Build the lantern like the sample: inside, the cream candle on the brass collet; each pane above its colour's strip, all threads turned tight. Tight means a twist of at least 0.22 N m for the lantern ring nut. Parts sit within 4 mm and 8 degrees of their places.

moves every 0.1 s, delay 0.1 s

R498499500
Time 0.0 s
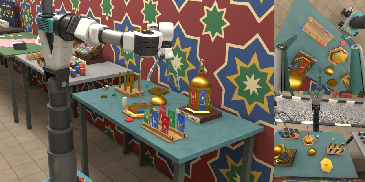C518 R538636700499600500432499573175t500404700i583548700m417548700e508564613

hold
hold
hold
R499498500
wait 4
R497499502
R489503509501500500500t500506500i495497500m505497500
R478507518502500501500t500512500i490494500m510494500
R464513531503500503500t500512500i490494500m510494500
R453518542504500504500t500511500i491495500m509495500
R445521549505500504500t500511500i490495500m510495500
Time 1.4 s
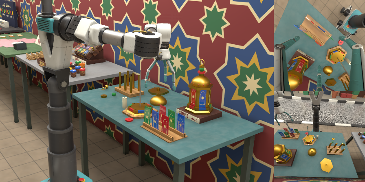C518 R531639706497600502432497573154t500417700i572542700m428542700e511568617

R441523552505500505500t500511500i491495500m509495500
R439523553506500505500t500511500i491495500m509495500
R439523553506500505500t500511500i491494500m509494500
R440523554506500505500t500511500i491494500m509494500e510533538
R440523554506500505500t500511500i490494500m510494500e508535542
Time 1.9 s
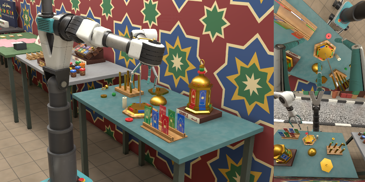C518 R507649728491599509432487572119t500435700i557533700m443533700e516581632

R442523555506500505500t500511500i490495500m510495500e506536545
R443524557506500505500t500511500i490495500m510495500
R446524559506500505500t500512500i490494500m510494500
R448524561506500505500t500512493i490494498m510494498
R452523563506500505500t500512482i490494488m510494488
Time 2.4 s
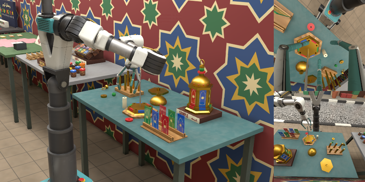C518 R482660753484597517434476571077t500457698i540523699m460523699e517597654

R454524565506500505500t500506486i490494478m510494478
R458524567506500505500t500504487i496498487m504498487
R460524569506500505500t500502493i498499492m502499492
R463524571506500505500t500506496i496497501m504497501
R465524572506500504500t500501497i499499495m501499495
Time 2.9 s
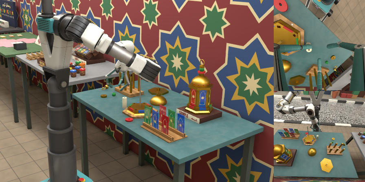C518 R465670781476594524436467569054t500467678i529517680m471517680e511611678

R467524573506500504500t500503499i497498499m503498499
R467524572506500504500t500505497i493496497m507496497
R468524572506500504500t500499499i501501497m499501497
R468523572506500504500
R468523572506501504500
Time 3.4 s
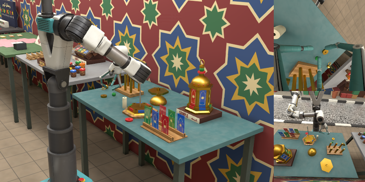C518 R453679808471591529438459566047t500469675i525514676m475514676e499619702

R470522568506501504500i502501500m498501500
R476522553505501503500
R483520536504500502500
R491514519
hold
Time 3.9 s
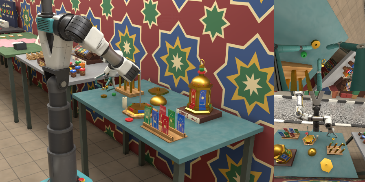C518 R442689832466587535440451564053t500467675i529516675m471516675e486622717

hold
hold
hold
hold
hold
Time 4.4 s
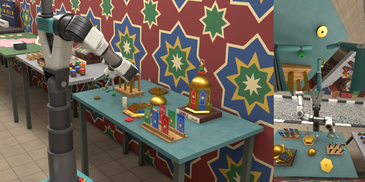C518 R442689832466587536440451563053t500467675i529516675m471516675e486622717

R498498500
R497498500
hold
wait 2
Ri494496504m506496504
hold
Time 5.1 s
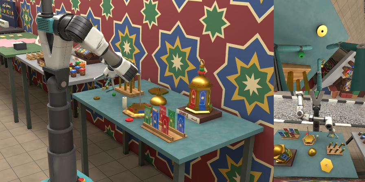C518 R442689832466587536440451563052t500467675i528516677m472516677e486622717

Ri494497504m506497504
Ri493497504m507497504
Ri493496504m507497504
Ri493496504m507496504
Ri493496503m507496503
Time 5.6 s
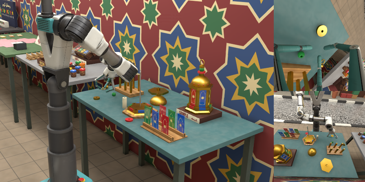C518 R442689832466587536440451563035t500467675i517510684m483510684e486622717

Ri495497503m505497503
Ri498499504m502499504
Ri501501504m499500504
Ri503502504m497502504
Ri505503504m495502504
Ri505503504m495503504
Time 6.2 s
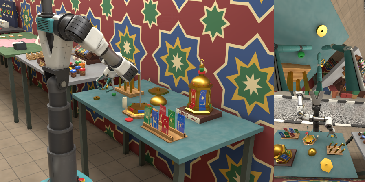C518 R442689832466587536440451563034t500467675i516509691m484509691e486622717

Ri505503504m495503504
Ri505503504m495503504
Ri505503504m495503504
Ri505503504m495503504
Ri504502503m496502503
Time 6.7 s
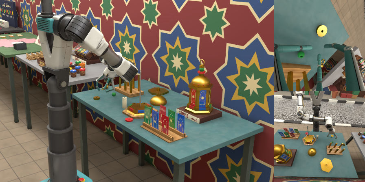C518 R442689832466587536440451563046t500467675i524514697m476514697e486622717

hold
hold
R492498494
R484496486e503503490
R473494476e504507484
R468493471
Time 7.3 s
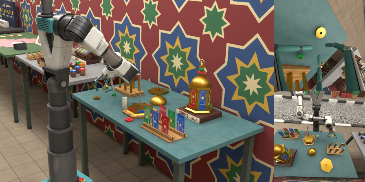C518 R437688828467587536440451563051t500467675i527516700m473515700e487623714

R471499474
R479504482
R489506491
R494504496
hold
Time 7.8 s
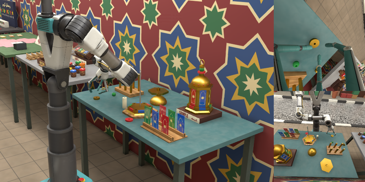C518 R431689822467587536440451563051t500467675i527516700m473515700e486627710

hold
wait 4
R499510501
R499521501
R498529501500500501500
R498527501
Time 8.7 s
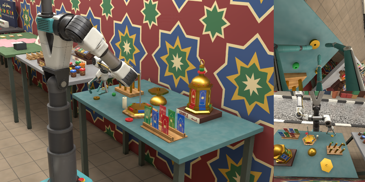C518 R431694822466587536440451563051t500467675i527516700m473515700e484628710

R498518500
hold
hold
hold
hold
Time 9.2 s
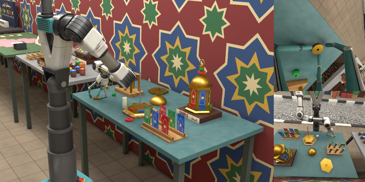C518 R430699822466587536441450563051t500467675i527516700m473515700e483629709

Ri489494500m511494500
hold
Ri489493500m511494500
Ri492495499m510494499
Ri492495499m509495499
Ri489493498m512493498
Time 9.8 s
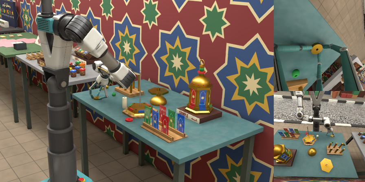C518 R430699822466587536441450563032t500466676i515509700m487508700e483629709

Ri487492498m512492497
Ri486491496m512492496
Ri486491495m511492495
Ri489493495m509493495
hold
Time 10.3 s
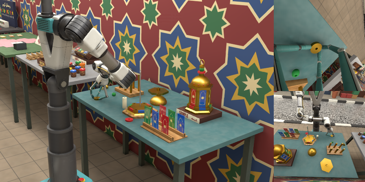C518 R430699822466587536441450563028t500464676i511507701m489506700e483629709

hold
R499495500
R501489499
R509477492
R520465484
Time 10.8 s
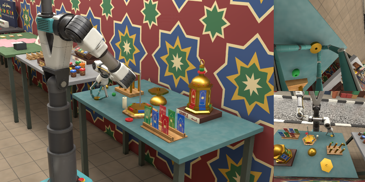C518 R431696821466587536441451564029t500462676i510507701m489505700e484629709

R532454474
R540447467
R544444463500500500500
R546442462
R546442462
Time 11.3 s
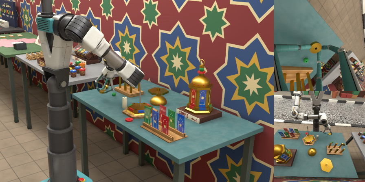C518 R445678811466587536441450563027t500462676i508507700m491505699e499621696

R546443462
R546443462
R546443462
R546443463
R546443462
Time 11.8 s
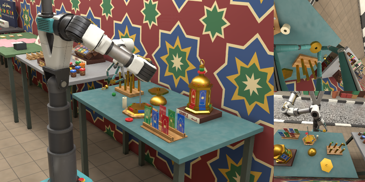C518 R466653794466587537441450563027t500462676i508507700m491505699e513608680

R546443462499500499500
R546442462
R546442463
R546444463
R546454462
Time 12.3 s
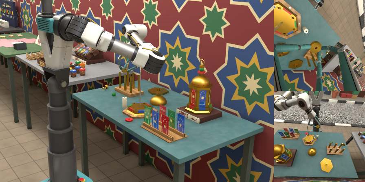C518 R484633780467587536441451564027t500462676i508507700m491505699e521593665

R544468463
R532491472
R519510484e498495478
R507515494
R501511499
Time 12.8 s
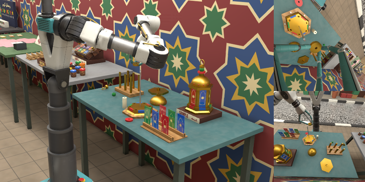C518 R498626768466587536441451563027t500462676i508507700m491505699e521587654

hold
hold
hold
hold
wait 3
R505499493497500500500
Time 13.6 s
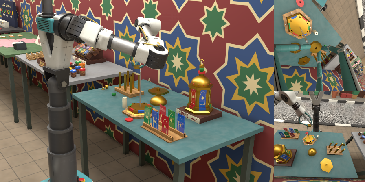C518 R499628768467587536441451564027t500462676i508507700m491505699e521587654

R511499487495500500500
R513501485495500499500
R510504487496500499500
R506504492
R502502496498500500500
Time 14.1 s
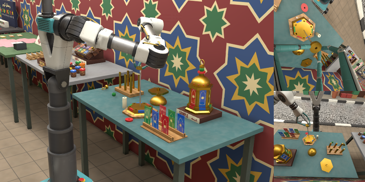C518 R503629763467589531440455566027t500462676i508507700m491505699e521585652

hold
hold
hold
R498500500
R498502500
R498505500
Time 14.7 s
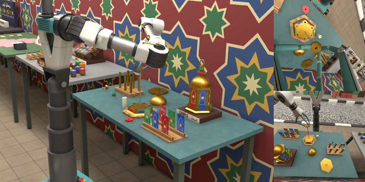C518 R503630763467589530440455566027t500462676i508507700m491505699e521586652

R498506500
R498505500
hold
hold
hold
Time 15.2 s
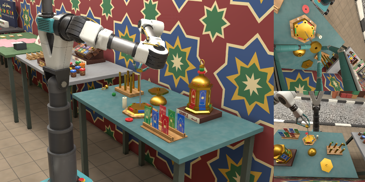C518 R503632763467589530440455566027t500462676i508507700m491505699e521586652

hold
R499511500
R499525501
R499542500
R499551501
R498558500
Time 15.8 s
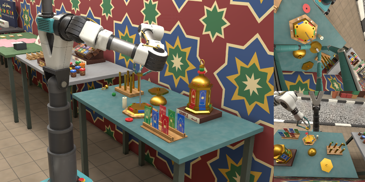C518 R503645763466589530440455566027t500462676i508507700m491505699e519591651

R498560500
R498561500
R498561500
R498560500
R498560500
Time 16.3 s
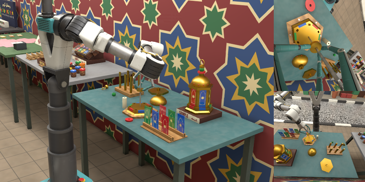C518 R503670763466589530440455566026t500461676i507507700m492505699e515600650

R499556500e491517501
R499550500
R499538500
R499526500
R498514500
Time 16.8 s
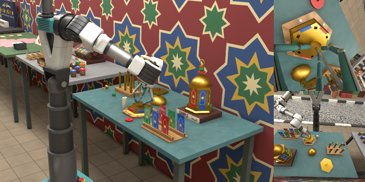C518 R503687763467589530440455567026t500461676i507507700m492505699e512606652

hold
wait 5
Rt500503500i502500500m498501501
Rt500501500i500500501m501500500
Rt500499501i500499500m500499500
Ri499499499m500499499
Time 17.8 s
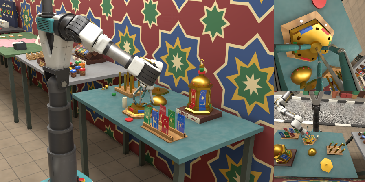C518 R503689763467589530440455567029t500460677i508508700m491506699e512607652

R499495499t500500501i499499499
R502487496
R508479489m501499500
R517474480t500502500
R523474474i499497500
R522477475t500497511i511504499m490505499
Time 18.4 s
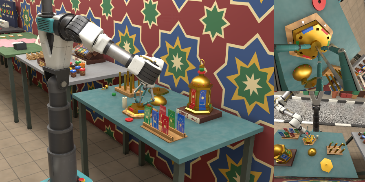C518 R507683759467589531440455567028t500461678i508508700m491505699e513602647

R517483481t500498511i513505496m488507495
R509490489t500499508i515507496m488507492
Rt500502502i512506493m489507492
Ri509504492m489506495
Rt500502500i507503494m491505498
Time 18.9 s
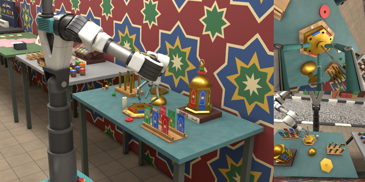C518 R512678753467589531440455567053t500460689i526516693m476514690e514599643

Ri505503498m494503500
Ri503502499m496502500
Rt500492504i509505504m491505504
Rt500476510i522512510m476514511
Rt500459511i536521511m461523511
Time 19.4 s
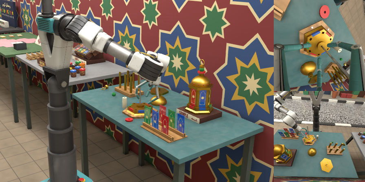C518 R512678753467589531440455567086t500450695i542524695m457525695e514599643

Rt500456505i534520506m462522505
Ri528516500m475515499
Rt500486498
Rt500496500m496502499
Rt500498500
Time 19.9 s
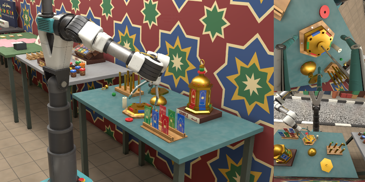C518 R512678753467589531440455567175t500405699i583548700m418548699e514599643

Rt500504499i498499499m503498499
Rt500511503i490494503m511494503
Rt500522506i481489506m519489506
Rt500522505i481489505m519489505
Rt500522504i480489504m519489504
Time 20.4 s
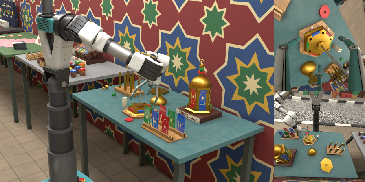C518 R512678753467589531440455567138t500426705i566538705m435538704e514599643

Rt500520502i481489503m519489503
Rt500517500i483490501m517490501
Rt500511499i488493500m512493500
Rt500509499i493496499m507496499
Rt500509498i494496498m506496498
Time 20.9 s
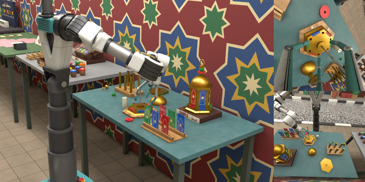C518 R512678753467589531440455567083t500452705i542524706m459524706e514599643

Rt500509498i494497498m506497498
Rt500507498i494497498m506497498
Rt500508497i494497497m506497497
Rt500507497i494496497m505497497
Rt500507497i494496497m505497497
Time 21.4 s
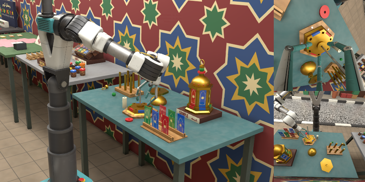C518 R512678753467589531440455567058t500466701i531518702m469518701e514599643

Ri495497498m504497498
hold
Ri498499499m502499499
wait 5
R499485500t500502500i497498500m502498500
R499470500t500507498i492495498m508495498
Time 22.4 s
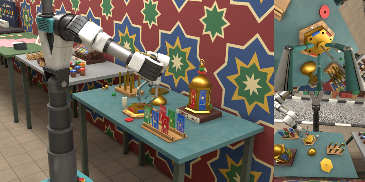C518 R512677753467589530440455567048t500469699i526515700m474515699e514598643

R499448500t500502500i498499500m502499500
R498432500t500499501i502501501m499501501
R499421500t500497501
R498416500i502501500
R495416503500501500500
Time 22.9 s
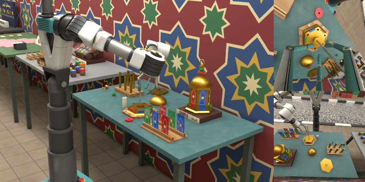C518 R512652753467589531440455567045t500471699i525514700m475514700e517590641

R489417507500504500500e510473504
R474428518499510499500e510480512
R458443529498517498500e510489523
R444467540498524497500e509501537
R437490546497528496500e506515549
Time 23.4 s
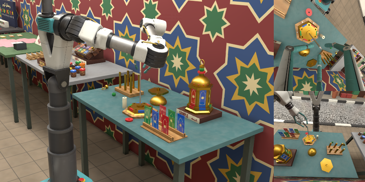C518 R505626759473590533448457574045t500471699i525514699m475514700e521583649

R437512546498527496500e501525553
R443528542498525497500
R455543533499520498500m499500500
R467552524499515499500
R479557514500509500500
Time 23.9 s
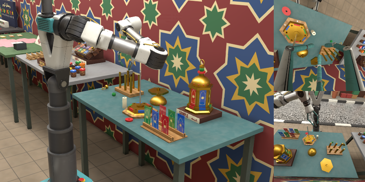C518 R483637777490593536476463590046t500471699i526514699m475514700e520595669

R488559507500505500500
R494559502
R497559500
R498558500
R499557500
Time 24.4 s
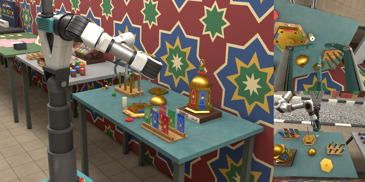C518 R480658779492593536480463591046t500471699i526514699m474514700e514607667

R499551500
R499542500
R498527500
hold
hold
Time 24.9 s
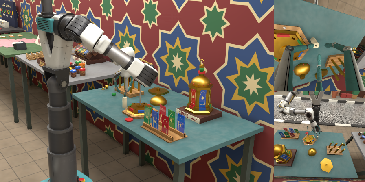C518 R480676779492593536480463591046t500471699i526514699m474514700e510613665

hold
R499499500
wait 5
R500509500
R502519499
R502526499
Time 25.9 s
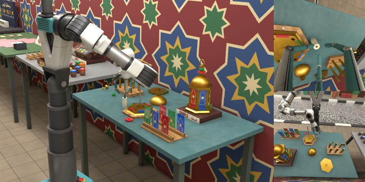C518 R481678779492593536480463591046t500471699i526514699m474514700e509614664

R501524499
R499516500
hold
hold
hold
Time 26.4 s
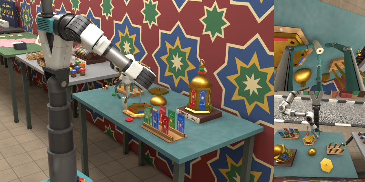C518 R481686779492593536480463591046t500471699i526514699m474514700e507616664

hold
Rt500511500i489494500m512494500
hold
Rt500511500i490495500m510495500
Rt500506500i495497500m504497499
Rt500509499i492495499m507495498
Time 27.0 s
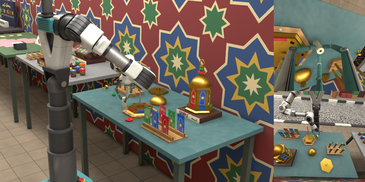C518 R481686779492593536480463591026t500481700i517510700m483510701e507616664

Rt500512499i489493498m510493497
Rt500514497i486491496m513490495
Rt500515496i484488494m516488494
Rt500515495i485487494m516487494
Rt500513495i486486494
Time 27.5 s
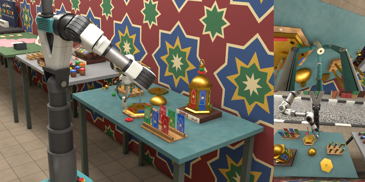C518 R481686779492593536480463591024t500483701i516510701m483510701e507616664

hold
hold
hold
R499486500e506492499
R499471499e510487500
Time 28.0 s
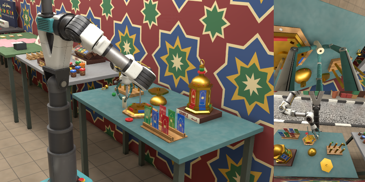C518 R481685779492593536480463591024t500482701i516509701m484509701e507616664

R499448500e516479502
R499431500
R499419500
R501414498
R506414495
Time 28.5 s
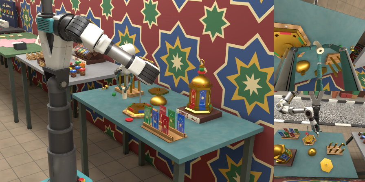C518 R481663779492593537480463591024t500482701i517508701m484509701e514606666

R513415490
R523420484
R533425478
R542433473
R547442470
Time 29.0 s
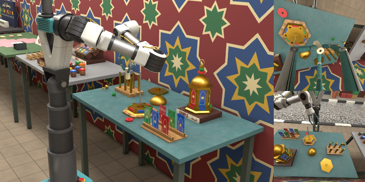C518 R492628772492593537480463591024t500482701i517508701m484509701e522589663

R543454472
R534466478
R520479487
hold
hold
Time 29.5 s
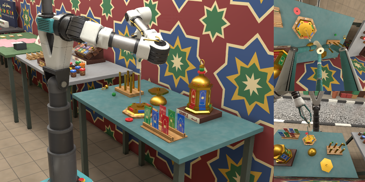C518 R505615764491593537480462590024t500482701i517508701m484509701e523580653

hold
hold
hold
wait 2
R500499493497500500500
R501500486495500500500
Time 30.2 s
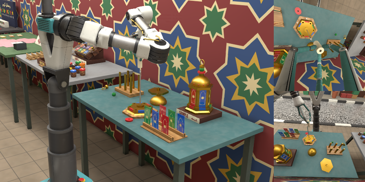C518 R505615764492593536480463591024t500482701i517508701m484509701e523580654

R501502484494500501500
R500505487495500501500
R499504492
hold
hold
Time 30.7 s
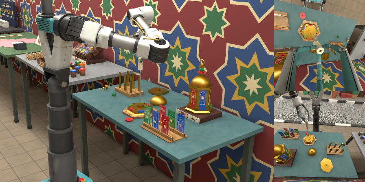C518 R506616759490595530480468593024t500482701i517508701m484509701e523579652

hold
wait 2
R499501500
R498503500
R498504500
R498505500
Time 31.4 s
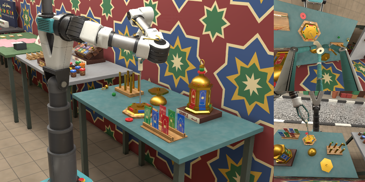C518 R506617758490595530480468593024t500482701i517508701m484509701e523579651

R498504501
R498504500
R498503500
hold
hold
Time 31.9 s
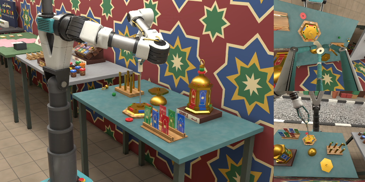C518 R506619758490595530480468593024t500482701i517508701m484509701e523580651

hold
hold
R498510501
R498523501
R499539500e494512489
R499548500e492515487
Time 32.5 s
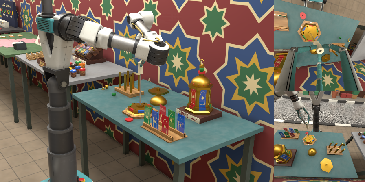C518 R506627759490595530480469593024t500482701i517508701m484509701e522583650

R499554500e491517487
R498556500
R498557500
R498558500
R498558500
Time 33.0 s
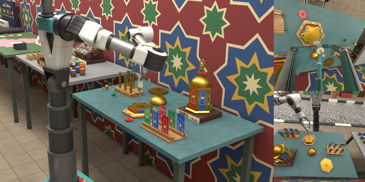C518 R506648759490595530480469593024t500482701i517508701m484509701e518591646

R498557500
R498552500
R498545500
R498534500
R498524500
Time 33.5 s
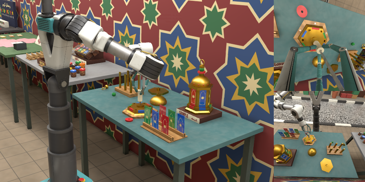C518 R506669758490595530480469593024t500482701i516508701m484509701e514599645

hold
R499506500
R499501500
hold
hold
hold
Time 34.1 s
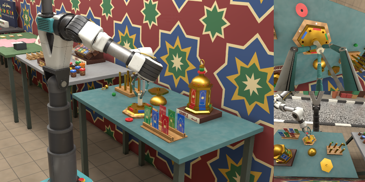C518 R506673759491595530480469593024t500482701i516508701m484509701e514600645

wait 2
Rt500501499i498500499m501499499
Rt500501500i500500501m500500501
Rt500499500i501500500m499500500
Rt500499500i501500500m499500500
Rt500498500i502500499m499501499
Rt500498500i502501500m498501500
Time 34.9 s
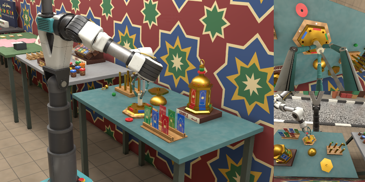C518 R506673758491595530480469593029t500479701i519509701m482511701e514600645

Rt500493499i506504499m494503499
Rt500489499i509506499m491505499
hold
Rt500496500
Ri500501500
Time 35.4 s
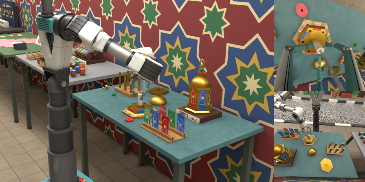C518 R506673759491595530480469593050t500468700i527515700m473516700e514600645

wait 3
R498493499
R499484498
R501470490
R504457478
R504442472
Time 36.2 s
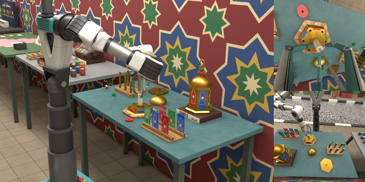C518 R507663755491595530480468593050t500468700i527515700m473516700e515596643

R503427476
R501418486
R500414494e511464499
R499421499499500500500e511469504
R498435499
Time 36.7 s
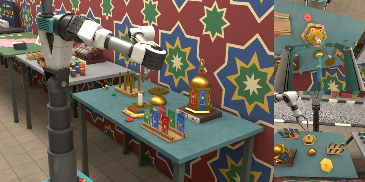C518 R508632750491595531480468593050t500468700i527515700m473516700e518582638

R497455500
R498475500
hold
R499496500
hold
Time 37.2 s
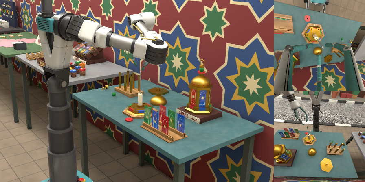C518 R508623750491595530480469593050t500468700i527515700m473516700e520578640

hold
hold
B500505503
B499514507
B497526512
B496537517
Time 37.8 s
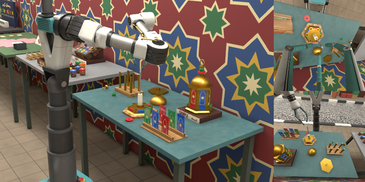C518 R504623754490595530479468593050t500468700i527515700m473516700e518578647

B495546521
B494554525
B492560528
B492564531
B491567533
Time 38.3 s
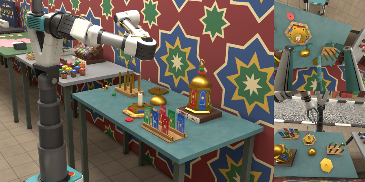C518 R479623780488595529471469591050t500468700i527515700m473516700e500578677

B491569534
B491570534
B491568533
B492565531
B492561529
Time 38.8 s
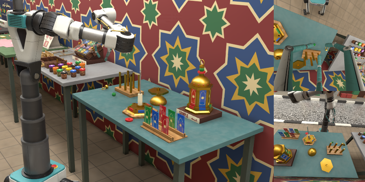C518 R440623812485595527461469587050t500468700i527515700m473516700e474578711

B494555526
B494546523
B496537518
B497527513
B498517508
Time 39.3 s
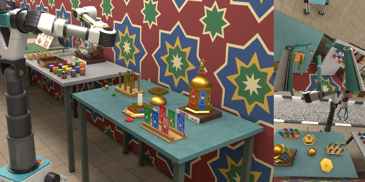C518 R410623832483595526453469583050t500468700i527515700m473516700e455578730

hold
hold
hold
hold
hold
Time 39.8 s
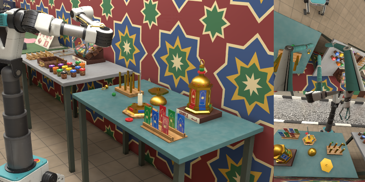C518 R410623832482595526453469582050t500468700i527515700m473516700e454578731

hold
hold
hold
hold
hold
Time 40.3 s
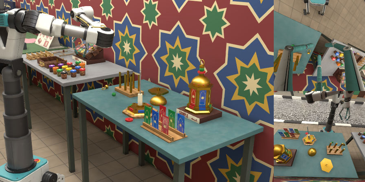C518 R408623833482595526453469582050t500468700i527515700m473516700e454578732

hold
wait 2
R509504500500502499500t500506500i494497500m505497500
R522509500499504497500t500512500i489494500m510494500
R541517501498507496500t500512500m510494500
R554522502498509494500t500509497i489493496m511494497
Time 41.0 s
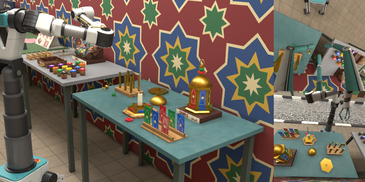C518 R413625833484595526454470584033t500477700i519511700m480512700e454578730

R564527503497511493500t500502500i498499500m501499500
R569529503497512492500i501500500m500500501
R571530502497513492500
R571530502497513492500
R571529503497513492500
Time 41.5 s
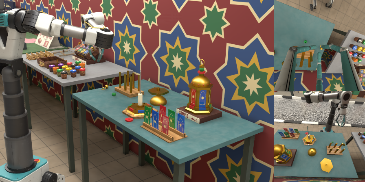C518 R440637834496597523466477591024t500481700i516509699m484509700e453579727

R571530503496513493500
R571530503496513493500
R571529503495513493500
R569528503495512492500e498508520
R565527503496511493500
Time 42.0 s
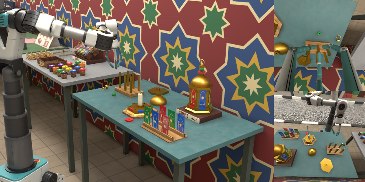C518 R474651835510598516483486597024t500481700i516509699m484509700e453583733

R551526503497509494500
R534523502498506496500
R517515500
R506507500
R501501499
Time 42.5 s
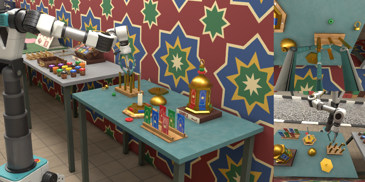C518 R489659836516598511490490599024t500481700i516509699m484509700e452586739

R499499499500501499500
hold
hold
R498498500
hold
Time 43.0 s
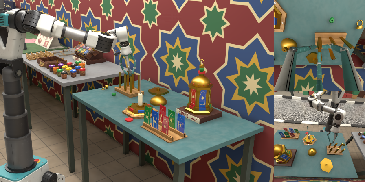C518 R489659836516598511491490599024t500481700i516509699m484509700e452586739

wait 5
R498498500
hold
hold
R499508501
R500518501500499500500
R500525501
R500524501
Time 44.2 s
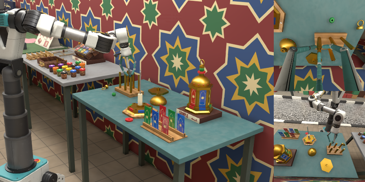C518 R489665836516598511490490599024t500481700i516509699m484509700e451588739

R499515501
hold
hold
hold
R499499499
hold
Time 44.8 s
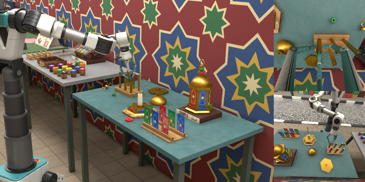C518 R489668836516598511490490599024t500481700i516509699m484509700e450590740

hold
Rt500510500i491496501m508495500
hold
Ri493496500
Rt500503499m504498499
Rt500504499i496497498m506497498
Rt500505498i495497498m509496497
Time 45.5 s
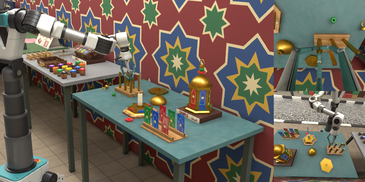C518 R489668836516598511490490599008t500491700i509504700m490506700e450590740

Rt500506498i494497497m511494496
R498498500i493497497m512493495
Rt500506498i491498497m513491494
Ri490498497m513490494
hold
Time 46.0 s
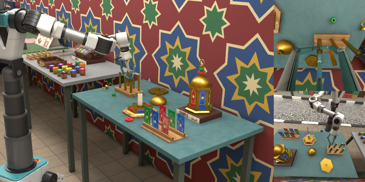C518 R489668836516598511490490599006t500491700i508504699m491505700e450590740

hold
R498486499
R500474497500499500500
R506467486500493500500
R514468471500486500500
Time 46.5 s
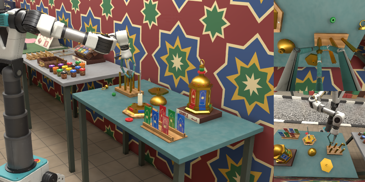C518 R490661834516598512486490599006t500491700i508504699m491505700e451587738

R525472454500476500500
R532475441500470501500
R537477433499465501500
R538478430499464501500
R538478430499463500500
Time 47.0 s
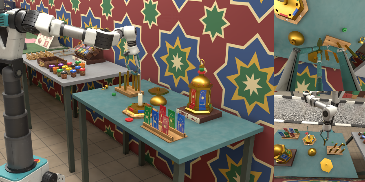C518 R504652811509598517447490584006t500491700i508504699m491505700e453576719

R538477430499463500500
R537477430499463500500
R535477429499463500500
R530477428498462500500
R524477426498462500500
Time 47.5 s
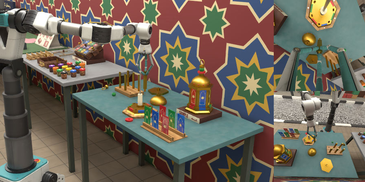C518 R518644782499598518412491547006t500491700i508504699m491505700e452567705

R513477424498462500500
R502479423499464500500
R490489426499467499500
R482502432499470499500
R481523448499477500500
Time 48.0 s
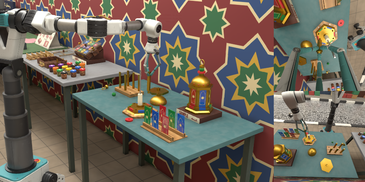C518 R518639755493599515400492506006t500491700i508504699m491505700e447556692

R485538464500484500500
R490544481500491501500
R495539490
R497526496
hold
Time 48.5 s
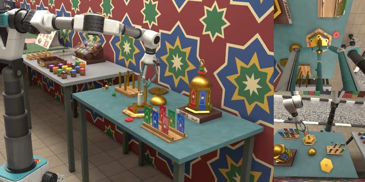C518 R514654746490599514401491491006t500491700i508504699m491505700e445554689

R498503499
R498499499500500499500
hold
R498498500
hold
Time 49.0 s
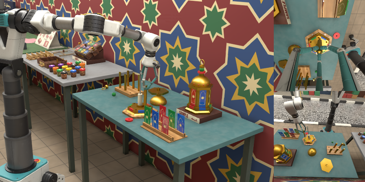C518 R514655745490599514401492491006t500491700i508504699m491505700e445554689

hold
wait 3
R501503501
R504508502
R504509503
hold
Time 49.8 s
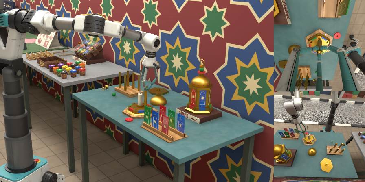C518 R516658746490599514401492491006t500491700i508504699m491505700e446556690

hold
hold
hold
hold
hold
hold
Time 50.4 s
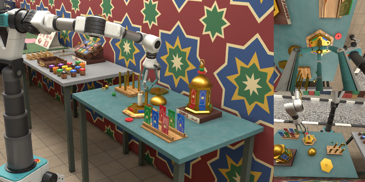C518 R516658746490599514401492491006t500491700i508504699m491505700e446557691

R498498499
R497500499
R497501499
R497503499
R498503499
R498503500
R498503500
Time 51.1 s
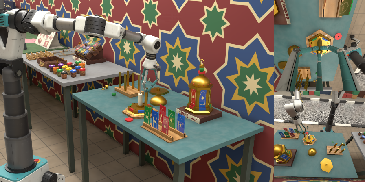C518 R516660746490599514401492491006t500491700i508504699m491505700e446557691

R497503500
R497504499
R497504499
R497504500
R497504500
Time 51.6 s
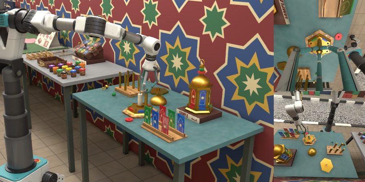C518 R515662746490599514401492491006t500491700i508504699m491505700e447557691

R497503500
R498503499
R498502500
hold
hold
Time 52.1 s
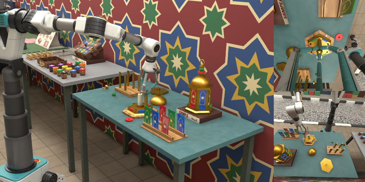C518 R515664746490599514401492491006t500491700i508504699m491505700e447558692

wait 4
Rt500501500i499500500m501500500
R498497499t500499500i500500501m500500501
R498492499i501500500m499500500
R499486499t500498499i501501499m499500499
R499477499t500498500i502501499
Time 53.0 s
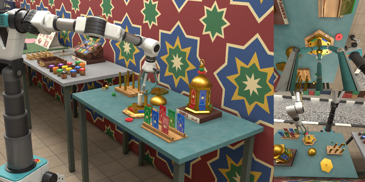C518 R515663746490599514401492491010t500489700i509504700m489506701e446557691

R501471500500501500500t500497500i502502500m498501500
R510470507500504500500t500493500i506504500m494503500
R522473519500508500500m495503500
R536482535501514500500m497502499
R547491548501519500500e522543566
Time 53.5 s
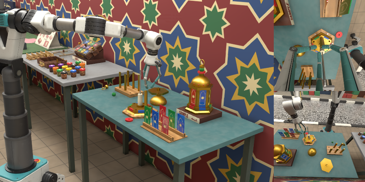C518 R523652753492598515400492500024t500482699i516509699m484509700e448560695

R547498559500524500500
R542500567500527500500
R528500574500531499500
R512501578500534499500
R495501579500535498500
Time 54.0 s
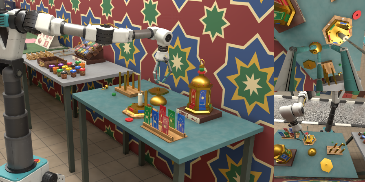C518 R537653781497598518409490540024t500481699i516509699m484509699e455573726

R480501578500536498500
R467501576501535498500
R459502573502535499500
R455502572502535499500e498510516
R453502572502535500500
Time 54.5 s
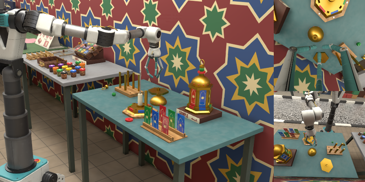C518 R527655809507598517434491575024t500481699i516509699m484509699e454578732

R453502572501534500500
R453502571502534500500
R454502570501533499500
R457502566501532499500
R465505553501525499500
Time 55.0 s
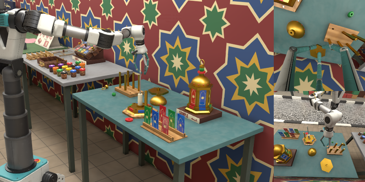C518 R508656839515598512479491597024t500481699i516509699m484509699e452583748

R476509535501518500500
R487508518
R494505506
hold
hold
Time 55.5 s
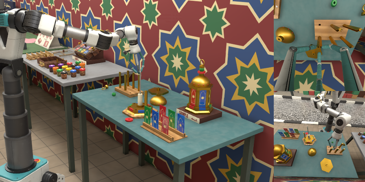C518 R504659846516598511490490599024t500481699i516509699m484509699e449586756

hold
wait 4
R498508500500501499500
R498518500
R497525500
R498523500
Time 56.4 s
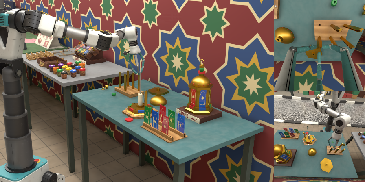C518 R504663846517598511491490599024t500481699i516509699m484509699e448588756

R498515499e498503503
hold
R498501499
hold
hold
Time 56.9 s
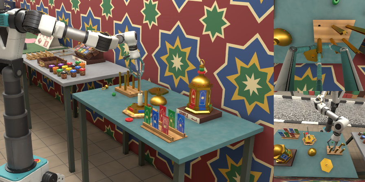C518 R503668846517598511491490599024t500481699i516509699m484509699e448589756

hold
Rt500510500i492496500m509495500
hold
Ri493496500
Rt500503500m504498500
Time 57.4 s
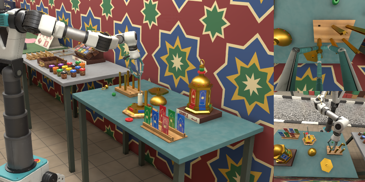C518 R503668846517598511491490599008t500490700i509505700m490506701e448589756

Rt500504500i496498500m506496499
Rt500505499i495497499m508495498
Rt500506499i493497499m510494497
Rt500506498i492496498m511493495
Rt500507497i491497497m512492494
Rt500507496i491497495
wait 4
R499485499
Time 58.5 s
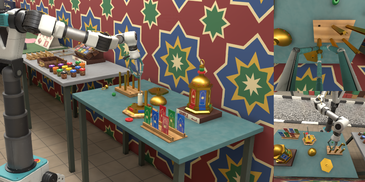C518 R503668846517598511491490599006t500491699i508504699m491505700e448589756

R497474496
R490469483501498500500
R481475465500495500500
R471483444500491501500
R464489430499489501500
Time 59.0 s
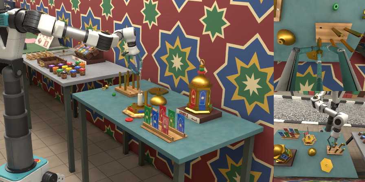C518 R498660835516598512485490598006t500491699i508504699m491505700e451585743

R459492422499488501500
R457494420499488501500
R456494419499488502500
R457494419499487502500
R461494417499487502500
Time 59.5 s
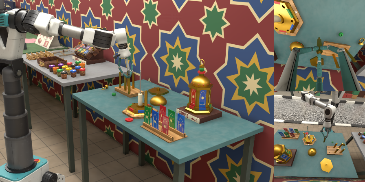C518 R482657803514598514469491595006t500491699i508504699m491505700e451573707

R467494416499487502500
R480494413499487502500e472431438
R495494413499487502500e468437445
R515495415499487501500e468445456
R532495420499488501500e473459468
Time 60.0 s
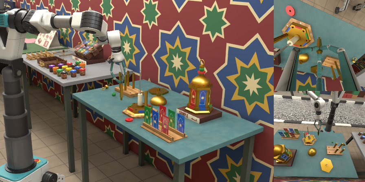C518 R477656772510598515454491588006t500491699i508504699m491505700e440546682

R547495428499490501500
R554495438499491501500
R550497452499493500500
R539500465499495500500
R523501480
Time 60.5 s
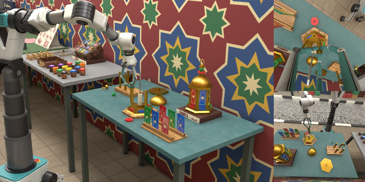C518 R496655748507598516444491582006t500491699i508504699m491505700e435539676

hold
R502499497
hold
hold
hold
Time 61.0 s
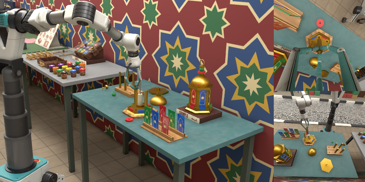C518 R499655745507599515443492582006t500491699i508504699m491505700e436539677

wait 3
R499505500501499499500
R499510501
R498510500
hold
R498501500
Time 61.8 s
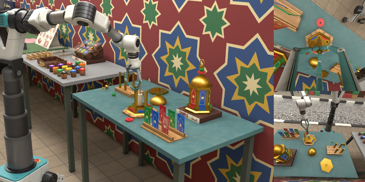C518 R499658746508598516442491581006t500491699i508504699m491505700e436540677

hold
hold
hold
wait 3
R499499499
R499500499
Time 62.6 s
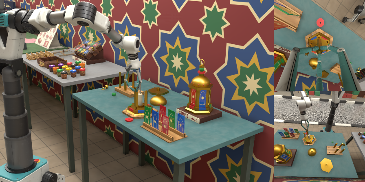C518 R499659746508598516442491581006t500491699i508504699m491505700e436540677

R499502499
R499504499
R498504500
R498503500
R498503500
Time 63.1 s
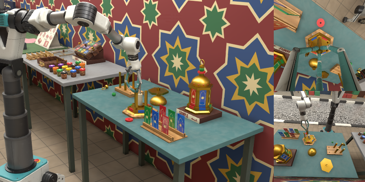C518 R499660745508598516442491581006t500491699i508504699m491505700e437541678

R498503499
R499503498
R499504498
R499504498
R498504499
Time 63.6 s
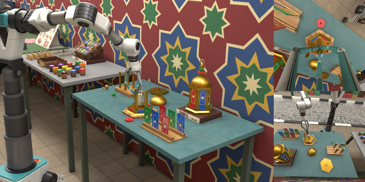C518 R500663745508598516442491581006t500491699i508504699m491505700e437541678

R498504499
R498503500
R498503500
hold
hold
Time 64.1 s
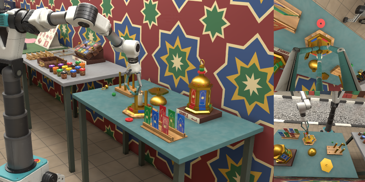C518 R499664745508598516442491581006t500491699i508504699m491505700e438542679

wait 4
R499500500
R499502500
R499503500
hold
hold
hold
R499502500
hold
hold
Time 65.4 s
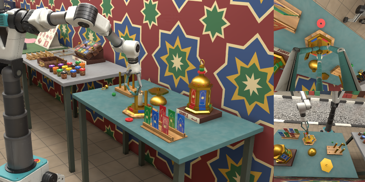C518 R500665745508598516442491581005t500492698i507504698m491506700e438542679

R498503500
R498505500
R498506500
hold
hold
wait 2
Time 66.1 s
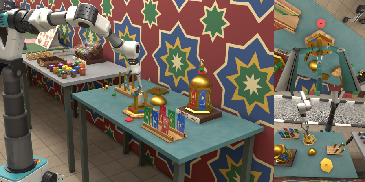C518 R500666745508598516442491581005t500493698i507503698m490506700e438543679

hold
hold
hold
R499503500
R499505500
R499506499
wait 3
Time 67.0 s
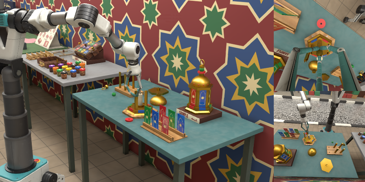C518 R500667744508598516442491581005t500493698i507503698m490506700e438543679

R498497500
R498492500
R498487501
R499484501
R498486500
hold
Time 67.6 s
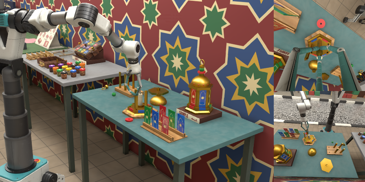C518 R500664745508598516442491581005t500493698i507503698m490506700e437541678

hold
hold
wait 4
R499496500
R499494501
hold
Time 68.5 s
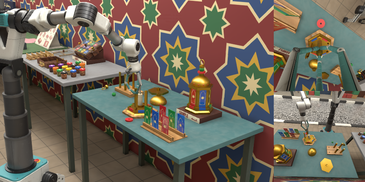C518 R500662745508598516442491581005t500493698i507503698m490506700e437541678

hold
hold
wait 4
R498498500501500500500
R498498501502500499500
hold
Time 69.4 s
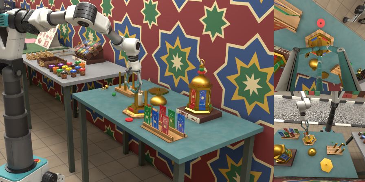C518 R500661745508598517442491581005t500493698i507503698m490506700e437541678

hold
hold
R499499500
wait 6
R498499500
R498500500
R498502500
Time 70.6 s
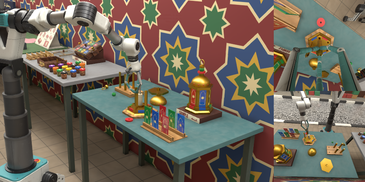C518 R500661745508598518442490581005t500493698i507503698m490506700e437540678

R498504500
R498504499
R498504499
R499498500
hold
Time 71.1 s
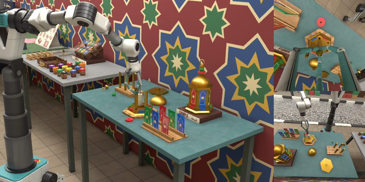C518 R500662745509598518442490581005t500493698i507503698m490506700e437541678

hold
hold
hold
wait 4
R498495500
R498493500
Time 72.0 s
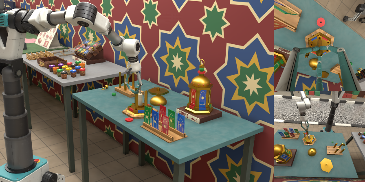C518 R500662745508598518442490581005t500493698i507503698m490506700e437541678

R498492500
hold
hold
R499498500
hold
hold
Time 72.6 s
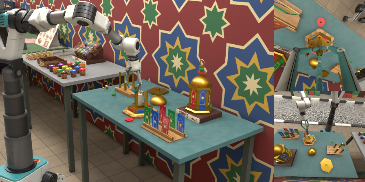C518 R500660745508598518442490581005t500493698i507503698m490506700e436540677

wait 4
R497500498500502500500
R496501496
R496501495500502500500
hold
R497498498500501500500
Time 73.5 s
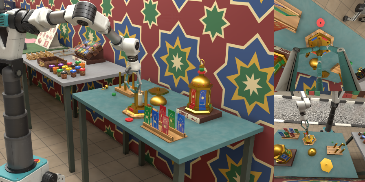C518 R499661744509598518444490582005t500493698i507503698m490506700e436539677

R498498500
R498498500
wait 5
R498499500
R499501499
R499502499
R499504499
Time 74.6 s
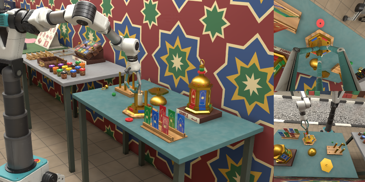C518 R499661744509598518444490582005t500493698i507503698m490506700e436539677

R498504500
R498504500
R498503500
R498503500
R498503500
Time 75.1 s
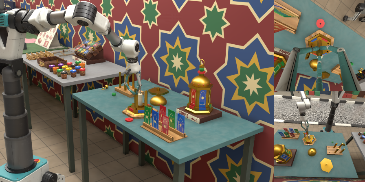C518 R499663744509598517444490582005t500493698i507503698m490506700e437540678

R498504501
R498504501
R498504501
R498504500
R498504500
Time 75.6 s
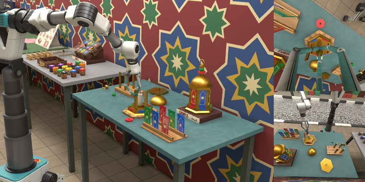C518 R499665744509598517444490582005t500493698i507503698m490506700e437541678

hold
hold
hold
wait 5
R499500500
hold
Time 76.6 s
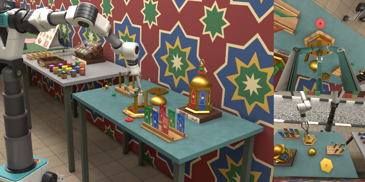C518 R499667744509598517444490582005t500493698i507503698m490506700e438542679

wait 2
R498501500
R499503500
hold
R498503500
R498503500
hold
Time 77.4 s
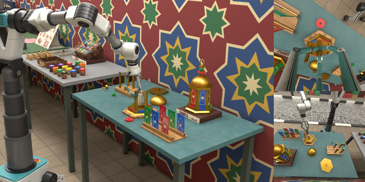C518 R499667744509598518444490582005t500493698i507503698m490506700e438542679

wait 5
R499503500
R499505500
R499506500
hold
Rt500498502i501502502m503498499
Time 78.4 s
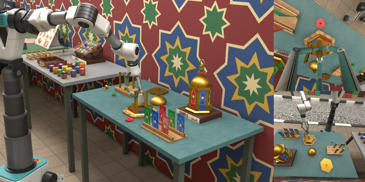C518 R499668744509598518444490582005t500493698i507503698m490506700e438543679

Rt500497504i502504504m506496499
Rt500497504i501504504m508495498
Rt500499502i499503502m510493497
Rt500502499i495501499m510493496
Rt500505496i492498496m510493496
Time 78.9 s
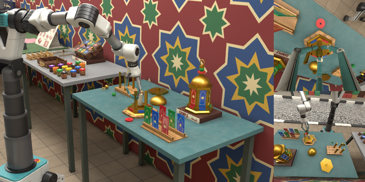C518 R499669744509598517444490582009t500488702i510506702m492504700e438543680

hold
hold
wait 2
Rt500502500i499499500m500501500
R498497499t500500501i500500501m501500500
R498489499t500499500i501501500m499500500
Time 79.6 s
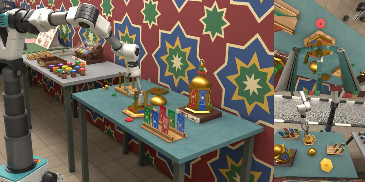C518 R499669744509598517444490582010t500488701i511506701m491505700e438543679

R498479499t500498499i501501499m499500499
R498462499t500497499i502501499m498500499
R495450500t500497500i503502500m498501500
R484450512500502500500t500494500i506504500m493504500
R471458528500504500500t500496500i504502499m494504500
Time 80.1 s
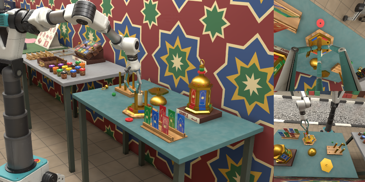C518 R497654746509598517445490583022t500482700i516509701m486507700e434536676

R460475549500507500500m496503500
R456490563500509500500i500500499
R458501574500511500500t500501500
R463505579500511500500
R472506583501512500500
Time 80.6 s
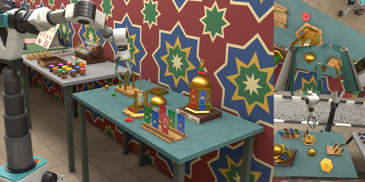C518 R483651769511598516455491589025t500482700i516510700m484509700e439542681

R480505586501512500500
R489505587501512500500
R494505588501512500500e526572567
R498505588501512499500e519569573
R499505589500511499500e513561581
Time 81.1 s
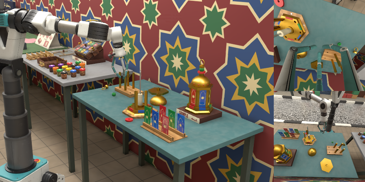C518 R478654807513598514472490595025t500482700i516510700m484509700e451570704

R499505589500511499500
R500505588500511499500
R500505587501511499500
R500505582501511499500
R499508565501509499500
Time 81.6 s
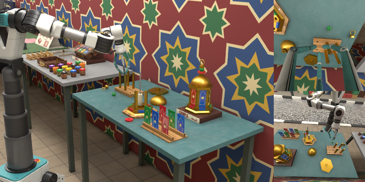C518 R479657839515598512485490598025t500482700i516510700m484509700e451588740

R499510546
R499508524500503499500
hold
hold
R499499500
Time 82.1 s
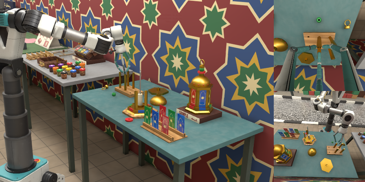C518 R479660851516598511491491599025t500482700i516510700m484509700e448592753

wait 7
R499498499
hold
hold
hold
R498508499
R498518498501500499500
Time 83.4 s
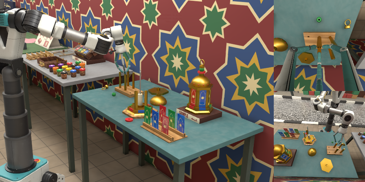C518 R479661851516598511491491599025t500482700i516510700m484509700e448592753

R498524498
R498523498
R498515499
hold
hold
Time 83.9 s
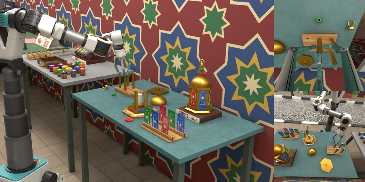C518 R479668850517598512491490599025t500482700i516510700m484509700e446595752

hold
hold
Rt500510500i491495500m509495500
hold
hold
Rt500503499m504498499
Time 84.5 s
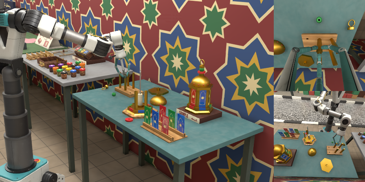C518 R479668850517598512491490599009t500490700i509506700m490506701e446595752

Rt500503498i496497499m506496498
Rt500504497i495496498m509495496
Rt500505497i494496498m510493495
Rt500506498i492496498m512493495
Ri491497497m513492494
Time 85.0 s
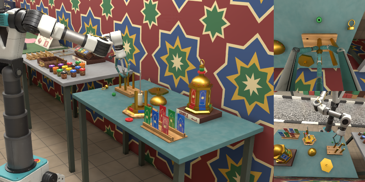C518 R479668850517598512491490599007t500490699i509504700m491505700e446595752

hold
hold
R499486500e504492500
R500475498500502500500
R508470491500513500500
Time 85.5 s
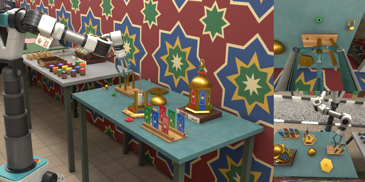C518 R479666850517598512491490599006t500490699i508504700m491505700e447594752

R517474481500527500500
R529483470500543500500
R537490462500555500500
R542494458500562501500
R544495456500565500500
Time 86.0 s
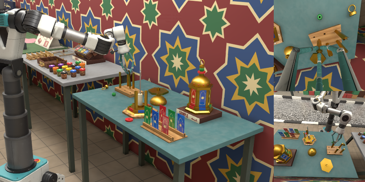C518 R489659840520598503538490592006t500490699i508503700m492505699e448592750

R544495456500566500500e499497508
R543495455500566500500e500494511
R541495453500566500500
R538495451500565500500
R533495448500565499500
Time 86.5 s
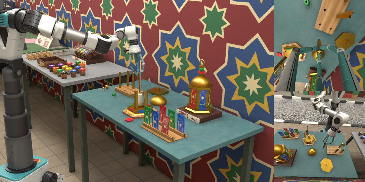C518 R508658819511598485598491517006t500490699i508503700m491505699e448590753

R528495446501565499500
R523495442501565499500
R518495439501566499500
R513495437500566499500e506495478
R509495435500566499500
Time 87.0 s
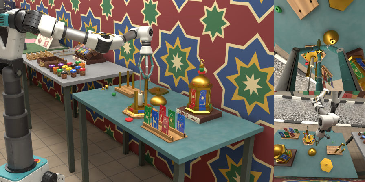C518 R518657796496598483573491432006t500490699i508503700m492505699e450589749

R507495434500565499500
R506495433501565499500
R505495434501564499500
R505495437500562499500
R503497448500551500500e499495463
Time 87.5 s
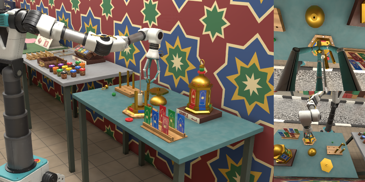C518 R521656771485599493492491401006t500490699i508503700m492505699e451589729

R501499461500539500500
R499500477500523500500
hold
hold
hold
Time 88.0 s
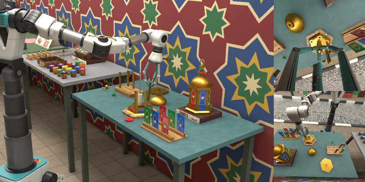C518 R522656761483598498458491410006t500490699i508503700m492505699e450588720

hold
hold
hold
hold
R499503498500500497500
R500506497501500496500
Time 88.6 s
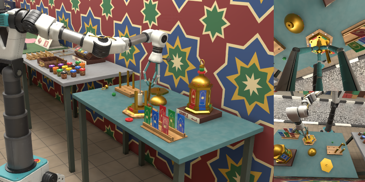C518 R522656761483599498458491409006t500490699i508503700m492505699e450588720

R500506497501500496500
hold
hold
hold
hold
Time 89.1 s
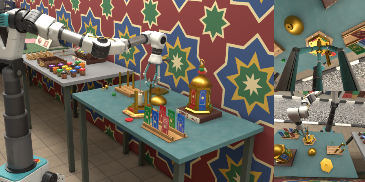C518 R523658760486599499458493409006t500490699i508503700m492505699e450588717

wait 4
R497498499
R496498499
hold
hold
hold
R497499499
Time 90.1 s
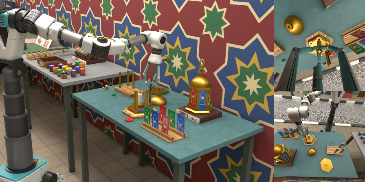C518 R522658760486599499458493409006t500490699i508503700m492505699e450588717

R497500498
R498501498
R498503498
R498504499
R497504499
R497503499
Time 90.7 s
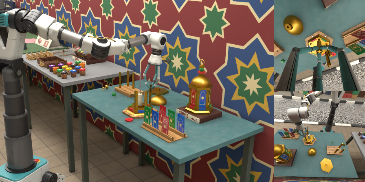C518 R522660760486599499458493409006t500490699i508503700m492505699e449589717

R496502500
R495503500
R494503501
R494504501
R495503500
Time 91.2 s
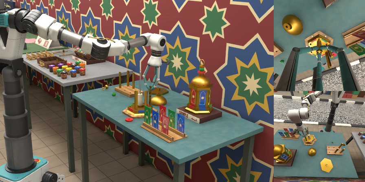C518 R521662760487599499458493409006t500490699i508503700m491505699e449590716

R496503500
R497503499
R497503499
R497502499
hold
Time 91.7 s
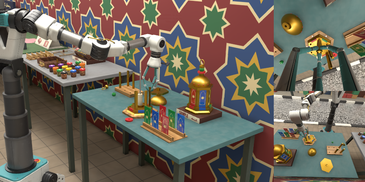C518 R521664760486599499458493409006t500490699i508503700m491505699e449591716

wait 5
Rt500501500i499501500m501500500
R498497499t500499500i500500501m500500501
R498492499i501500500m499500500
R498485499t500498499i501500499m500500499
R498477499t500498500i502501499m499501499
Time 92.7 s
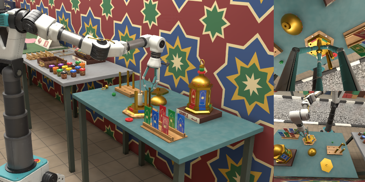C518 R521663760486599499458493409010t500489699i510504700m490506700e449590716

R499471501500498500500t500497500i502502500m498501499
R500470512500488500500t500494501i506505500m495503500
R501473527500475500500m495503500
R501483545499459501500t500497500
R501491559499446501500i501501500
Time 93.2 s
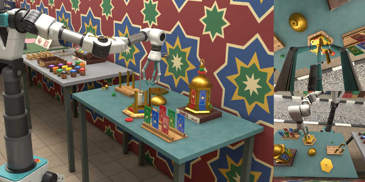C518 R522653767487599496479493402024t500482700i516509700m484509699e451588724

R500498567499438501500
R500499570499434500500
R499500569499433500500
R498500569499433500500
R495500568499433500500
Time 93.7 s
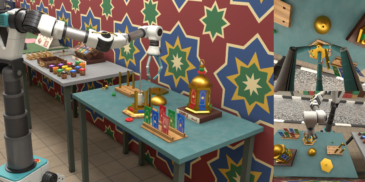C518 R523654797495599485570493429024t500482699i516509700m484509699e450585753

R490501566499433499500e490492548
R485501563499433499500e491497532
R480501561499433499500e492502520
R473502559499433499500e496506511
R468502558499433499500
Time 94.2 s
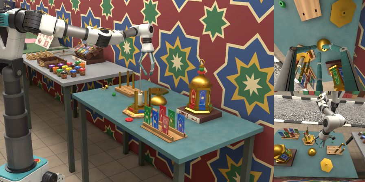C518 R519655820509599485600492505024t500482699i516509700m484509699e447584765

R463502556499433499500
R460502554499433499500
R458502554499434499500
R458503554500434500500
R459503553500435500500e497500507
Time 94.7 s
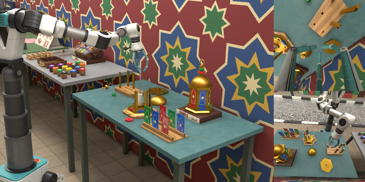C518 R505656844519598498555491583024t500482699i516509700m484509699e446588764

R462503549500438500500
R470505539500450499500
R478508528501464499500
R488508515501480500500
hold
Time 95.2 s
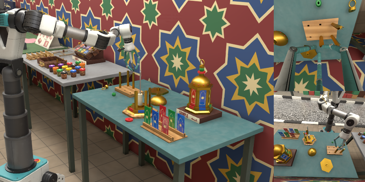C518 R494659860517598511492490599024t500482699i516509700m484509699e445588767

hold
hold
hold
R498498499
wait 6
R499498500
hold
R499498500
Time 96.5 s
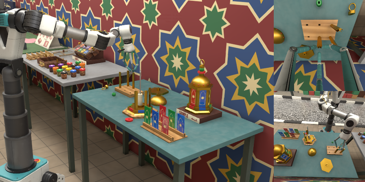C518 R494660860516598511491490599024t500482699i516509700m484509699e445588767

hold
hold
R498508499
R498518499500500499500
R497524499
R498523500
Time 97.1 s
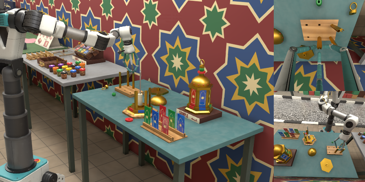C518 R494665861516598511491490599024t500482699i516509700m484509699e444590768

R498515499
hold
hold
hold
hold
Rt500509500i491495500m509495500
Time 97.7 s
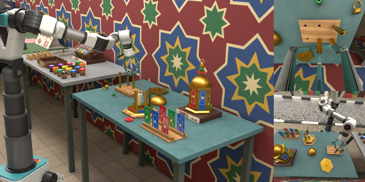C518 R494668860517598511491490599024t500482699i516509700m484509699e443592768

hold
Rt500507500m507496500
Rt500503500m503498500
Rt500504500i496498499m505497499
Rt500506500i494497498m508495498
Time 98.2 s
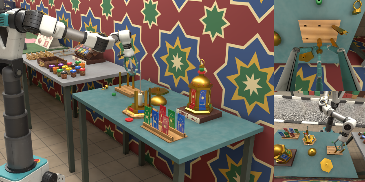C518 R494668860517598511491490599009t500490700i509505700m490506701e443592768

Rt500506498i493497497m510494496
Rt500507497i492497496m511493495
Ri491497496m513491494
Rt500506496
hold
hold
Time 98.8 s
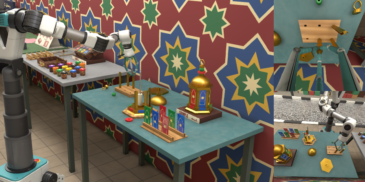C518 R494668860517598511491490599006t500491698i508504699m491505700e443592768

R499498500
hold
hold
hold
R498486499
R498474497
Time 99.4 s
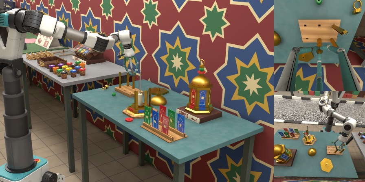C518 R494668861517598511491490599006t500491698i508504699m491505700e443592768

R498470484500502500500
R497474466500504500500
R496483446500508500500e519495446
R495489432500510501500e518495431
R495493423499511501500e516491426
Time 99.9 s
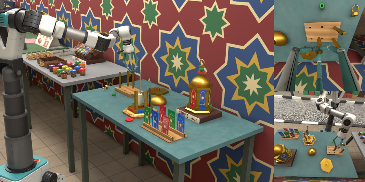C518 R493659847518598510498490599006t500491698i508504699m491505700e449589752

R494495420499511501500e512487424
R494495420499511501500
R494494420500512502500
R494494420500512502500
R494494420499512502500
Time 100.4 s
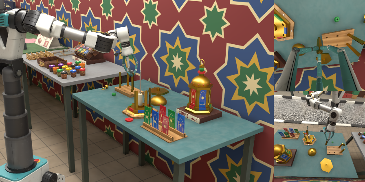C518 R492658818518598508512490599006t500491698i508504699m491505700e452581721

R494494421499511501500
R494494421499511501500
R494494420499512501500
R495494420500512502500
R494495422500512502500
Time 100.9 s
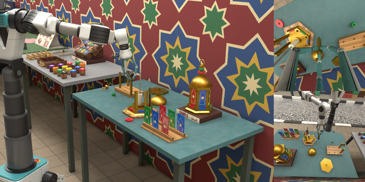C518 R490656785518598504528491595006t500491698i508504699m491505700e448561695

R495495427500511502500
R495497440499509501500
R496500455499506501500
R497501474
hold
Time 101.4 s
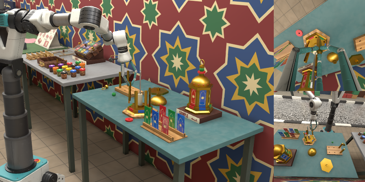C518 R489656759517599502541492591006t500491698i508504699m491505700e441543683

R499499496500501500500
hold
hold
hold
hold
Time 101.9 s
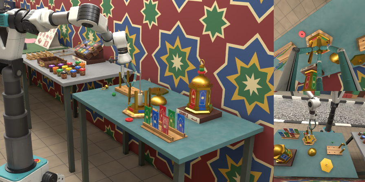C518 R489656758517599501542492591006t500491698i508504699m491505700e440542683

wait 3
R500505501500500498500
R502510502500500497500
R502511501500500497500
hold
R500501500
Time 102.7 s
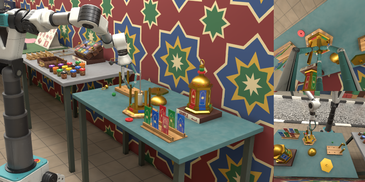C518 R491659758519598501541491591006t500491698i508504699m491505700e441544684

hold
hold
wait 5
R499500500
R499501500
R499503500
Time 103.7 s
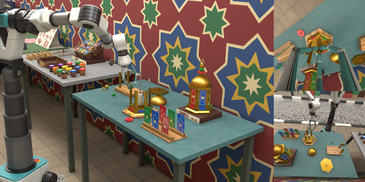C518 R491659758520598501541490591006t500491698i508504699m491505700e441544684

R499504500
hold
R498503499
R497503498
R496504497
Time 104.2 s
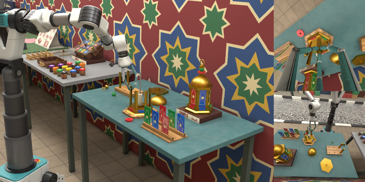C518 R491661758520598501541490590006t500491698i508504699m491505700e442545684

R496504497
R497504497
R498503498
R498503499
R498503500
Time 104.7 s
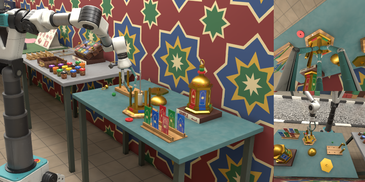C518 R490663757520598501541491591006t500491698i508504699m491505700e442545684

R498503500
hold
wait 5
R499500500
R499502500
R499503500
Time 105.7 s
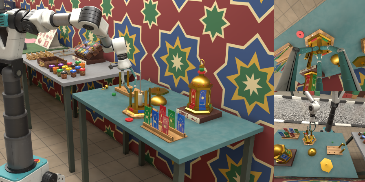C518 R490664758520598501541490591006t500491698i508504699m491505700e442546684

hold
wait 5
R499503500
R499504500
R499505500
hold
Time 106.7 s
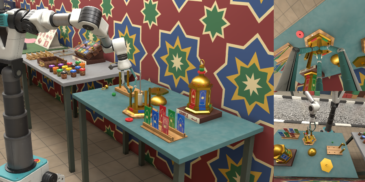C518 R490665758520598501541490590005t500492698i507504698m490505700e442546685

hold
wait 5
R498503499
R498505499
R498506499
hold
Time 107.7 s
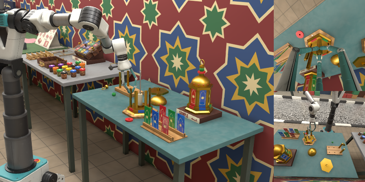C518 R490666758520598501541490590005t500492697i507503698m490505700e442547685

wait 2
R498503499
hold
R498502499
R498497499
R498492500
R499487500e497498495
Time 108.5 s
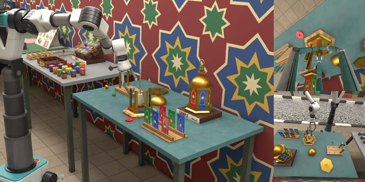C518 R490666757520598501542491590005t500492698i507503698m490505700e442546685

R499484500
R498487500
R498492500
hold
hold
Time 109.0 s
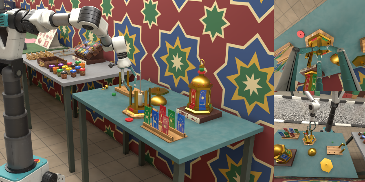C518 R490662758519598501541491591005t500492698i507503698m490505700e441546683

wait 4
R499495499
R500493499
R500493500
hold
hold
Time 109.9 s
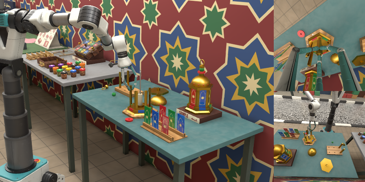C518 R490661757520598501541491591005t500492698i507503698m490505700e441545683

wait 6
R498499500
R498501501
R498503501
R498504500
R498504500
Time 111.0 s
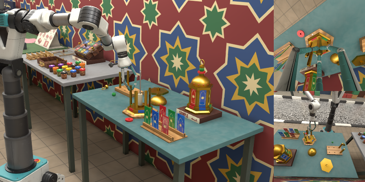C518 R490662758520598501541491591005t500492698i507503698m490505700e441546684

R498503499
R498503500
R498503499
R498504499
R498504499
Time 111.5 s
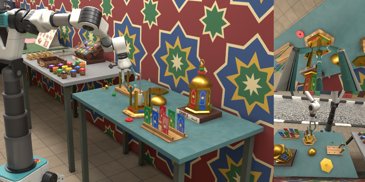C518 R490664758520598501541491591005t500492698i507503698m490505700e442546684

R498504499
R498504500
R498504500
R498504500
R498503500
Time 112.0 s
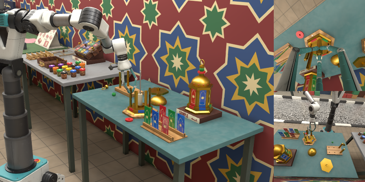C518 R490666758520598501541491591005t500492698i507503698m490505700e442547684

hold
hold
R499498500
hold
hold
hold
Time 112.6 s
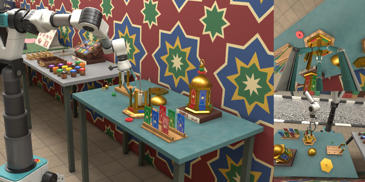C518 R490666758520598501541491591005t500492698i507503698m490505700e442548685

hold
hold
R498499499
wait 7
R499499501
hold
hold
hold
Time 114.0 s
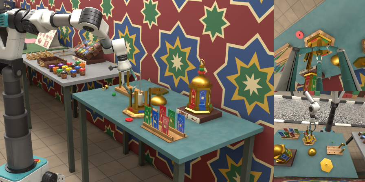C518 R490666758520598501541491591005t500492698i507503698m490505700e442548685

hold
R498501499
R499502499
hold
R499502500
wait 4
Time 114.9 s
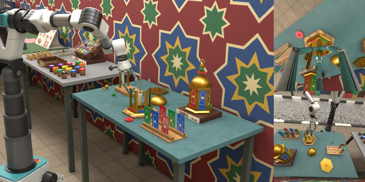C518 R490666758520598501541490591005t500492697i507503698m490505700e442548685

hold
hold
R498503499
R498505499
R498506499
R499505499
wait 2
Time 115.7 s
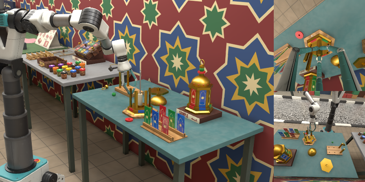C518 R490667758520598501541490591005t500492697i506503698m490505700e443548685

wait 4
R499503500
R499505500
hold
R498505500
hold
hold
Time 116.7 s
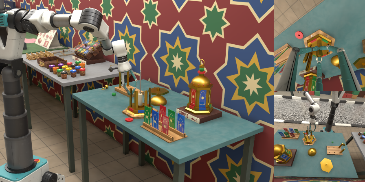C518 R490668758520598501541490590005t500492697i506503698m490505700e443549685

hold
R499497500
R499491499
R499486499
R499483500
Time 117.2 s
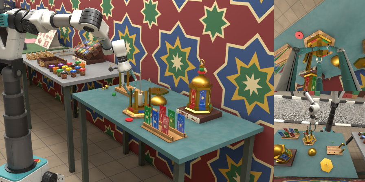C518 R490667758520598501541491591005t500492698i507503698m490505700e442548685

R498486500
hold
hold
hold
hold
hold
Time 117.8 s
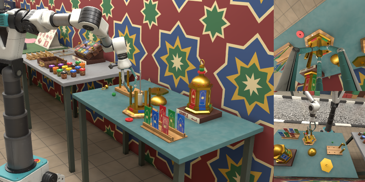C518 R490664758520598501541491591005t500492698i507503698m490505700e442546684

hold
hold
R499497500
R499495500
hold
R498496500
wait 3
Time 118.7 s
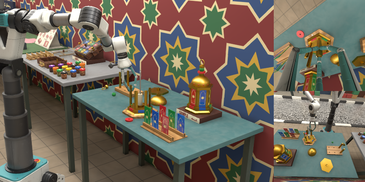C518 R490663758520598501541491591005t500492698i507503698m490505700e442546684

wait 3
R498499500
R498500500
R498502500
R498504500
R498504500
R498503500
R498503500
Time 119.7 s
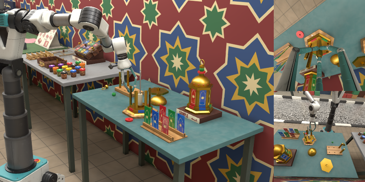C518 R490665758520598501542491590005t500492698i507503698m490505700e442547684

R498503500
R498504499
R498504499
R498504499
R498504499
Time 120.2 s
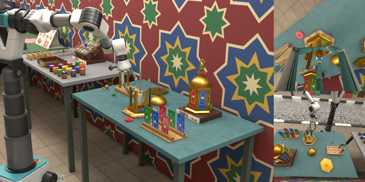C518 R490667758520598501541490591005t500492698i507503698m490505700e442548685

R499504499
R499504499
hold
hold
R498498500
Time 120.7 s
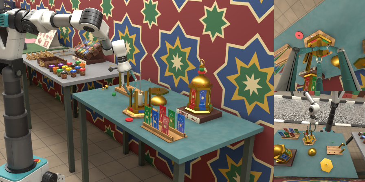C518 R490668758520598501541491591005t500492698i507503698m490505700e443548685

hold
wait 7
Rt500500501i500501501m501499500
R499497499t500501500i500500501m500500501
R498491499t500499500i501500500m499500500
R498482499t500498499i501501499m500500499
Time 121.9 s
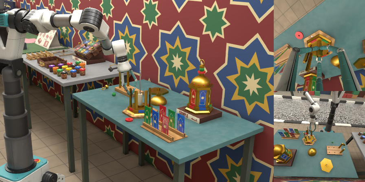C518 R490668758520598501541491591008t500492698i508503699m488506702e443548685

R497468499t500497500i502501499m499501499
R496459502t500497500i503502500m498501499
R494460515500498499500t500494501i506504501m495503500
R491468531500495500500i506504501m496502499
R488482553500492500500t500496501
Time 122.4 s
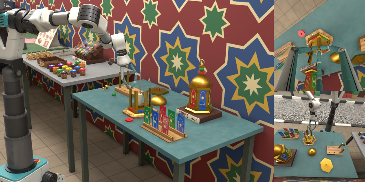C518 R489655760520598502541490591018t500485698i512506699m485508700e441544683

R486492570500490500500t500498501i502502500m500500499
R484499580500489500500t500498501
R483501583500488499500
R483502584500488499500
R483501584501488499500
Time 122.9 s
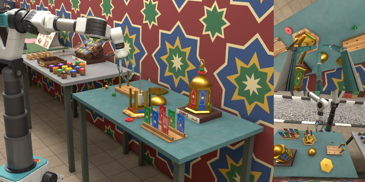C518 R483653792519598505525491596024t500482700i515509699m484509699e450567700

R483502585501488500500e509555568
R483501585501488500500e505546572
R483501584500488499500e501539576
R483501584500488499500e496533577
R482502584500488499500e492526578
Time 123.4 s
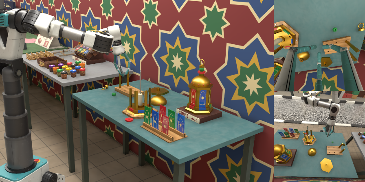C518 R476655826518598508509490599024t500482700i516509699m484509699e452587730

R482502584501489499500
R483502582501489499500
R484502578501489499500
R487505562500491499500
R490508543501494499500
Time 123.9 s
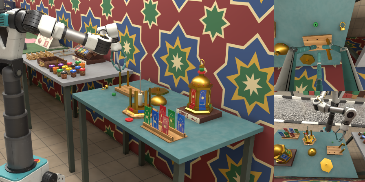C518 R470657859516598511493490599024t500482700i516509699m484509699e445593760

R494508522
R497504509501498499500
hold
hold
hold
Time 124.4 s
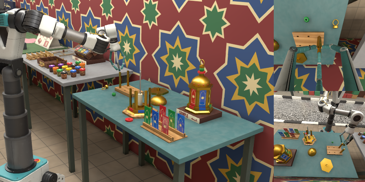C518 R469659865517598512490490599024t500482700i516509699m484509699e443594766

hold
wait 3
R499509499
R499519499500501500500
R498526499
R499524499
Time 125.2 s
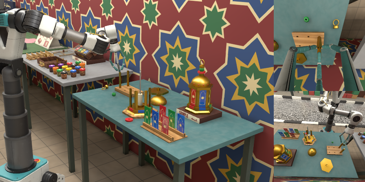C518 R469664865517598511491490599024t500482700i516509699m484509699e442596765

R498516499
hold
R498501500500500500500
R499499500
hold
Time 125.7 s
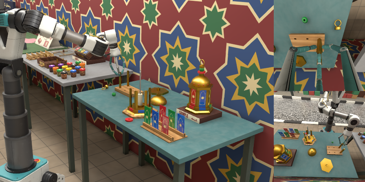C518 R469669865517598511491490599024t500482700i516509699m484509699e441598765

hold
Rt500509500i492496501m509496500
hold
Rm507496500
Rt500503500i497498500m503498500
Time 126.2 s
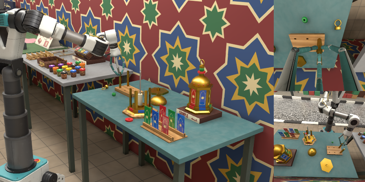C518 R469668865516598511491490599010t500489700i510506700m490506700e441597766

Rt500504499i495497498m505496499
Rt500506498i494496497m507495498
Rt500507498i492495496m509493497
Rt500507498i492496496m511493496
Rt500507498i492497497m513492495
Rt500507497i491498497m514491493
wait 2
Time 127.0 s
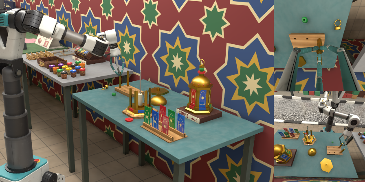C518 R469669865516598511491490599006t500491699i508503699m491505700e441597766

hold
R498486499
R499474497500502500500
R506469483500514500500
R514474466500528501500e511492480
R524483446500544501500e512495468
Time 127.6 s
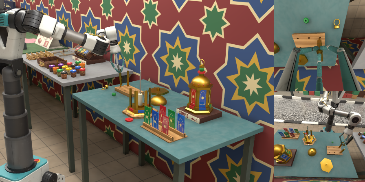C518 R471661861517598509503490599006t500491699i508503699m491505700e443595763

R531489433500556501500e512497462
R536492425500563501500
R538493422500566501500
R538493422501566501500
R538494421500567500500
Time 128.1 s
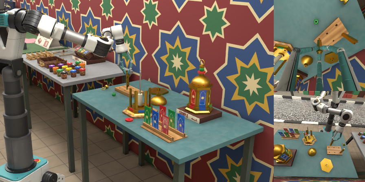C518 R487658828516598493581491557006t500491699i508503699m491505700e448594746

R538494421500567500500
R539494420500567500500e506490463
R539494420501567501500
R539493420501566500500
R539493420500565500500
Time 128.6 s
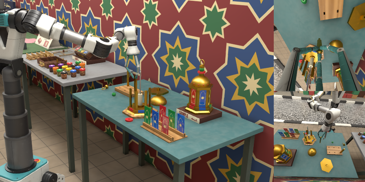C518 R503656795503599484595491468006t500491699i508503699m491505700e450591730

R537494424500562500500
R530496436500552500500
R521498452500540499500
R512499471500524499500
hold
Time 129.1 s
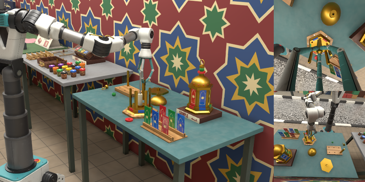C518 R513656774493599485559492420006t500491699i508503699m491505700e451587720

hold
hold
hold
hold
hold
R497498500
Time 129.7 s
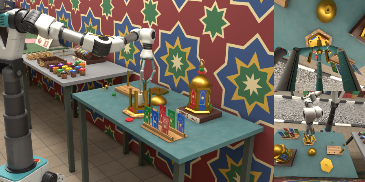C518 R513656773493599485558491419006t500491699i508503699m491505700e451587720

hold
hold
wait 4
R497504501
R497509502
R496510502
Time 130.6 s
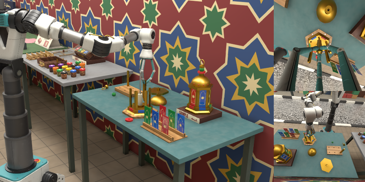C518 R513656773493599485558491419006t500491699i508503699m491505700e450588720

hold
R498501500
hold
hold
hold
hold
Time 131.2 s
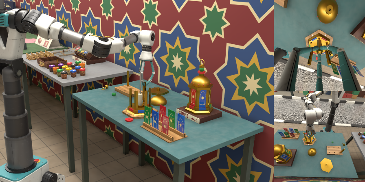C518 R512659774493599485558491419006t500491699i508503699m491505700e450588720

hold
R498499500
R498500500
R498502500
R498503500
R498504500
R498503499
R498502499
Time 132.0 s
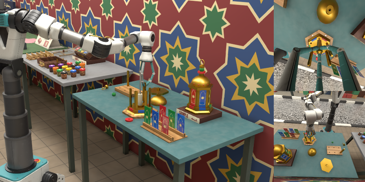C518 R512661774493599485558491419006t500491699i508503699m491505700e450589721

R497502499
R497503499
R497504499
R497504499
R498504499
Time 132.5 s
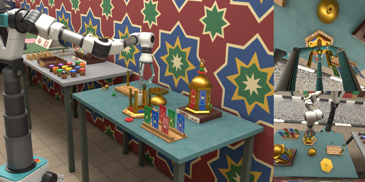C518 R512662774493599485558491419006t500491699i508503699m491505700e450590721

R498503499
R498503499
R498502499
hold
hold
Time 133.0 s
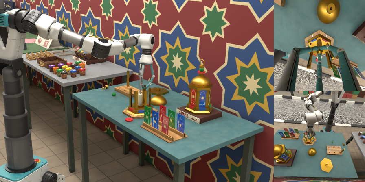C518 R512664774493599485558491419006t500491699i508503699m491505700e450590721

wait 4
R498499500
R498501500
R498502500
Rt500500501i500501501m502499500
Ri499502501m503498500
Rt500499501i499503501m505496499
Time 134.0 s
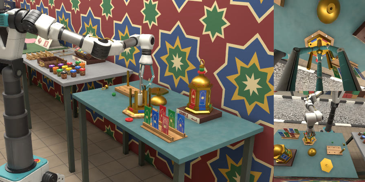C518 R512665774493599485558491419008t500491700i509504700m490506701e449591721

Rt500501500i497503501m507494498
Rt500502499i496502500m509493496
Rt500503498i494500498m511492495
hold
hold
hold
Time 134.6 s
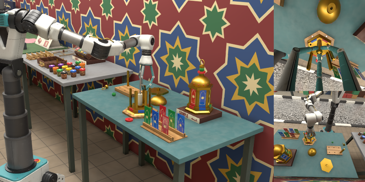C518 R512665774493599485558491419008t500490700i509506700m491504700e449591721

Rt500501500i499499499m501500500
R498498499i500499500
R498492499t500499500i500501500m499500500
R498486499i501501500
R499477500t500498500i501502500m499500500
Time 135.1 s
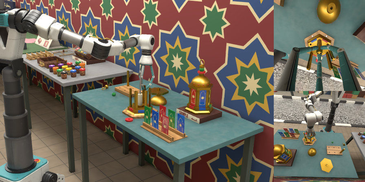C518 R512664774493599485558491419011t500489700i510506700m489505701e450590720

R498471503500499500500t500497500i502502500m499501500
R495470515500490500500t500494500i505503500m495503500e504492511
R490473530500479500500i506503499m494504499
R483482550500464500500i504501499m496503499
R477491566499452500500
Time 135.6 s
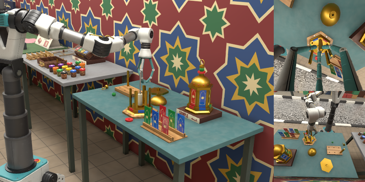C518 R510654781496599484572491431024t500482700i516510700m484509700e451588724

R474497576499444500500
R473500579498440500500
R473500579499440499500
R472501578499439499500
R473501578500440499500e494501544
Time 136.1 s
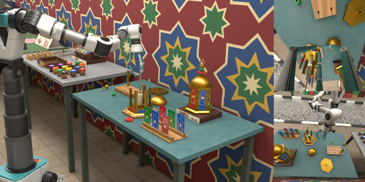C518 R501654813510598485599491504024t500482700i516509699m484509700e449592743

R473501578499439499500e493498544
R474501577499440499500
R473501577499439499500
R474501577500439499500
R475501577500439499500
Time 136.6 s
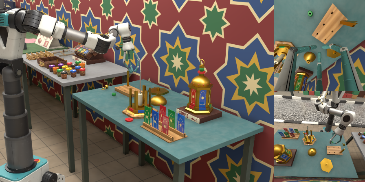C518 R492656845519598497562491578024t500482700i516509699m484509700e446591761

R476501575500441499500
R478501571500444499500
R482504556501456499500
R487508538501469499500
R492507519501483499500
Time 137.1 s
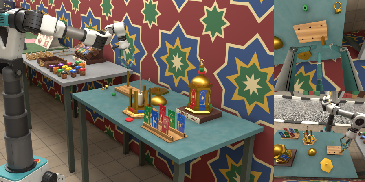C518 R483658873517598510495490599024t500482700i516509699m484509700e439589778

R496504508
hold
hold
R499499499500500500500
hold
hold
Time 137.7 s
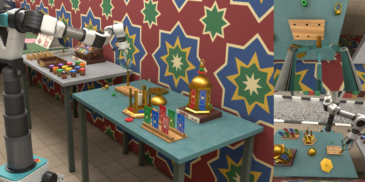C518 R483659875517598512490490599024t500482700i516509699m484509700e438589780

R498498499
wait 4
R499509499
R499519499500501500500
R499526500
R498524500
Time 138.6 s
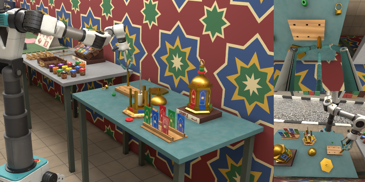C518 R483663874517598511491490599024t500482700i516509699m484509700e437591780

R498516500
hold
hold
hold
hold
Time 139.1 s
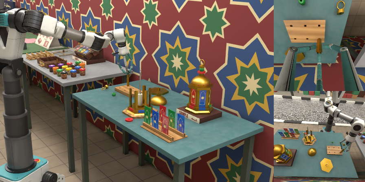C518 R483668875517598511491490599024t500482700i516509699m484509700e436593781

Rt500509500i492495500m509495500
hold
Ri493496500
Rt500503500
Rt500504499i496498500m505496499
Rt500506498i494497499m507495498
Rt500506497i493497498m509493496
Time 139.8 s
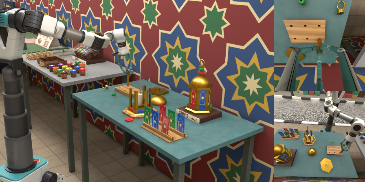C518 R483668875517598511491490599008t500491700i509505701m490506701e436592781

Rt500507497i492497497m511492495
Rt500507497i491497496m513491494
Ri491497495
hold
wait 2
R498486499e504492501
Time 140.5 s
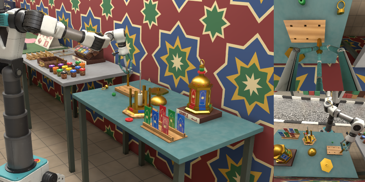C518 R483668875517598511491490599006t500491699i508504699m491505700e436593781

R498475497500502500500
R500470484500507500500
R501475467500514501500
R505483447500523501500
R507489432500529501500
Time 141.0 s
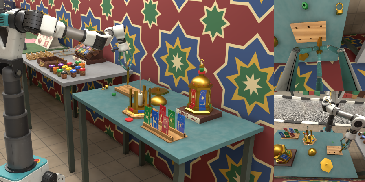C518 R484660867518598509504490599006t500491699i508504699m491505700e442591772

R508492424500533501500
R508494421500534501500
R508494421500535501500e515498438
R508494421500535501500e513494439
R508494421500535501500e510491439
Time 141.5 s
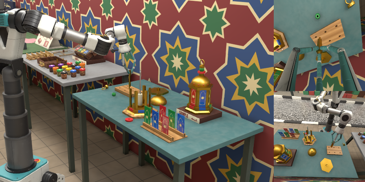C518 R488658835519598501549490587006t500491699i508504699m491505700e449592746

R509494421500535501500e508487440
R509494421500535501500
R509494421500535501500
R509494421500535501500
R509494421500535501500
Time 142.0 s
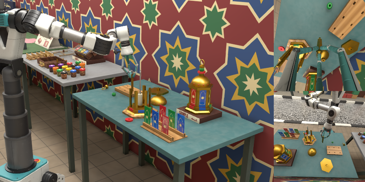C518 R493656799516598492586490549006t500491699i508504699m491505700e451585720

R509494423500534501500
R508494427500533501500
R506497440500527501500
R504499455500520501500
R502500474
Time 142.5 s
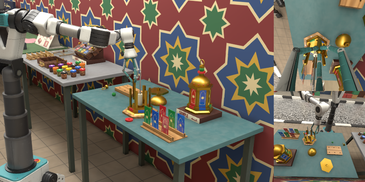C518 R496655775511599487599491514006t500491699i508504699m491505700e450570701

hold
R499499496500502500500
hold
hold
hold
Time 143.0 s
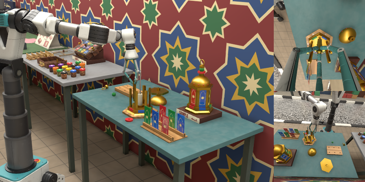C518 R496655772510599487599491509006t500491699i508504699m491505700e449568699

hold
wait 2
R498504498499498499500
R498509497498497499500
R498510497498497499500
hold
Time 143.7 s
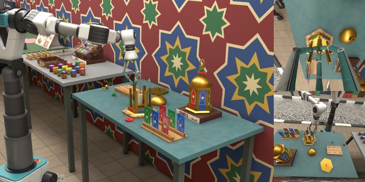C518 R496658771511598485599491512006t500491699i508504699m491505700e449569700

hold
R498499499
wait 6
R499500499
R499501499
R499503499
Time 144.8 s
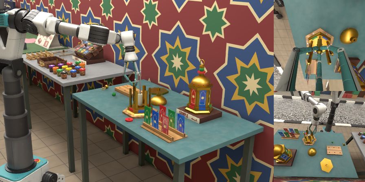C518 R496659771511598485599490513006t500491699i508504699m491505700e449569700

R498504500
R498504500
R498504501
R498498498
R498498498
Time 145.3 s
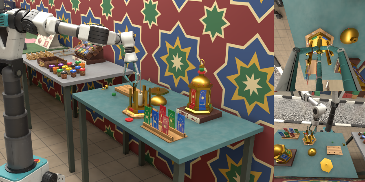C518 R496660771512598485599490513005t500492699i507504698m490505700e449570700

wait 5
R498499499
hold
hold
hold
hold
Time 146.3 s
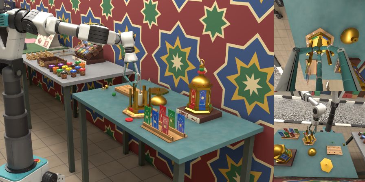C518 R496660770511598485599490513006t500492699i507504698m490505700e449569699

hold
R499495500
R499493500
R499492500
hold
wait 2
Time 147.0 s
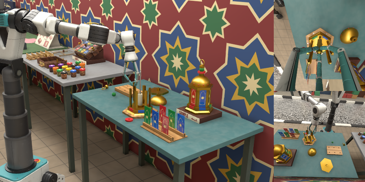C518 R496658770511598485599490513006t500492699i507504698m490505700e449568699

hold
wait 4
R498499501
R498500503
hold
hold
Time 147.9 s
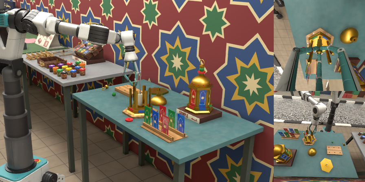C518 R496659771511598485599490513006t500492699i507504698m490505700e449569700

hold
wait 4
R498500500
R498501501
R498503502
R498504501
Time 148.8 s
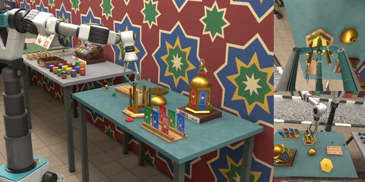C518 R496660772511598485599490513006t500492699i507504698m490505700e449570700

R498504500
R498503500
R499502500
R499503501
R500503501
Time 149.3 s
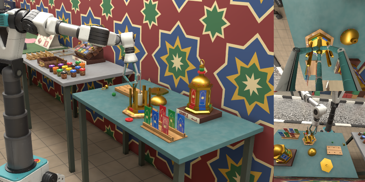C518 R496661772511598485599490513006t500492699i507504698m490505700e449571701

R500504501
R500504501
R499504501
R499503500
R498503500
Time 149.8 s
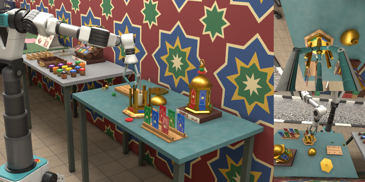C518 R497664772511598485599490513006t500492699i507504698m490505700e450573701

R498502500
R498501500
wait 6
Rt500500501i500500501m501499500
R499498500t500499500i500500501m500500501
R498491500i501500500m499500500
R498482500t500499499i501501499m499500499
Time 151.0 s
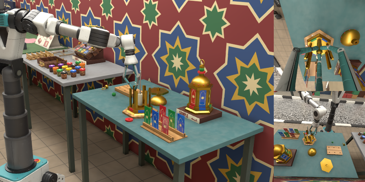C518 R496664772511598485599491513009t500490699i508504699m489506701e450573702

R498467501t500498500i502501499m499501499
R497453501t500497500i502502500m498501500
R497438501t500493500i506504500m495503499
R498428500i505503501
R498423500i504502501m498502499
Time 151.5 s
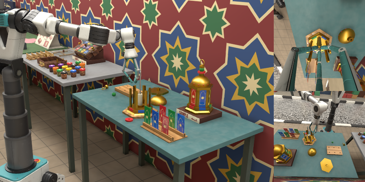C518 R496646773512598485599490513021t500483699i514508699m484509700e450567700

R498424499t500498501i502501501
R498436499
R498451499
R498470500
hold
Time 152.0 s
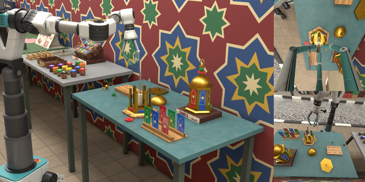C518 R496622773512598485599490513024t500481700i515509699m484510699e450564700

hold
hold
hold
hold
B500499500
B498494502
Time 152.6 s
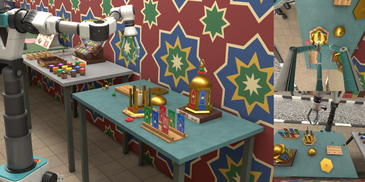C518 R496621773511598485599491513024t500481700i515509699m484510699e450564701

R499499499500500499500 B494484506
B490471510
B486460514
B484452517
B482446519
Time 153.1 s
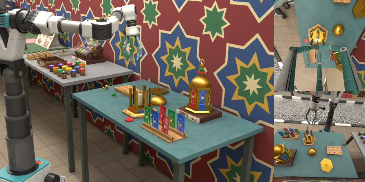C518 R503620769513598485598489516024t500481700i515509699m484510699e463564693

B481443520
B480442520
B480444520
R495496501 B482448519
B484454517
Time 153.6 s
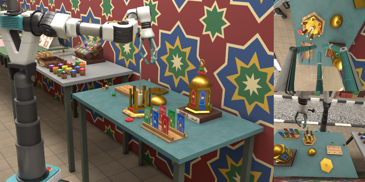C518 R527621759513598487597490523024t500481700i515509699m484510699e488564682

B487461514
B490471510
B493482506
hold
hold
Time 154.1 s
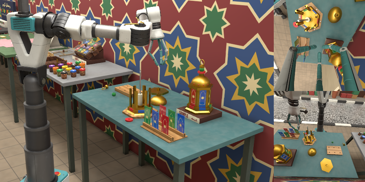C518 R536621755514598487596490527024t500481700i515509699m484510699e500564678

hold
hold
hold
hold
hold
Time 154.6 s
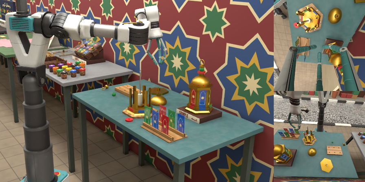C518 R534620756514598487596490527024t500481700i515509699m484510699e500564678

hold
hold
hold
hold
hold
hold
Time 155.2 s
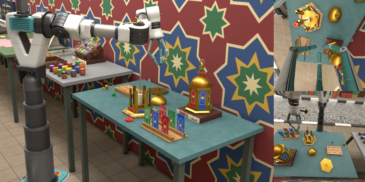C518 R535621756514598487596490527024t500481700i515509699m484510699e500564677

hold
R495505490501493501500t500497500i503502500m497501500
R491513479502485502500
R485524463502474504500m498501500
R479532451503466505500
R475539443503460507500
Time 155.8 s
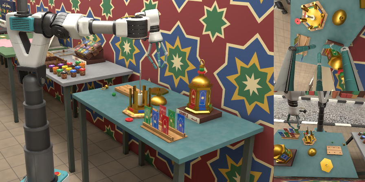C518 R532628747514599492587492548030t500478700i518511699m481511699e496549664

R473542440503458508500e467435455
R473542438502457509500e469452463
R474543439501456509500
R475543440500455509500
R475543440499455508500
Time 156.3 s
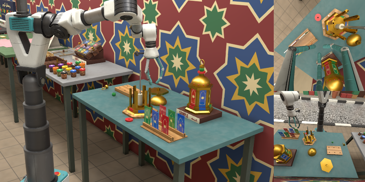C518 R521645723505600500545498589030t500478700i518511699m481511699e484528650

R476542442498456508500
R477540446498459507500
R482535459498468506500
R487529472498478504500
R492518486
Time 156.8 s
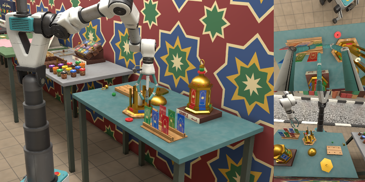C518 R513661703496600498495502600030t500478700i518511699m481511699e481524647

R496509494
R498502498
hold
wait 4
R500499501
hold
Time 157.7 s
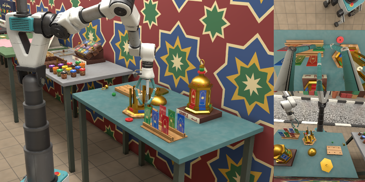C518 R512664702495600497491503600030t500478700i518511699m481511699e482525648

hold
hold
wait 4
R504509503
R508518505500500499500
R508525505
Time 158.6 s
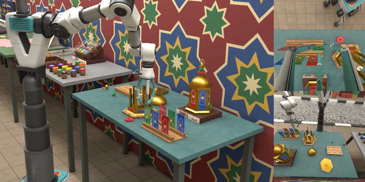C518 R514666703495600497491503600030t500478700i518511699m481511699e483527649

R505524503
R501517501
hold
hold
R499499500
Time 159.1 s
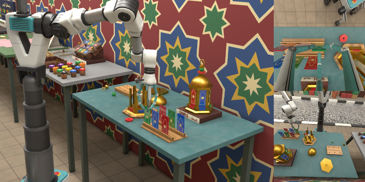C518 R516673703496600497491503600030t500478700i518511699m481511699e487531651

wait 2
Rt500508500i493496500m511493499
hold
Rm511493499
Rm507496499
Rt500501500
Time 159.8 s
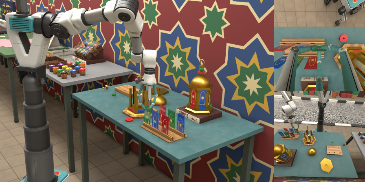C518 R516673703496600497491503600011t500486700i512507700m494503699e486531651

Rm506497499
Rt500502499i498499500m509496498
Rm511495497
Rt500503498i496500499m512495495
Ri495500499m513494494
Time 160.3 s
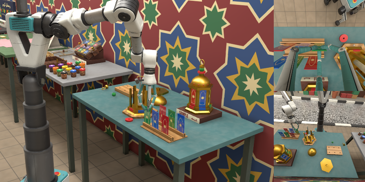C518 R516673703496600497491503600009t500486700i513506700m496502699e486531651

Rt500504499i494501499m512495494
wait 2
R499486500
R499473502500501500500e492491491
R502460514500509500500
R505454528500518500500
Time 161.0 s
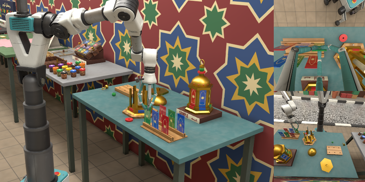C518 R516668704496600497492503600008t500487699i512507700m496503699e484529649

R511451546500530500500
R514450559500538500500
R516449567500544500500
R516448570500546500500
R516448569500546500500
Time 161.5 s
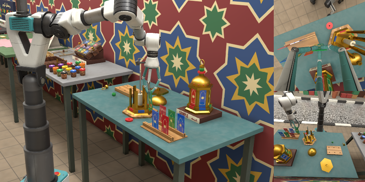C518 R521647727495600499543503590008t500487699i512506700m497503698e488533653

R515449567501544500500
R512457556501538500500
R509466543501529500500
R505479525500518500500
R502489512
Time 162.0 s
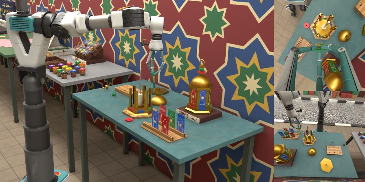C518 R526632748495600502579503561008t500487699i512506700m497503698e495546662

hold
hold
hold
hold
hold
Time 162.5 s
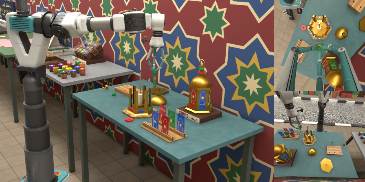C518 R527630750495600502582503557008t500487699i512506700m497503698e495548663

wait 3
R498498499
hold
hold
R489499503502502501500
R480501508503504502500
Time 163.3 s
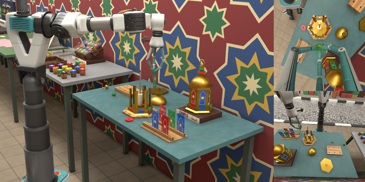C518 R527630750495600502582503557008t500487699i512506700m497503698e495547663

R473503510503506503500
R474505510503505503500
R481505507
hold
R495500501
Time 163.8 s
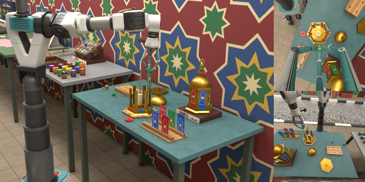C518 R518632753492599506585504553008t500487699i512506700m497503698e495546662

hold
hold
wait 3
R499500500
R499502500
R499503499
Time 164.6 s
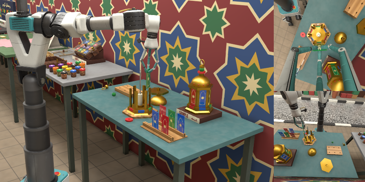C518 R518633754492599506585504552008t500487699i512506700m497503698e495547662

R498504499
R498504499
R498505500
R499505500
R499505500
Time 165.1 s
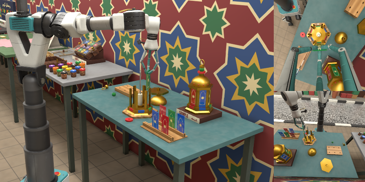C518 R518635754491599506585504552008t500487699i512506700m497503698e495547663

R499504499
hold
R498500499
hold
hold
R498506500
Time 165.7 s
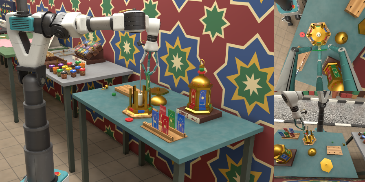C518 R518637754492599506585504552008t500487699i512506700m497503698e495547663

R499514500
R499525500
R499533500
R499538500
R498540500
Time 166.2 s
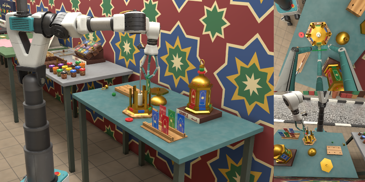C518 R518647754491599506585504552008t500487699i512506700m497503698e496550664

R498541500
R498540499
R498534499
R498526499
R499515500
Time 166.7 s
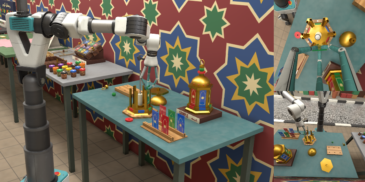C518 R518661754491599506585504552008t500487699i512506700m497503698e497555667

R498507500
hold
hold
hold
hold
hold
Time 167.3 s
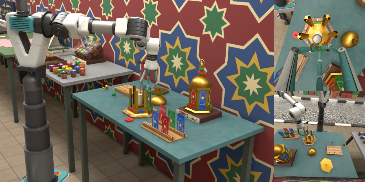C518 R518664754492599506585504552008t500487699i512506700m497503698e498556668

hold
Rt500499500i499500500m500499500
R499498499t500499500i500500501m500500501
R499492499i501501500m500501500
R499486499t500499500i501501500m500501500
R499478500t500498500i502502499m499501499
R499474497500499500500t500497500i503502500m498501499
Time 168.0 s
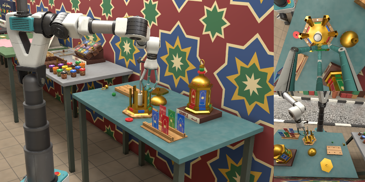C518 R518661754492599506585504552013t500485699i514507700m494505699e497555667

R503474486500491500500t500492500i506504500m489506500
R509479470499481499500t500494500i504503500m488506501
R516490451499468499500t500497500i502502499e490472481
R521501436498458498500e488472479
R524509427499451498500e487472480
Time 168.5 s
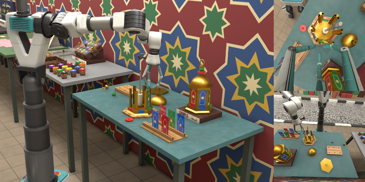C518 R524655738492600502561503579030t500478699i519511700m482511700e494545661

R525512423499448498500m499500500
R526513423499448498500
R523513427499451498500
R518514442500461498500
R512514460500473498500
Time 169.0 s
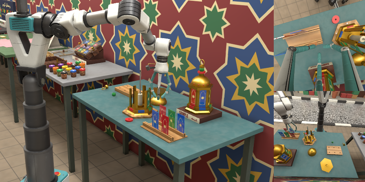C518 R533661711494600498505503600030t500478699i519511700m482511700e489534654

R506511479500485499500
hold
R500501497
hold
hold
hold
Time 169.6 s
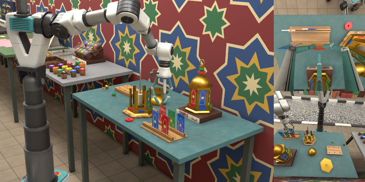C518 R535664706495600497492503600030t500478699i519511700m482511700e488534654

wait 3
R501509503
R504518506500499500500
R504525507
R503524505
R500516502
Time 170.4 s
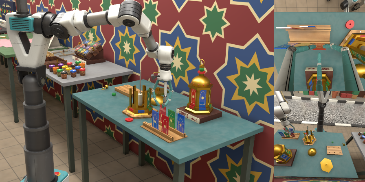C518 R537670708495600497491503600030t500478699i519511700m482511700e491539657

R499508499
hold
hold
hold
Rt500508500i493496500m510494500
Rm511493499
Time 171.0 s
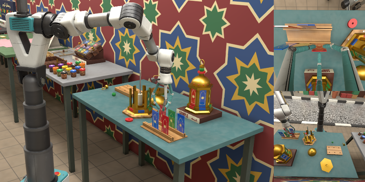C518 R537673708495600497491503600026t500480699i517510700m484510700e492540657

Rm512493499
Rt500502500m508496498
hold
Ri499500500m506497498
Rt500502500i498500500m508495497
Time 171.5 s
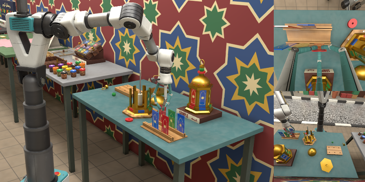C518 R537673708495600497491503600010t500486700i512507700m494503699e492540657

Ri497499500m510494497
Rt500503500i496499500m512493496
Rt500503499i495500499m513493495
Rt500504498i494500498m513493493
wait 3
R498485500
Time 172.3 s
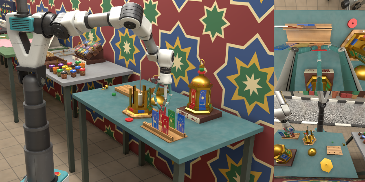C518 R537673708495600497491503600008t500486699i512506700m496502698e492540657

R499472502
R503463513
R507462527
R511464546
R513465559
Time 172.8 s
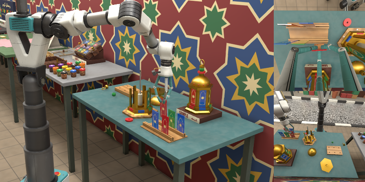C518 R539661715495600497491503600008t500487699i512505700m497502698e491539657

R510464567
R504463570500500499500
R496462571
R489461571
R480461569
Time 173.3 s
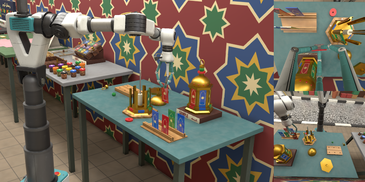C518 R540647743495600497491503600008t500487699i512505700m497502698e497554667

R473462566
R466464562
R463466556e506531541
R466471546e504522536
R473478534
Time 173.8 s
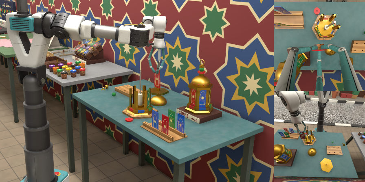C518 R527632769496600497491503600008t500487699i512505700m497502698e500568683

R482486520
hold
hold
hold
hold
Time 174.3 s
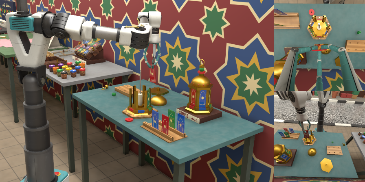C518 R524630773495600497491503600008t500487699i512505700m497502698e501570687

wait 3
R491500494499503502500
R483502488498505504500
R478505485498506505500
R478506485498505505500
R485505489
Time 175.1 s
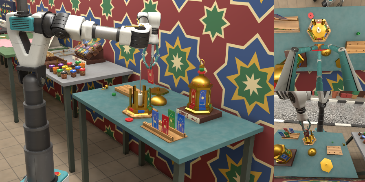C518 R519632769491599495496505600008t500487699i512505700m497502698e501568684

R491502494499502502500
hold
hold
hold
hold
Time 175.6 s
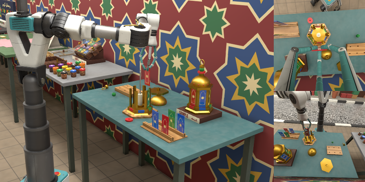C518 R517633767489599494498505600008t500487699i512505700m497502698e500568682

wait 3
R498499500
R498501500
R498503500
R499504500
R499504500
R499505500
R498505499
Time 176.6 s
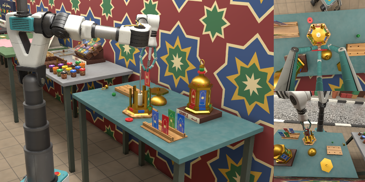C518 R517635767489599494498505600008t500487699i512505700m497502698e500568683

R498505499
R498503499
hold
hold
hold
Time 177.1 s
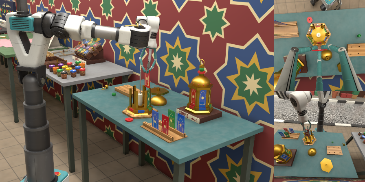C518 R517636767489599494498505600008t500487699i512505700m497502698e500569682

R498507499
R499515499
R499526499
R499532500
R499537500
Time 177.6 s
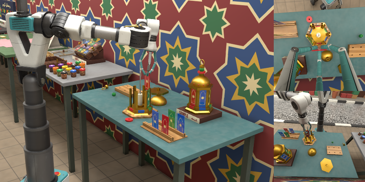C518 R517645767489599494498506600008t500487699i512505700m497502698e500570682

R498540500
R498541500
R498540500
R498534499
R499526499
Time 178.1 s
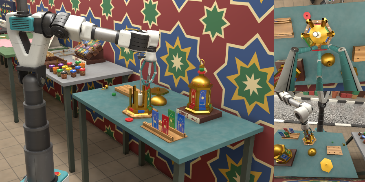C518 R517661767489599494498506600008t500487699i512505700m497502698e500575684

R498516499
hold
hold
hold
hold
hold
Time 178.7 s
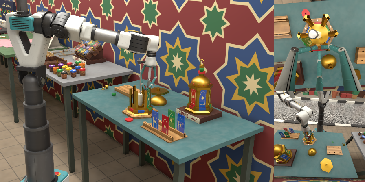C518 R517664767489599494498505600008t500487699i513505700m497502698e499576684

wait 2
Rt500501500i499501500m500499500
R499497500t500499500i500500501m500500501
R499492500i501500500m499500500
R499486500t500498500i501501500m500500499
R499478499t500498500i502502499m499501499
R500473497t500497500i503502500m499501500
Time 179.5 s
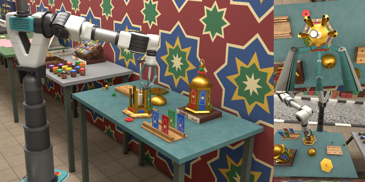C518 R517660767489599494498505600013t500484699i515507700m494504698e499575683

R506473485t500493500i506504500m489506501
R514477468500499499500t500495500i504503500m489506501
R524487447m491505501
R530496431501498499500m496502500
R530504421501498499500i499501500m498501500
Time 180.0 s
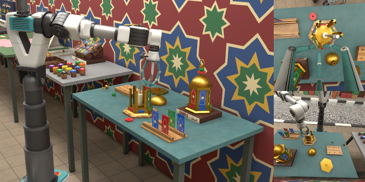C518 R523654754490599495497505600029t500478699i519510700m483510699e499562673

R526507416501498498500e484437458
R517507413501498498500e481440463
R509507411501498498500
R499507410501498498500
R491508410501498498500
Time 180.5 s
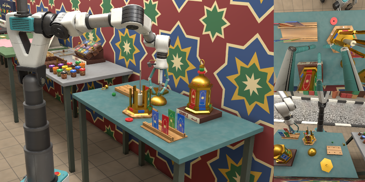C518 R531658716493600496494503600030t500478699i518511700m482510699e491537657

R483508413
R478508418500499498500
R479510435500499499500
R483512454500499499500
R490510475
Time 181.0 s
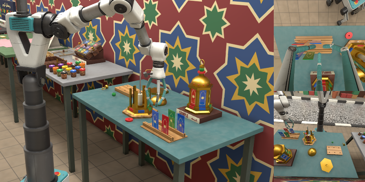C518 R525663688496600497492502600030t500478699i518511700m482510699e481521649

hold
hold
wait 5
R499499501
hold
hold
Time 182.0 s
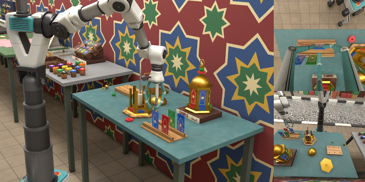C518 R524664687496600497492503600030t500478699i518511700m482510699e481521649

hold
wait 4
R502508502
R505518504500499500500
R505525504
R503524503
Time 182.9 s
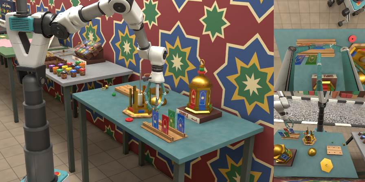C518 R525667687495600497491503600030t500478699i518511700m482510699e483524651

R501516502
hold
hold
hold
hold
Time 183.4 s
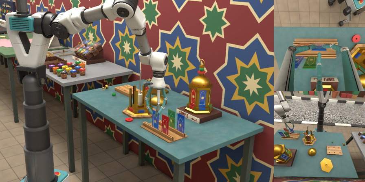C518 R526673688495600497491503600030t500478699i518511700m482510699e485527652

Rt500504500i497498500m503498500
Rt500508500i493496499m511494499
Ri494496500m511494499
Rt500504500m511494499
hold
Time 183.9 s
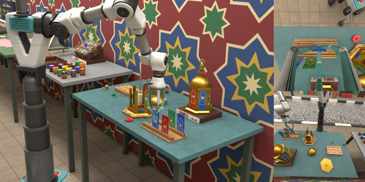C518 R526673688495600497491503600011t500486699i512507700m493504698e485527652

Rm504497499
Rt500501500m506496498
Rt500502500i498500499m509495497
Rt500503500i497501499m511494497
Rt500504499i496501498m512494495
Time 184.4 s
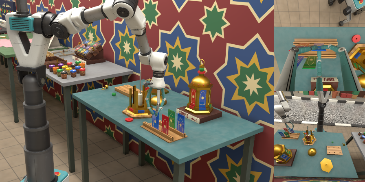C518 R526673688495600497491503600009t500486700i512506700m496502699e485527652

Rt500505498i495502498m512493494
Ri494502498m513493493
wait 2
R498486500
R498473501500502500500
R495463509500512500500
R491461520500525500500
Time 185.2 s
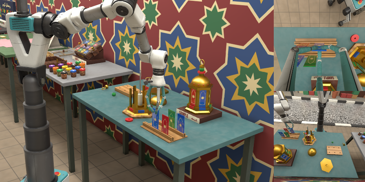C518 R526665689495600497497503600008t500487699i512507699m497503698e483523650

R486463533500540500500t500499500i499500500m501498499
R483464542500552500500i498499501m501497499
R480464547500559500500t500499501i497499502m503496499e496490502
R479464549500562500500i496500502m505495498
R479464549500563500500t500502500i496501500m508494497
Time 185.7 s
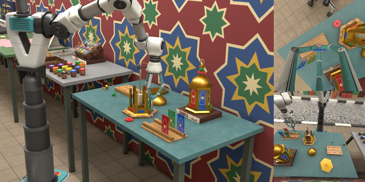C518 R519651707495600501565503576009t500485700i511505702m495502699e480517651

R479464549500563500500t500504499i496502498m510495496
R479464550501563500500
R478465550501563500500
R479465549501562500500t500501499i500501499m502500499
R480467546501559500500i499501498m503499498
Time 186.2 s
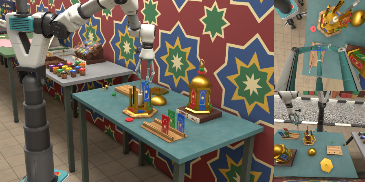C518 R511637727498600504600502499010t500486700i512506700m495503699e479512655

R483472539501550500500t500502498i499501497m505498497
R486479529501539500500i497501497m507496496
R491486518501524500500i496501499m508495497
Rt500502500i495501501m509493497
hold
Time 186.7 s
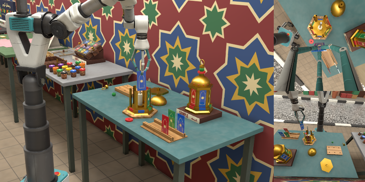C518 R507630737500600506591502458009t500487699i512506699m496503698e480509659

hold
hold
hold
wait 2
R498499499
hold
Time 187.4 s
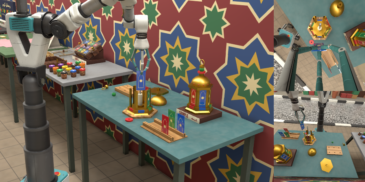C518 R507630737500600506591503458009t500486699i512506700m496502698e480509659

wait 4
R499499509500502500500
R500500519500503500500
R501503526500503500500
R501506525499503500500
R500505518
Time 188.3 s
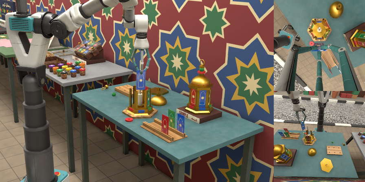C518 R507631743500600506589503455009t500486699i512506700m496502698e484513662

hold
hold
hold
hold
hold
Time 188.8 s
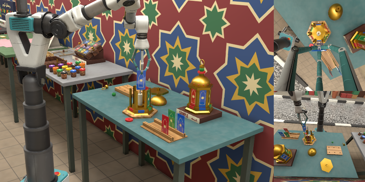C518 R508632746500600505589502454009t500486699i512506700m496502698e486515664

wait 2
R499499500
R499501501
R499503501
R499505501
R499505500
R499505499
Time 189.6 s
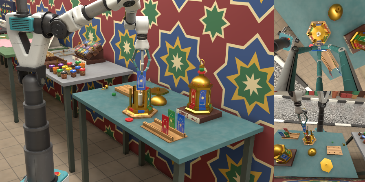C518 R508634746500600505589502454009t500486699i512506700m496502698e487517664

R498505499
R498505500
R498504500
hold
hold
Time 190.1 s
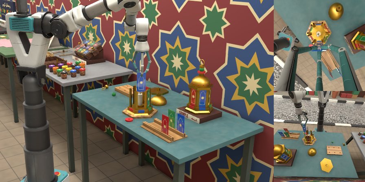C518 R508636746500600505589502454009t500486699i512506700m496502698e487518665

hold
R498506499
R498514499
R498526499
R499533499
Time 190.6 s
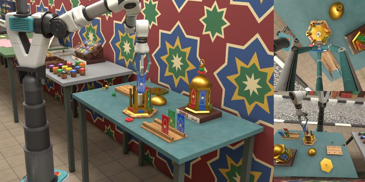C518 R508640746500600505589502454009t500486699i512506700m496502698e489520666

R498538499
R498540500
R498541500
R498540500
R498535499
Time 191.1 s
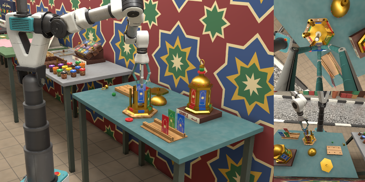C518 R508657746500600505589502454009t500486699i512506700m496502698e494531668

R498527499
R498516500
R499507500501500499500
hold
hold
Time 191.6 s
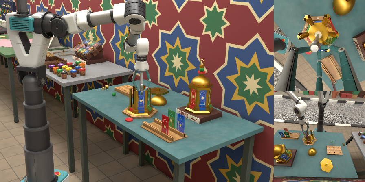C518 R508664746500600505589502454009t500486699i512506700m496502698e495537669

hold
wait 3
Rt500501500i499500500m501500500
R498497499t500499500i500499500m500500501
R498492499i501501500m499500500
R498486499t500498500i501501500m499500499
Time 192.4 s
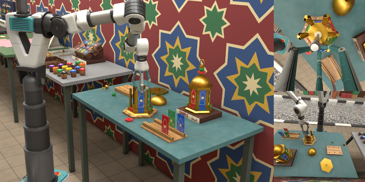C518 R508664746500600505589502454011t500485699i513506700m494503700e495536669

R498479500t500498500i502502500m499501499
R500474498500498500500t500497500i503502500m498501500
R506473489500488500500t500493500i506504500m490506500
R514477477500476500500t500495500i504503500m489506501
R524487462499460500500m491505501
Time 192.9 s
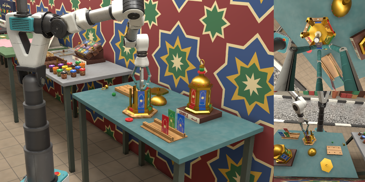C518 R510655743500600505593502463027t500478699i518510700m485508699e492527667

R532497452500449501500
R537504446499441501500
R539507443500438500500
R539508443500436500500
R539508441500435500500
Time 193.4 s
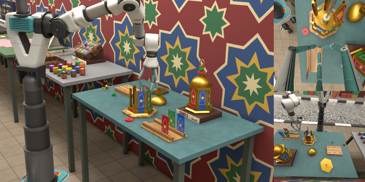C518 R524656723496600504592503539030t500478699i519510700m482510700e488522662

R539509441499434500500
R539509441499433499500
R538509441499434499500
R537508443500436500500
R530510453499447500500
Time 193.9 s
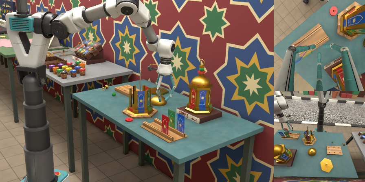C518 R539660701495600500535502594030t500478699i519510700m482510700e487526657

R521512466499461500500
R511511481499477499500m500501500
hold
R501501497
hold
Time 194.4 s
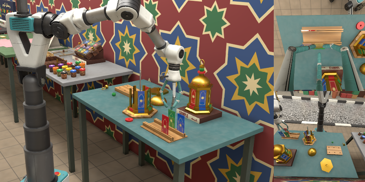C518 R546664690495600497491503600030t500478699i519510700m482511700e488530656

hold
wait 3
R498498501
hold
hold
R499498500
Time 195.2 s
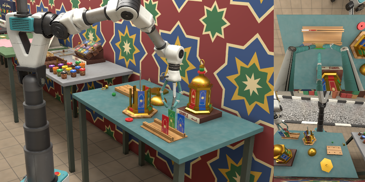C518 R547664690496600497491503600030t500478699i519510700m482511700e488530656

hold
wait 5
R501509503
R503518505
R503525505
R502524503
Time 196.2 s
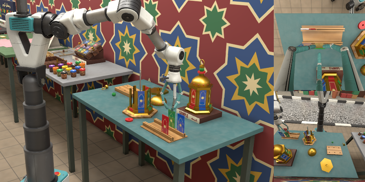C518 R548668691496600497491503600030t500478699i519510700m482511700e490534657

R500516501501500500500
hold
R498502499
R498499499500500500500
hold
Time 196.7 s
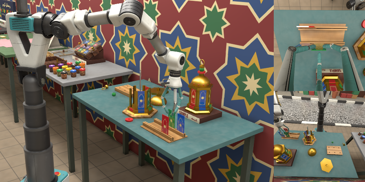C518 R548673692495600498491502600030t500478699i519510700m482511700e491537658

hold
R499499500
Rt500504500i497499500m503498500
Rt500509500i493496500m512493499
Rm512493499
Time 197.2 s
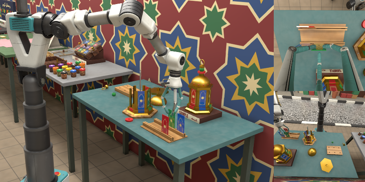C518 R548673692495600497491502600022t500483699i516509700m486508700e492537658

Rt500504500m511493498
hold
Rm505497499
Rm507495498
Rt500501500i498501499m509494497
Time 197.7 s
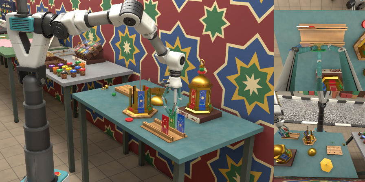C518 R548673692495600497491502600009t500486700i512506700m495502699e492537658

Ri497501498m511493495
Rt500503499i496502498m512493494
Rt500504499i495503498m513493493
Rt500505498i494503499m513494493
hold
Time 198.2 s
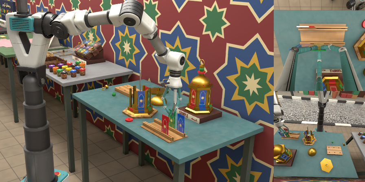C518 R548673691495600497491502600008t500487699i512507699m496503698e492537658

hold
R498486500
R498472500
R499455500
R497445500
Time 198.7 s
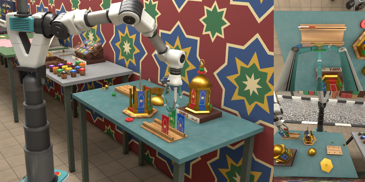C518 R548664692495600497491502600008t500488699i512507699m496503698e490533657

R494433503500497500500
R487425508500492500500
R474427519500482500500
R459438531500471500500
R445458542500461500500
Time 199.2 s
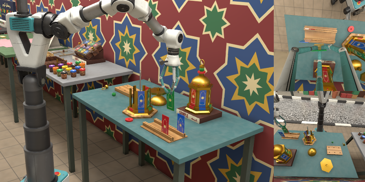C518 R542640696496600497476502597008t500488699i512507699m496503698e480518651

R437475549500454500500
R432487552500450501500
R430493554500449501500e503499504
R430495554500449501500e507503507
R430495555500449500500e512510509
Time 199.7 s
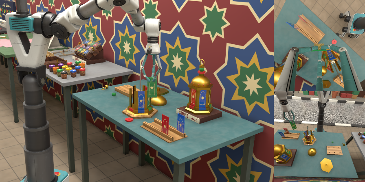C518 R516633717499600494420503560008t500488699i512507699m497503698e478514650

R434495558500448500500e520521514
R439494563500448500500
R447495569500448501500
R456495572501450501500
R468496567501457501500
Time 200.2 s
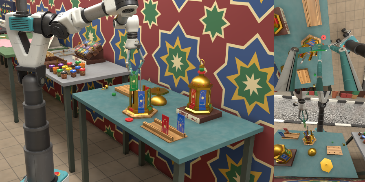C518 R492631743503600495400503492008t500488699i512507699m497503698e490529660

R478496557501466500500
R486496548501473500500
R490496543501477500500e513600538
R492497541500478500500e506588543
R493497536500482499500e501565542
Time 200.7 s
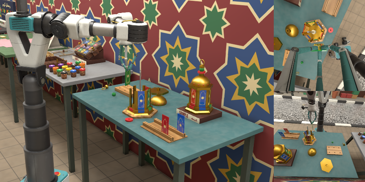C518 R486630763504600497412502452008t500488699i512507699m497503698e499569676

R494497525500488499500
R496498512
hold
hold
hold
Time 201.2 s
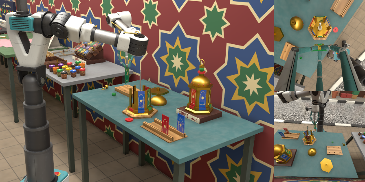C518 R485630770505600498418503443008t500488699i512507699m497503698e499578684

hold
hold
R499499499
hold
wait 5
R506499494499501499500
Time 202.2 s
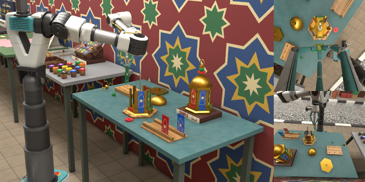C518 R486630769505600498418503443008t500488699i512507699m497503698e499578683

R514501488499502498500
R520504485499502497500
R519506485499502497500
R513504490499502498500
hold
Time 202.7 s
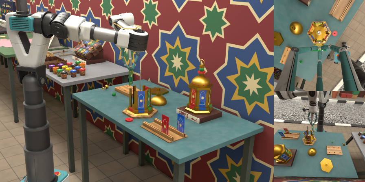C518 R493632764508600496416504445008t500488699i512507699m497503698e499571677

hold
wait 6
R498499500
R498501500
R498503500
R499504500
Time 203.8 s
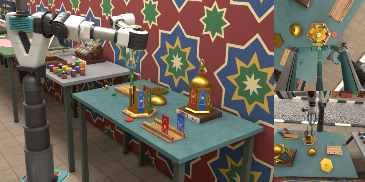C518 R493633764508600496416505446008t500488699i512507699m497503698e499571677

R499504500
R499504500
R498505500
R498505500
R498505500
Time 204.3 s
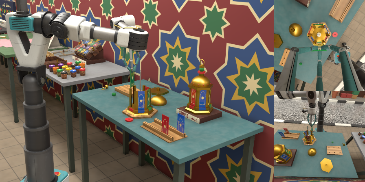C518 R493635764508600496416504446008t500488699i512507699m497503698e499571677

hold
hold
hold
hold
R498506499
R498515499
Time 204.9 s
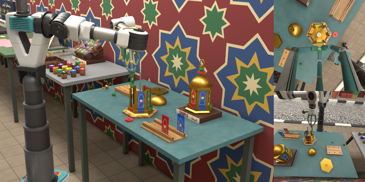C518 R493637764508600496416505446008t500488699i512507699m497503698e499571677

R498526499
R499533500
R498538500
R499540500
R498541500
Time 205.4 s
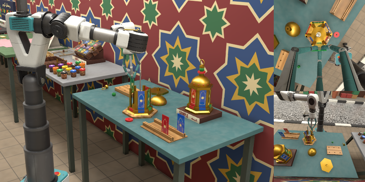C518 R493649764508600495416504446008t500488699i512507699m497503698e498575677

R498540500
R498534500
R499527500
R499516500
hold
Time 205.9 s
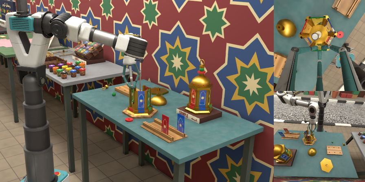C518 R493663764508600496416504446008t500488699i512507699m496503698e497581677

hold
hold
hold
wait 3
Rt500499500i499500500m500499500
Rt500499500i500500501m500500501
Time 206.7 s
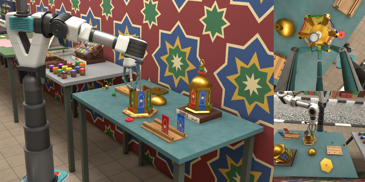C518 R493664764508600496416505446010t500487699i512507699m495504698e497582677

Ri501501500m500501500
Rt500499500i502501500m500501499
Rt500498500i502502499m499501499
Rt500497500i503502500m498501500
Rt500495500i504503500m491504501
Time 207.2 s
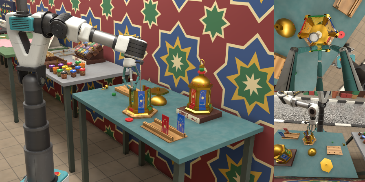C518 R493664764508600496416505446015t500484699i515509699m494505698e497582677

Rt500497500i503502500m491504501
Rm492503501
hold
R498495499t500499500
R498489499
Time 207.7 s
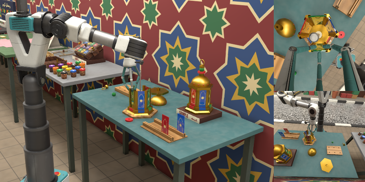C518 R493664764508600496416505446026t500481699i518510699m484509699e497582677

R498482500i499500500
R499475500i499499500
R498472500
R499472500
R498477499
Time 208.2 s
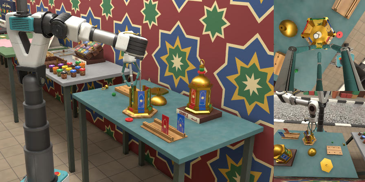C518 R493656764508600496416505446026t500480699i517510699m484509699e498577677

R499486499
hold
hold
hold
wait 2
Re502489499
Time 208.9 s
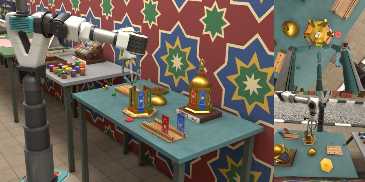C518 R493652764508600496416505446026t500480699i517510699m484509699e498576676

Re503483500
Re503481500
Re503480500
hold
Re502485500
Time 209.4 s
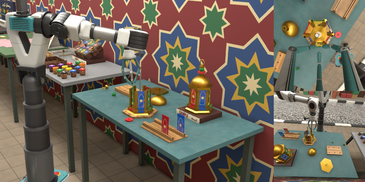C518 R493652764508600496416505446026t500480699i517510699m484509699e499570677

hold
Re501488500
hold
Re501490500
hold
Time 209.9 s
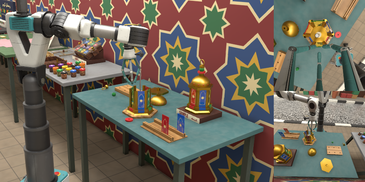C518 R493652764508600496416505446026t500480699i517510699m484509699e500567678

Re501490500
hold
hold
Re501494499
hold
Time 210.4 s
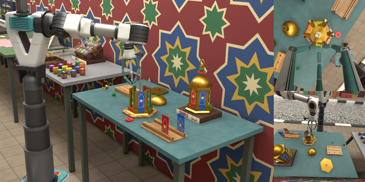C518 R493653764508600496416505446026t500480699i517510699m484509699e500564678

hold
hold
Re501496499
hold
hold
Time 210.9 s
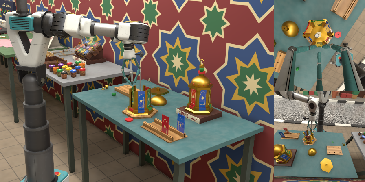C518 R493652764508600496416505446026t500480699i517510699m484509699e500563678

Re501496499
hold
hold
hold
hold
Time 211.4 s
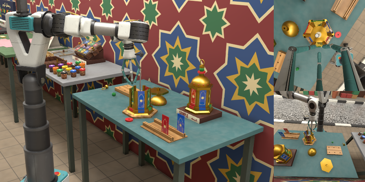C518 R493652764508600496416505446026t500480699i517510699m484509699e500562678

R497498498
R491498494
R482499487
R472499479
R465499474
R466498475
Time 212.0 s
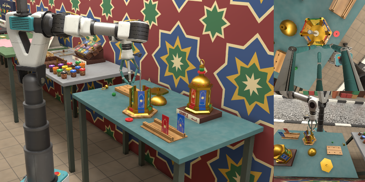C518 R488652760508600496416505446026t500480699i517510699m484509699e499561675

R472498479
R482499487
hold
R496499498
R498499499
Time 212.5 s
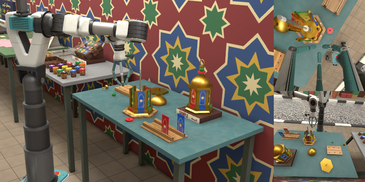C518 R479652754508600496416505446026t500480699i517510699m484509699e499560671

hold
hold
B499497495
B495489481
B490479464
B486473452
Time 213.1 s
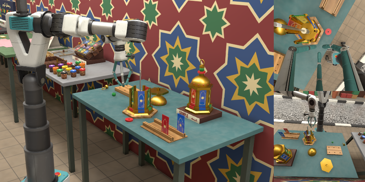C518 R485652741508599495413505452026t500480699i517510699m484509699e499560660

B486473452
B489479464
B495490482
hold
hold
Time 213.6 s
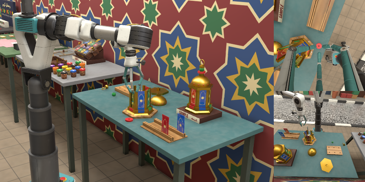C518 R495653723507600495409504459026t500480699i517510699m484509699e500560639

hold
hold
hold
hold
hold
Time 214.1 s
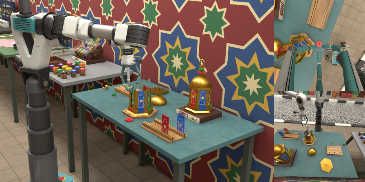C518 R493652724508600494409505459026t500480699i517510699m484509699e500560639

hold
hold
hold
hold
hold
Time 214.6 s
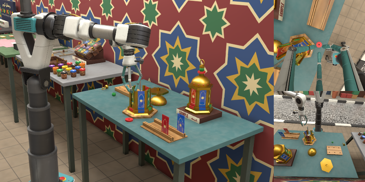C518 R494652724508600494409505459026t500480699i517510699m484509699e500560639

hold
hold
R506500491500509500500t500498500i502501500m498501500
R515502480500520500500
R527505465501535500500m498501500
R535506454501546501500
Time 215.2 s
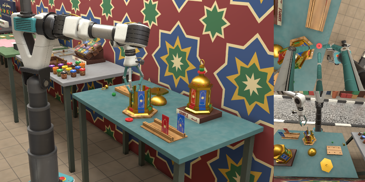C518 R499654717506600493402505482030t500478699i519511699m482510699e498558635

R541508447501554501500
R545508443501558500500
R547508442501560500500e475486464
R547508441501560500500
R547508441502560499500
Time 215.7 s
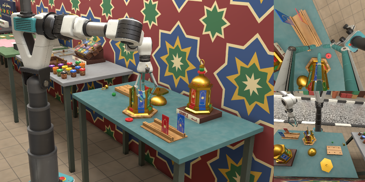C518 R516657697499600493415503552030t500478699i519511699m481510699e488552620

R546508441501560499500
R545508442501559499500
R542508445501555499500e488497487
R532510457500543499500
R521512471500529499500
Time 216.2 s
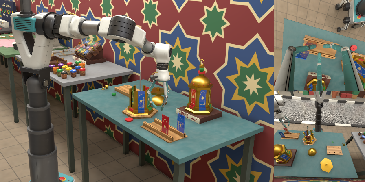C518 R534662673495600497482502598030t500478699i519511699m481510699e482549613

R510509485500516499500
R504505494
hold
hold
hold
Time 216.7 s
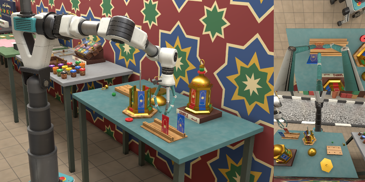C518 R536664670496600497491502600030t500478699i519511699m481510699e482549613

hold
hold
hold
R498498501
hold
hold
R499499501
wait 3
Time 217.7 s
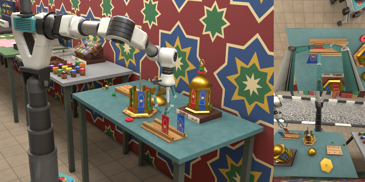C518 R536664671496600497491502600030t500478699i519511699m481510699e482549613

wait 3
R493495505
R488492509
R487495510
R489500508
R493504505
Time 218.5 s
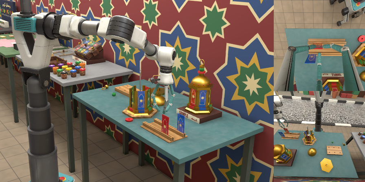C518 R533663674496600497491503600030t500478699i519511699m481510699e482549613

hold
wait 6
R499498500
hold
hold
hold
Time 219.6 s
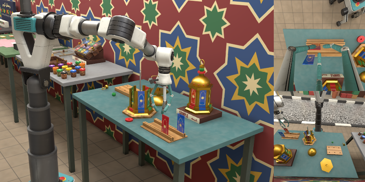C518 R533664674496600497491502600030t500478699i519511699m481510699e482549613

R499499500
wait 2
R502495496
R505492492
R505495491
R503501493
R501504496
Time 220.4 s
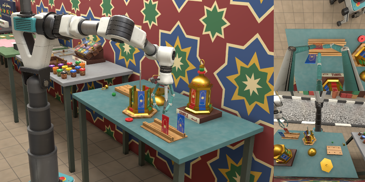C518 R535663672496600497491502600030t500478699i519511699m481510699e481548613

hold
hold
hold
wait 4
R503509501500501500500
R507519501
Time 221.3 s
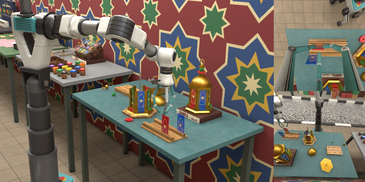C518 R535664671496600497491502600030t500478699i519511699m481510699e482548613

R508525501
R505524501
R501516501499500500500
R499508500
hold
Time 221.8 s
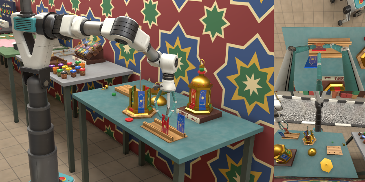C518 R538672672495600497492503600030t500478699i519511699m481510699e486551617

hold
hold
Rt500508500i493496500m510494500
Rm511494499
Ri494497500m512493498
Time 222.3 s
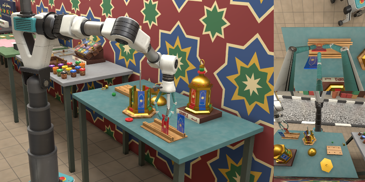C518 R537673672495600496492503600016t500485699i514508699m489506699e486551617

Rm508496498
Rm505497499
Rt500501500m506497499
Rt500502501i498500501m508496499
Ri497500501m510495498
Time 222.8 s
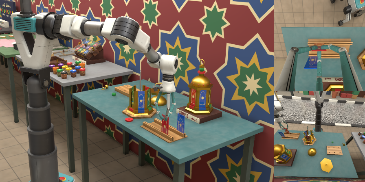C518 R537673671495600496492503600009t500486700i513506700m496503699e486551617

Rt500503500i496500500m511494496
R499499500t500504499i495500498m512493494
Rt500504498i494501497m511494494
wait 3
R498485500e495502494
R497473502500498500500e493501492
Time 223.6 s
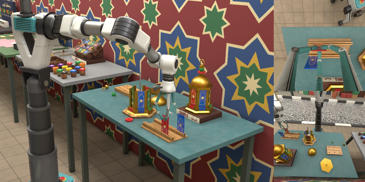C518 R538672671495600496492504600008t500487700i512506699m496503699e486551617

R492465510501488500500
R485466521500475500500
R476470534500460500500
R470473544500448500500
R465475549500441500500
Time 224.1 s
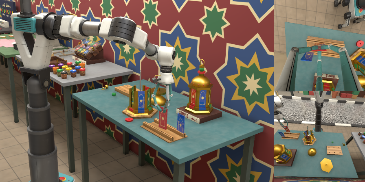C518 R533661678497600495464503593008t500487700i512506699m496503699e484550615

R464475551500438500500
R463476551500438500500e512507513
R464476551500438500500e513509515
R464475551500437500500
R464475550500437500500
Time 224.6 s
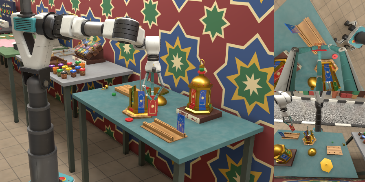C518 R518650701502600495403503525008t500487700i512506699m496503699e489552621

R463475550499437500500
R463476550499438500500
R464476550500438500500
R464476550500437500500
R464476550500437500500
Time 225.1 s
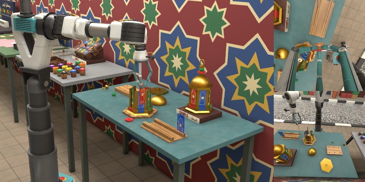C518 R504641721506600498419503441008t500487700i512506699m496503699e496556632

R464476550500437500500
R465476549500439500500
R467477546500442500500e516508541
R472480538500451500500e512505535
R478485529500462500500e509500526
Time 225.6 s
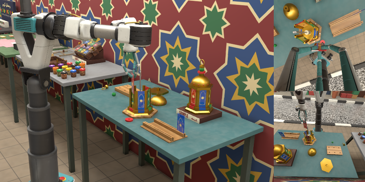C518 R492633740506600502482503402008t500487700i512506699m496503699e504560650

R486490517500477500500e504500515
hold
hold
hold
hold
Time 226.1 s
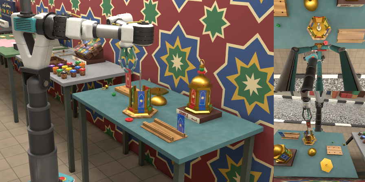C518 R488630746505600503509503400008t500487700i512506699m496503699e505561654

hold
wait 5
R498499499
hold
hold
R506500506500501500500
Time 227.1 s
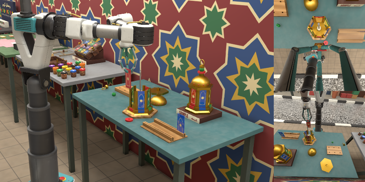C518 R488630745505600504509503400008t500487700i512506699m496503699e505560654

R514502512500502501500
R520504516501503501500
R519506515501503501500
R513505510
hold
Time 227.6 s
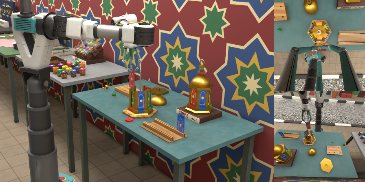C518 R494632751503600504506504400008t500487700i512506699m496503699e506562657

hold
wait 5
R498499500
R498501500
R498502501
R498504500
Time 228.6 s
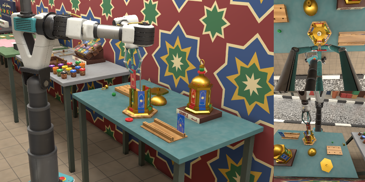C518 R495633751504600504505504400008t500487700i512506699m496503699e506562658

R499504500
R498505500
R499505500
R498505500
R498504500
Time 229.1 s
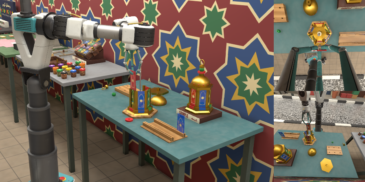C518 R495635751504600504505504400008t500487700i512506699m496503699e506563658

hold
hold
hold
R499506499
R499515499
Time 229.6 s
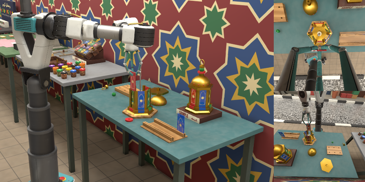C518 R495637751504600504505504400008t500487700i512506699m496503699e506563658

R499526499
R498533499
R498538500
R498540500
R498541500
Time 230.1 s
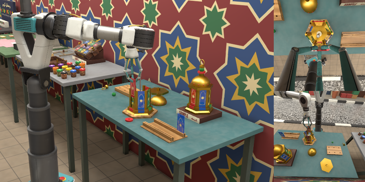C518 R495652751504600504505504400008t500487700i512506699m496503699e506567659

R498540499
R499534499
R499527499
R498515500
R498507500
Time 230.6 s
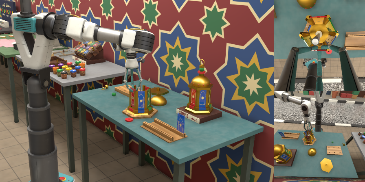C518 R495664751504600504505504400008t500487700i512506699m496503699e506571660

hold
hold
hold
hold
hold
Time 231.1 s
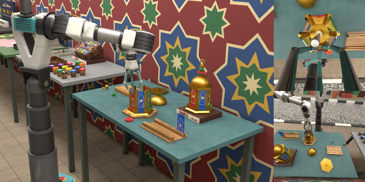C518 R495664751504600504505504400008t500487700i512506699m496503699e506571660

hold
Rt500499500i499500500m501499500
Rt500501500i500500501m500500501
R499493499t500499500i501501500m499500500
R499486499t500499500i501501500m499501499
R499478500t500497500i502502499m499501499
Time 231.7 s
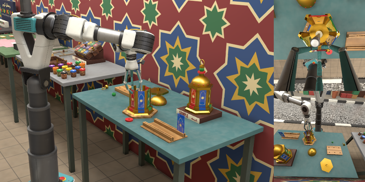C518 R495663751504600504505504400012t500486700i513507700m494504699e506570660

R498473498500502500500t500497500i503502500m498501500
R499473486500510500500t500493500i507504500m489506500
R500476470500522500500t500495500i505503500m489506500
R504485450500538500500i502502500m491505500
R508494437500551500500i499500500
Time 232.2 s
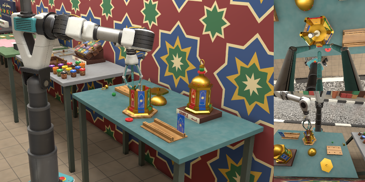C518 R495654746504600504492504400029t500479700i520511699m484510699e504566652

R514502432500559501500
R521505433500562501500
R529505439500563501500
R536505444499564500500
R543505449499564500500e482486469
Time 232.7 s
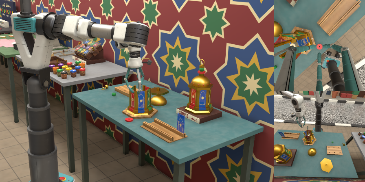C518 R503655720505600500421504438030t500479700i519511699m482511699e496555631

R548505453499564500500e485492476
R552505456500563500500
R553505457500563500500
R554505458500563500500
R554505458500563500500
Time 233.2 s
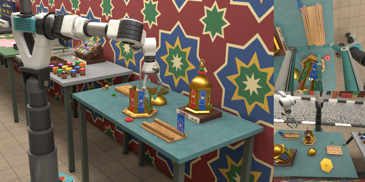C518 R524658701502600496403503522030t500479700i519511699m482511699e491552623

R555505458499564500500
R555504457499563500500
R554504458500562500500e503507503
R550504461500558500500e504506506
R539508469500546499500e506507508
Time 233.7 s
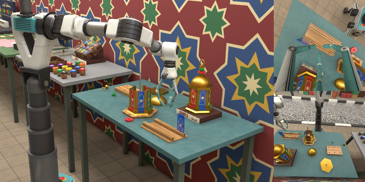C518 R546660684497600496456502590030t500479700i518511699m482511699e491553623

R526510478500532499500e507506509
R513509489500518499500
R505504494
hold
hold
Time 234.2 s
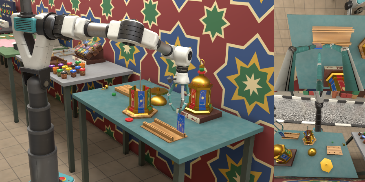C518 R555664677496600497492502600030t500479700i518510699m482511699e492554625

hold
hold
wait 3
R504508499
R508518498499500500500
R509525498
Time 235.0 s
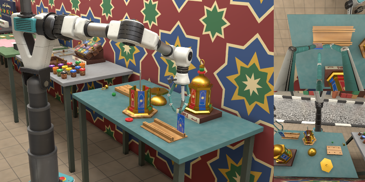C518 R557667676496600497492503600030t500479700i518510699m482511699e493554626

R505524499
R502516499500499500500
hold
hold
hold
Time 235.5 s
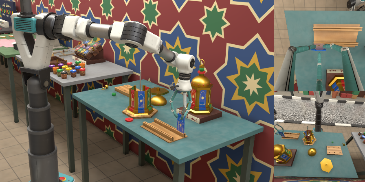C518 R558673676495600496491503600030t500479700i518510699m482511699e495557630

hold
Rt500508500i493496500m510494500
hold
Rm511493499
Rm508495499
hold
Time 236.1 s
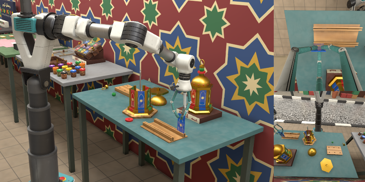C518 R558673676495600496491503600010t500486700i512507699m494504699e495557630

Rm506497499
Rt500501499i499500500m508496497
Rt500502499i498501500m510495496
Ri497501500m511494495
Rt500503499i496501500m512493494
Rt500504499i495502499m512493493
hold
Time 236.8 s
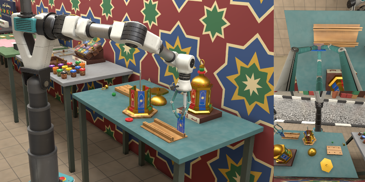C518 R558673676495600496491503600008t500487699i512506700m496502698e495557630

hold
R498485500
R498473502
R495464515500497500500
R491464531500493500500
R488466551500487500500
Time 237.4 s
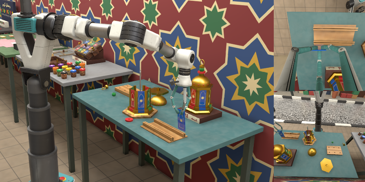C518 R557664680496600496488503599008t500487699i512507700m496503698e494555628

R486467566500484500500t500500501i499500499m501498500
R484468574500482500500i498500499m502498500
R484468577500481500500i497500499m503497500
R482468577500481500500t500501499i496501499m506496499
R480468576500481500500t500502498i496502500m508495498
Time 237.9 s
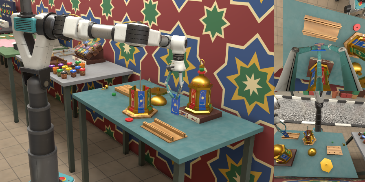C518 R551650711497600495462503593009t500486700i512506699m495502699e500559639

R475468575500480500500t500503497i496502500m510494496
R471468574500480500500e515506544
R467468572500480500500e514503547
R463468569500480499500t500500502i499500500m502499498
R458468567500480500500t500501503i499500499m503499497
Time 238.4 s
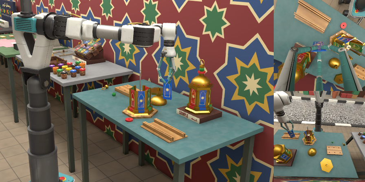C518 R539638741498600494438503578010t500486700i512506700m495503699e506562657

R453468564501481500500i498501499m504498496
R449468561501481500500t500502501i497502498m506497495
R446469559500481500500t500502499m508496495
R445468558500481500500t500502497i496502499m510495497e503495551
R444471557500481500500
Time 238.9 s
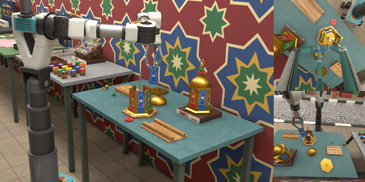C518 R521627763500600494421503561009t500487700i512507699m496503697e508562677

R446483554500482500500
R450497549501483500500t500500501i499500501m501498501
R464513535500488500500i498500501m502497501
R478523521i497500501m503496500
R491520508500497501500t500501499i496500500m506495498
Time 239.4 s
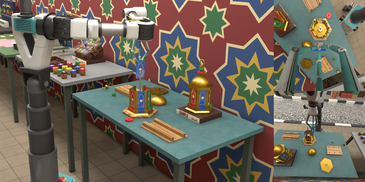C518 R504627781501600494410503543010t500486701i512506700m495503699e507563694

R496512501t500502498i495500500m508494497
R498503499501499500500t500503497i495501498m510494495
R498500499
hold
Rt500501501i500501499m502500498
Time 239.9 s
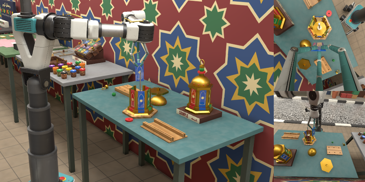C518 R504630782501600495409503542008t500486698i512506700m496502699e507564694

Rt500502502i500502499m503500498
Rt500503503m505499497
Rt500503502i498502499m507497497
Rt500502500i496502499m508495497
Rt500501498i495502500m509493497
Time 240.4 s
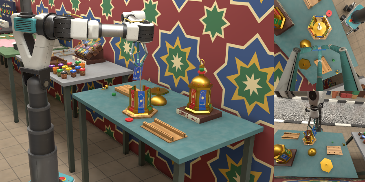C518 R504630782501600495409503542009t500488702i513507699m496504698e507564694

hold
hold
hold
R499500491496501499500t500500498i498499499m502498499
R500502482492501498500t500500497m503497498
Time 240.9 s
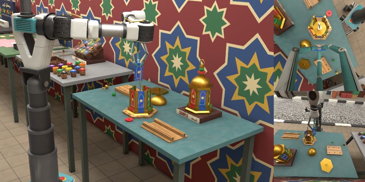C518 R504630781501600494409503542009t500487700i512507700m496503698e507564694

R500505476489501498500i497499499m504496498
R500506477490501498500t500502498i496501499m506496497
R499505484493501498500t500503500i495502499m508495497
R499502491496500499500t500504502i495503499m510495496
hold
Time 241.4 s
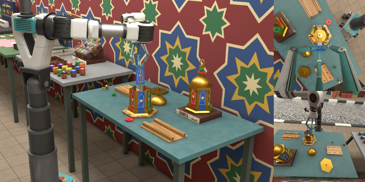C518 R504632773503598483410510543009t500486699i512506699m495502698e507564694

hold
hold
hold
hold
hold
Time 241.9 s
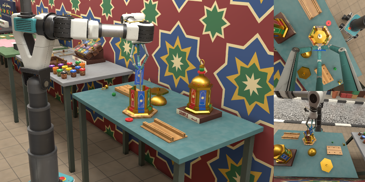C518 R504632773503598482410511542008t500487700i512507699m496503698e507564694

hold
R497499499504500498500
R497499498507500496500
R497499497507500496500
hold
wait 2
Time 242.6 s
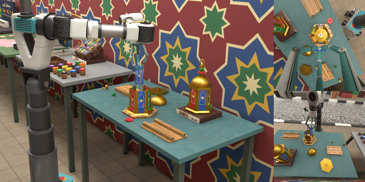C518 R504633773507599488410511543008t500487700i512507699m496503698e508565690

hold
hold
R498499499
R498501500
R498503500
R499504500
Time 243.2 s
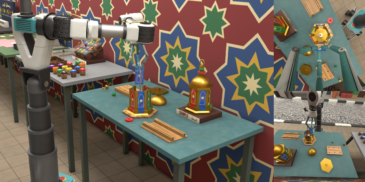C518 R504633773507599489410511543008t500487700i512507699m496503698e508565690

R499504499
R499505499
R498505499e500499499
R498505499
R498504500
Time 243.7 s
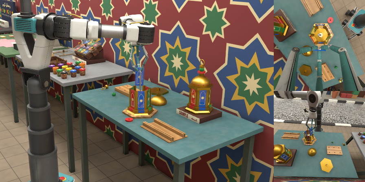C518 R504636773507599488410511543008t500487700i512507699m496503698e508565690

hold
hold
hold
hold
R499506499
R499514500
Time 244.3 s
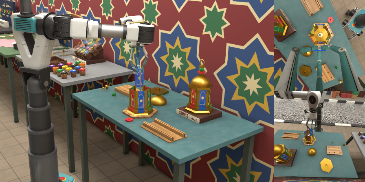C518 R504637773507599489410511543008t500487700i512507699m496503698e508565690

R499525500
R498532500
R498538500
R498540499
R499541499
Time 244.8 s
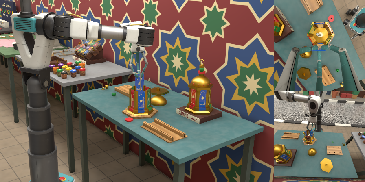C518 R504648773507599488410511543008t500487700i512507699m496503698e507571690

R499540499
R499535500
R498527500
R498515500
R498507499
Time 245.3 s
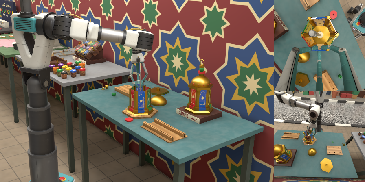C518 R504664773507599488410511543008t500487700i512507699m496503698e506576691

hold
hold
Rt500499498i500499500m503498499
Rm504497499
Rt500499497i499499500m506496498
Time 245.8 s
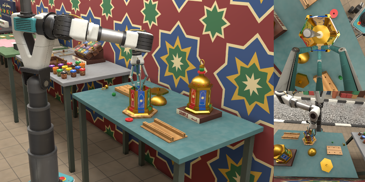C518 R504664773507599488410511543009t500486699i512506700m495503698e506576691

Ri497501500m507495497
Rt500502500i496502500m508495497
Rt500504502i495504500m509495496
hold
hold
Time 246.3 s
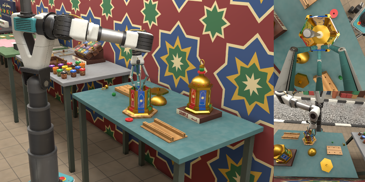C518 R504664773507599488410511543009t500487700i512507700m496503698e506576691

Rt500500499i499500499m501499499
Rt500500499m501499500
Rt500499500i501500500m501500500
Rm500500499
Rt500498501i502502501m499500500
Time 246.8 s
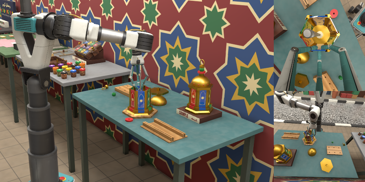C518 R504664773507599488410511543011t500486700i513506700m495504699e506576691

Rt500497500i502502500m498501500
Rt500496500i503503500m497501500
Rt500495499i504503499m491505500
Rt500498500i502502500m491505501
Ri501501500
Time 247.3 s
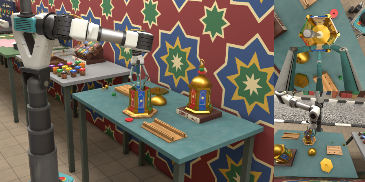C518 R504664773507599488410511543023t500480699i517510700m488507699e506576691

hold
R499494500
R499486500e501493500
R499473500m499500500e502488499
R498461499e503484498
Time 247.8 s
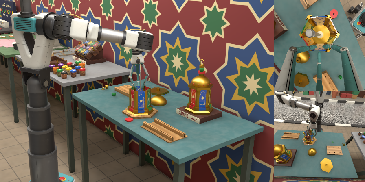C518 R504660773507599489410511543026t500481700i517510700m484509700e506575691

R498456499e503484497
R498457499e503484497
R498467500
R499480499
hold
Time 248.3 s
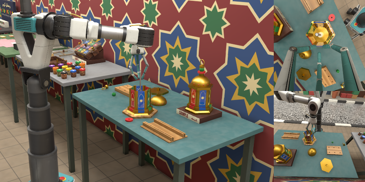C518 R504646773507599489410511543027t500481700i517510700m483509700e507569690

hold
hold
hold
B504501502
B514504506
B528510513
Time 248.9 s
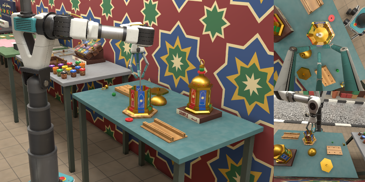C518 R504646774507599489410511543027t500481700i517510700m483509700e508569693

B540515519
B550520523
B557522526
B559523527
B557521526
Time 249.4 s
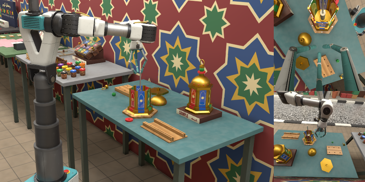C518 R501646810508599489407511536027t500481700i517510700m483509700e511569732

B551518524
B542515520
B529510514
B516505508
hold
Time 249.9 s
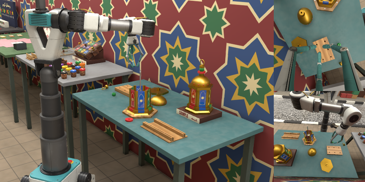C518 R496646843509599489405511529027t500481700i517510700m483509700e512569760

hold
hold
R498499501
hold
hold
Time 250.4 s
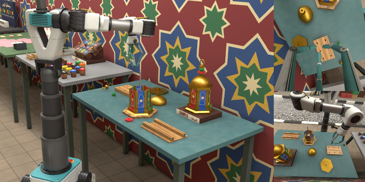C518 R497646843508599490405511529027t500481700i517510700m483509700e512569761

hold
hold
hold
hold
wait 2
R508506502501500500500t500495500i504502500m496503500
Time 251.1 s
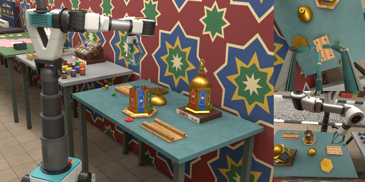C518 R497646843508599490405511529027t500480700i517510700m483509700e512569761

R518515505501500501500t500490500i508504500m491505500
R533527510502500502500m492505500
R544537514503500503500
R552543516504500503500
R556547517504500503500
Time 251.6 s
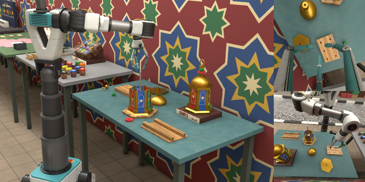C518 R509657847505600492405507529046t500471700i525514700m475515700e511572762

R558547517505500502500
R558548518505500502500
R557547517505500502500
R553544516505500502500
R541538512
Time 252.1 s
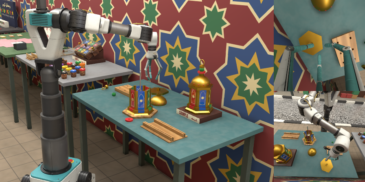C518 R533677855500600498405501530046t500471700i525514700m474515700e507581770

R527530508
R513519504
R504508501501500499500
hold
hold
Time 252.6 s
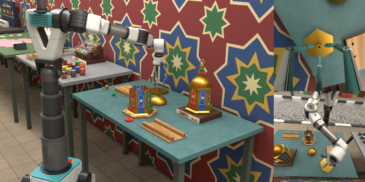C518 R540685857500600500405500530046t500471700i525514700m475515700e503585776

hold
hold
hold
R498498499e499498505
hold
hold
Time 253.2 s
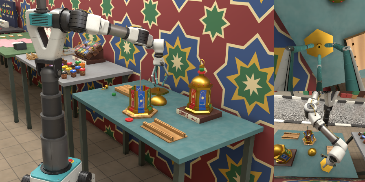C518 R540686857500600500405500530046t500471700i525514700m475515700e503584776

R498497500
hold
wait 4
R498508499
R498518499500499500500
R498524499
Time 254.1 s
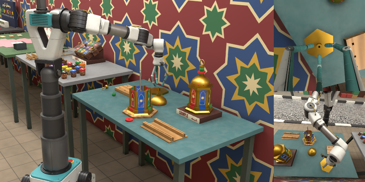C518 R540687857500600500405500530046t500471700i525514700m474515700e502585777

R499522500
R498515499
hold
hold
hold
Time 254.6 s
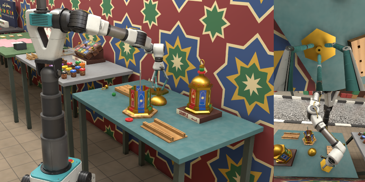C518 R540694857500600500404500529046t500471700i525514700m475515700e500588780

hold
Rt500512500i488493500m511494500
hold
Rt500512500i488494500m511494500
Rt500507499i488494498m506496499
Rt500511498i487493497m507496499
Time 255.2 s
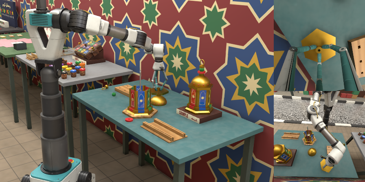C518 R540694857500600500404500529023t500482701i515509701m485509700e500588780

Rt500515497i485491495m510493498
Rt500516496i484490494m513492497
Rt500518495i484488494m515491496
Rt500519493i485487493m517490494
Ri486486493m517489493
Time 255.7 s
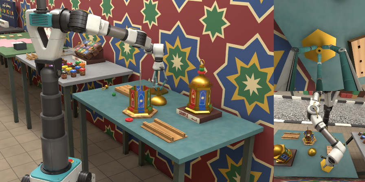C518 R540694857500600500404500529021t500485701i514509701m484510701e500588780

hold
hold
R498487499
R499473499
R499454499
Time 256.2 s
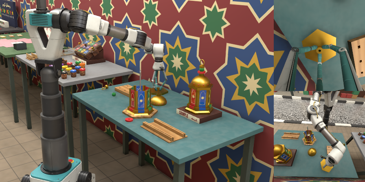C518 R540693857500600500404500529020t500486700i515508701m485511701e501587779

R499442499
R498444499e512475489
R498453499
R498470499
R498484499
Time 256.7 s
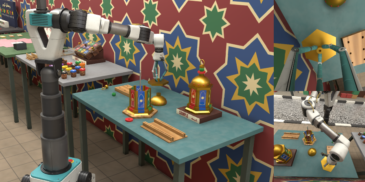C518 R540673857500600500404500529020t500486700i515508701m486511701e506578773

hold
hold
hold
B498504497
B492515487
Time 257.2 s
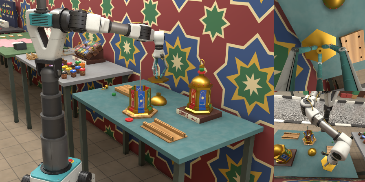C518 R540672856500600500404500529020t500486700i515508701m486511701e506578773

B485529474
B480542463
B478547459
B480544462
B484532471
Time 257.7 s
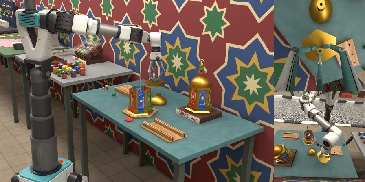C518 R529671835500600500408500540020t500486700i515508701m486511701e487577755

B491516484
hold
hold
hold
hold
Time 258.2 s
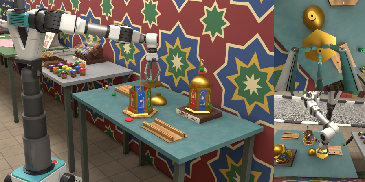C518 R529673829499600500410499543020t500486700i515508701m486511701e482578751

hold
hold
hold
hold
hold
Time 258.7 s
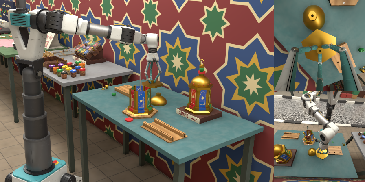C518 R527672830500600500410500543020t500486700i515508701m486511701e482578751

hold
hold
hold
hold
hold
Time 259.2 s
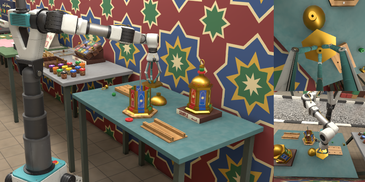C518 R527672829500600500410500543020t500486700i515508701m486511701e482578751

hold
R494490491500498500500
R489480482500496500500
R483466468500493500500
R477456458500490500500
R473450451500488500500
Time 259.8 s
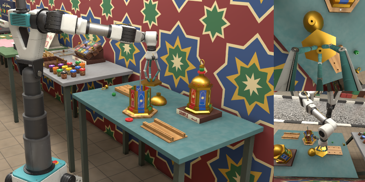C518 R524664822500600500407500537020t500486700i515508701m486511701e485574739

R471447449500488500500
R470445448500488500500
R470444447500487501500
R470445446499487501500
R470445447499487501500
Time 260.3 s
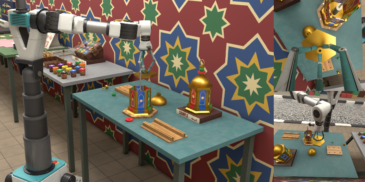C518 R512641799501600501402501518020t500486700i515508701m486511701e486564712

R471446449499488501500
R472449452499488501500
R477457459499490501500
R482467468499492501500
R489480481
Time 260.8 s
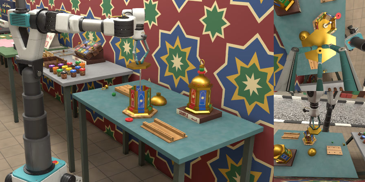C518 R503624782501600500400501505020t500486700i516507701m486511701e481558693

hold
hold
hold
hold
hold
hold
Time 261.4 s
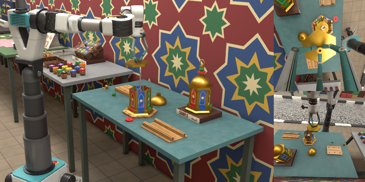C518 R502622780500600500400500503020t500486700i516507701m486511701e480557691

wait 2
R500498489
R503499478501501501500
R505499465
R507500457501502502500
R508501453500502502500
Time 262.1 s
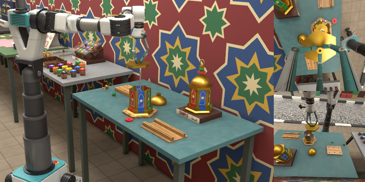C518 R504623770498600501400498505020t500486700i516507701m486511701e476556683

R508503455500502502500e481495466
R506509466e485499475
R503515480
R500514492
hold
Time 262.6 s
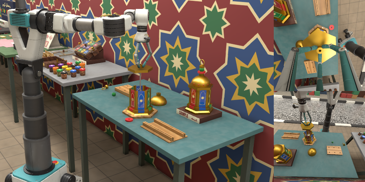C518 R506627759497600501400497506020t500486700i516507701m486511701e471555674

hold
hold
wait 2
R498499500
R498501500
R498502500
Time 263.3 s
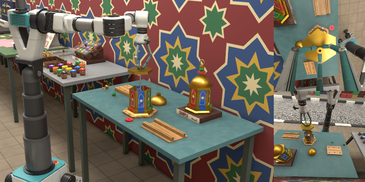C518 R506628759497600501400497506020t500486700i516507701m486511701e471555674

R499503500
R499503500
R499503500
R498503500
hold
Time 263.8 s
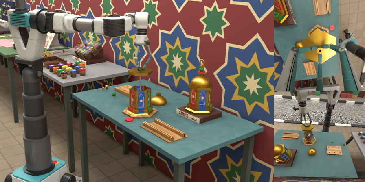C518 R506630759497600501400497506020t500486700i516507701m486511701e471555674

hold
hold
hold
R498512500
R498528500
R498546500
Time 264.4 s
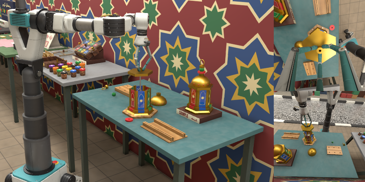C518 R506634759497600501400497506020t500486700i516507701m486511701e471555675

R498555499
R498552499
R498543499
R498531499
R498522500
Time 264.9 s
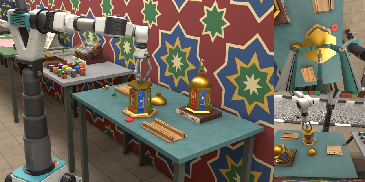C518 R506654759497600500400497506020t500486700i516507701m486511701e473556677

R498512500
R498505500
hold
hold
hold
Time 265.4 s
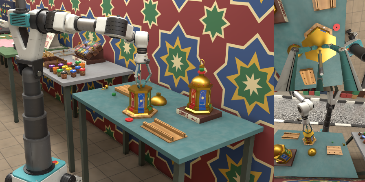C518 R506657759497600500400497506022t500485700i516508701m485511701e473556678

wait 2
Rt500500499i498500499m502497499
Rt500501500i500500501m500500501
Rt500499500i501500500m499500500
Ri501500500m499501500
Rt500499499i502501499m498501499
Rt500498500i502501500m498501500
Rt500491499i506504499m493503499
Rt500487500i509507499m489504499
Rt500488500i510508499m488504499
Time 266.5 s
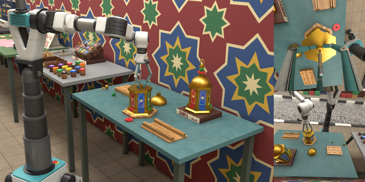C518 R506657759497600500400497506039t500475699i523512700m478515700e473556678

Ri505504499m495501499
Ri501501500m499500500
Rm501499500
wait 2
R499494500
R499484500
R499467500
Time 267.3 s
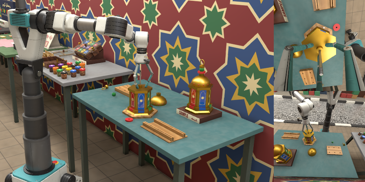C518 R506656759497600500400497506051t500468700i527516700m472516700e473556678

R498448500
R498436500
R498432499e495499491
R505444500
R518465500
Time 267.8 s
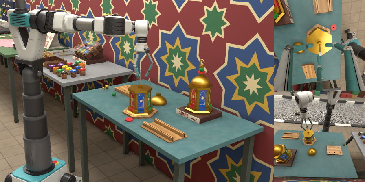C518 R507633759497600501400497506051t500468700i527516700m472516700e471554674

R534493505
R545519513
R548537523499500499500
R545547532
R537550541
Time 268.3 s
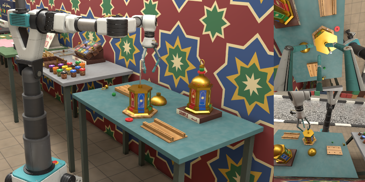C518 R521637764496600500400496506051t500468700i527516700m472516700e478558686

R528552548500500498500
R521552553
R515551556501500497500e515524561
R512550557e511522562
R510547557500500497500e507524565
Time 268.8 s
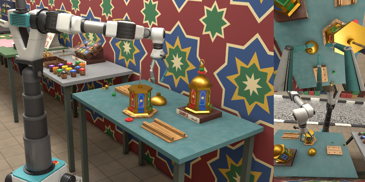C518 R533661786498600500400498506051t500468700i527516700m472516700e485566710

R508542549
R505535536
R502526520
hold
hold
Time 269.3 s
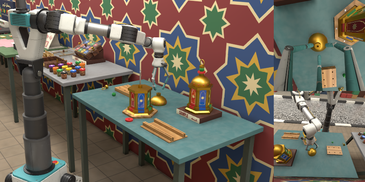C518 R536675800499600499400499506051t500468700i527516700m472516700e486574727

R498500500
hold
hold
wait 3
R500508499
R502518499501501499500
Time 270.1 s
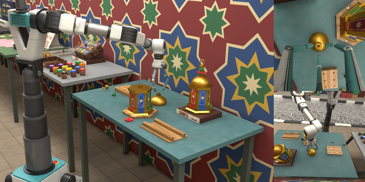C518 R536677800500600500400500506051t500468700i527516700m472516700e486574727

R502524499
R501522499
R499515499
hold
hold
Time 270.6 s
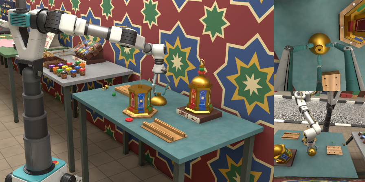C518 R537684800500600501400500507051t500468700i527516700m472516700e485578730

hold
hold
Rt500512500i490494500m510494500
Ri489494500m511494500
Rt500512500i489493500m511494500
Rt500506500i494496500m507496500
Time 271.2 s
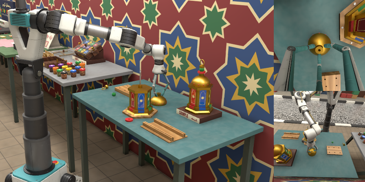C518 R537684800500600501400500507029t500479700i518511700m482511700e485578729

Rt500508499i494496499m506497499
Rt500511498i491495498m509495498
Rt500514497i487493497m512493497
Rt500515496i485491496m514491496
Rt500516494i484489494m515489495
Ri483488494m516488494
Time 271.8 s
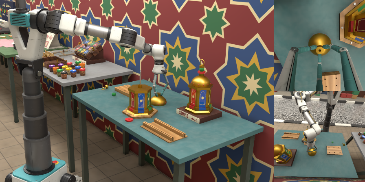C518 R537684800500600501400500507024t500484700i516511701m483511701e485578729

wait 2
R498484500
R498468499
R497444498
R494427496e504472480
R487416491
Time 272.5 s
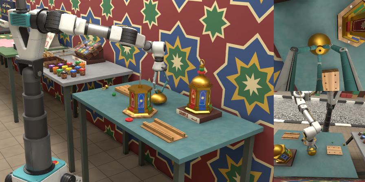C518 R536674800501600501400501507024t500484700i516511701m483510701e486572725

R480414486
R470417479
R462422473
R455427468
R450432465499500501500
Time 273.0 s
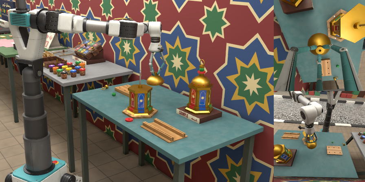C518 R527642793501600501400501507024t500484700i516511701m483510701e485561707

R449435464
R449439464
R456448469
R466459476
R479475486
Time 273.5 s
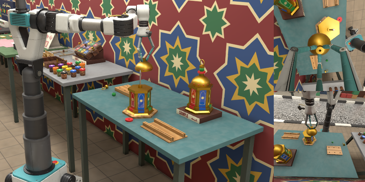C518 R508617779501600501400501507024t500484700i516511701m483510701e480556691

R489487494
hold
hold
hold
hold
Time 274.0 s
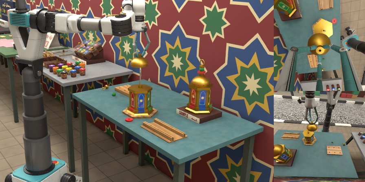C518 R504613777500600500400500507024t500484700i516511701m483510701e479556689

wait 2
R500498487500500501500
R501499473500500502500
R503499457500500503500
R503502450501500504500e480499461
R503512458e481501466
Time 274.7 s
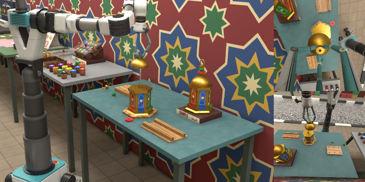C518 R506614764497600501400497507024t500484700i516511701m483510701e475555681

R501525472e486503476
R499533487500500501500
R499534495
R499523498
R498512499
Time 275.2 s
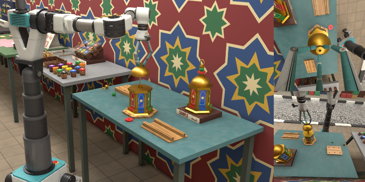C518 R506626759495600501400495507024t500484700i516511701m483510701e471556675

hold
hold
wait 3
R498499500
R498500500
R498502500
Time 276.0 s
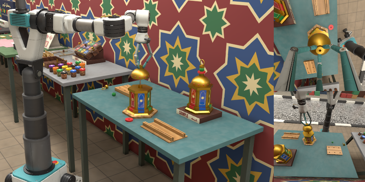C518 R506627759495600501400495507024t500484700i516511701m483510701e471556675

R499503500
R499504500
R499504500
R498503500
hold
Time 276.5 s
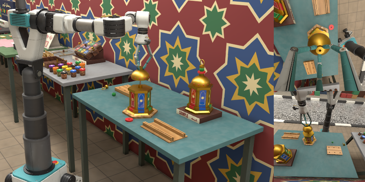C518 R506629759495600501400495507024t500484700i516511701m483510701e471556675

hold
hold
R498510499
R498521499
R498532499
R499534500
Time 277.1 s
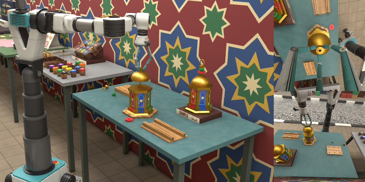C518 R506633759495600501400495507024t500484700i516511701m483510701e471556675

R498529500
R498521500
R498511499
R498505499
hold
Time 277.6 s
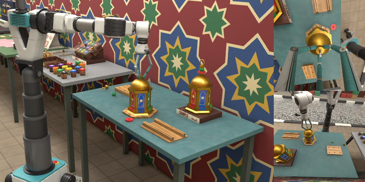C518 R506643759495600501400495507024t500484700i516511701m483510701e472556676

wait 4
Rt500501500i498498499m502499499
Rt500501500i500500501m500500501
Rt500499500i501500500m499500500
Rt500499500i501501500m499500500
Rt500498499i501501499m499501499
Rt500498500i502501500m498501500
Rt500493500i506503499m495503499
Rt500488500i509504499m491505499
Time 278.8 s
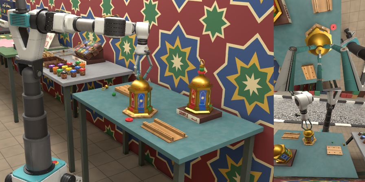C518 R506644759495600501400495507034t500479700i520513701m479512701e472556676

Rt500484500i512506499m488507499
Rm491505499
hold
Rm499500500
hold
Ri500500499
R499493500
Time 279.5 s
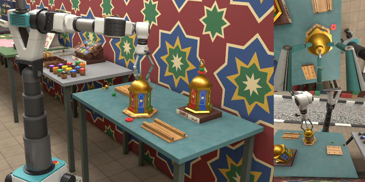C518 R506644759495600501400495507062t500463700i532519700m467519700e472556676

R499484500
R499470500
R498458499
R494461493
R487479482500500499500e488500482
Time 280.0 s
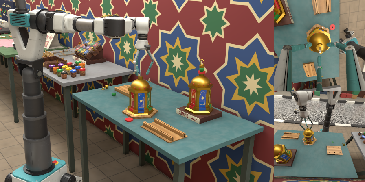C518 R506632758495600501400495507062t500463700i532519699m467519700e471555674

R478506469
R471530457500500498500
R466547450500500498500
R465555449499500498500
R467559453500500498500e469490470
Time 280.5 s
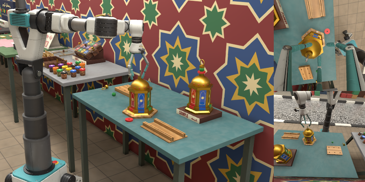C518 R495646741498600500400498507062t500463700i532519699m467519700e460553660

R472561460e478493480
R478563469e489497490
R483564477500499499500e501501501
R488564485e511505510
R492563491e518508516
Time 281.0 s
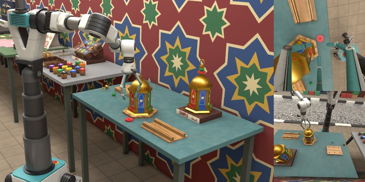C518 R488672730500600500400500507062t500463700i532519699m467519700e456551656

R495558495
R497550498
R498536499
R498520500
hold
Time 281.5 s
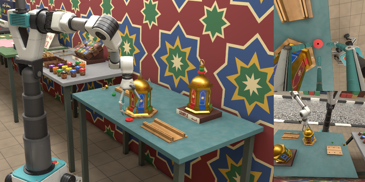C518 R487689728500600500400500507062t500463700i532519699m467519700e463555664

hold
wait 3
R500499501
R500499502
hold
hold
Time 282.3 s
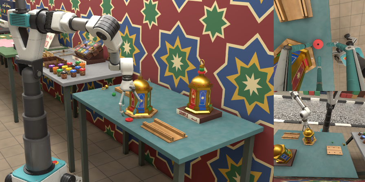C518 R487689729500600500400500507062t500463700i532519699m467519700e464555664

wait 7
R499499499
hold
hold
R502509497
R505518495500501500500
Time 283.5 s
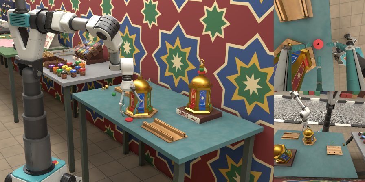C518 R487689729500600500400500507062t500463700i532519699m467519700e464555665

R505525495
R503524496
R500516498
hold
hold
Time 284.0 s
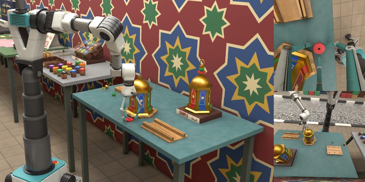C518 R489698727500600500400500507062t500463700i532519699m467519700e467557669

hold
R499498500
hold
hold
R499498500
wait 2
Rt500513500i489493501m511494500
hold
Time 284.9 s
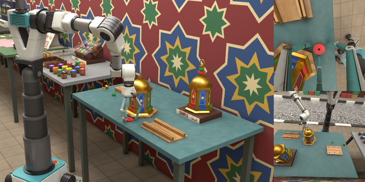C518 R489698727500600500400500507056t500466700i530518700m470517700e467557669

Ri491495500
Rt500504499i496497499m505497499
Rt500505499i493496498m508495499
Rt500507498i491494497m511494498
Rt500509498i488492496m513492497
Rt500511497i486491495m515491495
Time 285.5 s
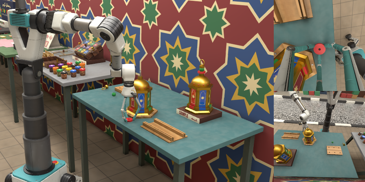C518 R489698727500600500400500508041t500474700i524514700m476514700e467557669

Rt500512497i484490495m516490495
Rt500514496i483490495m517490495
hold
hold
R499487500
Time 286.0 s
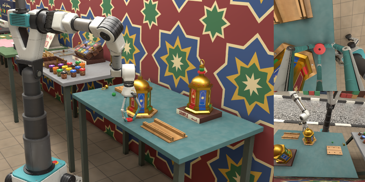C518 R489698727500600500400500508040t500475699i523514700m477514700e467557669

R499473500e487496484
R499453500
R498438500
R498427500e468485468
R498421500e468486471
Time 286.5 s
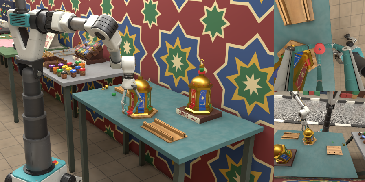C518 R490680727500600501400500508040t500475699i523514700m477514700e459552659

R498419500e469489474
R499419502499500500500e474490479
R501420508e483495487
R504423518e496500497
R507429531e512504509
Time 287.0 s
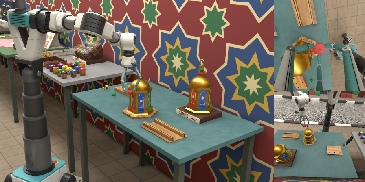C518 R490648729500600500400500508040t500475699i523514700m477514700e449549651

R510436544e527509521
R513447556
R515456564
R516465568
R515473566
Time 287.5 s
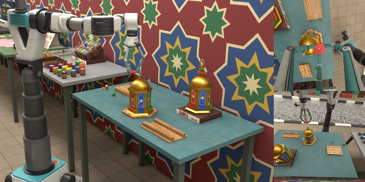C518 R496626753500600500400500507040t500475699i523514700m477514700e463552664

R511490552
R507505534
R502510516
R500507506
R499502501501500499500
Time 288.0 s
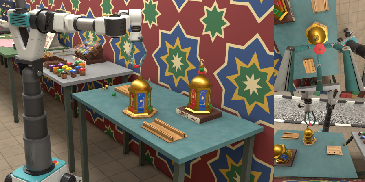C518 R499627765500600500400500508040t500475699i523514700m477514700e473555677

hold
hold
hold
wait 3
R507498492
R516499484
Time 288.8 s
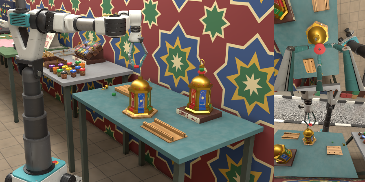C518 R499627765500600500400500507040t500475699i523514700m477514700e472554676

R520501481
R517504483
R510504490
hold
hold
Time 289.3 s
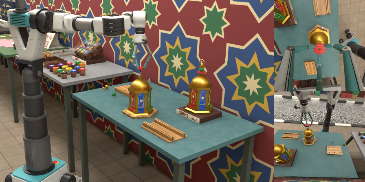C518 R506628759500600500400500507040t500475699i523514700m477514700e471554674

hold
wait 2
R499500500
R499503500
R499505500
R498505500
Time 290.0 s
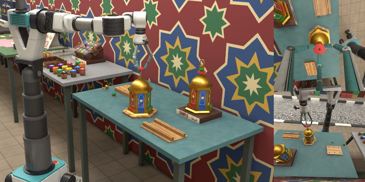C518 R506629759500600500400500507040t500475699i523514700m477514700e471554674

R498503499
hold
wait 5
R498498499
hold
hold
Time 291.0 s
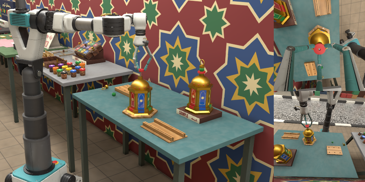C518 R506631759500600500400500507040t500475699i523514700m477513700e470554673

R498509499
R498519499
R498524499
R498521500
R498513499
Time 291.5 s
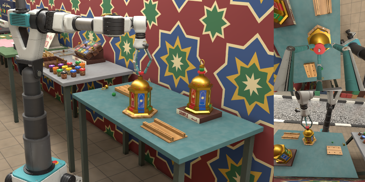C518 R506638759500600500400500507040t500474699i523514700m476513700e471554674

hold
hold
hold
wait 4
Rt500501500i499499500m501499500
Rt500501500i500500501m500500501
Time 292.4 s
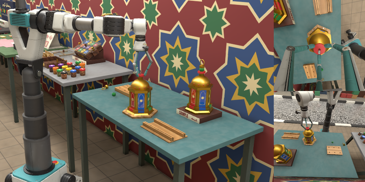C518 R506639759500600500400500508042t500473700i523514700m475513701e471554674

Rt500499500i501500500m500501500
R498499500t500499499i501500499m500501499
Rt500498500i502501499m499501499
Rt500498500i502501500m498501500
Rt500497500i503502500m497502500
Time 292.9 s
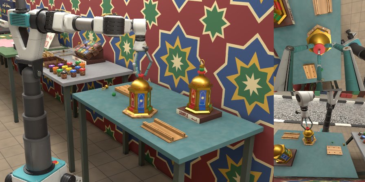C518 R506639759500600500400500508048t500470700i526515700m473515701e471554674

Ri502501500
Rm500501499
Rm501500499
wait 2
R498495500e500504499
R499489500
R499480500
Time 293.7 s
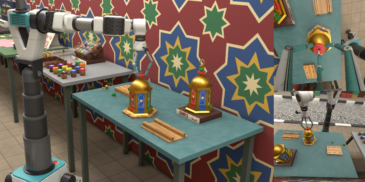C518 R506638759500600500400500508051t500469699i527516700m472516700e471554674

R499471499
R494473506
R487484518
R478504534
R470523548
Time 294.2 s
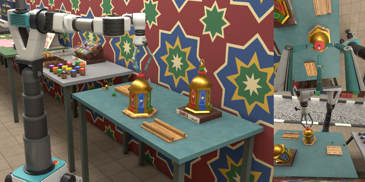C518 R504630762500600500400500508051t500469699i527516700m472516700e472555676

R465536557
R463543560
R462545561
R462546561
R462545561e517523559
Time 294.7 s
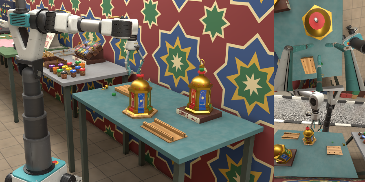C518 R489647787500600499400500507051t500469699i527516700m472516700e482562697

R462546562e514523563
R461546561e510524563
R462545561e505529565
R462545561e500531565
R462545561
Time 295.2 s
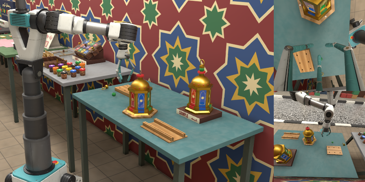C518 R475667812500600499400500508051t500469699i527516700m472516700e486573724

R462545560
R463545559
R467541551
R475535538
R485525523
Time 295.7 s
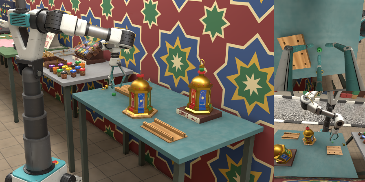C518 R462683833500600499400500508051t500469699i527516700m472516700e480585749

R492514510
hold
hold
hold
hold
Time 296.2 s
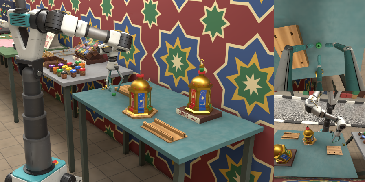C518 R459688837500600500400500508051t500469699i527516700m472516700e479588752

R499499500
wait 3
R501508499
R503518498
R503524498
R502523499
R500515499
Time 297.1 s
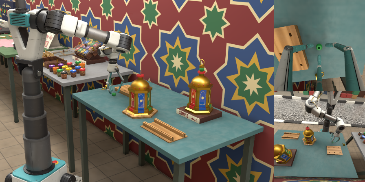C518 R461695837500600500400500508051t500469699i527516700m472516700e478591752

R499508499501500500500
hold
hold
hold
hold
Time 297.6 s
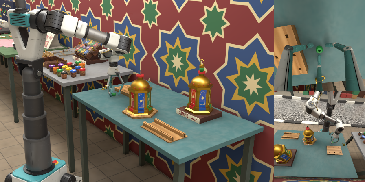C518 R461697837500600500400500508051t500469699i527516700m472516700e477592752

hold
Rt500511500i489493500m511494500
hold
Rt500511500i489493500m511494500
Rt500507500i494497500m506496500
Ri496498500
Rt500507500i494497499m507496499
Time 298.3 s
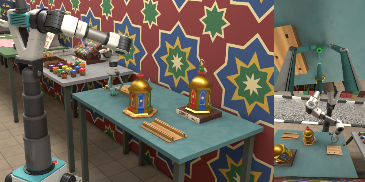C518 R461697837500600501400500508025t500481700i516509700m483510700e477592752

Rt500510499i492495498m510494498
Rt500512498i490494497m512492497
Rt500513496i488492495m514490495
Rt500514495i487490494m516488494
Ri486489494m515487493
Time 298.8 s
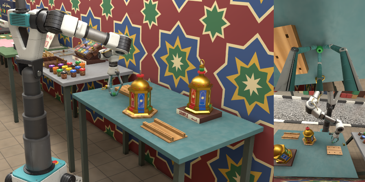C518 R461697837500600501400500508023t500484701i515510700m484510701e477592752

hold
hold
R499493500
R500487498e504491498
R506476488
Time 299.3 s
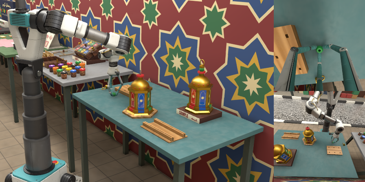C518 R461697836500600500400500508023t500483700i515509700m485510700e478591752

R513467476
R520458461
R526452452
R529448446
R530447444
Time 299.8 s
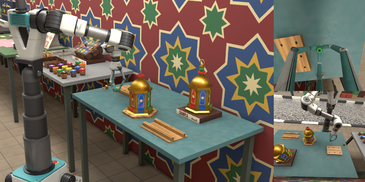C518 R469680822500600501400500508022t500483700i515509700m485510700e484581735

R530446444
R530447444
R530447445499500500500
R530447444
R530447445
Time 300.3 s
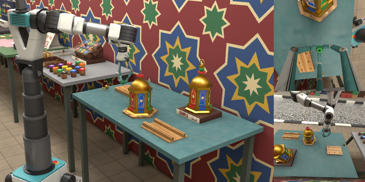C518 R481661802500600501400500508022t500483700i515509700m485510700e485567709

R530447444
R530447445499500500500
R529447444
R529448446
R527450448
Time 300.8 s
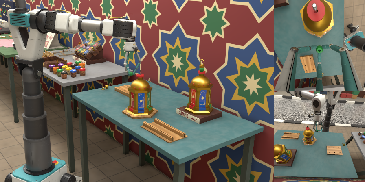C518 R495638777500600501400500508022t500483700i515509700m485510700e478558687

R523458457499500500500
R517468467
R510480480
hold
hold
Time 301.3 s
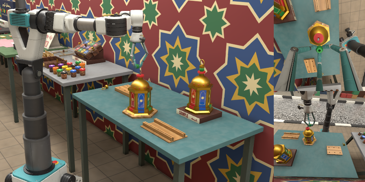C518 R502626765500600500400500508022t500483700i515509700m485510700e473554677

hold
hold
hold
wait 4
R504499492e497503493
R508500485
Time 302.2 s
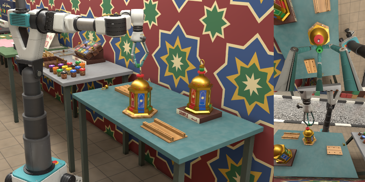C518 R503626764500600500400500508022t500483700i515509700m485510700e473554677

R510502482
R508505484
hold
R502502496
R500500499
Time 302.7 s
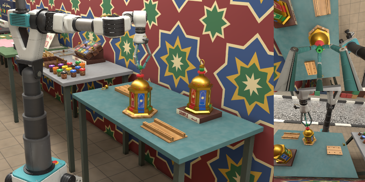C518 R506628759500600500400500508022t500483700i515509700m485510700e471555674

hold
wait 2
R498500500
R498502500
R498504500
R498505500
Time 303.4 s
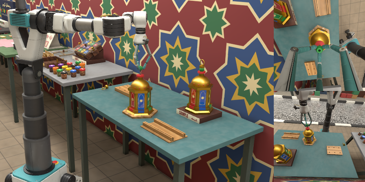C518 R506629759500600500400500508022t500483700i515509700m485510700e471555674

R498504499
hold
hold
hold
R499506500
R499513500
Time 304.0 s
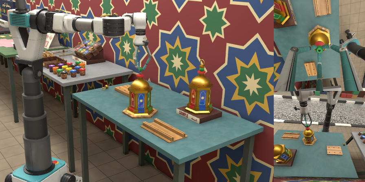C518 R506630759500600500400500508022t500483700i515509700m485510700e471555674

R499516500
R498514500
R498509500
hold
hold
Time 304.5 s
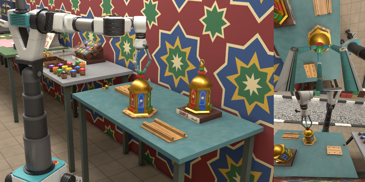C518 R506636759500600500400500508022t500483700i515509700m485510700e471555674

hold
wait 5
Rt500501500i499499500m501499500
Rt500499500i500500501m500500501
Ri501500500m499500500
Rt500499499i501500499m499500499
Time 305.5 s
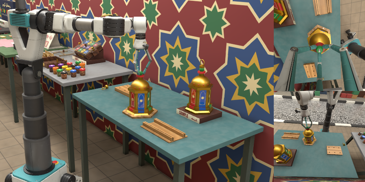C518 R506636759500600500400500508027t500481700i517510700m483511701e471555674

Rt500499500i502501499m499501499
Rt500498500i502501500m498501500
Rt500492500i506504500m494503500
Rt500488499i510506499m490505499
Rt500488499i510506499m490505499
Ri506504500
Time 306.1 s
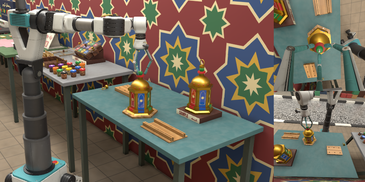C518 R506636759500600500400500508052t500467700i528516699m472516700e471555674

Rt500498500i502501500
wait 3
R498494500
R498487500
R498476500
R499464499
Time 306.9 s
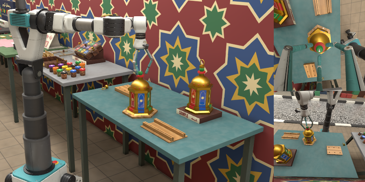C518 R506633759500600500400500508055t500466700i529516699m471517700e471554674

R499459499
R499461499
R498471499
R498482500
hold
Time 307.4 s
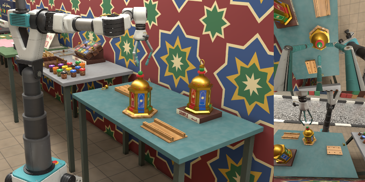C518 R506621759500600500400500508055t500466700i529516699m471517700e471554674

hold
hold
hold
B499505500
B496517499
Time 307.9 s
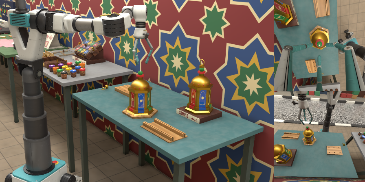C518 R506620759500600500400500508055t500466700i529516699m471517700e470554674

B493531498
B491540497
B491538497
B494526498
hold
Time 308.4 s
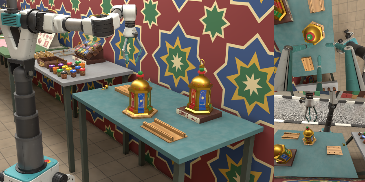C518 R485618764501600500400501508055t500466700i529516699m471517700e453554678

hold
hold
hold
hold
hold
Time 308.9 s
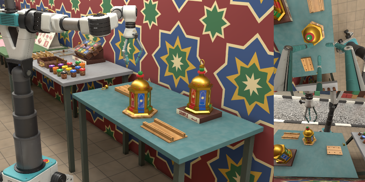C518 R491620761499600500400499509055t500466700i529516699m471517700e454554677

hold
hold
hold
hold
hold
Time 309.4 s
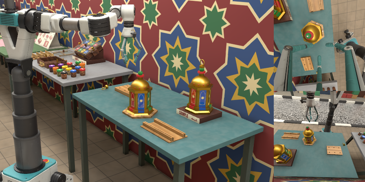C518 R489619763500600500400500508055t500466700i529516699m471517700e454554678

R499499499 B500500500
hold
hold
hold
hold
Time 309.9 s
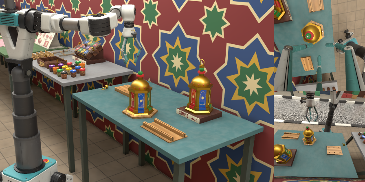C518 R489619763500600500400500508055t500466700i529516699m471517700e454554678

R494504510502502500500t500503500i498499500m502499500
R489511522504504499500t500505500i496498500m504498500
R481521539506508499500t500505500i496498500m504497500
R476529552508510498500t500504500i496498500m504497500
R472534561509512498500t500504499i496498499m504497499
R469536565510513498500t500510498i488493497m512493497
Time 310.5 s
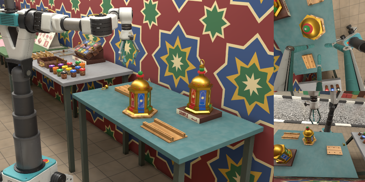C518 R484627776502600506401500517043t500473700i524514699m475514699e457555684

R468537566511514498500t500502500i498499500m503499500
R468537566511514497500t500497501i503502501m498502501
R468537566511513497500
R468537567511513496500
R468537567511513496500
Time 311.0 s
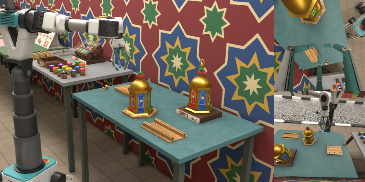C518 R473642803508598519406501535039t500474699i523513699m478513699e465562701

R467537567511513496500e512527552
R467537567511514496500
R467537567510514495500
R467537567510514494500
R467537567510513494500
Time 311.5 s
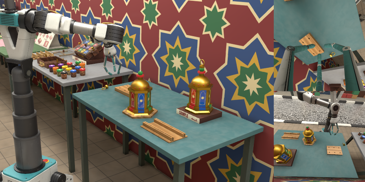C518 R461658831518594529415500553040t500474700i523513699m478513699e468576725

R467538567510513494500
R467538567509513493500
R468538567509514493500
R467537568509514493500e467543571
R468537566508513493500
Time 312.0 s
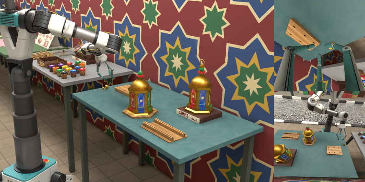C518 R450673859532588535426500568040t500474700i523513699m478513699e460595754

R469535562507512492500
R476532549506510494500
R483527534504507495500
R491517517
hold
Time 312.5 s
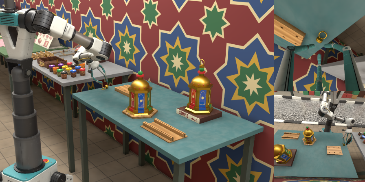C518 R440687881545582536438501578040t500474700i523513699m478513699e445607775

R498502501501500500500
hold
hold
R499498500
hold
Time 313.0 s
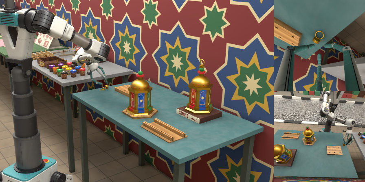C518 R440688881545582536438500578040t500474700i523513699m478513699e445607775

hold
R500498500
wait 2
Rt500485500i490494500m510494500
hold
Rt500485500i489494500m511494500
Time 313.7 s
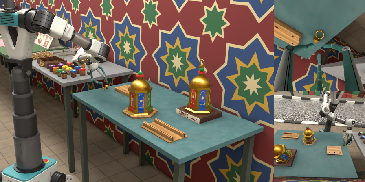C518 R440688881545582536438500578036t500460700i514508699m486508699e445607775

Rt500492500i489493499m512493499
Rt500495500i490494499
Rm506496499
hold
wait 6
R499509497500502500500
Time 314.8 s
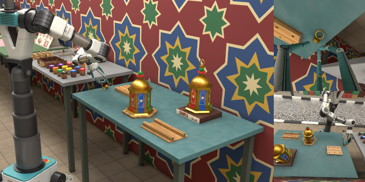C518 R440688881545582536438500578026t500454700i505502699m495502699e445607775

R499517495500503499500
R499523495
R499521497
R498514498
hold
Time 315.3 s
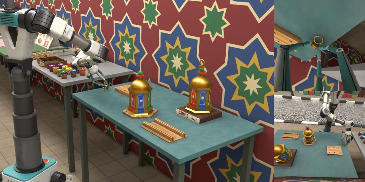C518 R441696880547581535440500580026t500454700i505502699m495502699e442611775

hold
R499499500
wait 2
Rt500515500
hold
Rt500514500
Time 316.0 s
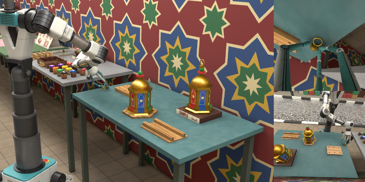C518 R441696880547581535440500580020t500463700i505503699m495503699e442611775

Rt500515499m503499499
Rt500517498i495496497m505497497
Rt500519497i493493496m507493496
Rt500519495i491488494m509489494
Rt500519495i490484493m510485493
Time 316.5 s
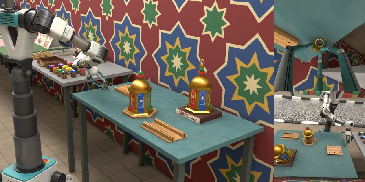C518 R441696880547581535440500580019t500469700i505506699m495506699e442611775

Ri489480492m512481492
Ri490478492m511480492
hold
hold
R499493499
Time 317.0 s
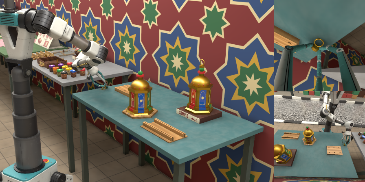C518 R441696880547581535440500580017t500466700i504501698m494502698e442611775

R499488499499502502500e505492501
R499483498494509510500e504487509
R498483496488517520500e501483517
R497485492483526531500
R496487489481532540500
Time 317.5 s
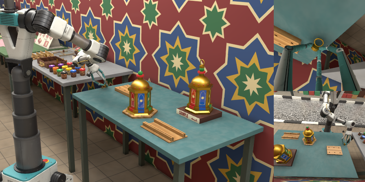C518 R440693878539589524449499586017t500466701i505501698m494502698e443607778

R495489486483534547500
R495491484487536551500
R495493481493536553500
R495496478498536553500
R495500477504535552500
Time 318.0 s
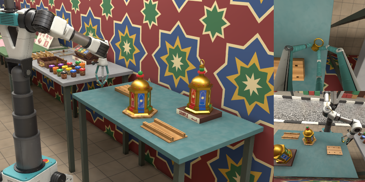C518 R435690871479598500496499600017t500466701i505501698m494502698e444605778

R495506477507533548500
R496516483507525535500
R497523489505516521500
R497520496503507509500
hold
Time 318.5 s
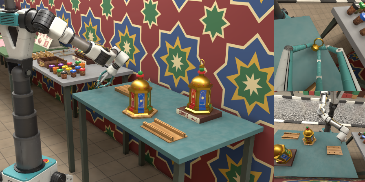C518 R431694865436574523534500594017t500466701i505501698m494502698e444613766

hold
R498500499
hold
hold
R499500499
R499501499
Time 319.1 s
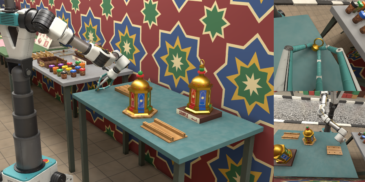C518 R431696865435573524535500594017t500466701i505501698m494502698e444614766

R499503500
R499498499
Rt500508499i497501500m503500499
R498498499t500513498i496502500m505501499
Rt500518496i494502499m508500498
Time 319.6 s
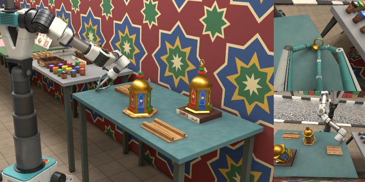C518 R431696865435573524535500594018t500466701i505503699m494503699e444614767

Rt500519495i493498497m510496496
Rt500519495i491492496m512489494
Rt500504498i489485493m513483492
Rt500480502i489479492m510478492
Rt500478503i490478492m510478492
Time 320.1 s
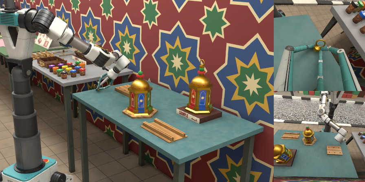C518 R431696865435573524535500594018t500462700i505500698m496500698e444614767

Rt500478501i491488495m509486494
Rt500479499i496505500m504505500
Rt500484498i498512502m502511502
Rt500496498i498511502m502511502
Rt500505499
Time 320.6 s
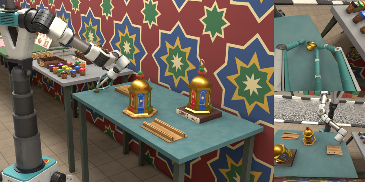C518 R431696865435573524535500594040t500432700i505498698m495498698e444614767

Rt500506500i498502500m502502500
Rt500504500m502501499
Ri498501499
Rt500501500
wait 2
R502495504t500505500i521514501m479513501
R506490506t500510500
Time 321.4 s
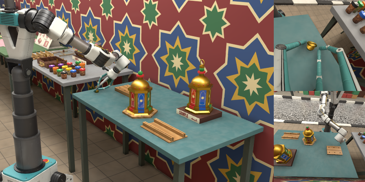C518 R431696865435573524535500594036t500440699i506502698m494502698e444614767

R510480505499500498500t500512500
R511474499498500494500t500501500i502501499m497502499
R503471494494500484500t500508499i485491495m515492495
R493472492491500475500t500520497i470483489m529483489
R484475493489500469500t500501500i506503502m494504502
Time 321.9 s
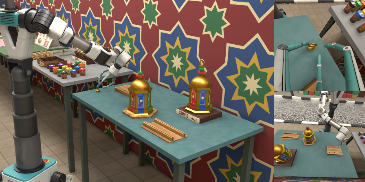C518 R434688865446582519534500594029t500459698i509506694m491505694e448610764

R481479495489500467500t500498501
R482485496490496469500t500500502
R484492496492491472500t500512500
R486500497493484475500t500512500
R487507496495480477500t500509498i486492496m514492496
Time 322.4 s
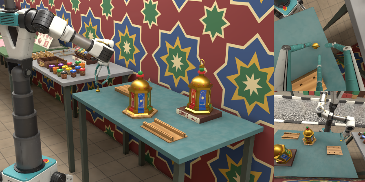C518 R431684862480598506529499596051t500465699i526515700m474515700e449606767

R490511497496482482500t500501500i501500500m499500500
R493514497498487488500t500500501i503502501m497502501
Rt500499501m492504502
R498506499
hold
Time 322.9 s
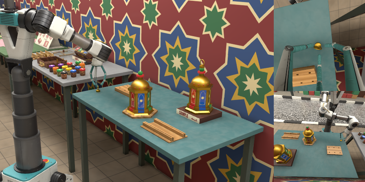C518 R429689861500600500509500600047t500469699i526515700m474515700e446607771

hold
hold
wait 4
R500508497e501500499
R500518495
R500524494
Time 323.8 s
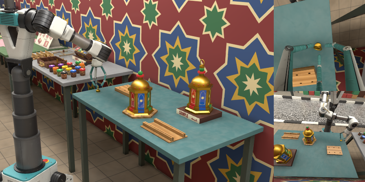C518 R430690861500600500509500600048t500469699i526515700m474515700e446608771

R500523496
R499515498
hold
hold
hold
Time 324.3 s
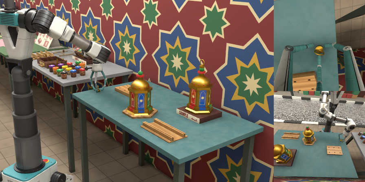C518 R430698860500600500509500600048t500469699i526515700m474515700e445610770

R499499500
hold
Rt500511501i489493500m511494500
hold
Rt500512500i490494500m511494500
Rm506497500
Rt500508499i493497499m509495499
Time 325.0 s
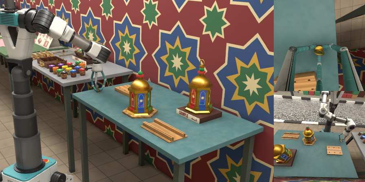C518 R430698860500600500509500600027t500481700i517509701m483510701e445610770

Rt500512497i489495497m513493497
Rt500515496i486494496m515491496
R499499499499500500500t500516495i483492494m517489494
Rt500518494i482490494m517488494
Rm516487494
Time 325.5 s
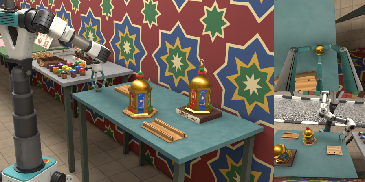C518 R430698860500600500509500600024t500484700i516511701m483511701e445610770

hold
hold
R499495500
R500489498500498500500
R508479487500490500500
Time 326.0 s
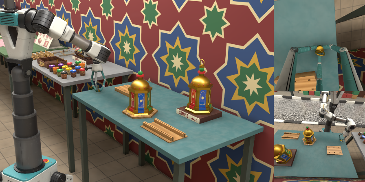C518 R430696859500600500508500600024t500484700i515511701m482510702e445609770

R518471473500480499500
R529464457500469500500
R536460447500462500500
R540458442500457500500
R541457440499455500500
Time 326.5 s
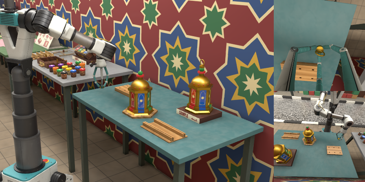C518 R443682842500600501463499593024t500484700i515511701m482510702e458600754

R541457440499454500500e528456439
R541457439499455500500
R541457439499455500500
R541457439499455500500
R541457440499454500500
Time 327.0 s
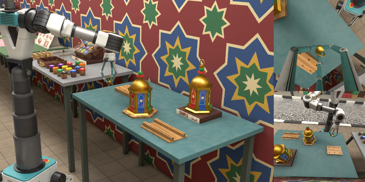C518 R461665817500600501415500553024t500484700i515511701m482510702e467582728

R541457440499454500500
R541457440499454500500
R541457440499454500500
R541456440499454499500
R541457439499454499500
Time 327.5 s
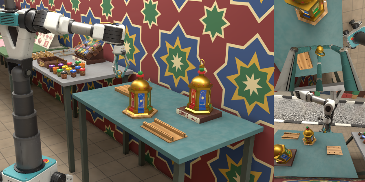C518 R476650796500600500400500498024t500484700i515511701m482510702e466566704

R541457439499454499500
R541457440499455500500
R541457441499455500500
R539460444499457500500
R532466452499464500500
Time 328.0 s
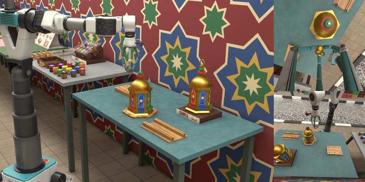C518 R494633772500600500420500440024t500484700i515511701m482510702e458554686

R524473464499472500500
R514483478500483500500
hold
hold
R499497499499499499500
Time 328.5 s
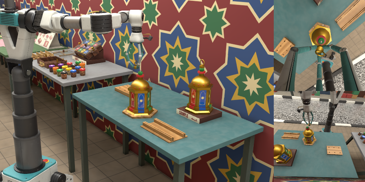C518 R500627762500600500438500422024t500484700i515511701m482510702e455551681

hold
R498498500
R498499500500500500500
hold
hold
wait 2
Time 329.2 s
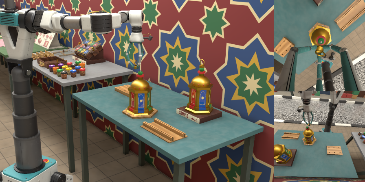C518 R500627762500600500438500422024t500484700i515511701m482510702e455551681

R507498496
R514498493
R517501492
R513504494
R507504496
hold
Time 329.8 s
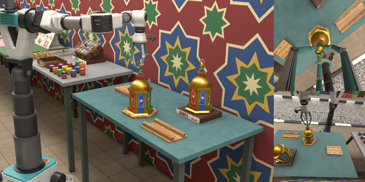C518 R506628760500600500438500422024t500484700i515511701m482510702e456551682

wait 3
R498498500
hold
hold
R498498501
hold
hold
R498498500
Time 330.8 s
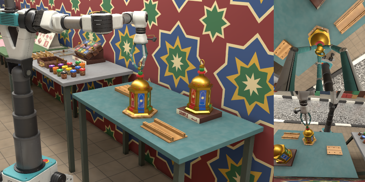C518 R506628760500600500438500422024t500484700i515511701m482510702e456552682

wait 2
R498499499
R498501499
R498503499
R498504500
R498504500
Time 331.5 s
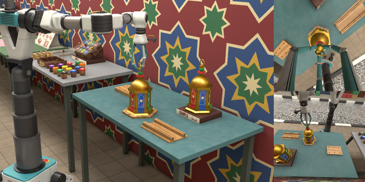C518 R506629760500600500438500422024t500484700i515512701m482509702e456551682

hold
hold
R498498500
hold
hold
hold
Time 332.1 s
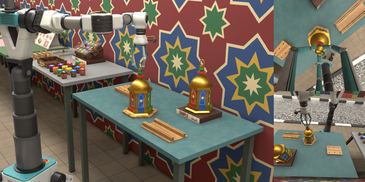C518 R506630760500600500438499422024t500484700i516511701m482509701e456552682

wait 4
Re499494500
hold
R497498500e499488501
Re500488502
hold
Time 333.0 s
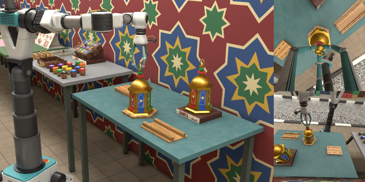C518 R506630760500600500438500422024t500484700i516511701m482509701e456549682

Re499487501
Re499485502
Re499482503
Re500482505
Re499481504
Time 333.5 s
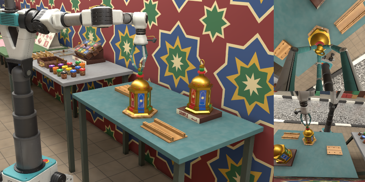C518 R506630760500600499438499422024t500484700i516511701m482509701e456543683

Re499480505
Re499478507
Re498475508
R498499500501508500500
R497499499501519500500
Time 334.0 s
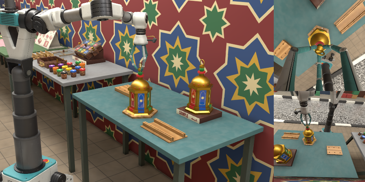C518 R506630760500600499437500423024t500484700i516511701m482509701e455533686

R498499499501536500500
R498499498501552500500
R498499498500564500500
R497499498500570500500
R497499498500572500500t500501500i496496498m505498498
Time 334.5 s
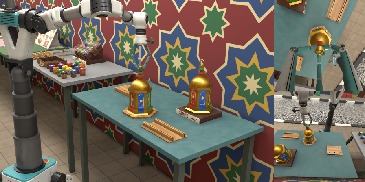C518 R506630759500600500401500489024t500484700i516510701m483509701e455531687

R496499498500573500500t500502499i494494497m509497496
R496500498500573500500t500504498i491492495m510496495
R497500498500572500500t500508497i488493495m513494495e499491504
R497499498501572499500t500512497i485495495m515491495
R497498499500572499500t500515496i482498495m515488495
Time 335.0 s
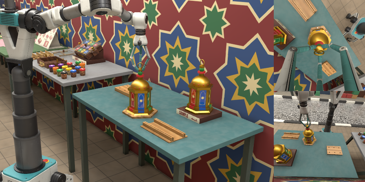C518 R506630759500600501430499572025t500481700i517506699m484512700e454526688

R497499499500572500500
R497499499501572500500e500490507
R497499500501572500500
R497499500501572500500
R497499500500572500500e500488511
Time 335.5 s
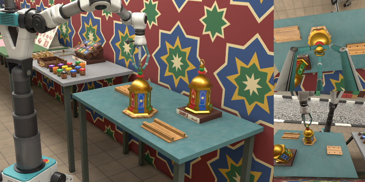C518 R505630759501600501523499597024t500484700i515509699m483513700e453521690

R497499500500572500500t500502500i497498500m507491498
R497499501500572500500i495497500m511487496
R497500501501571500500t500503499i493495499m512483495e500486514
R497500500501572500500t500505498i490494498m512481494
R497500500501572500500t500508497i488494497m512480494e499484518
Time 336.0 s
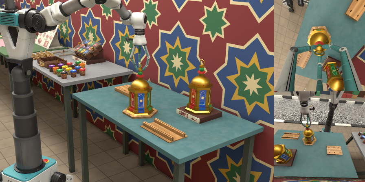C518 R505630760501600500594499534025t500482700i516508701m482511701e452514695

R496500500501572501500t500510496i485494495m512480493
R497500500501572501500e499484522
R498500500500572500500t500501500i496499498m509508499
R500499499500572500500t500499502i493497497m503515503
R501500499500572500500t500497504i488498496m498518505e499483529
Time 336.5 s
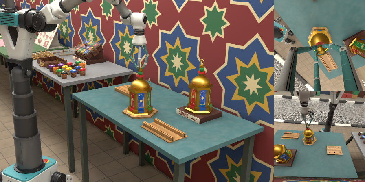C518 R505630761501600500573500432023t500485700i519505700m482503700e450505705

R502500498500572500500t500499502i482501495m501517503
R502500497500572500500t500500499i478504494m506514500e498483534
R500499496500571500500m513507497
R499497496500556500500
R498495496500534500500
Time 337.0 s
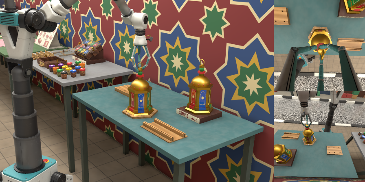C518 R506630761500600500495500400024t500484700i510499696m483524702e448497717

R498494497500515500500i505516505
Ri507521505
Ri511523505
Ri506521503
Rt500503499i499503500m503499499
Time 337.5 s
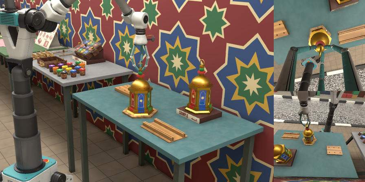C518 R506629760500600500482500402034t500482700i522523703m491520700e447496719

Rt500505499i494491498m506500498
Rt500507498i492487497m508501497
R498497499t500508498i496489498m509501497
R498496499t500509497i494487497m508500496
R498494499t500510497i490482495
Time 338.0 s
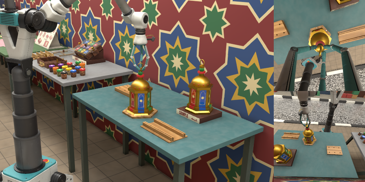C518 R506629760500600500482500402028t500484700i519511701m502522695e447496719

R498493499t500511497i488481494
R497498499t500512496i486484493m501500500
hold
hold
hold
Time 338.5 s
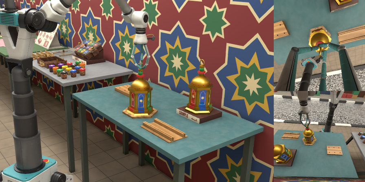C518 R506628760501600500482501402019t500490697i516497698m504522695e447496718

hold
R496501498
Rt500495502i498509502
R495501497t500498501i499504501
R494501496499498500500t500499500i501500500
R494502496499493501500m499501500
R494502496500487501500t500500499i500500499m498501500
R495502496500471501500t500499499i501501499m497502500
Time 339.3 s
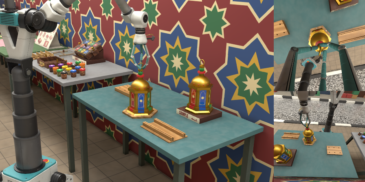C518 R506628760501600500486500401024t500487698i519497698m503522695e447496717

R496502496500453501500t500497500i502503500m495502501
R496502497500438501500t500488501i506511501m484498503e510526467
R497502499500430501500t500485502i507512501m481495504e511529467
R498502500500428500500t500486502i506513501m483493503
R499500501501427500500t500496501i500509501m490494502
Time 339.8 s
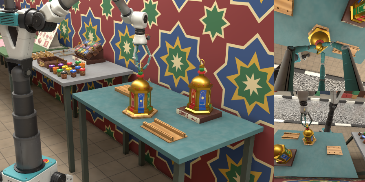C518 R505629759499600500562500421044t500470699i528511699m482518699e450504705

R499499500501428500500t500502500i497503500e509530473
R498500500500428501500i496499500m497498500
R499500500500428500500t500502500
R499500501500427500500e507527483
R498500500500427500500
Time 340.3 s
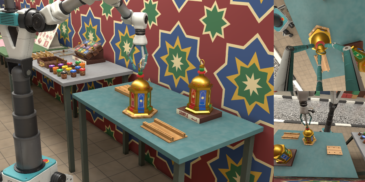C518 R505630759499600500599501510042t500472699i524514699m477514699e452514696

R498500500500427501500
R498500500500428501500
R499500500500428501500e505522490
R499500500500428500500
R498499500500428500500
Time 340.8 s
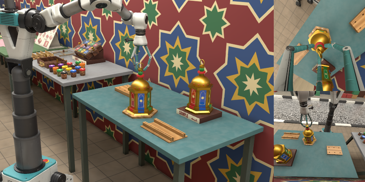C518 R505630759499600499545501590042t500472699i524513699m477514699e454522691

R498499500500428500500
R498499500500428501500
R498500499500427501500e503514495
R498500500500427501500
R498500500500427500500
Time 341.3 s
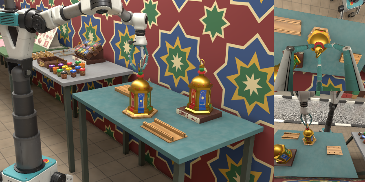C518 R505631759499600498448501585042t500472699i524513699m477514699e455528688

R498500500500428500500
R498500499500428500500
R499500499500428501500
R498500500500427501500
R498499500501427501500
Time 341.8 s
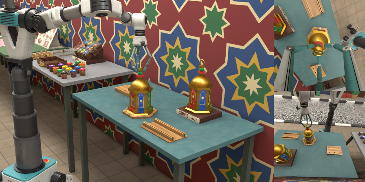C518 R505631759500600498400500501042t500472699i524513699m477514699e455531687

R498499500501428500500
R498499500500429500500
R498499500500446500500
R499500500500467500500
hold
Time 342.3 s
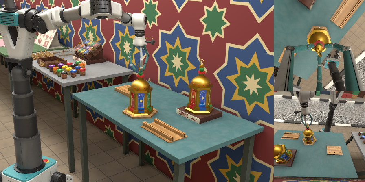C518 R505632759500600499433500426042t500472699i524513699m477514699e455533685

hold
hold
R498498500
R498498500500501500500t500504500i497498500m503498500
R498498500500502500500t500510500i492495500m508495500
R498498499500504500500t500512500i490494500m510494500e501500502
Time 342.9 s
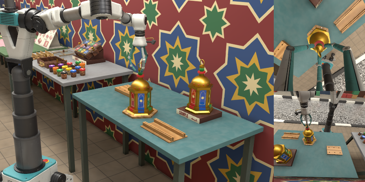C518 R505632759500600499435500424034t500477700i520511699m480512699e455533685

R498499499500508500500t500501500i499500500m501499500e500497502
R497499499500515500500t500510496i488493495m509494496
R497499500500525500500t500522491i475485488m522487489
R498499500500538500500t500531487i466480483m532482483
R498498500500551500500m528483486
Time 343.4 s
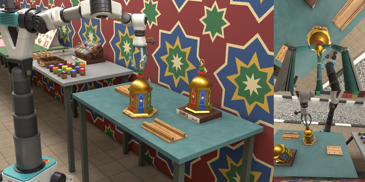C518 R505632759500600499422500437024t500479699i517509698m488508697e455532686

R497498500500561500500t500528489
R497497500500567499500
R498498500500570499500
R498498500500571500500e501496504
R498498500501571500500
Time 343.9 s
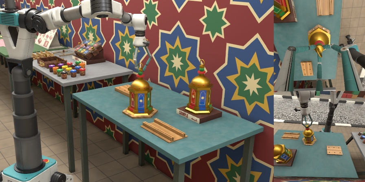C518 R505632760500600499404500526023t500480698i516510698m488507697e455531687

R498498500501570500500
R498498500500570500500i468479484
R498498500500570500500
R498498500500571500500e501494506
R498498500500571500500
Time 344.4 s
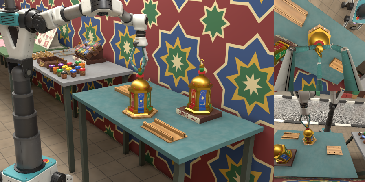C518 R506632760500600500458500591023t500480698i516510698m487507697e455528689

R497498500501571500500
R497498500501570500500
R498498499501570500500e499490506
R498498499500570500500i469478484m528482486
R498498499500570500500
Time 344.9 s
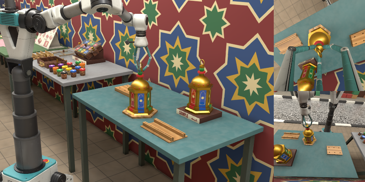C518 R507632759500600501551500586023t500480698i516510698m487508697e454523691

R497498500500570500500
R496498500501571499500e499487510
R496498500501571499500e499485512
R496498500500571499500e499484514
R496498500501570500500e499484516
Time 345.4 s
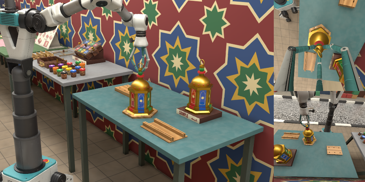C518 R507632758501600500600499506023t500481698i516510698m487508697e453516695

R497498500501570500500i469476484m527481486
R497498500501570500500
R496498500500570500500e498483521
R496498500500570500500e498482524
R496498501500570499500
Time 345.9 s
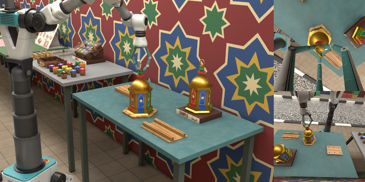C518 R506632758500600500561500421023t500480698i517509698m488508697e451507703

R497498501500570499500
R497498500500562499500
R497498500500542500500
hold
R498498499t500527490i468477483m525480486
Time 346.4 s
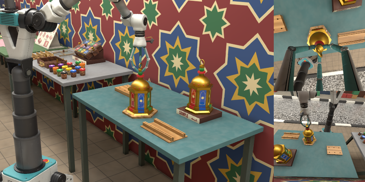C518 R505632759501600499484499401023t500480698i517509698m488508697e449501712

hold
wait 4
R498498498
hold
hold
R499498499500499500500t500524492i472481487m521484489
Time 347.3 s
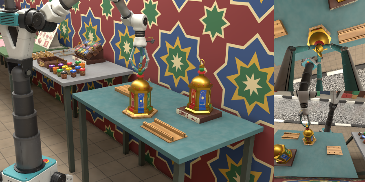C518 R505632759500600499481499402023t500479698i517508698m488507697e449501712

R499498500500497500500t500510497i488492495m509493496
R500497501500493500500t500499500i501500500m500501500
R500498501500485500500i501501500m499501500e505508495
R500498502500467500500t500499500i501501500m499501500
R499498501500449500500t500498500i502500500m499501500
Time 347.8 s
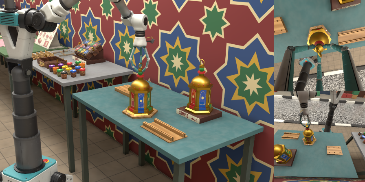C518 R506632759500600499496499400028t500477698i519510698m485508697e450502711

R499498501500435500500t500497500i502500500m499501500
R499498500501429500500t500499500i502500500e507527470
R498498500501427500500t500501500
R498498500500426500500m500500499
R498498500500426500500
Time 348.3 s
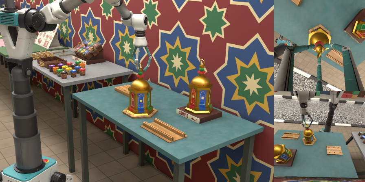C518 R506632759501600500585500447032t500476698i521511699m483509697e452511699

R499498500500426500500m501500499e505525482
R499498500500426500500
R499498500500426500500
R498498500499426500500m502499500
R498499500499427500500m503499500e504520490
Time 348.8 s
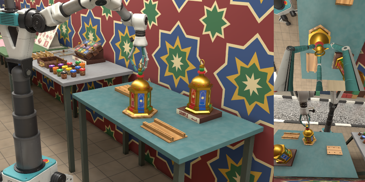C518 R506632759500600501589500546033t500476698i521511699m482510697e453519692

R498499500500427500500
R498498501500426500500m504499499
R498498500500426500500
R498498500500426500500m505499499
R498498500499426500500e503515495
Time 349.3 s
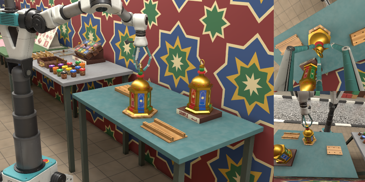C518 R506632759500600501517499598033t500476698i521511699m482510697e454526689

R498498500499426500500
R498498500499426500500m505498499
R498498500500426500500
R497498499500426500500m505498499
R498498499500426500500m505498498
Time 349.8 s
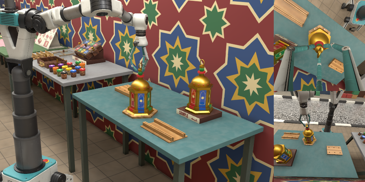C518 R506631759499600500425499566032t500476698i521511699m483509697e455530687

R498498499500426500500
R498498499499426500500m505499498e502507499
R498498499500426500500
R498498499500426500500
R499498499500426500500
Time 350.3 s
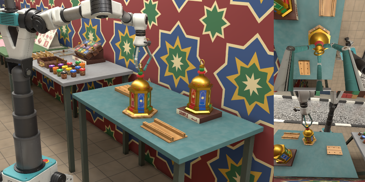C518 R505631759499600499405499469031t500476698i521511699m484509697e455532686

R499498499500430499500
R499498500500449499500
R499498500
R499499500500489500500
R499499499
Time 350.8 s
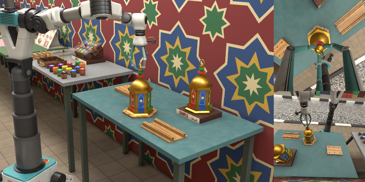C518 R506631759500600499443500418031t500476698i521511699m485509696e455534685

Rm503499500
hold
hold
R499499500500501500500t500503501i496500501m496503502
R499499500500503500500t500509501i491497501m495503502
R499499500500507500500t500510501i491496501
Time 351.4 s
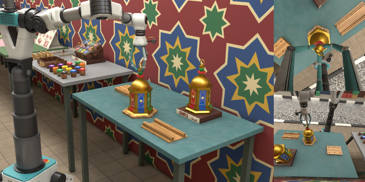C518 R506631759500600500442500418029t500480700i517510700m481512699e455534685

R498498500500512500500t500506498i491495497m511493498
R497499500500522500500t500515493i478486489m526485491
R497499500500533500500t500526488i465479481m536479483
R498498500500548499500t500520492i473485487m524486489
R498498500500559499500t500518493i475487489m521487491
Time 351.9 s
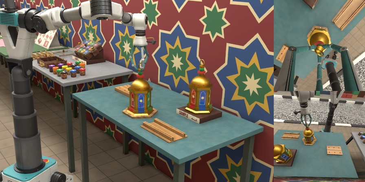C518 R506631759500600499419499442023t500481698i517508699m486509698e455534686

R498498500500567499500t500518494e500495503
R498498500501570500500
R498498500501571500500
R498498500500571500500
R498498500500571500500
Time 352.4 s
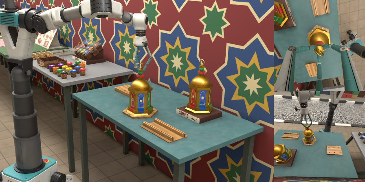C518 R506631759499600500409499541024t500481698i516508699m485508698e455531687

R498498500500571500500t500520493i474486488m523487490e500493504
R498498500500571499500t500523492i470483486m527485488
R497498500500571499500t500526490i467481483m530483485
R497498500500571500500t500527489i465480482m532481484
R497498500501571500500
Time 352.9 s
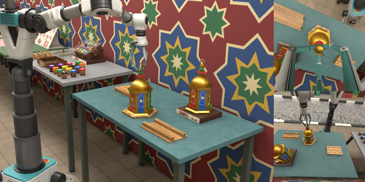C518 R506632759500600500475500597023t500481698i516508699m485508698e454528688

R498498500501571500500i466480483
R497498500500571500500e500491507
R497498500500571500500
R497498501500572500500
R497498501500571500500
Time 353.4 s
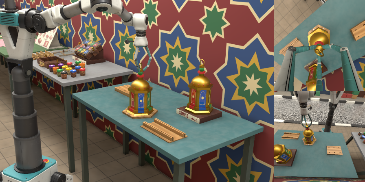C518 R506632759500600500574500567023t500481698i516509699m485508698e454523691

R498498500501571500500e500488510
R498498500501571500500t501526490i467479482
R498498500500571499500
R497498501500571499500
R497498500500571500500t501523492i470480485m529483487e499485515
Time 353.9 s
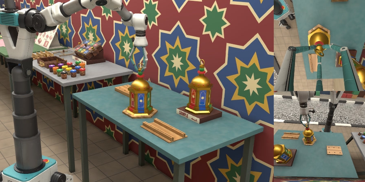C518 R506632759501600500599499485023t500482698i516508699m485509698e453516695

R498498500501571500500t501526490i466478482m532481484
R498498500501572500500t501525490
R498498500501572499500t501526490m531480484e498483521
R498498500500571499500t501526491
R498498500500571500500t501523492i468481484m527482487e498481527
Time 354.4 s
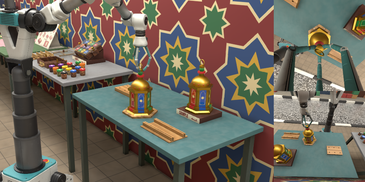C518 R506632759501600500542499409023t500481698i517508699m486509698e451507703

R498498500500567500500t501517495i475485489m520486492
R498498500500549500500t501517495m520486491
R498498499500528499500t501517495
Rt501518494
hold
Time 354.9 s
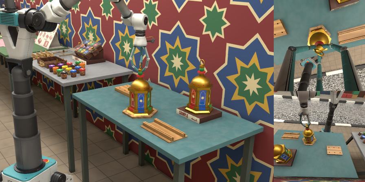C518 R506632759501600499480499402024t500481698i517508699m486508698e450501711

hold
hold
R499498500500499500500t501509497i487493495m510493496
R499498500500497500500t500501500i500500501m501500500
R499498501500492500500t500499500i501500500m499501500
R499498501500485500500t500498500i501500500m499501500
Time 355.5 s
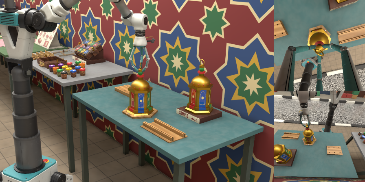C518 R506631759501600499484499401028t500479698i519509700m484510698e450502710

R499499500500468500500t500498500i501500499m499501500
R499499500500452500500t500497500i502501500m499501500
R498499499500439500500t500496500i505503500m495503500e507525474
R499499500500433500500t500497500i504504500m494503500
R498499500500431500500t500498501m495503501
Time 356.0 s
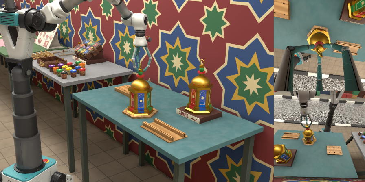C518 R506632759501600500553499415039t500474698i523512699m478513699e451508702

R498499500500431500500t500498501m498501501e506526479
R498498500500431500500
R498498500500431500500
R498498500500431500500e505523485
R499499500499431500500
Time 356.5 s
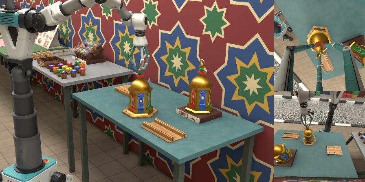C518 R506631759501600501599499485042t500473699i524513699m477514700e453517694

R499499500499431500500
R499499500499431500500
R499498500500431500500e504518492
R498498499500431500500
R498498499500430500500i500501500
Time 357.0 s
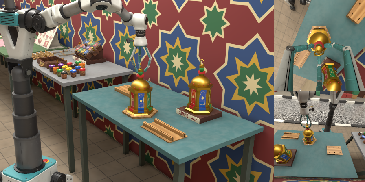C518 R506632759500600501569499573042t500473699i524513699m477514700e454523690

R498498500500430500500
R498499500499431500500
R499499500499431500500
R499499500499431500500e503512498
R498499500500431500500
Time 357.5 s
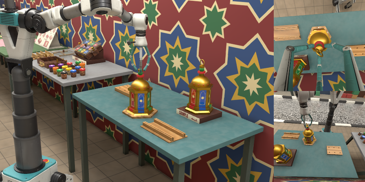C518 R506632759499600500470500595042t500473699i524514699m477514700e455529688

R498498500500431500500
R498498500500431500500
R498498500500430500500
R499499500499430500500
R499498500499430500500
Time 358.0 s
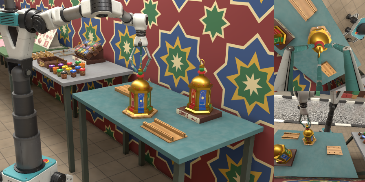C518 R506632759499600500404500529042t500473699i524514699m477514700e455532687

R498498500500431500500
R498499500500431500500
R498499499500431500500
R498499499500431500500
R498498500500434500500
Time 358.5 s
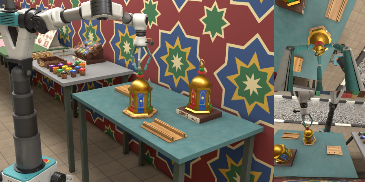C518 R506632759500600499416499446042t500473699i524514699m477514700e455535686

R498498500500452500500
hold
hold
hold
hold
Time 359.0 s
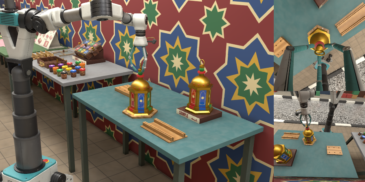C518 R506632759500600499445499416042t500473699i524514699m477514700e455535685

hold
Rt500505500i496497500m505497500
R499498500500502500500t500511500i491495500m510494500
R499498500500506499500t500512500i490494500m511494500
R498498500500512499500t500505500i492495500m505497500
R498499500500522499500t500505498i493496498m508495497e500496502
R498499499500534500500t500516494i479488491m522486490
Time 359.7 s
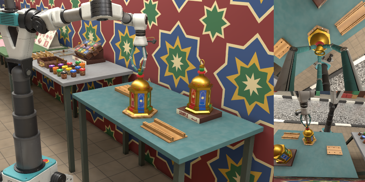C518 R506631759501600499436500423026t500481700i518509700m484511700e455535686

R499499500501548500500t500521492i473487488m526483487
R499499500501560500500m525483488
R499498500501567500500m525482488
R498498500500570500500i473489488m524481488
R498498500500571500500
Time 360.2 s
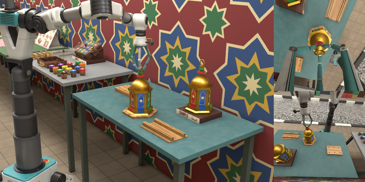C518 R506632759500600500400500491024t500482699i517508699m485511699e455533686

R498498500500571500500
R498498500500571499500e500494503
R498498500500571499500
R498498501500571499500i473490489m524481488
R498498501501572500500
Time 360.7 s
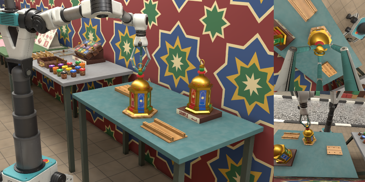C518 R506632759500600499430500572024t500482699i517508699m485510699e455530687

R498498500501572500500t500522492i471489488m526480487e500493504
R499498500501572500500t500525490i468487486m530479484
R499498500500571500500t500528489i465485484m533477482
R499498501500571500500t500529489i463484483m535475481
R499498501500571499500e499490506
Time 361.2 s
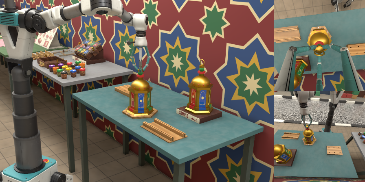C518 R506632759499600500522500597023t500482699i516509699m484509699e455527689

R499498500501571499500
R499498500501571499500
R499498500501571500500e499488509
R499498500500572500500
R499498500500572500500
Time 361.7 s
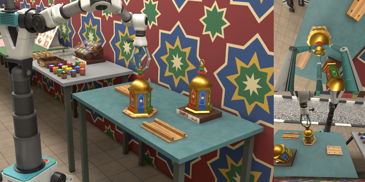C518 R506632759500600501597500526023t500482699i515509699m484509699e454520692

R499498500500572499500t500525490i469485485m532478483
R499498499500571499500t500519493i476489490m525482488e499485513
R498498499501571499500m526482488
R498498499501571500500e499483518
R498498499501571500500t500520493
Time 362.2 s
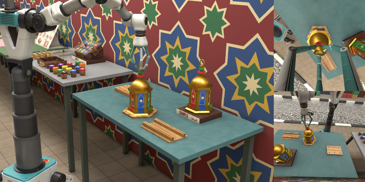C518 R506632759501600500574499433024t500482698i515509699m483509699e452513698

R498498499500571500500
R498499500500571500500e499483524
R498499499500568500500
R498498499500550499500
hold
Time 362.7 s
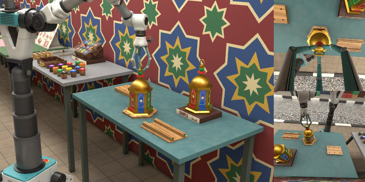C518 R506632759500600500497500400024t500482698i515509699m483509699e451505707

hold
R497498499500503500500
hold
hold
R497498500500499500500t500510497i487494496m514491495
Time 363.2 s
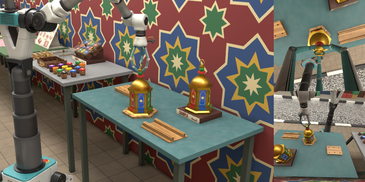C518 R506632759500600499481500402024t500482699i516509699m483509700e451504708

R497498500500497500500t500499500i499500500m500500501
R497498500500492500500i501501500m499500500
R497499500500485500500t500499500m498501500
R497499500500468500500t500499500i501501500
R498499500500451500500t500498500m498501500
R498499500500439500500t500494500i505502500m494504500e506524477
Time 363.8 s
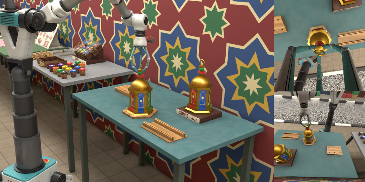C518 R506632759500600499502499400030t500479699i518512699m481510700e451507704

R499498499500433500500i506502500
R499498499500432500500t500496501i504502500m497503500
R499499500500431500500e505523481
R498499500500431500500
R498499500500430500500
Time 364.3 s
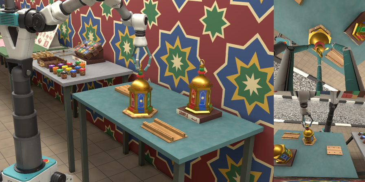C518 R506632759501600500581500442042t500473700i524514699m476514700e453515696

R498498500500430500500
R499498500500431500500
R499498500500431500500e504519490
R499499500500431500500
R499498500500431500500
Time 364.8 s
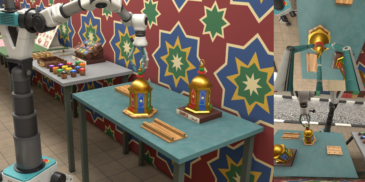C518 R506632759500600501590499543042t500473700i524514699m476514700e454522691

R498499500499431500500
R499498500499430500500
R498499500499430500500
R499498500500430500500
R498499499500431500500e502511497
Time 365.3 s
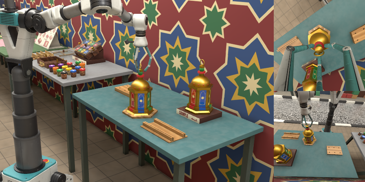C518 R506632759499600500516500599042t500473700i524514699m476514700e455528688

R498498500500431500500
R498499499500431500500
R498498500500430500500
R498499500500430500500
R498498500500431500500
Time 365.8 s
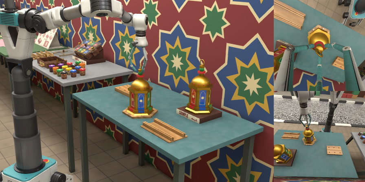C518 R506632759499600500435499576042t500473700i524514699m476514700e455531687

R498498500499431499500
R498498500499431500500
R498499500500430500500
R499499500500430500500
R499499500500431500500e501503500
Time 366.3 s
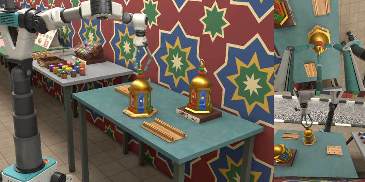C518 R506632759499600499401499489042t500473700i524514699m476514700e455534686

R498498500500431500500
R498498500500434500500
R498498500500452500500
R499498499500473500500
hold
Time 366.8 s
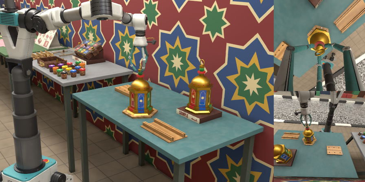C518 R506632759500600499443499418042t500473700i524514699m476514700e455535686

hold
R498499500
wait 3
R498499500
hold
hold
R499499500500501499500t500506500i495497500m506496500
R499499500500503499500t500512500i490494500m511494500
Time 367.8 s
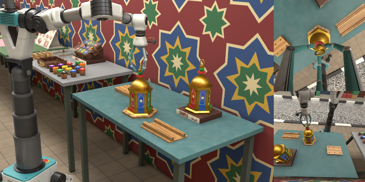C518 R506632759500600499447499415039t500474700i523513699m478513700e455535686

R499499500500506500500t500512500i490494500m511494500
R498498500500511500500t500504499i495497499m505497498
R498499500500522500500t500513494i482489492m518489492
R498499500500534500500t500519492i475486488m524485488
R499498500501548499500i474487489m523485489
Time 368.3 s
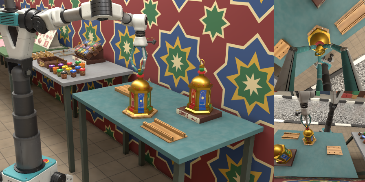C518 R506632759500600499434499425025t500482699i518509699m485510699e455535686

R499498500501560499500t500519493i473487489m523485489
R499498500501567499500
R499498500500570500500m523484489
R499498500500571500500
R499498500500572500500e501497504
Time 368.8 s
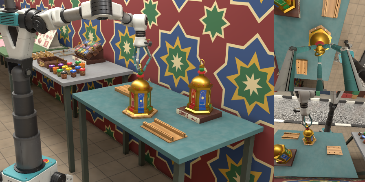C518 R506632759500600499400500499024t500482698i518509699m485509699e456534686

R499498500501572500500
R499497500501572500500
R498497500501571500500
R498498500500571499500
R498498500500571499500t500523492i469485487m526484488
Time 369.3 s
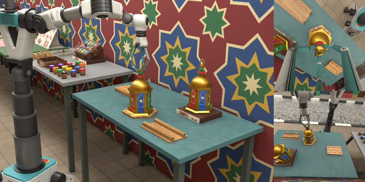C518 R506632759499600500445499584024t500482699i517509699m485508699e455531687

R498498500500572499500t500526490i466483484m530482485e500493504
R498498500501572500500t500528489i463481482m534480483
R498498500501572500500
R498497500501572500500e500491506
R498497500500572500500
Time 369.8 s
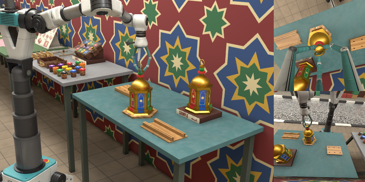C518 R506633759500600501549500587023t500482698i516510699m485508699e454527689

R498498500500571499500
R498497501500571499500
R498498500501571499500e499488508
R498498500501572500500
R498497500501572500500i465479482
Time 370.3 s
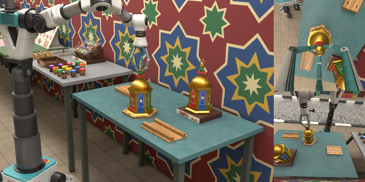C518 R506633759500600500599500517023t500482698i516510699m485508699e454521692

R498498501500572500500e500486512
R498498501500572499500
R498498501500572499500
R498498501500572499500t500524491i466485485m529479485e499485516
R499498500501572500500t500525491i462487483m529475484
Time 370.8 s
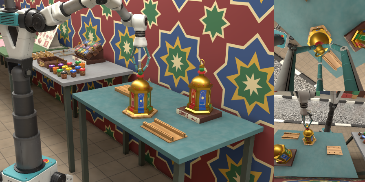C518 R506633759501600500560499420024t500483698i520505699m488513699e453514697

R499498500500572500500t500526490i458488482m529472483e498483521
R499498499500568500500i458489482m528471483
R498499499500500500500i458490482
Ri457492482m527470483
Ri457492481m527469482
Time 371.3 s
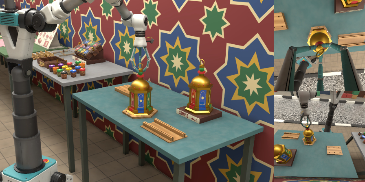C518 R506633760500600499506499400023t500483698i519505699m487512699e452510701

hold
Ri461488482m534475481
Rt501525490i466485484m535479482
R497498498500500500500t500512496i482494494m517489493
R497498498500499500500t500499500i500499500m500500501
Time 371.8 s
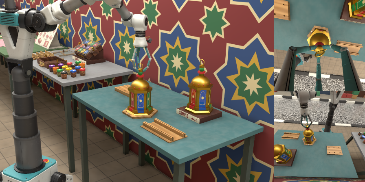C518 R506633760500600500525500403024t500483698i516509698m482507699e452511700

R497498497500495500500t500499500i500501500m499500500
R497499497500490500500t500499500i501501500m499500500
R497499498500479500500t500499500i501501500m498501500
R497499498500466500500t500498500i501502500m497502500
R498498499500455500500t500494500i504504500m495505500e504515490
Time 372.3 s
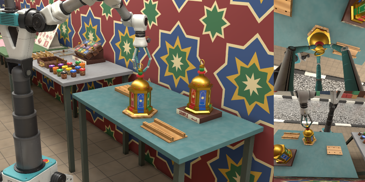C518 R506633759500600500549500413032t500478698i519511699m479508699e452513698

R498497500500450500500t500493501i505504500m497505500
R499497500500448500500t500496501i504502500
R499497501500447500500m500502500
R499498500500457500500
R499498500500473500500
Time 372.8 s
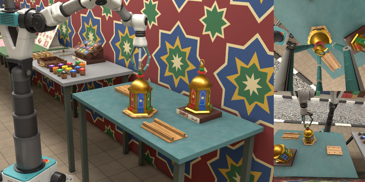C518 R506632759500600500591500459042t500473699i524514699m477513700e453518693

hold
hold
hold
hold
Rt500503500i498499500m503498500
Rt500508500i493496500m508496500
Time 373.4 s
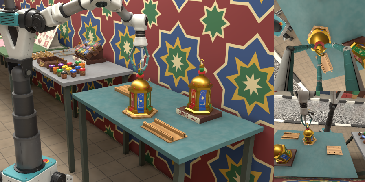C518 R506632759500600500595500469038t500475699i523513699m478512700e453519693

Rt500511500i491495500m511494500
Rt500510500i491495500m505498500
Rt500501500i499500500
R498499499t500511495i485491494m516491493
Rt500521491i473484487m529483486
Rt500520492i474484488m527484488
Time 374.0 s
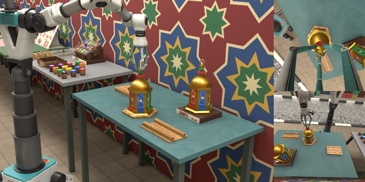C518 R506632759500600500595500469024t500482698i517510699m485509699e453519693

Ri474485489
Rt500520493i473484488
Ri472484488m527484488
Rt500521493
Rt500521492i471483487m528483487
Rt500522492m529483487
Ri470482486m529482486
Rt500523492i469481486m530482486
Rt500524491i468481485
R498497499m531481485
Rt500525491i467480484m532481485
Rt500525490i466480483m533480484
Rt500526490i465479483
Ri464479482m534480483
Rt500527490
Rt500527489i463478481m535479482
R498497500500503500500
R499497500500509500500
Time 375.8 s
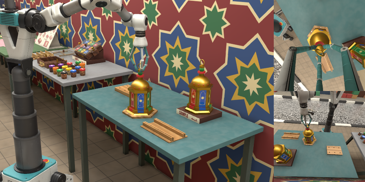C518 R506632759500600500595500468023t500483698i517510699m486509699e453519693

R499497500500514500500
R499497500500517499500
R499497501500517499500i462481482m533478483
R499497501500516499500e501497505
R500497501500512500500i460483481m530476483
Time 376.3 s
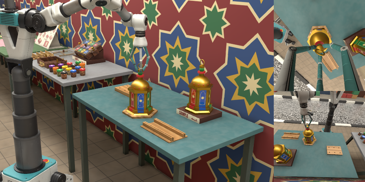C518 R506632759500600500585500448023t500483698i519507699m488511699e453518694

R500497500500508500500
Ri459485481m530473482
R499497500
Ri459487481m529472482
hold
R499497500500501500500i458488481m528471482
R499497500500506500500
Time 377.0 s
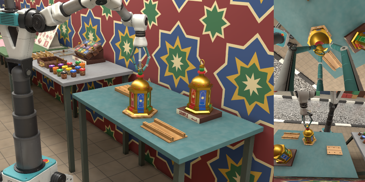C518 R506632759500600500583500444023t500482698i519506699m488511699e453517695

R499497500500510500500t501527489i458489481m528469482
R499497500500510499500
Rt501527489i457490481
Rt501527490i457490481m532475482
hold
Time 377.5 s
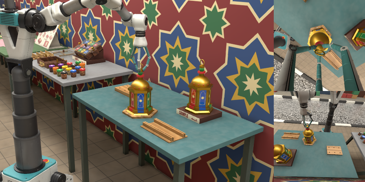C518 R506632759500600500578500437023t500483698i519507699m485507699e453516695

hold
Rt501519493i468492488m523482489
Rt500506499i490498498m507495498
Rt500499500i501500500m499500500
Rt500499500i501501500m499500500
Rt500499499i501502499m499500499
Rt500499500i502502500m499501500
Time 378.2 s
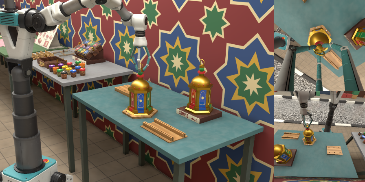C518 R506632759500600500577500436028t500480699i520508699m482508699e453516695

Rt500495500i505504500m493504500
Rt500486500i509507500m488508500
Rt500482500i512510500m485510500
Rt500486501i511509501m488508500
hold
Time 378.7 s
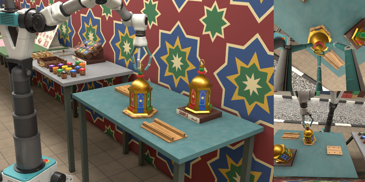C518 R506632759500600500577500436064t500461699i533518699m467518699e453516695

Rm497502500
Ri500501500
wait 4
R498498499500499500500
R498497499500498500500
R498495499
R498493500
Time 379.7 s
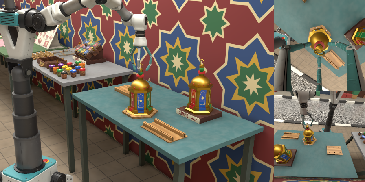C518 R506632759500600500578500437070t500459700i536521700m464520699e453516695

R498491500
R498488500
R499478500
R495466499
R482453499
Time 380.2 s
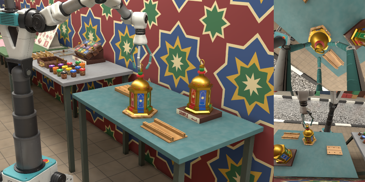C518 R506626759500600500578500437070t500459700i536521700m464520699e451513694

R463449498
R443455497e465463485
R431467497e462464484
R435479497e467472486
R448487498e476482489
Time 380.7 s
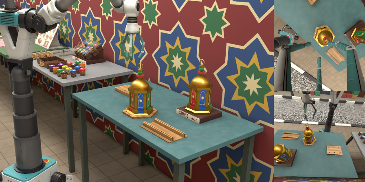C518 R486610758501600500578499438070t500459700i536521700m464520699e437499689

R469493498
hold
hold
hold
hold
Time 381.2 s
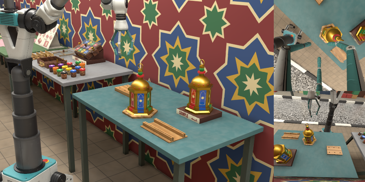C518 R478608758500600500578500438070t500459700i536521700m464520699e433496687

hold
hold
hold
R498499500
hold
R498499501
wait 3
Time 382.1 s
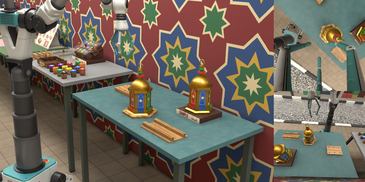C518 R478608758500600500578500438070t500459700i536521700m464520699e434496687

hold
hold
hold
hold
hold
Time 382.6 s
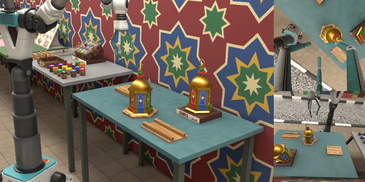C518 R478608758500600500578500438070t500459700i536521700m464520699e434496687

hold
hold
hold
hold
hold
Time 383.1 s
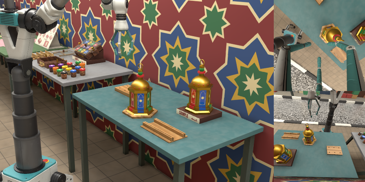C518 R478608758500600500578500438070t500459700i536521700m464520699e434496687

done
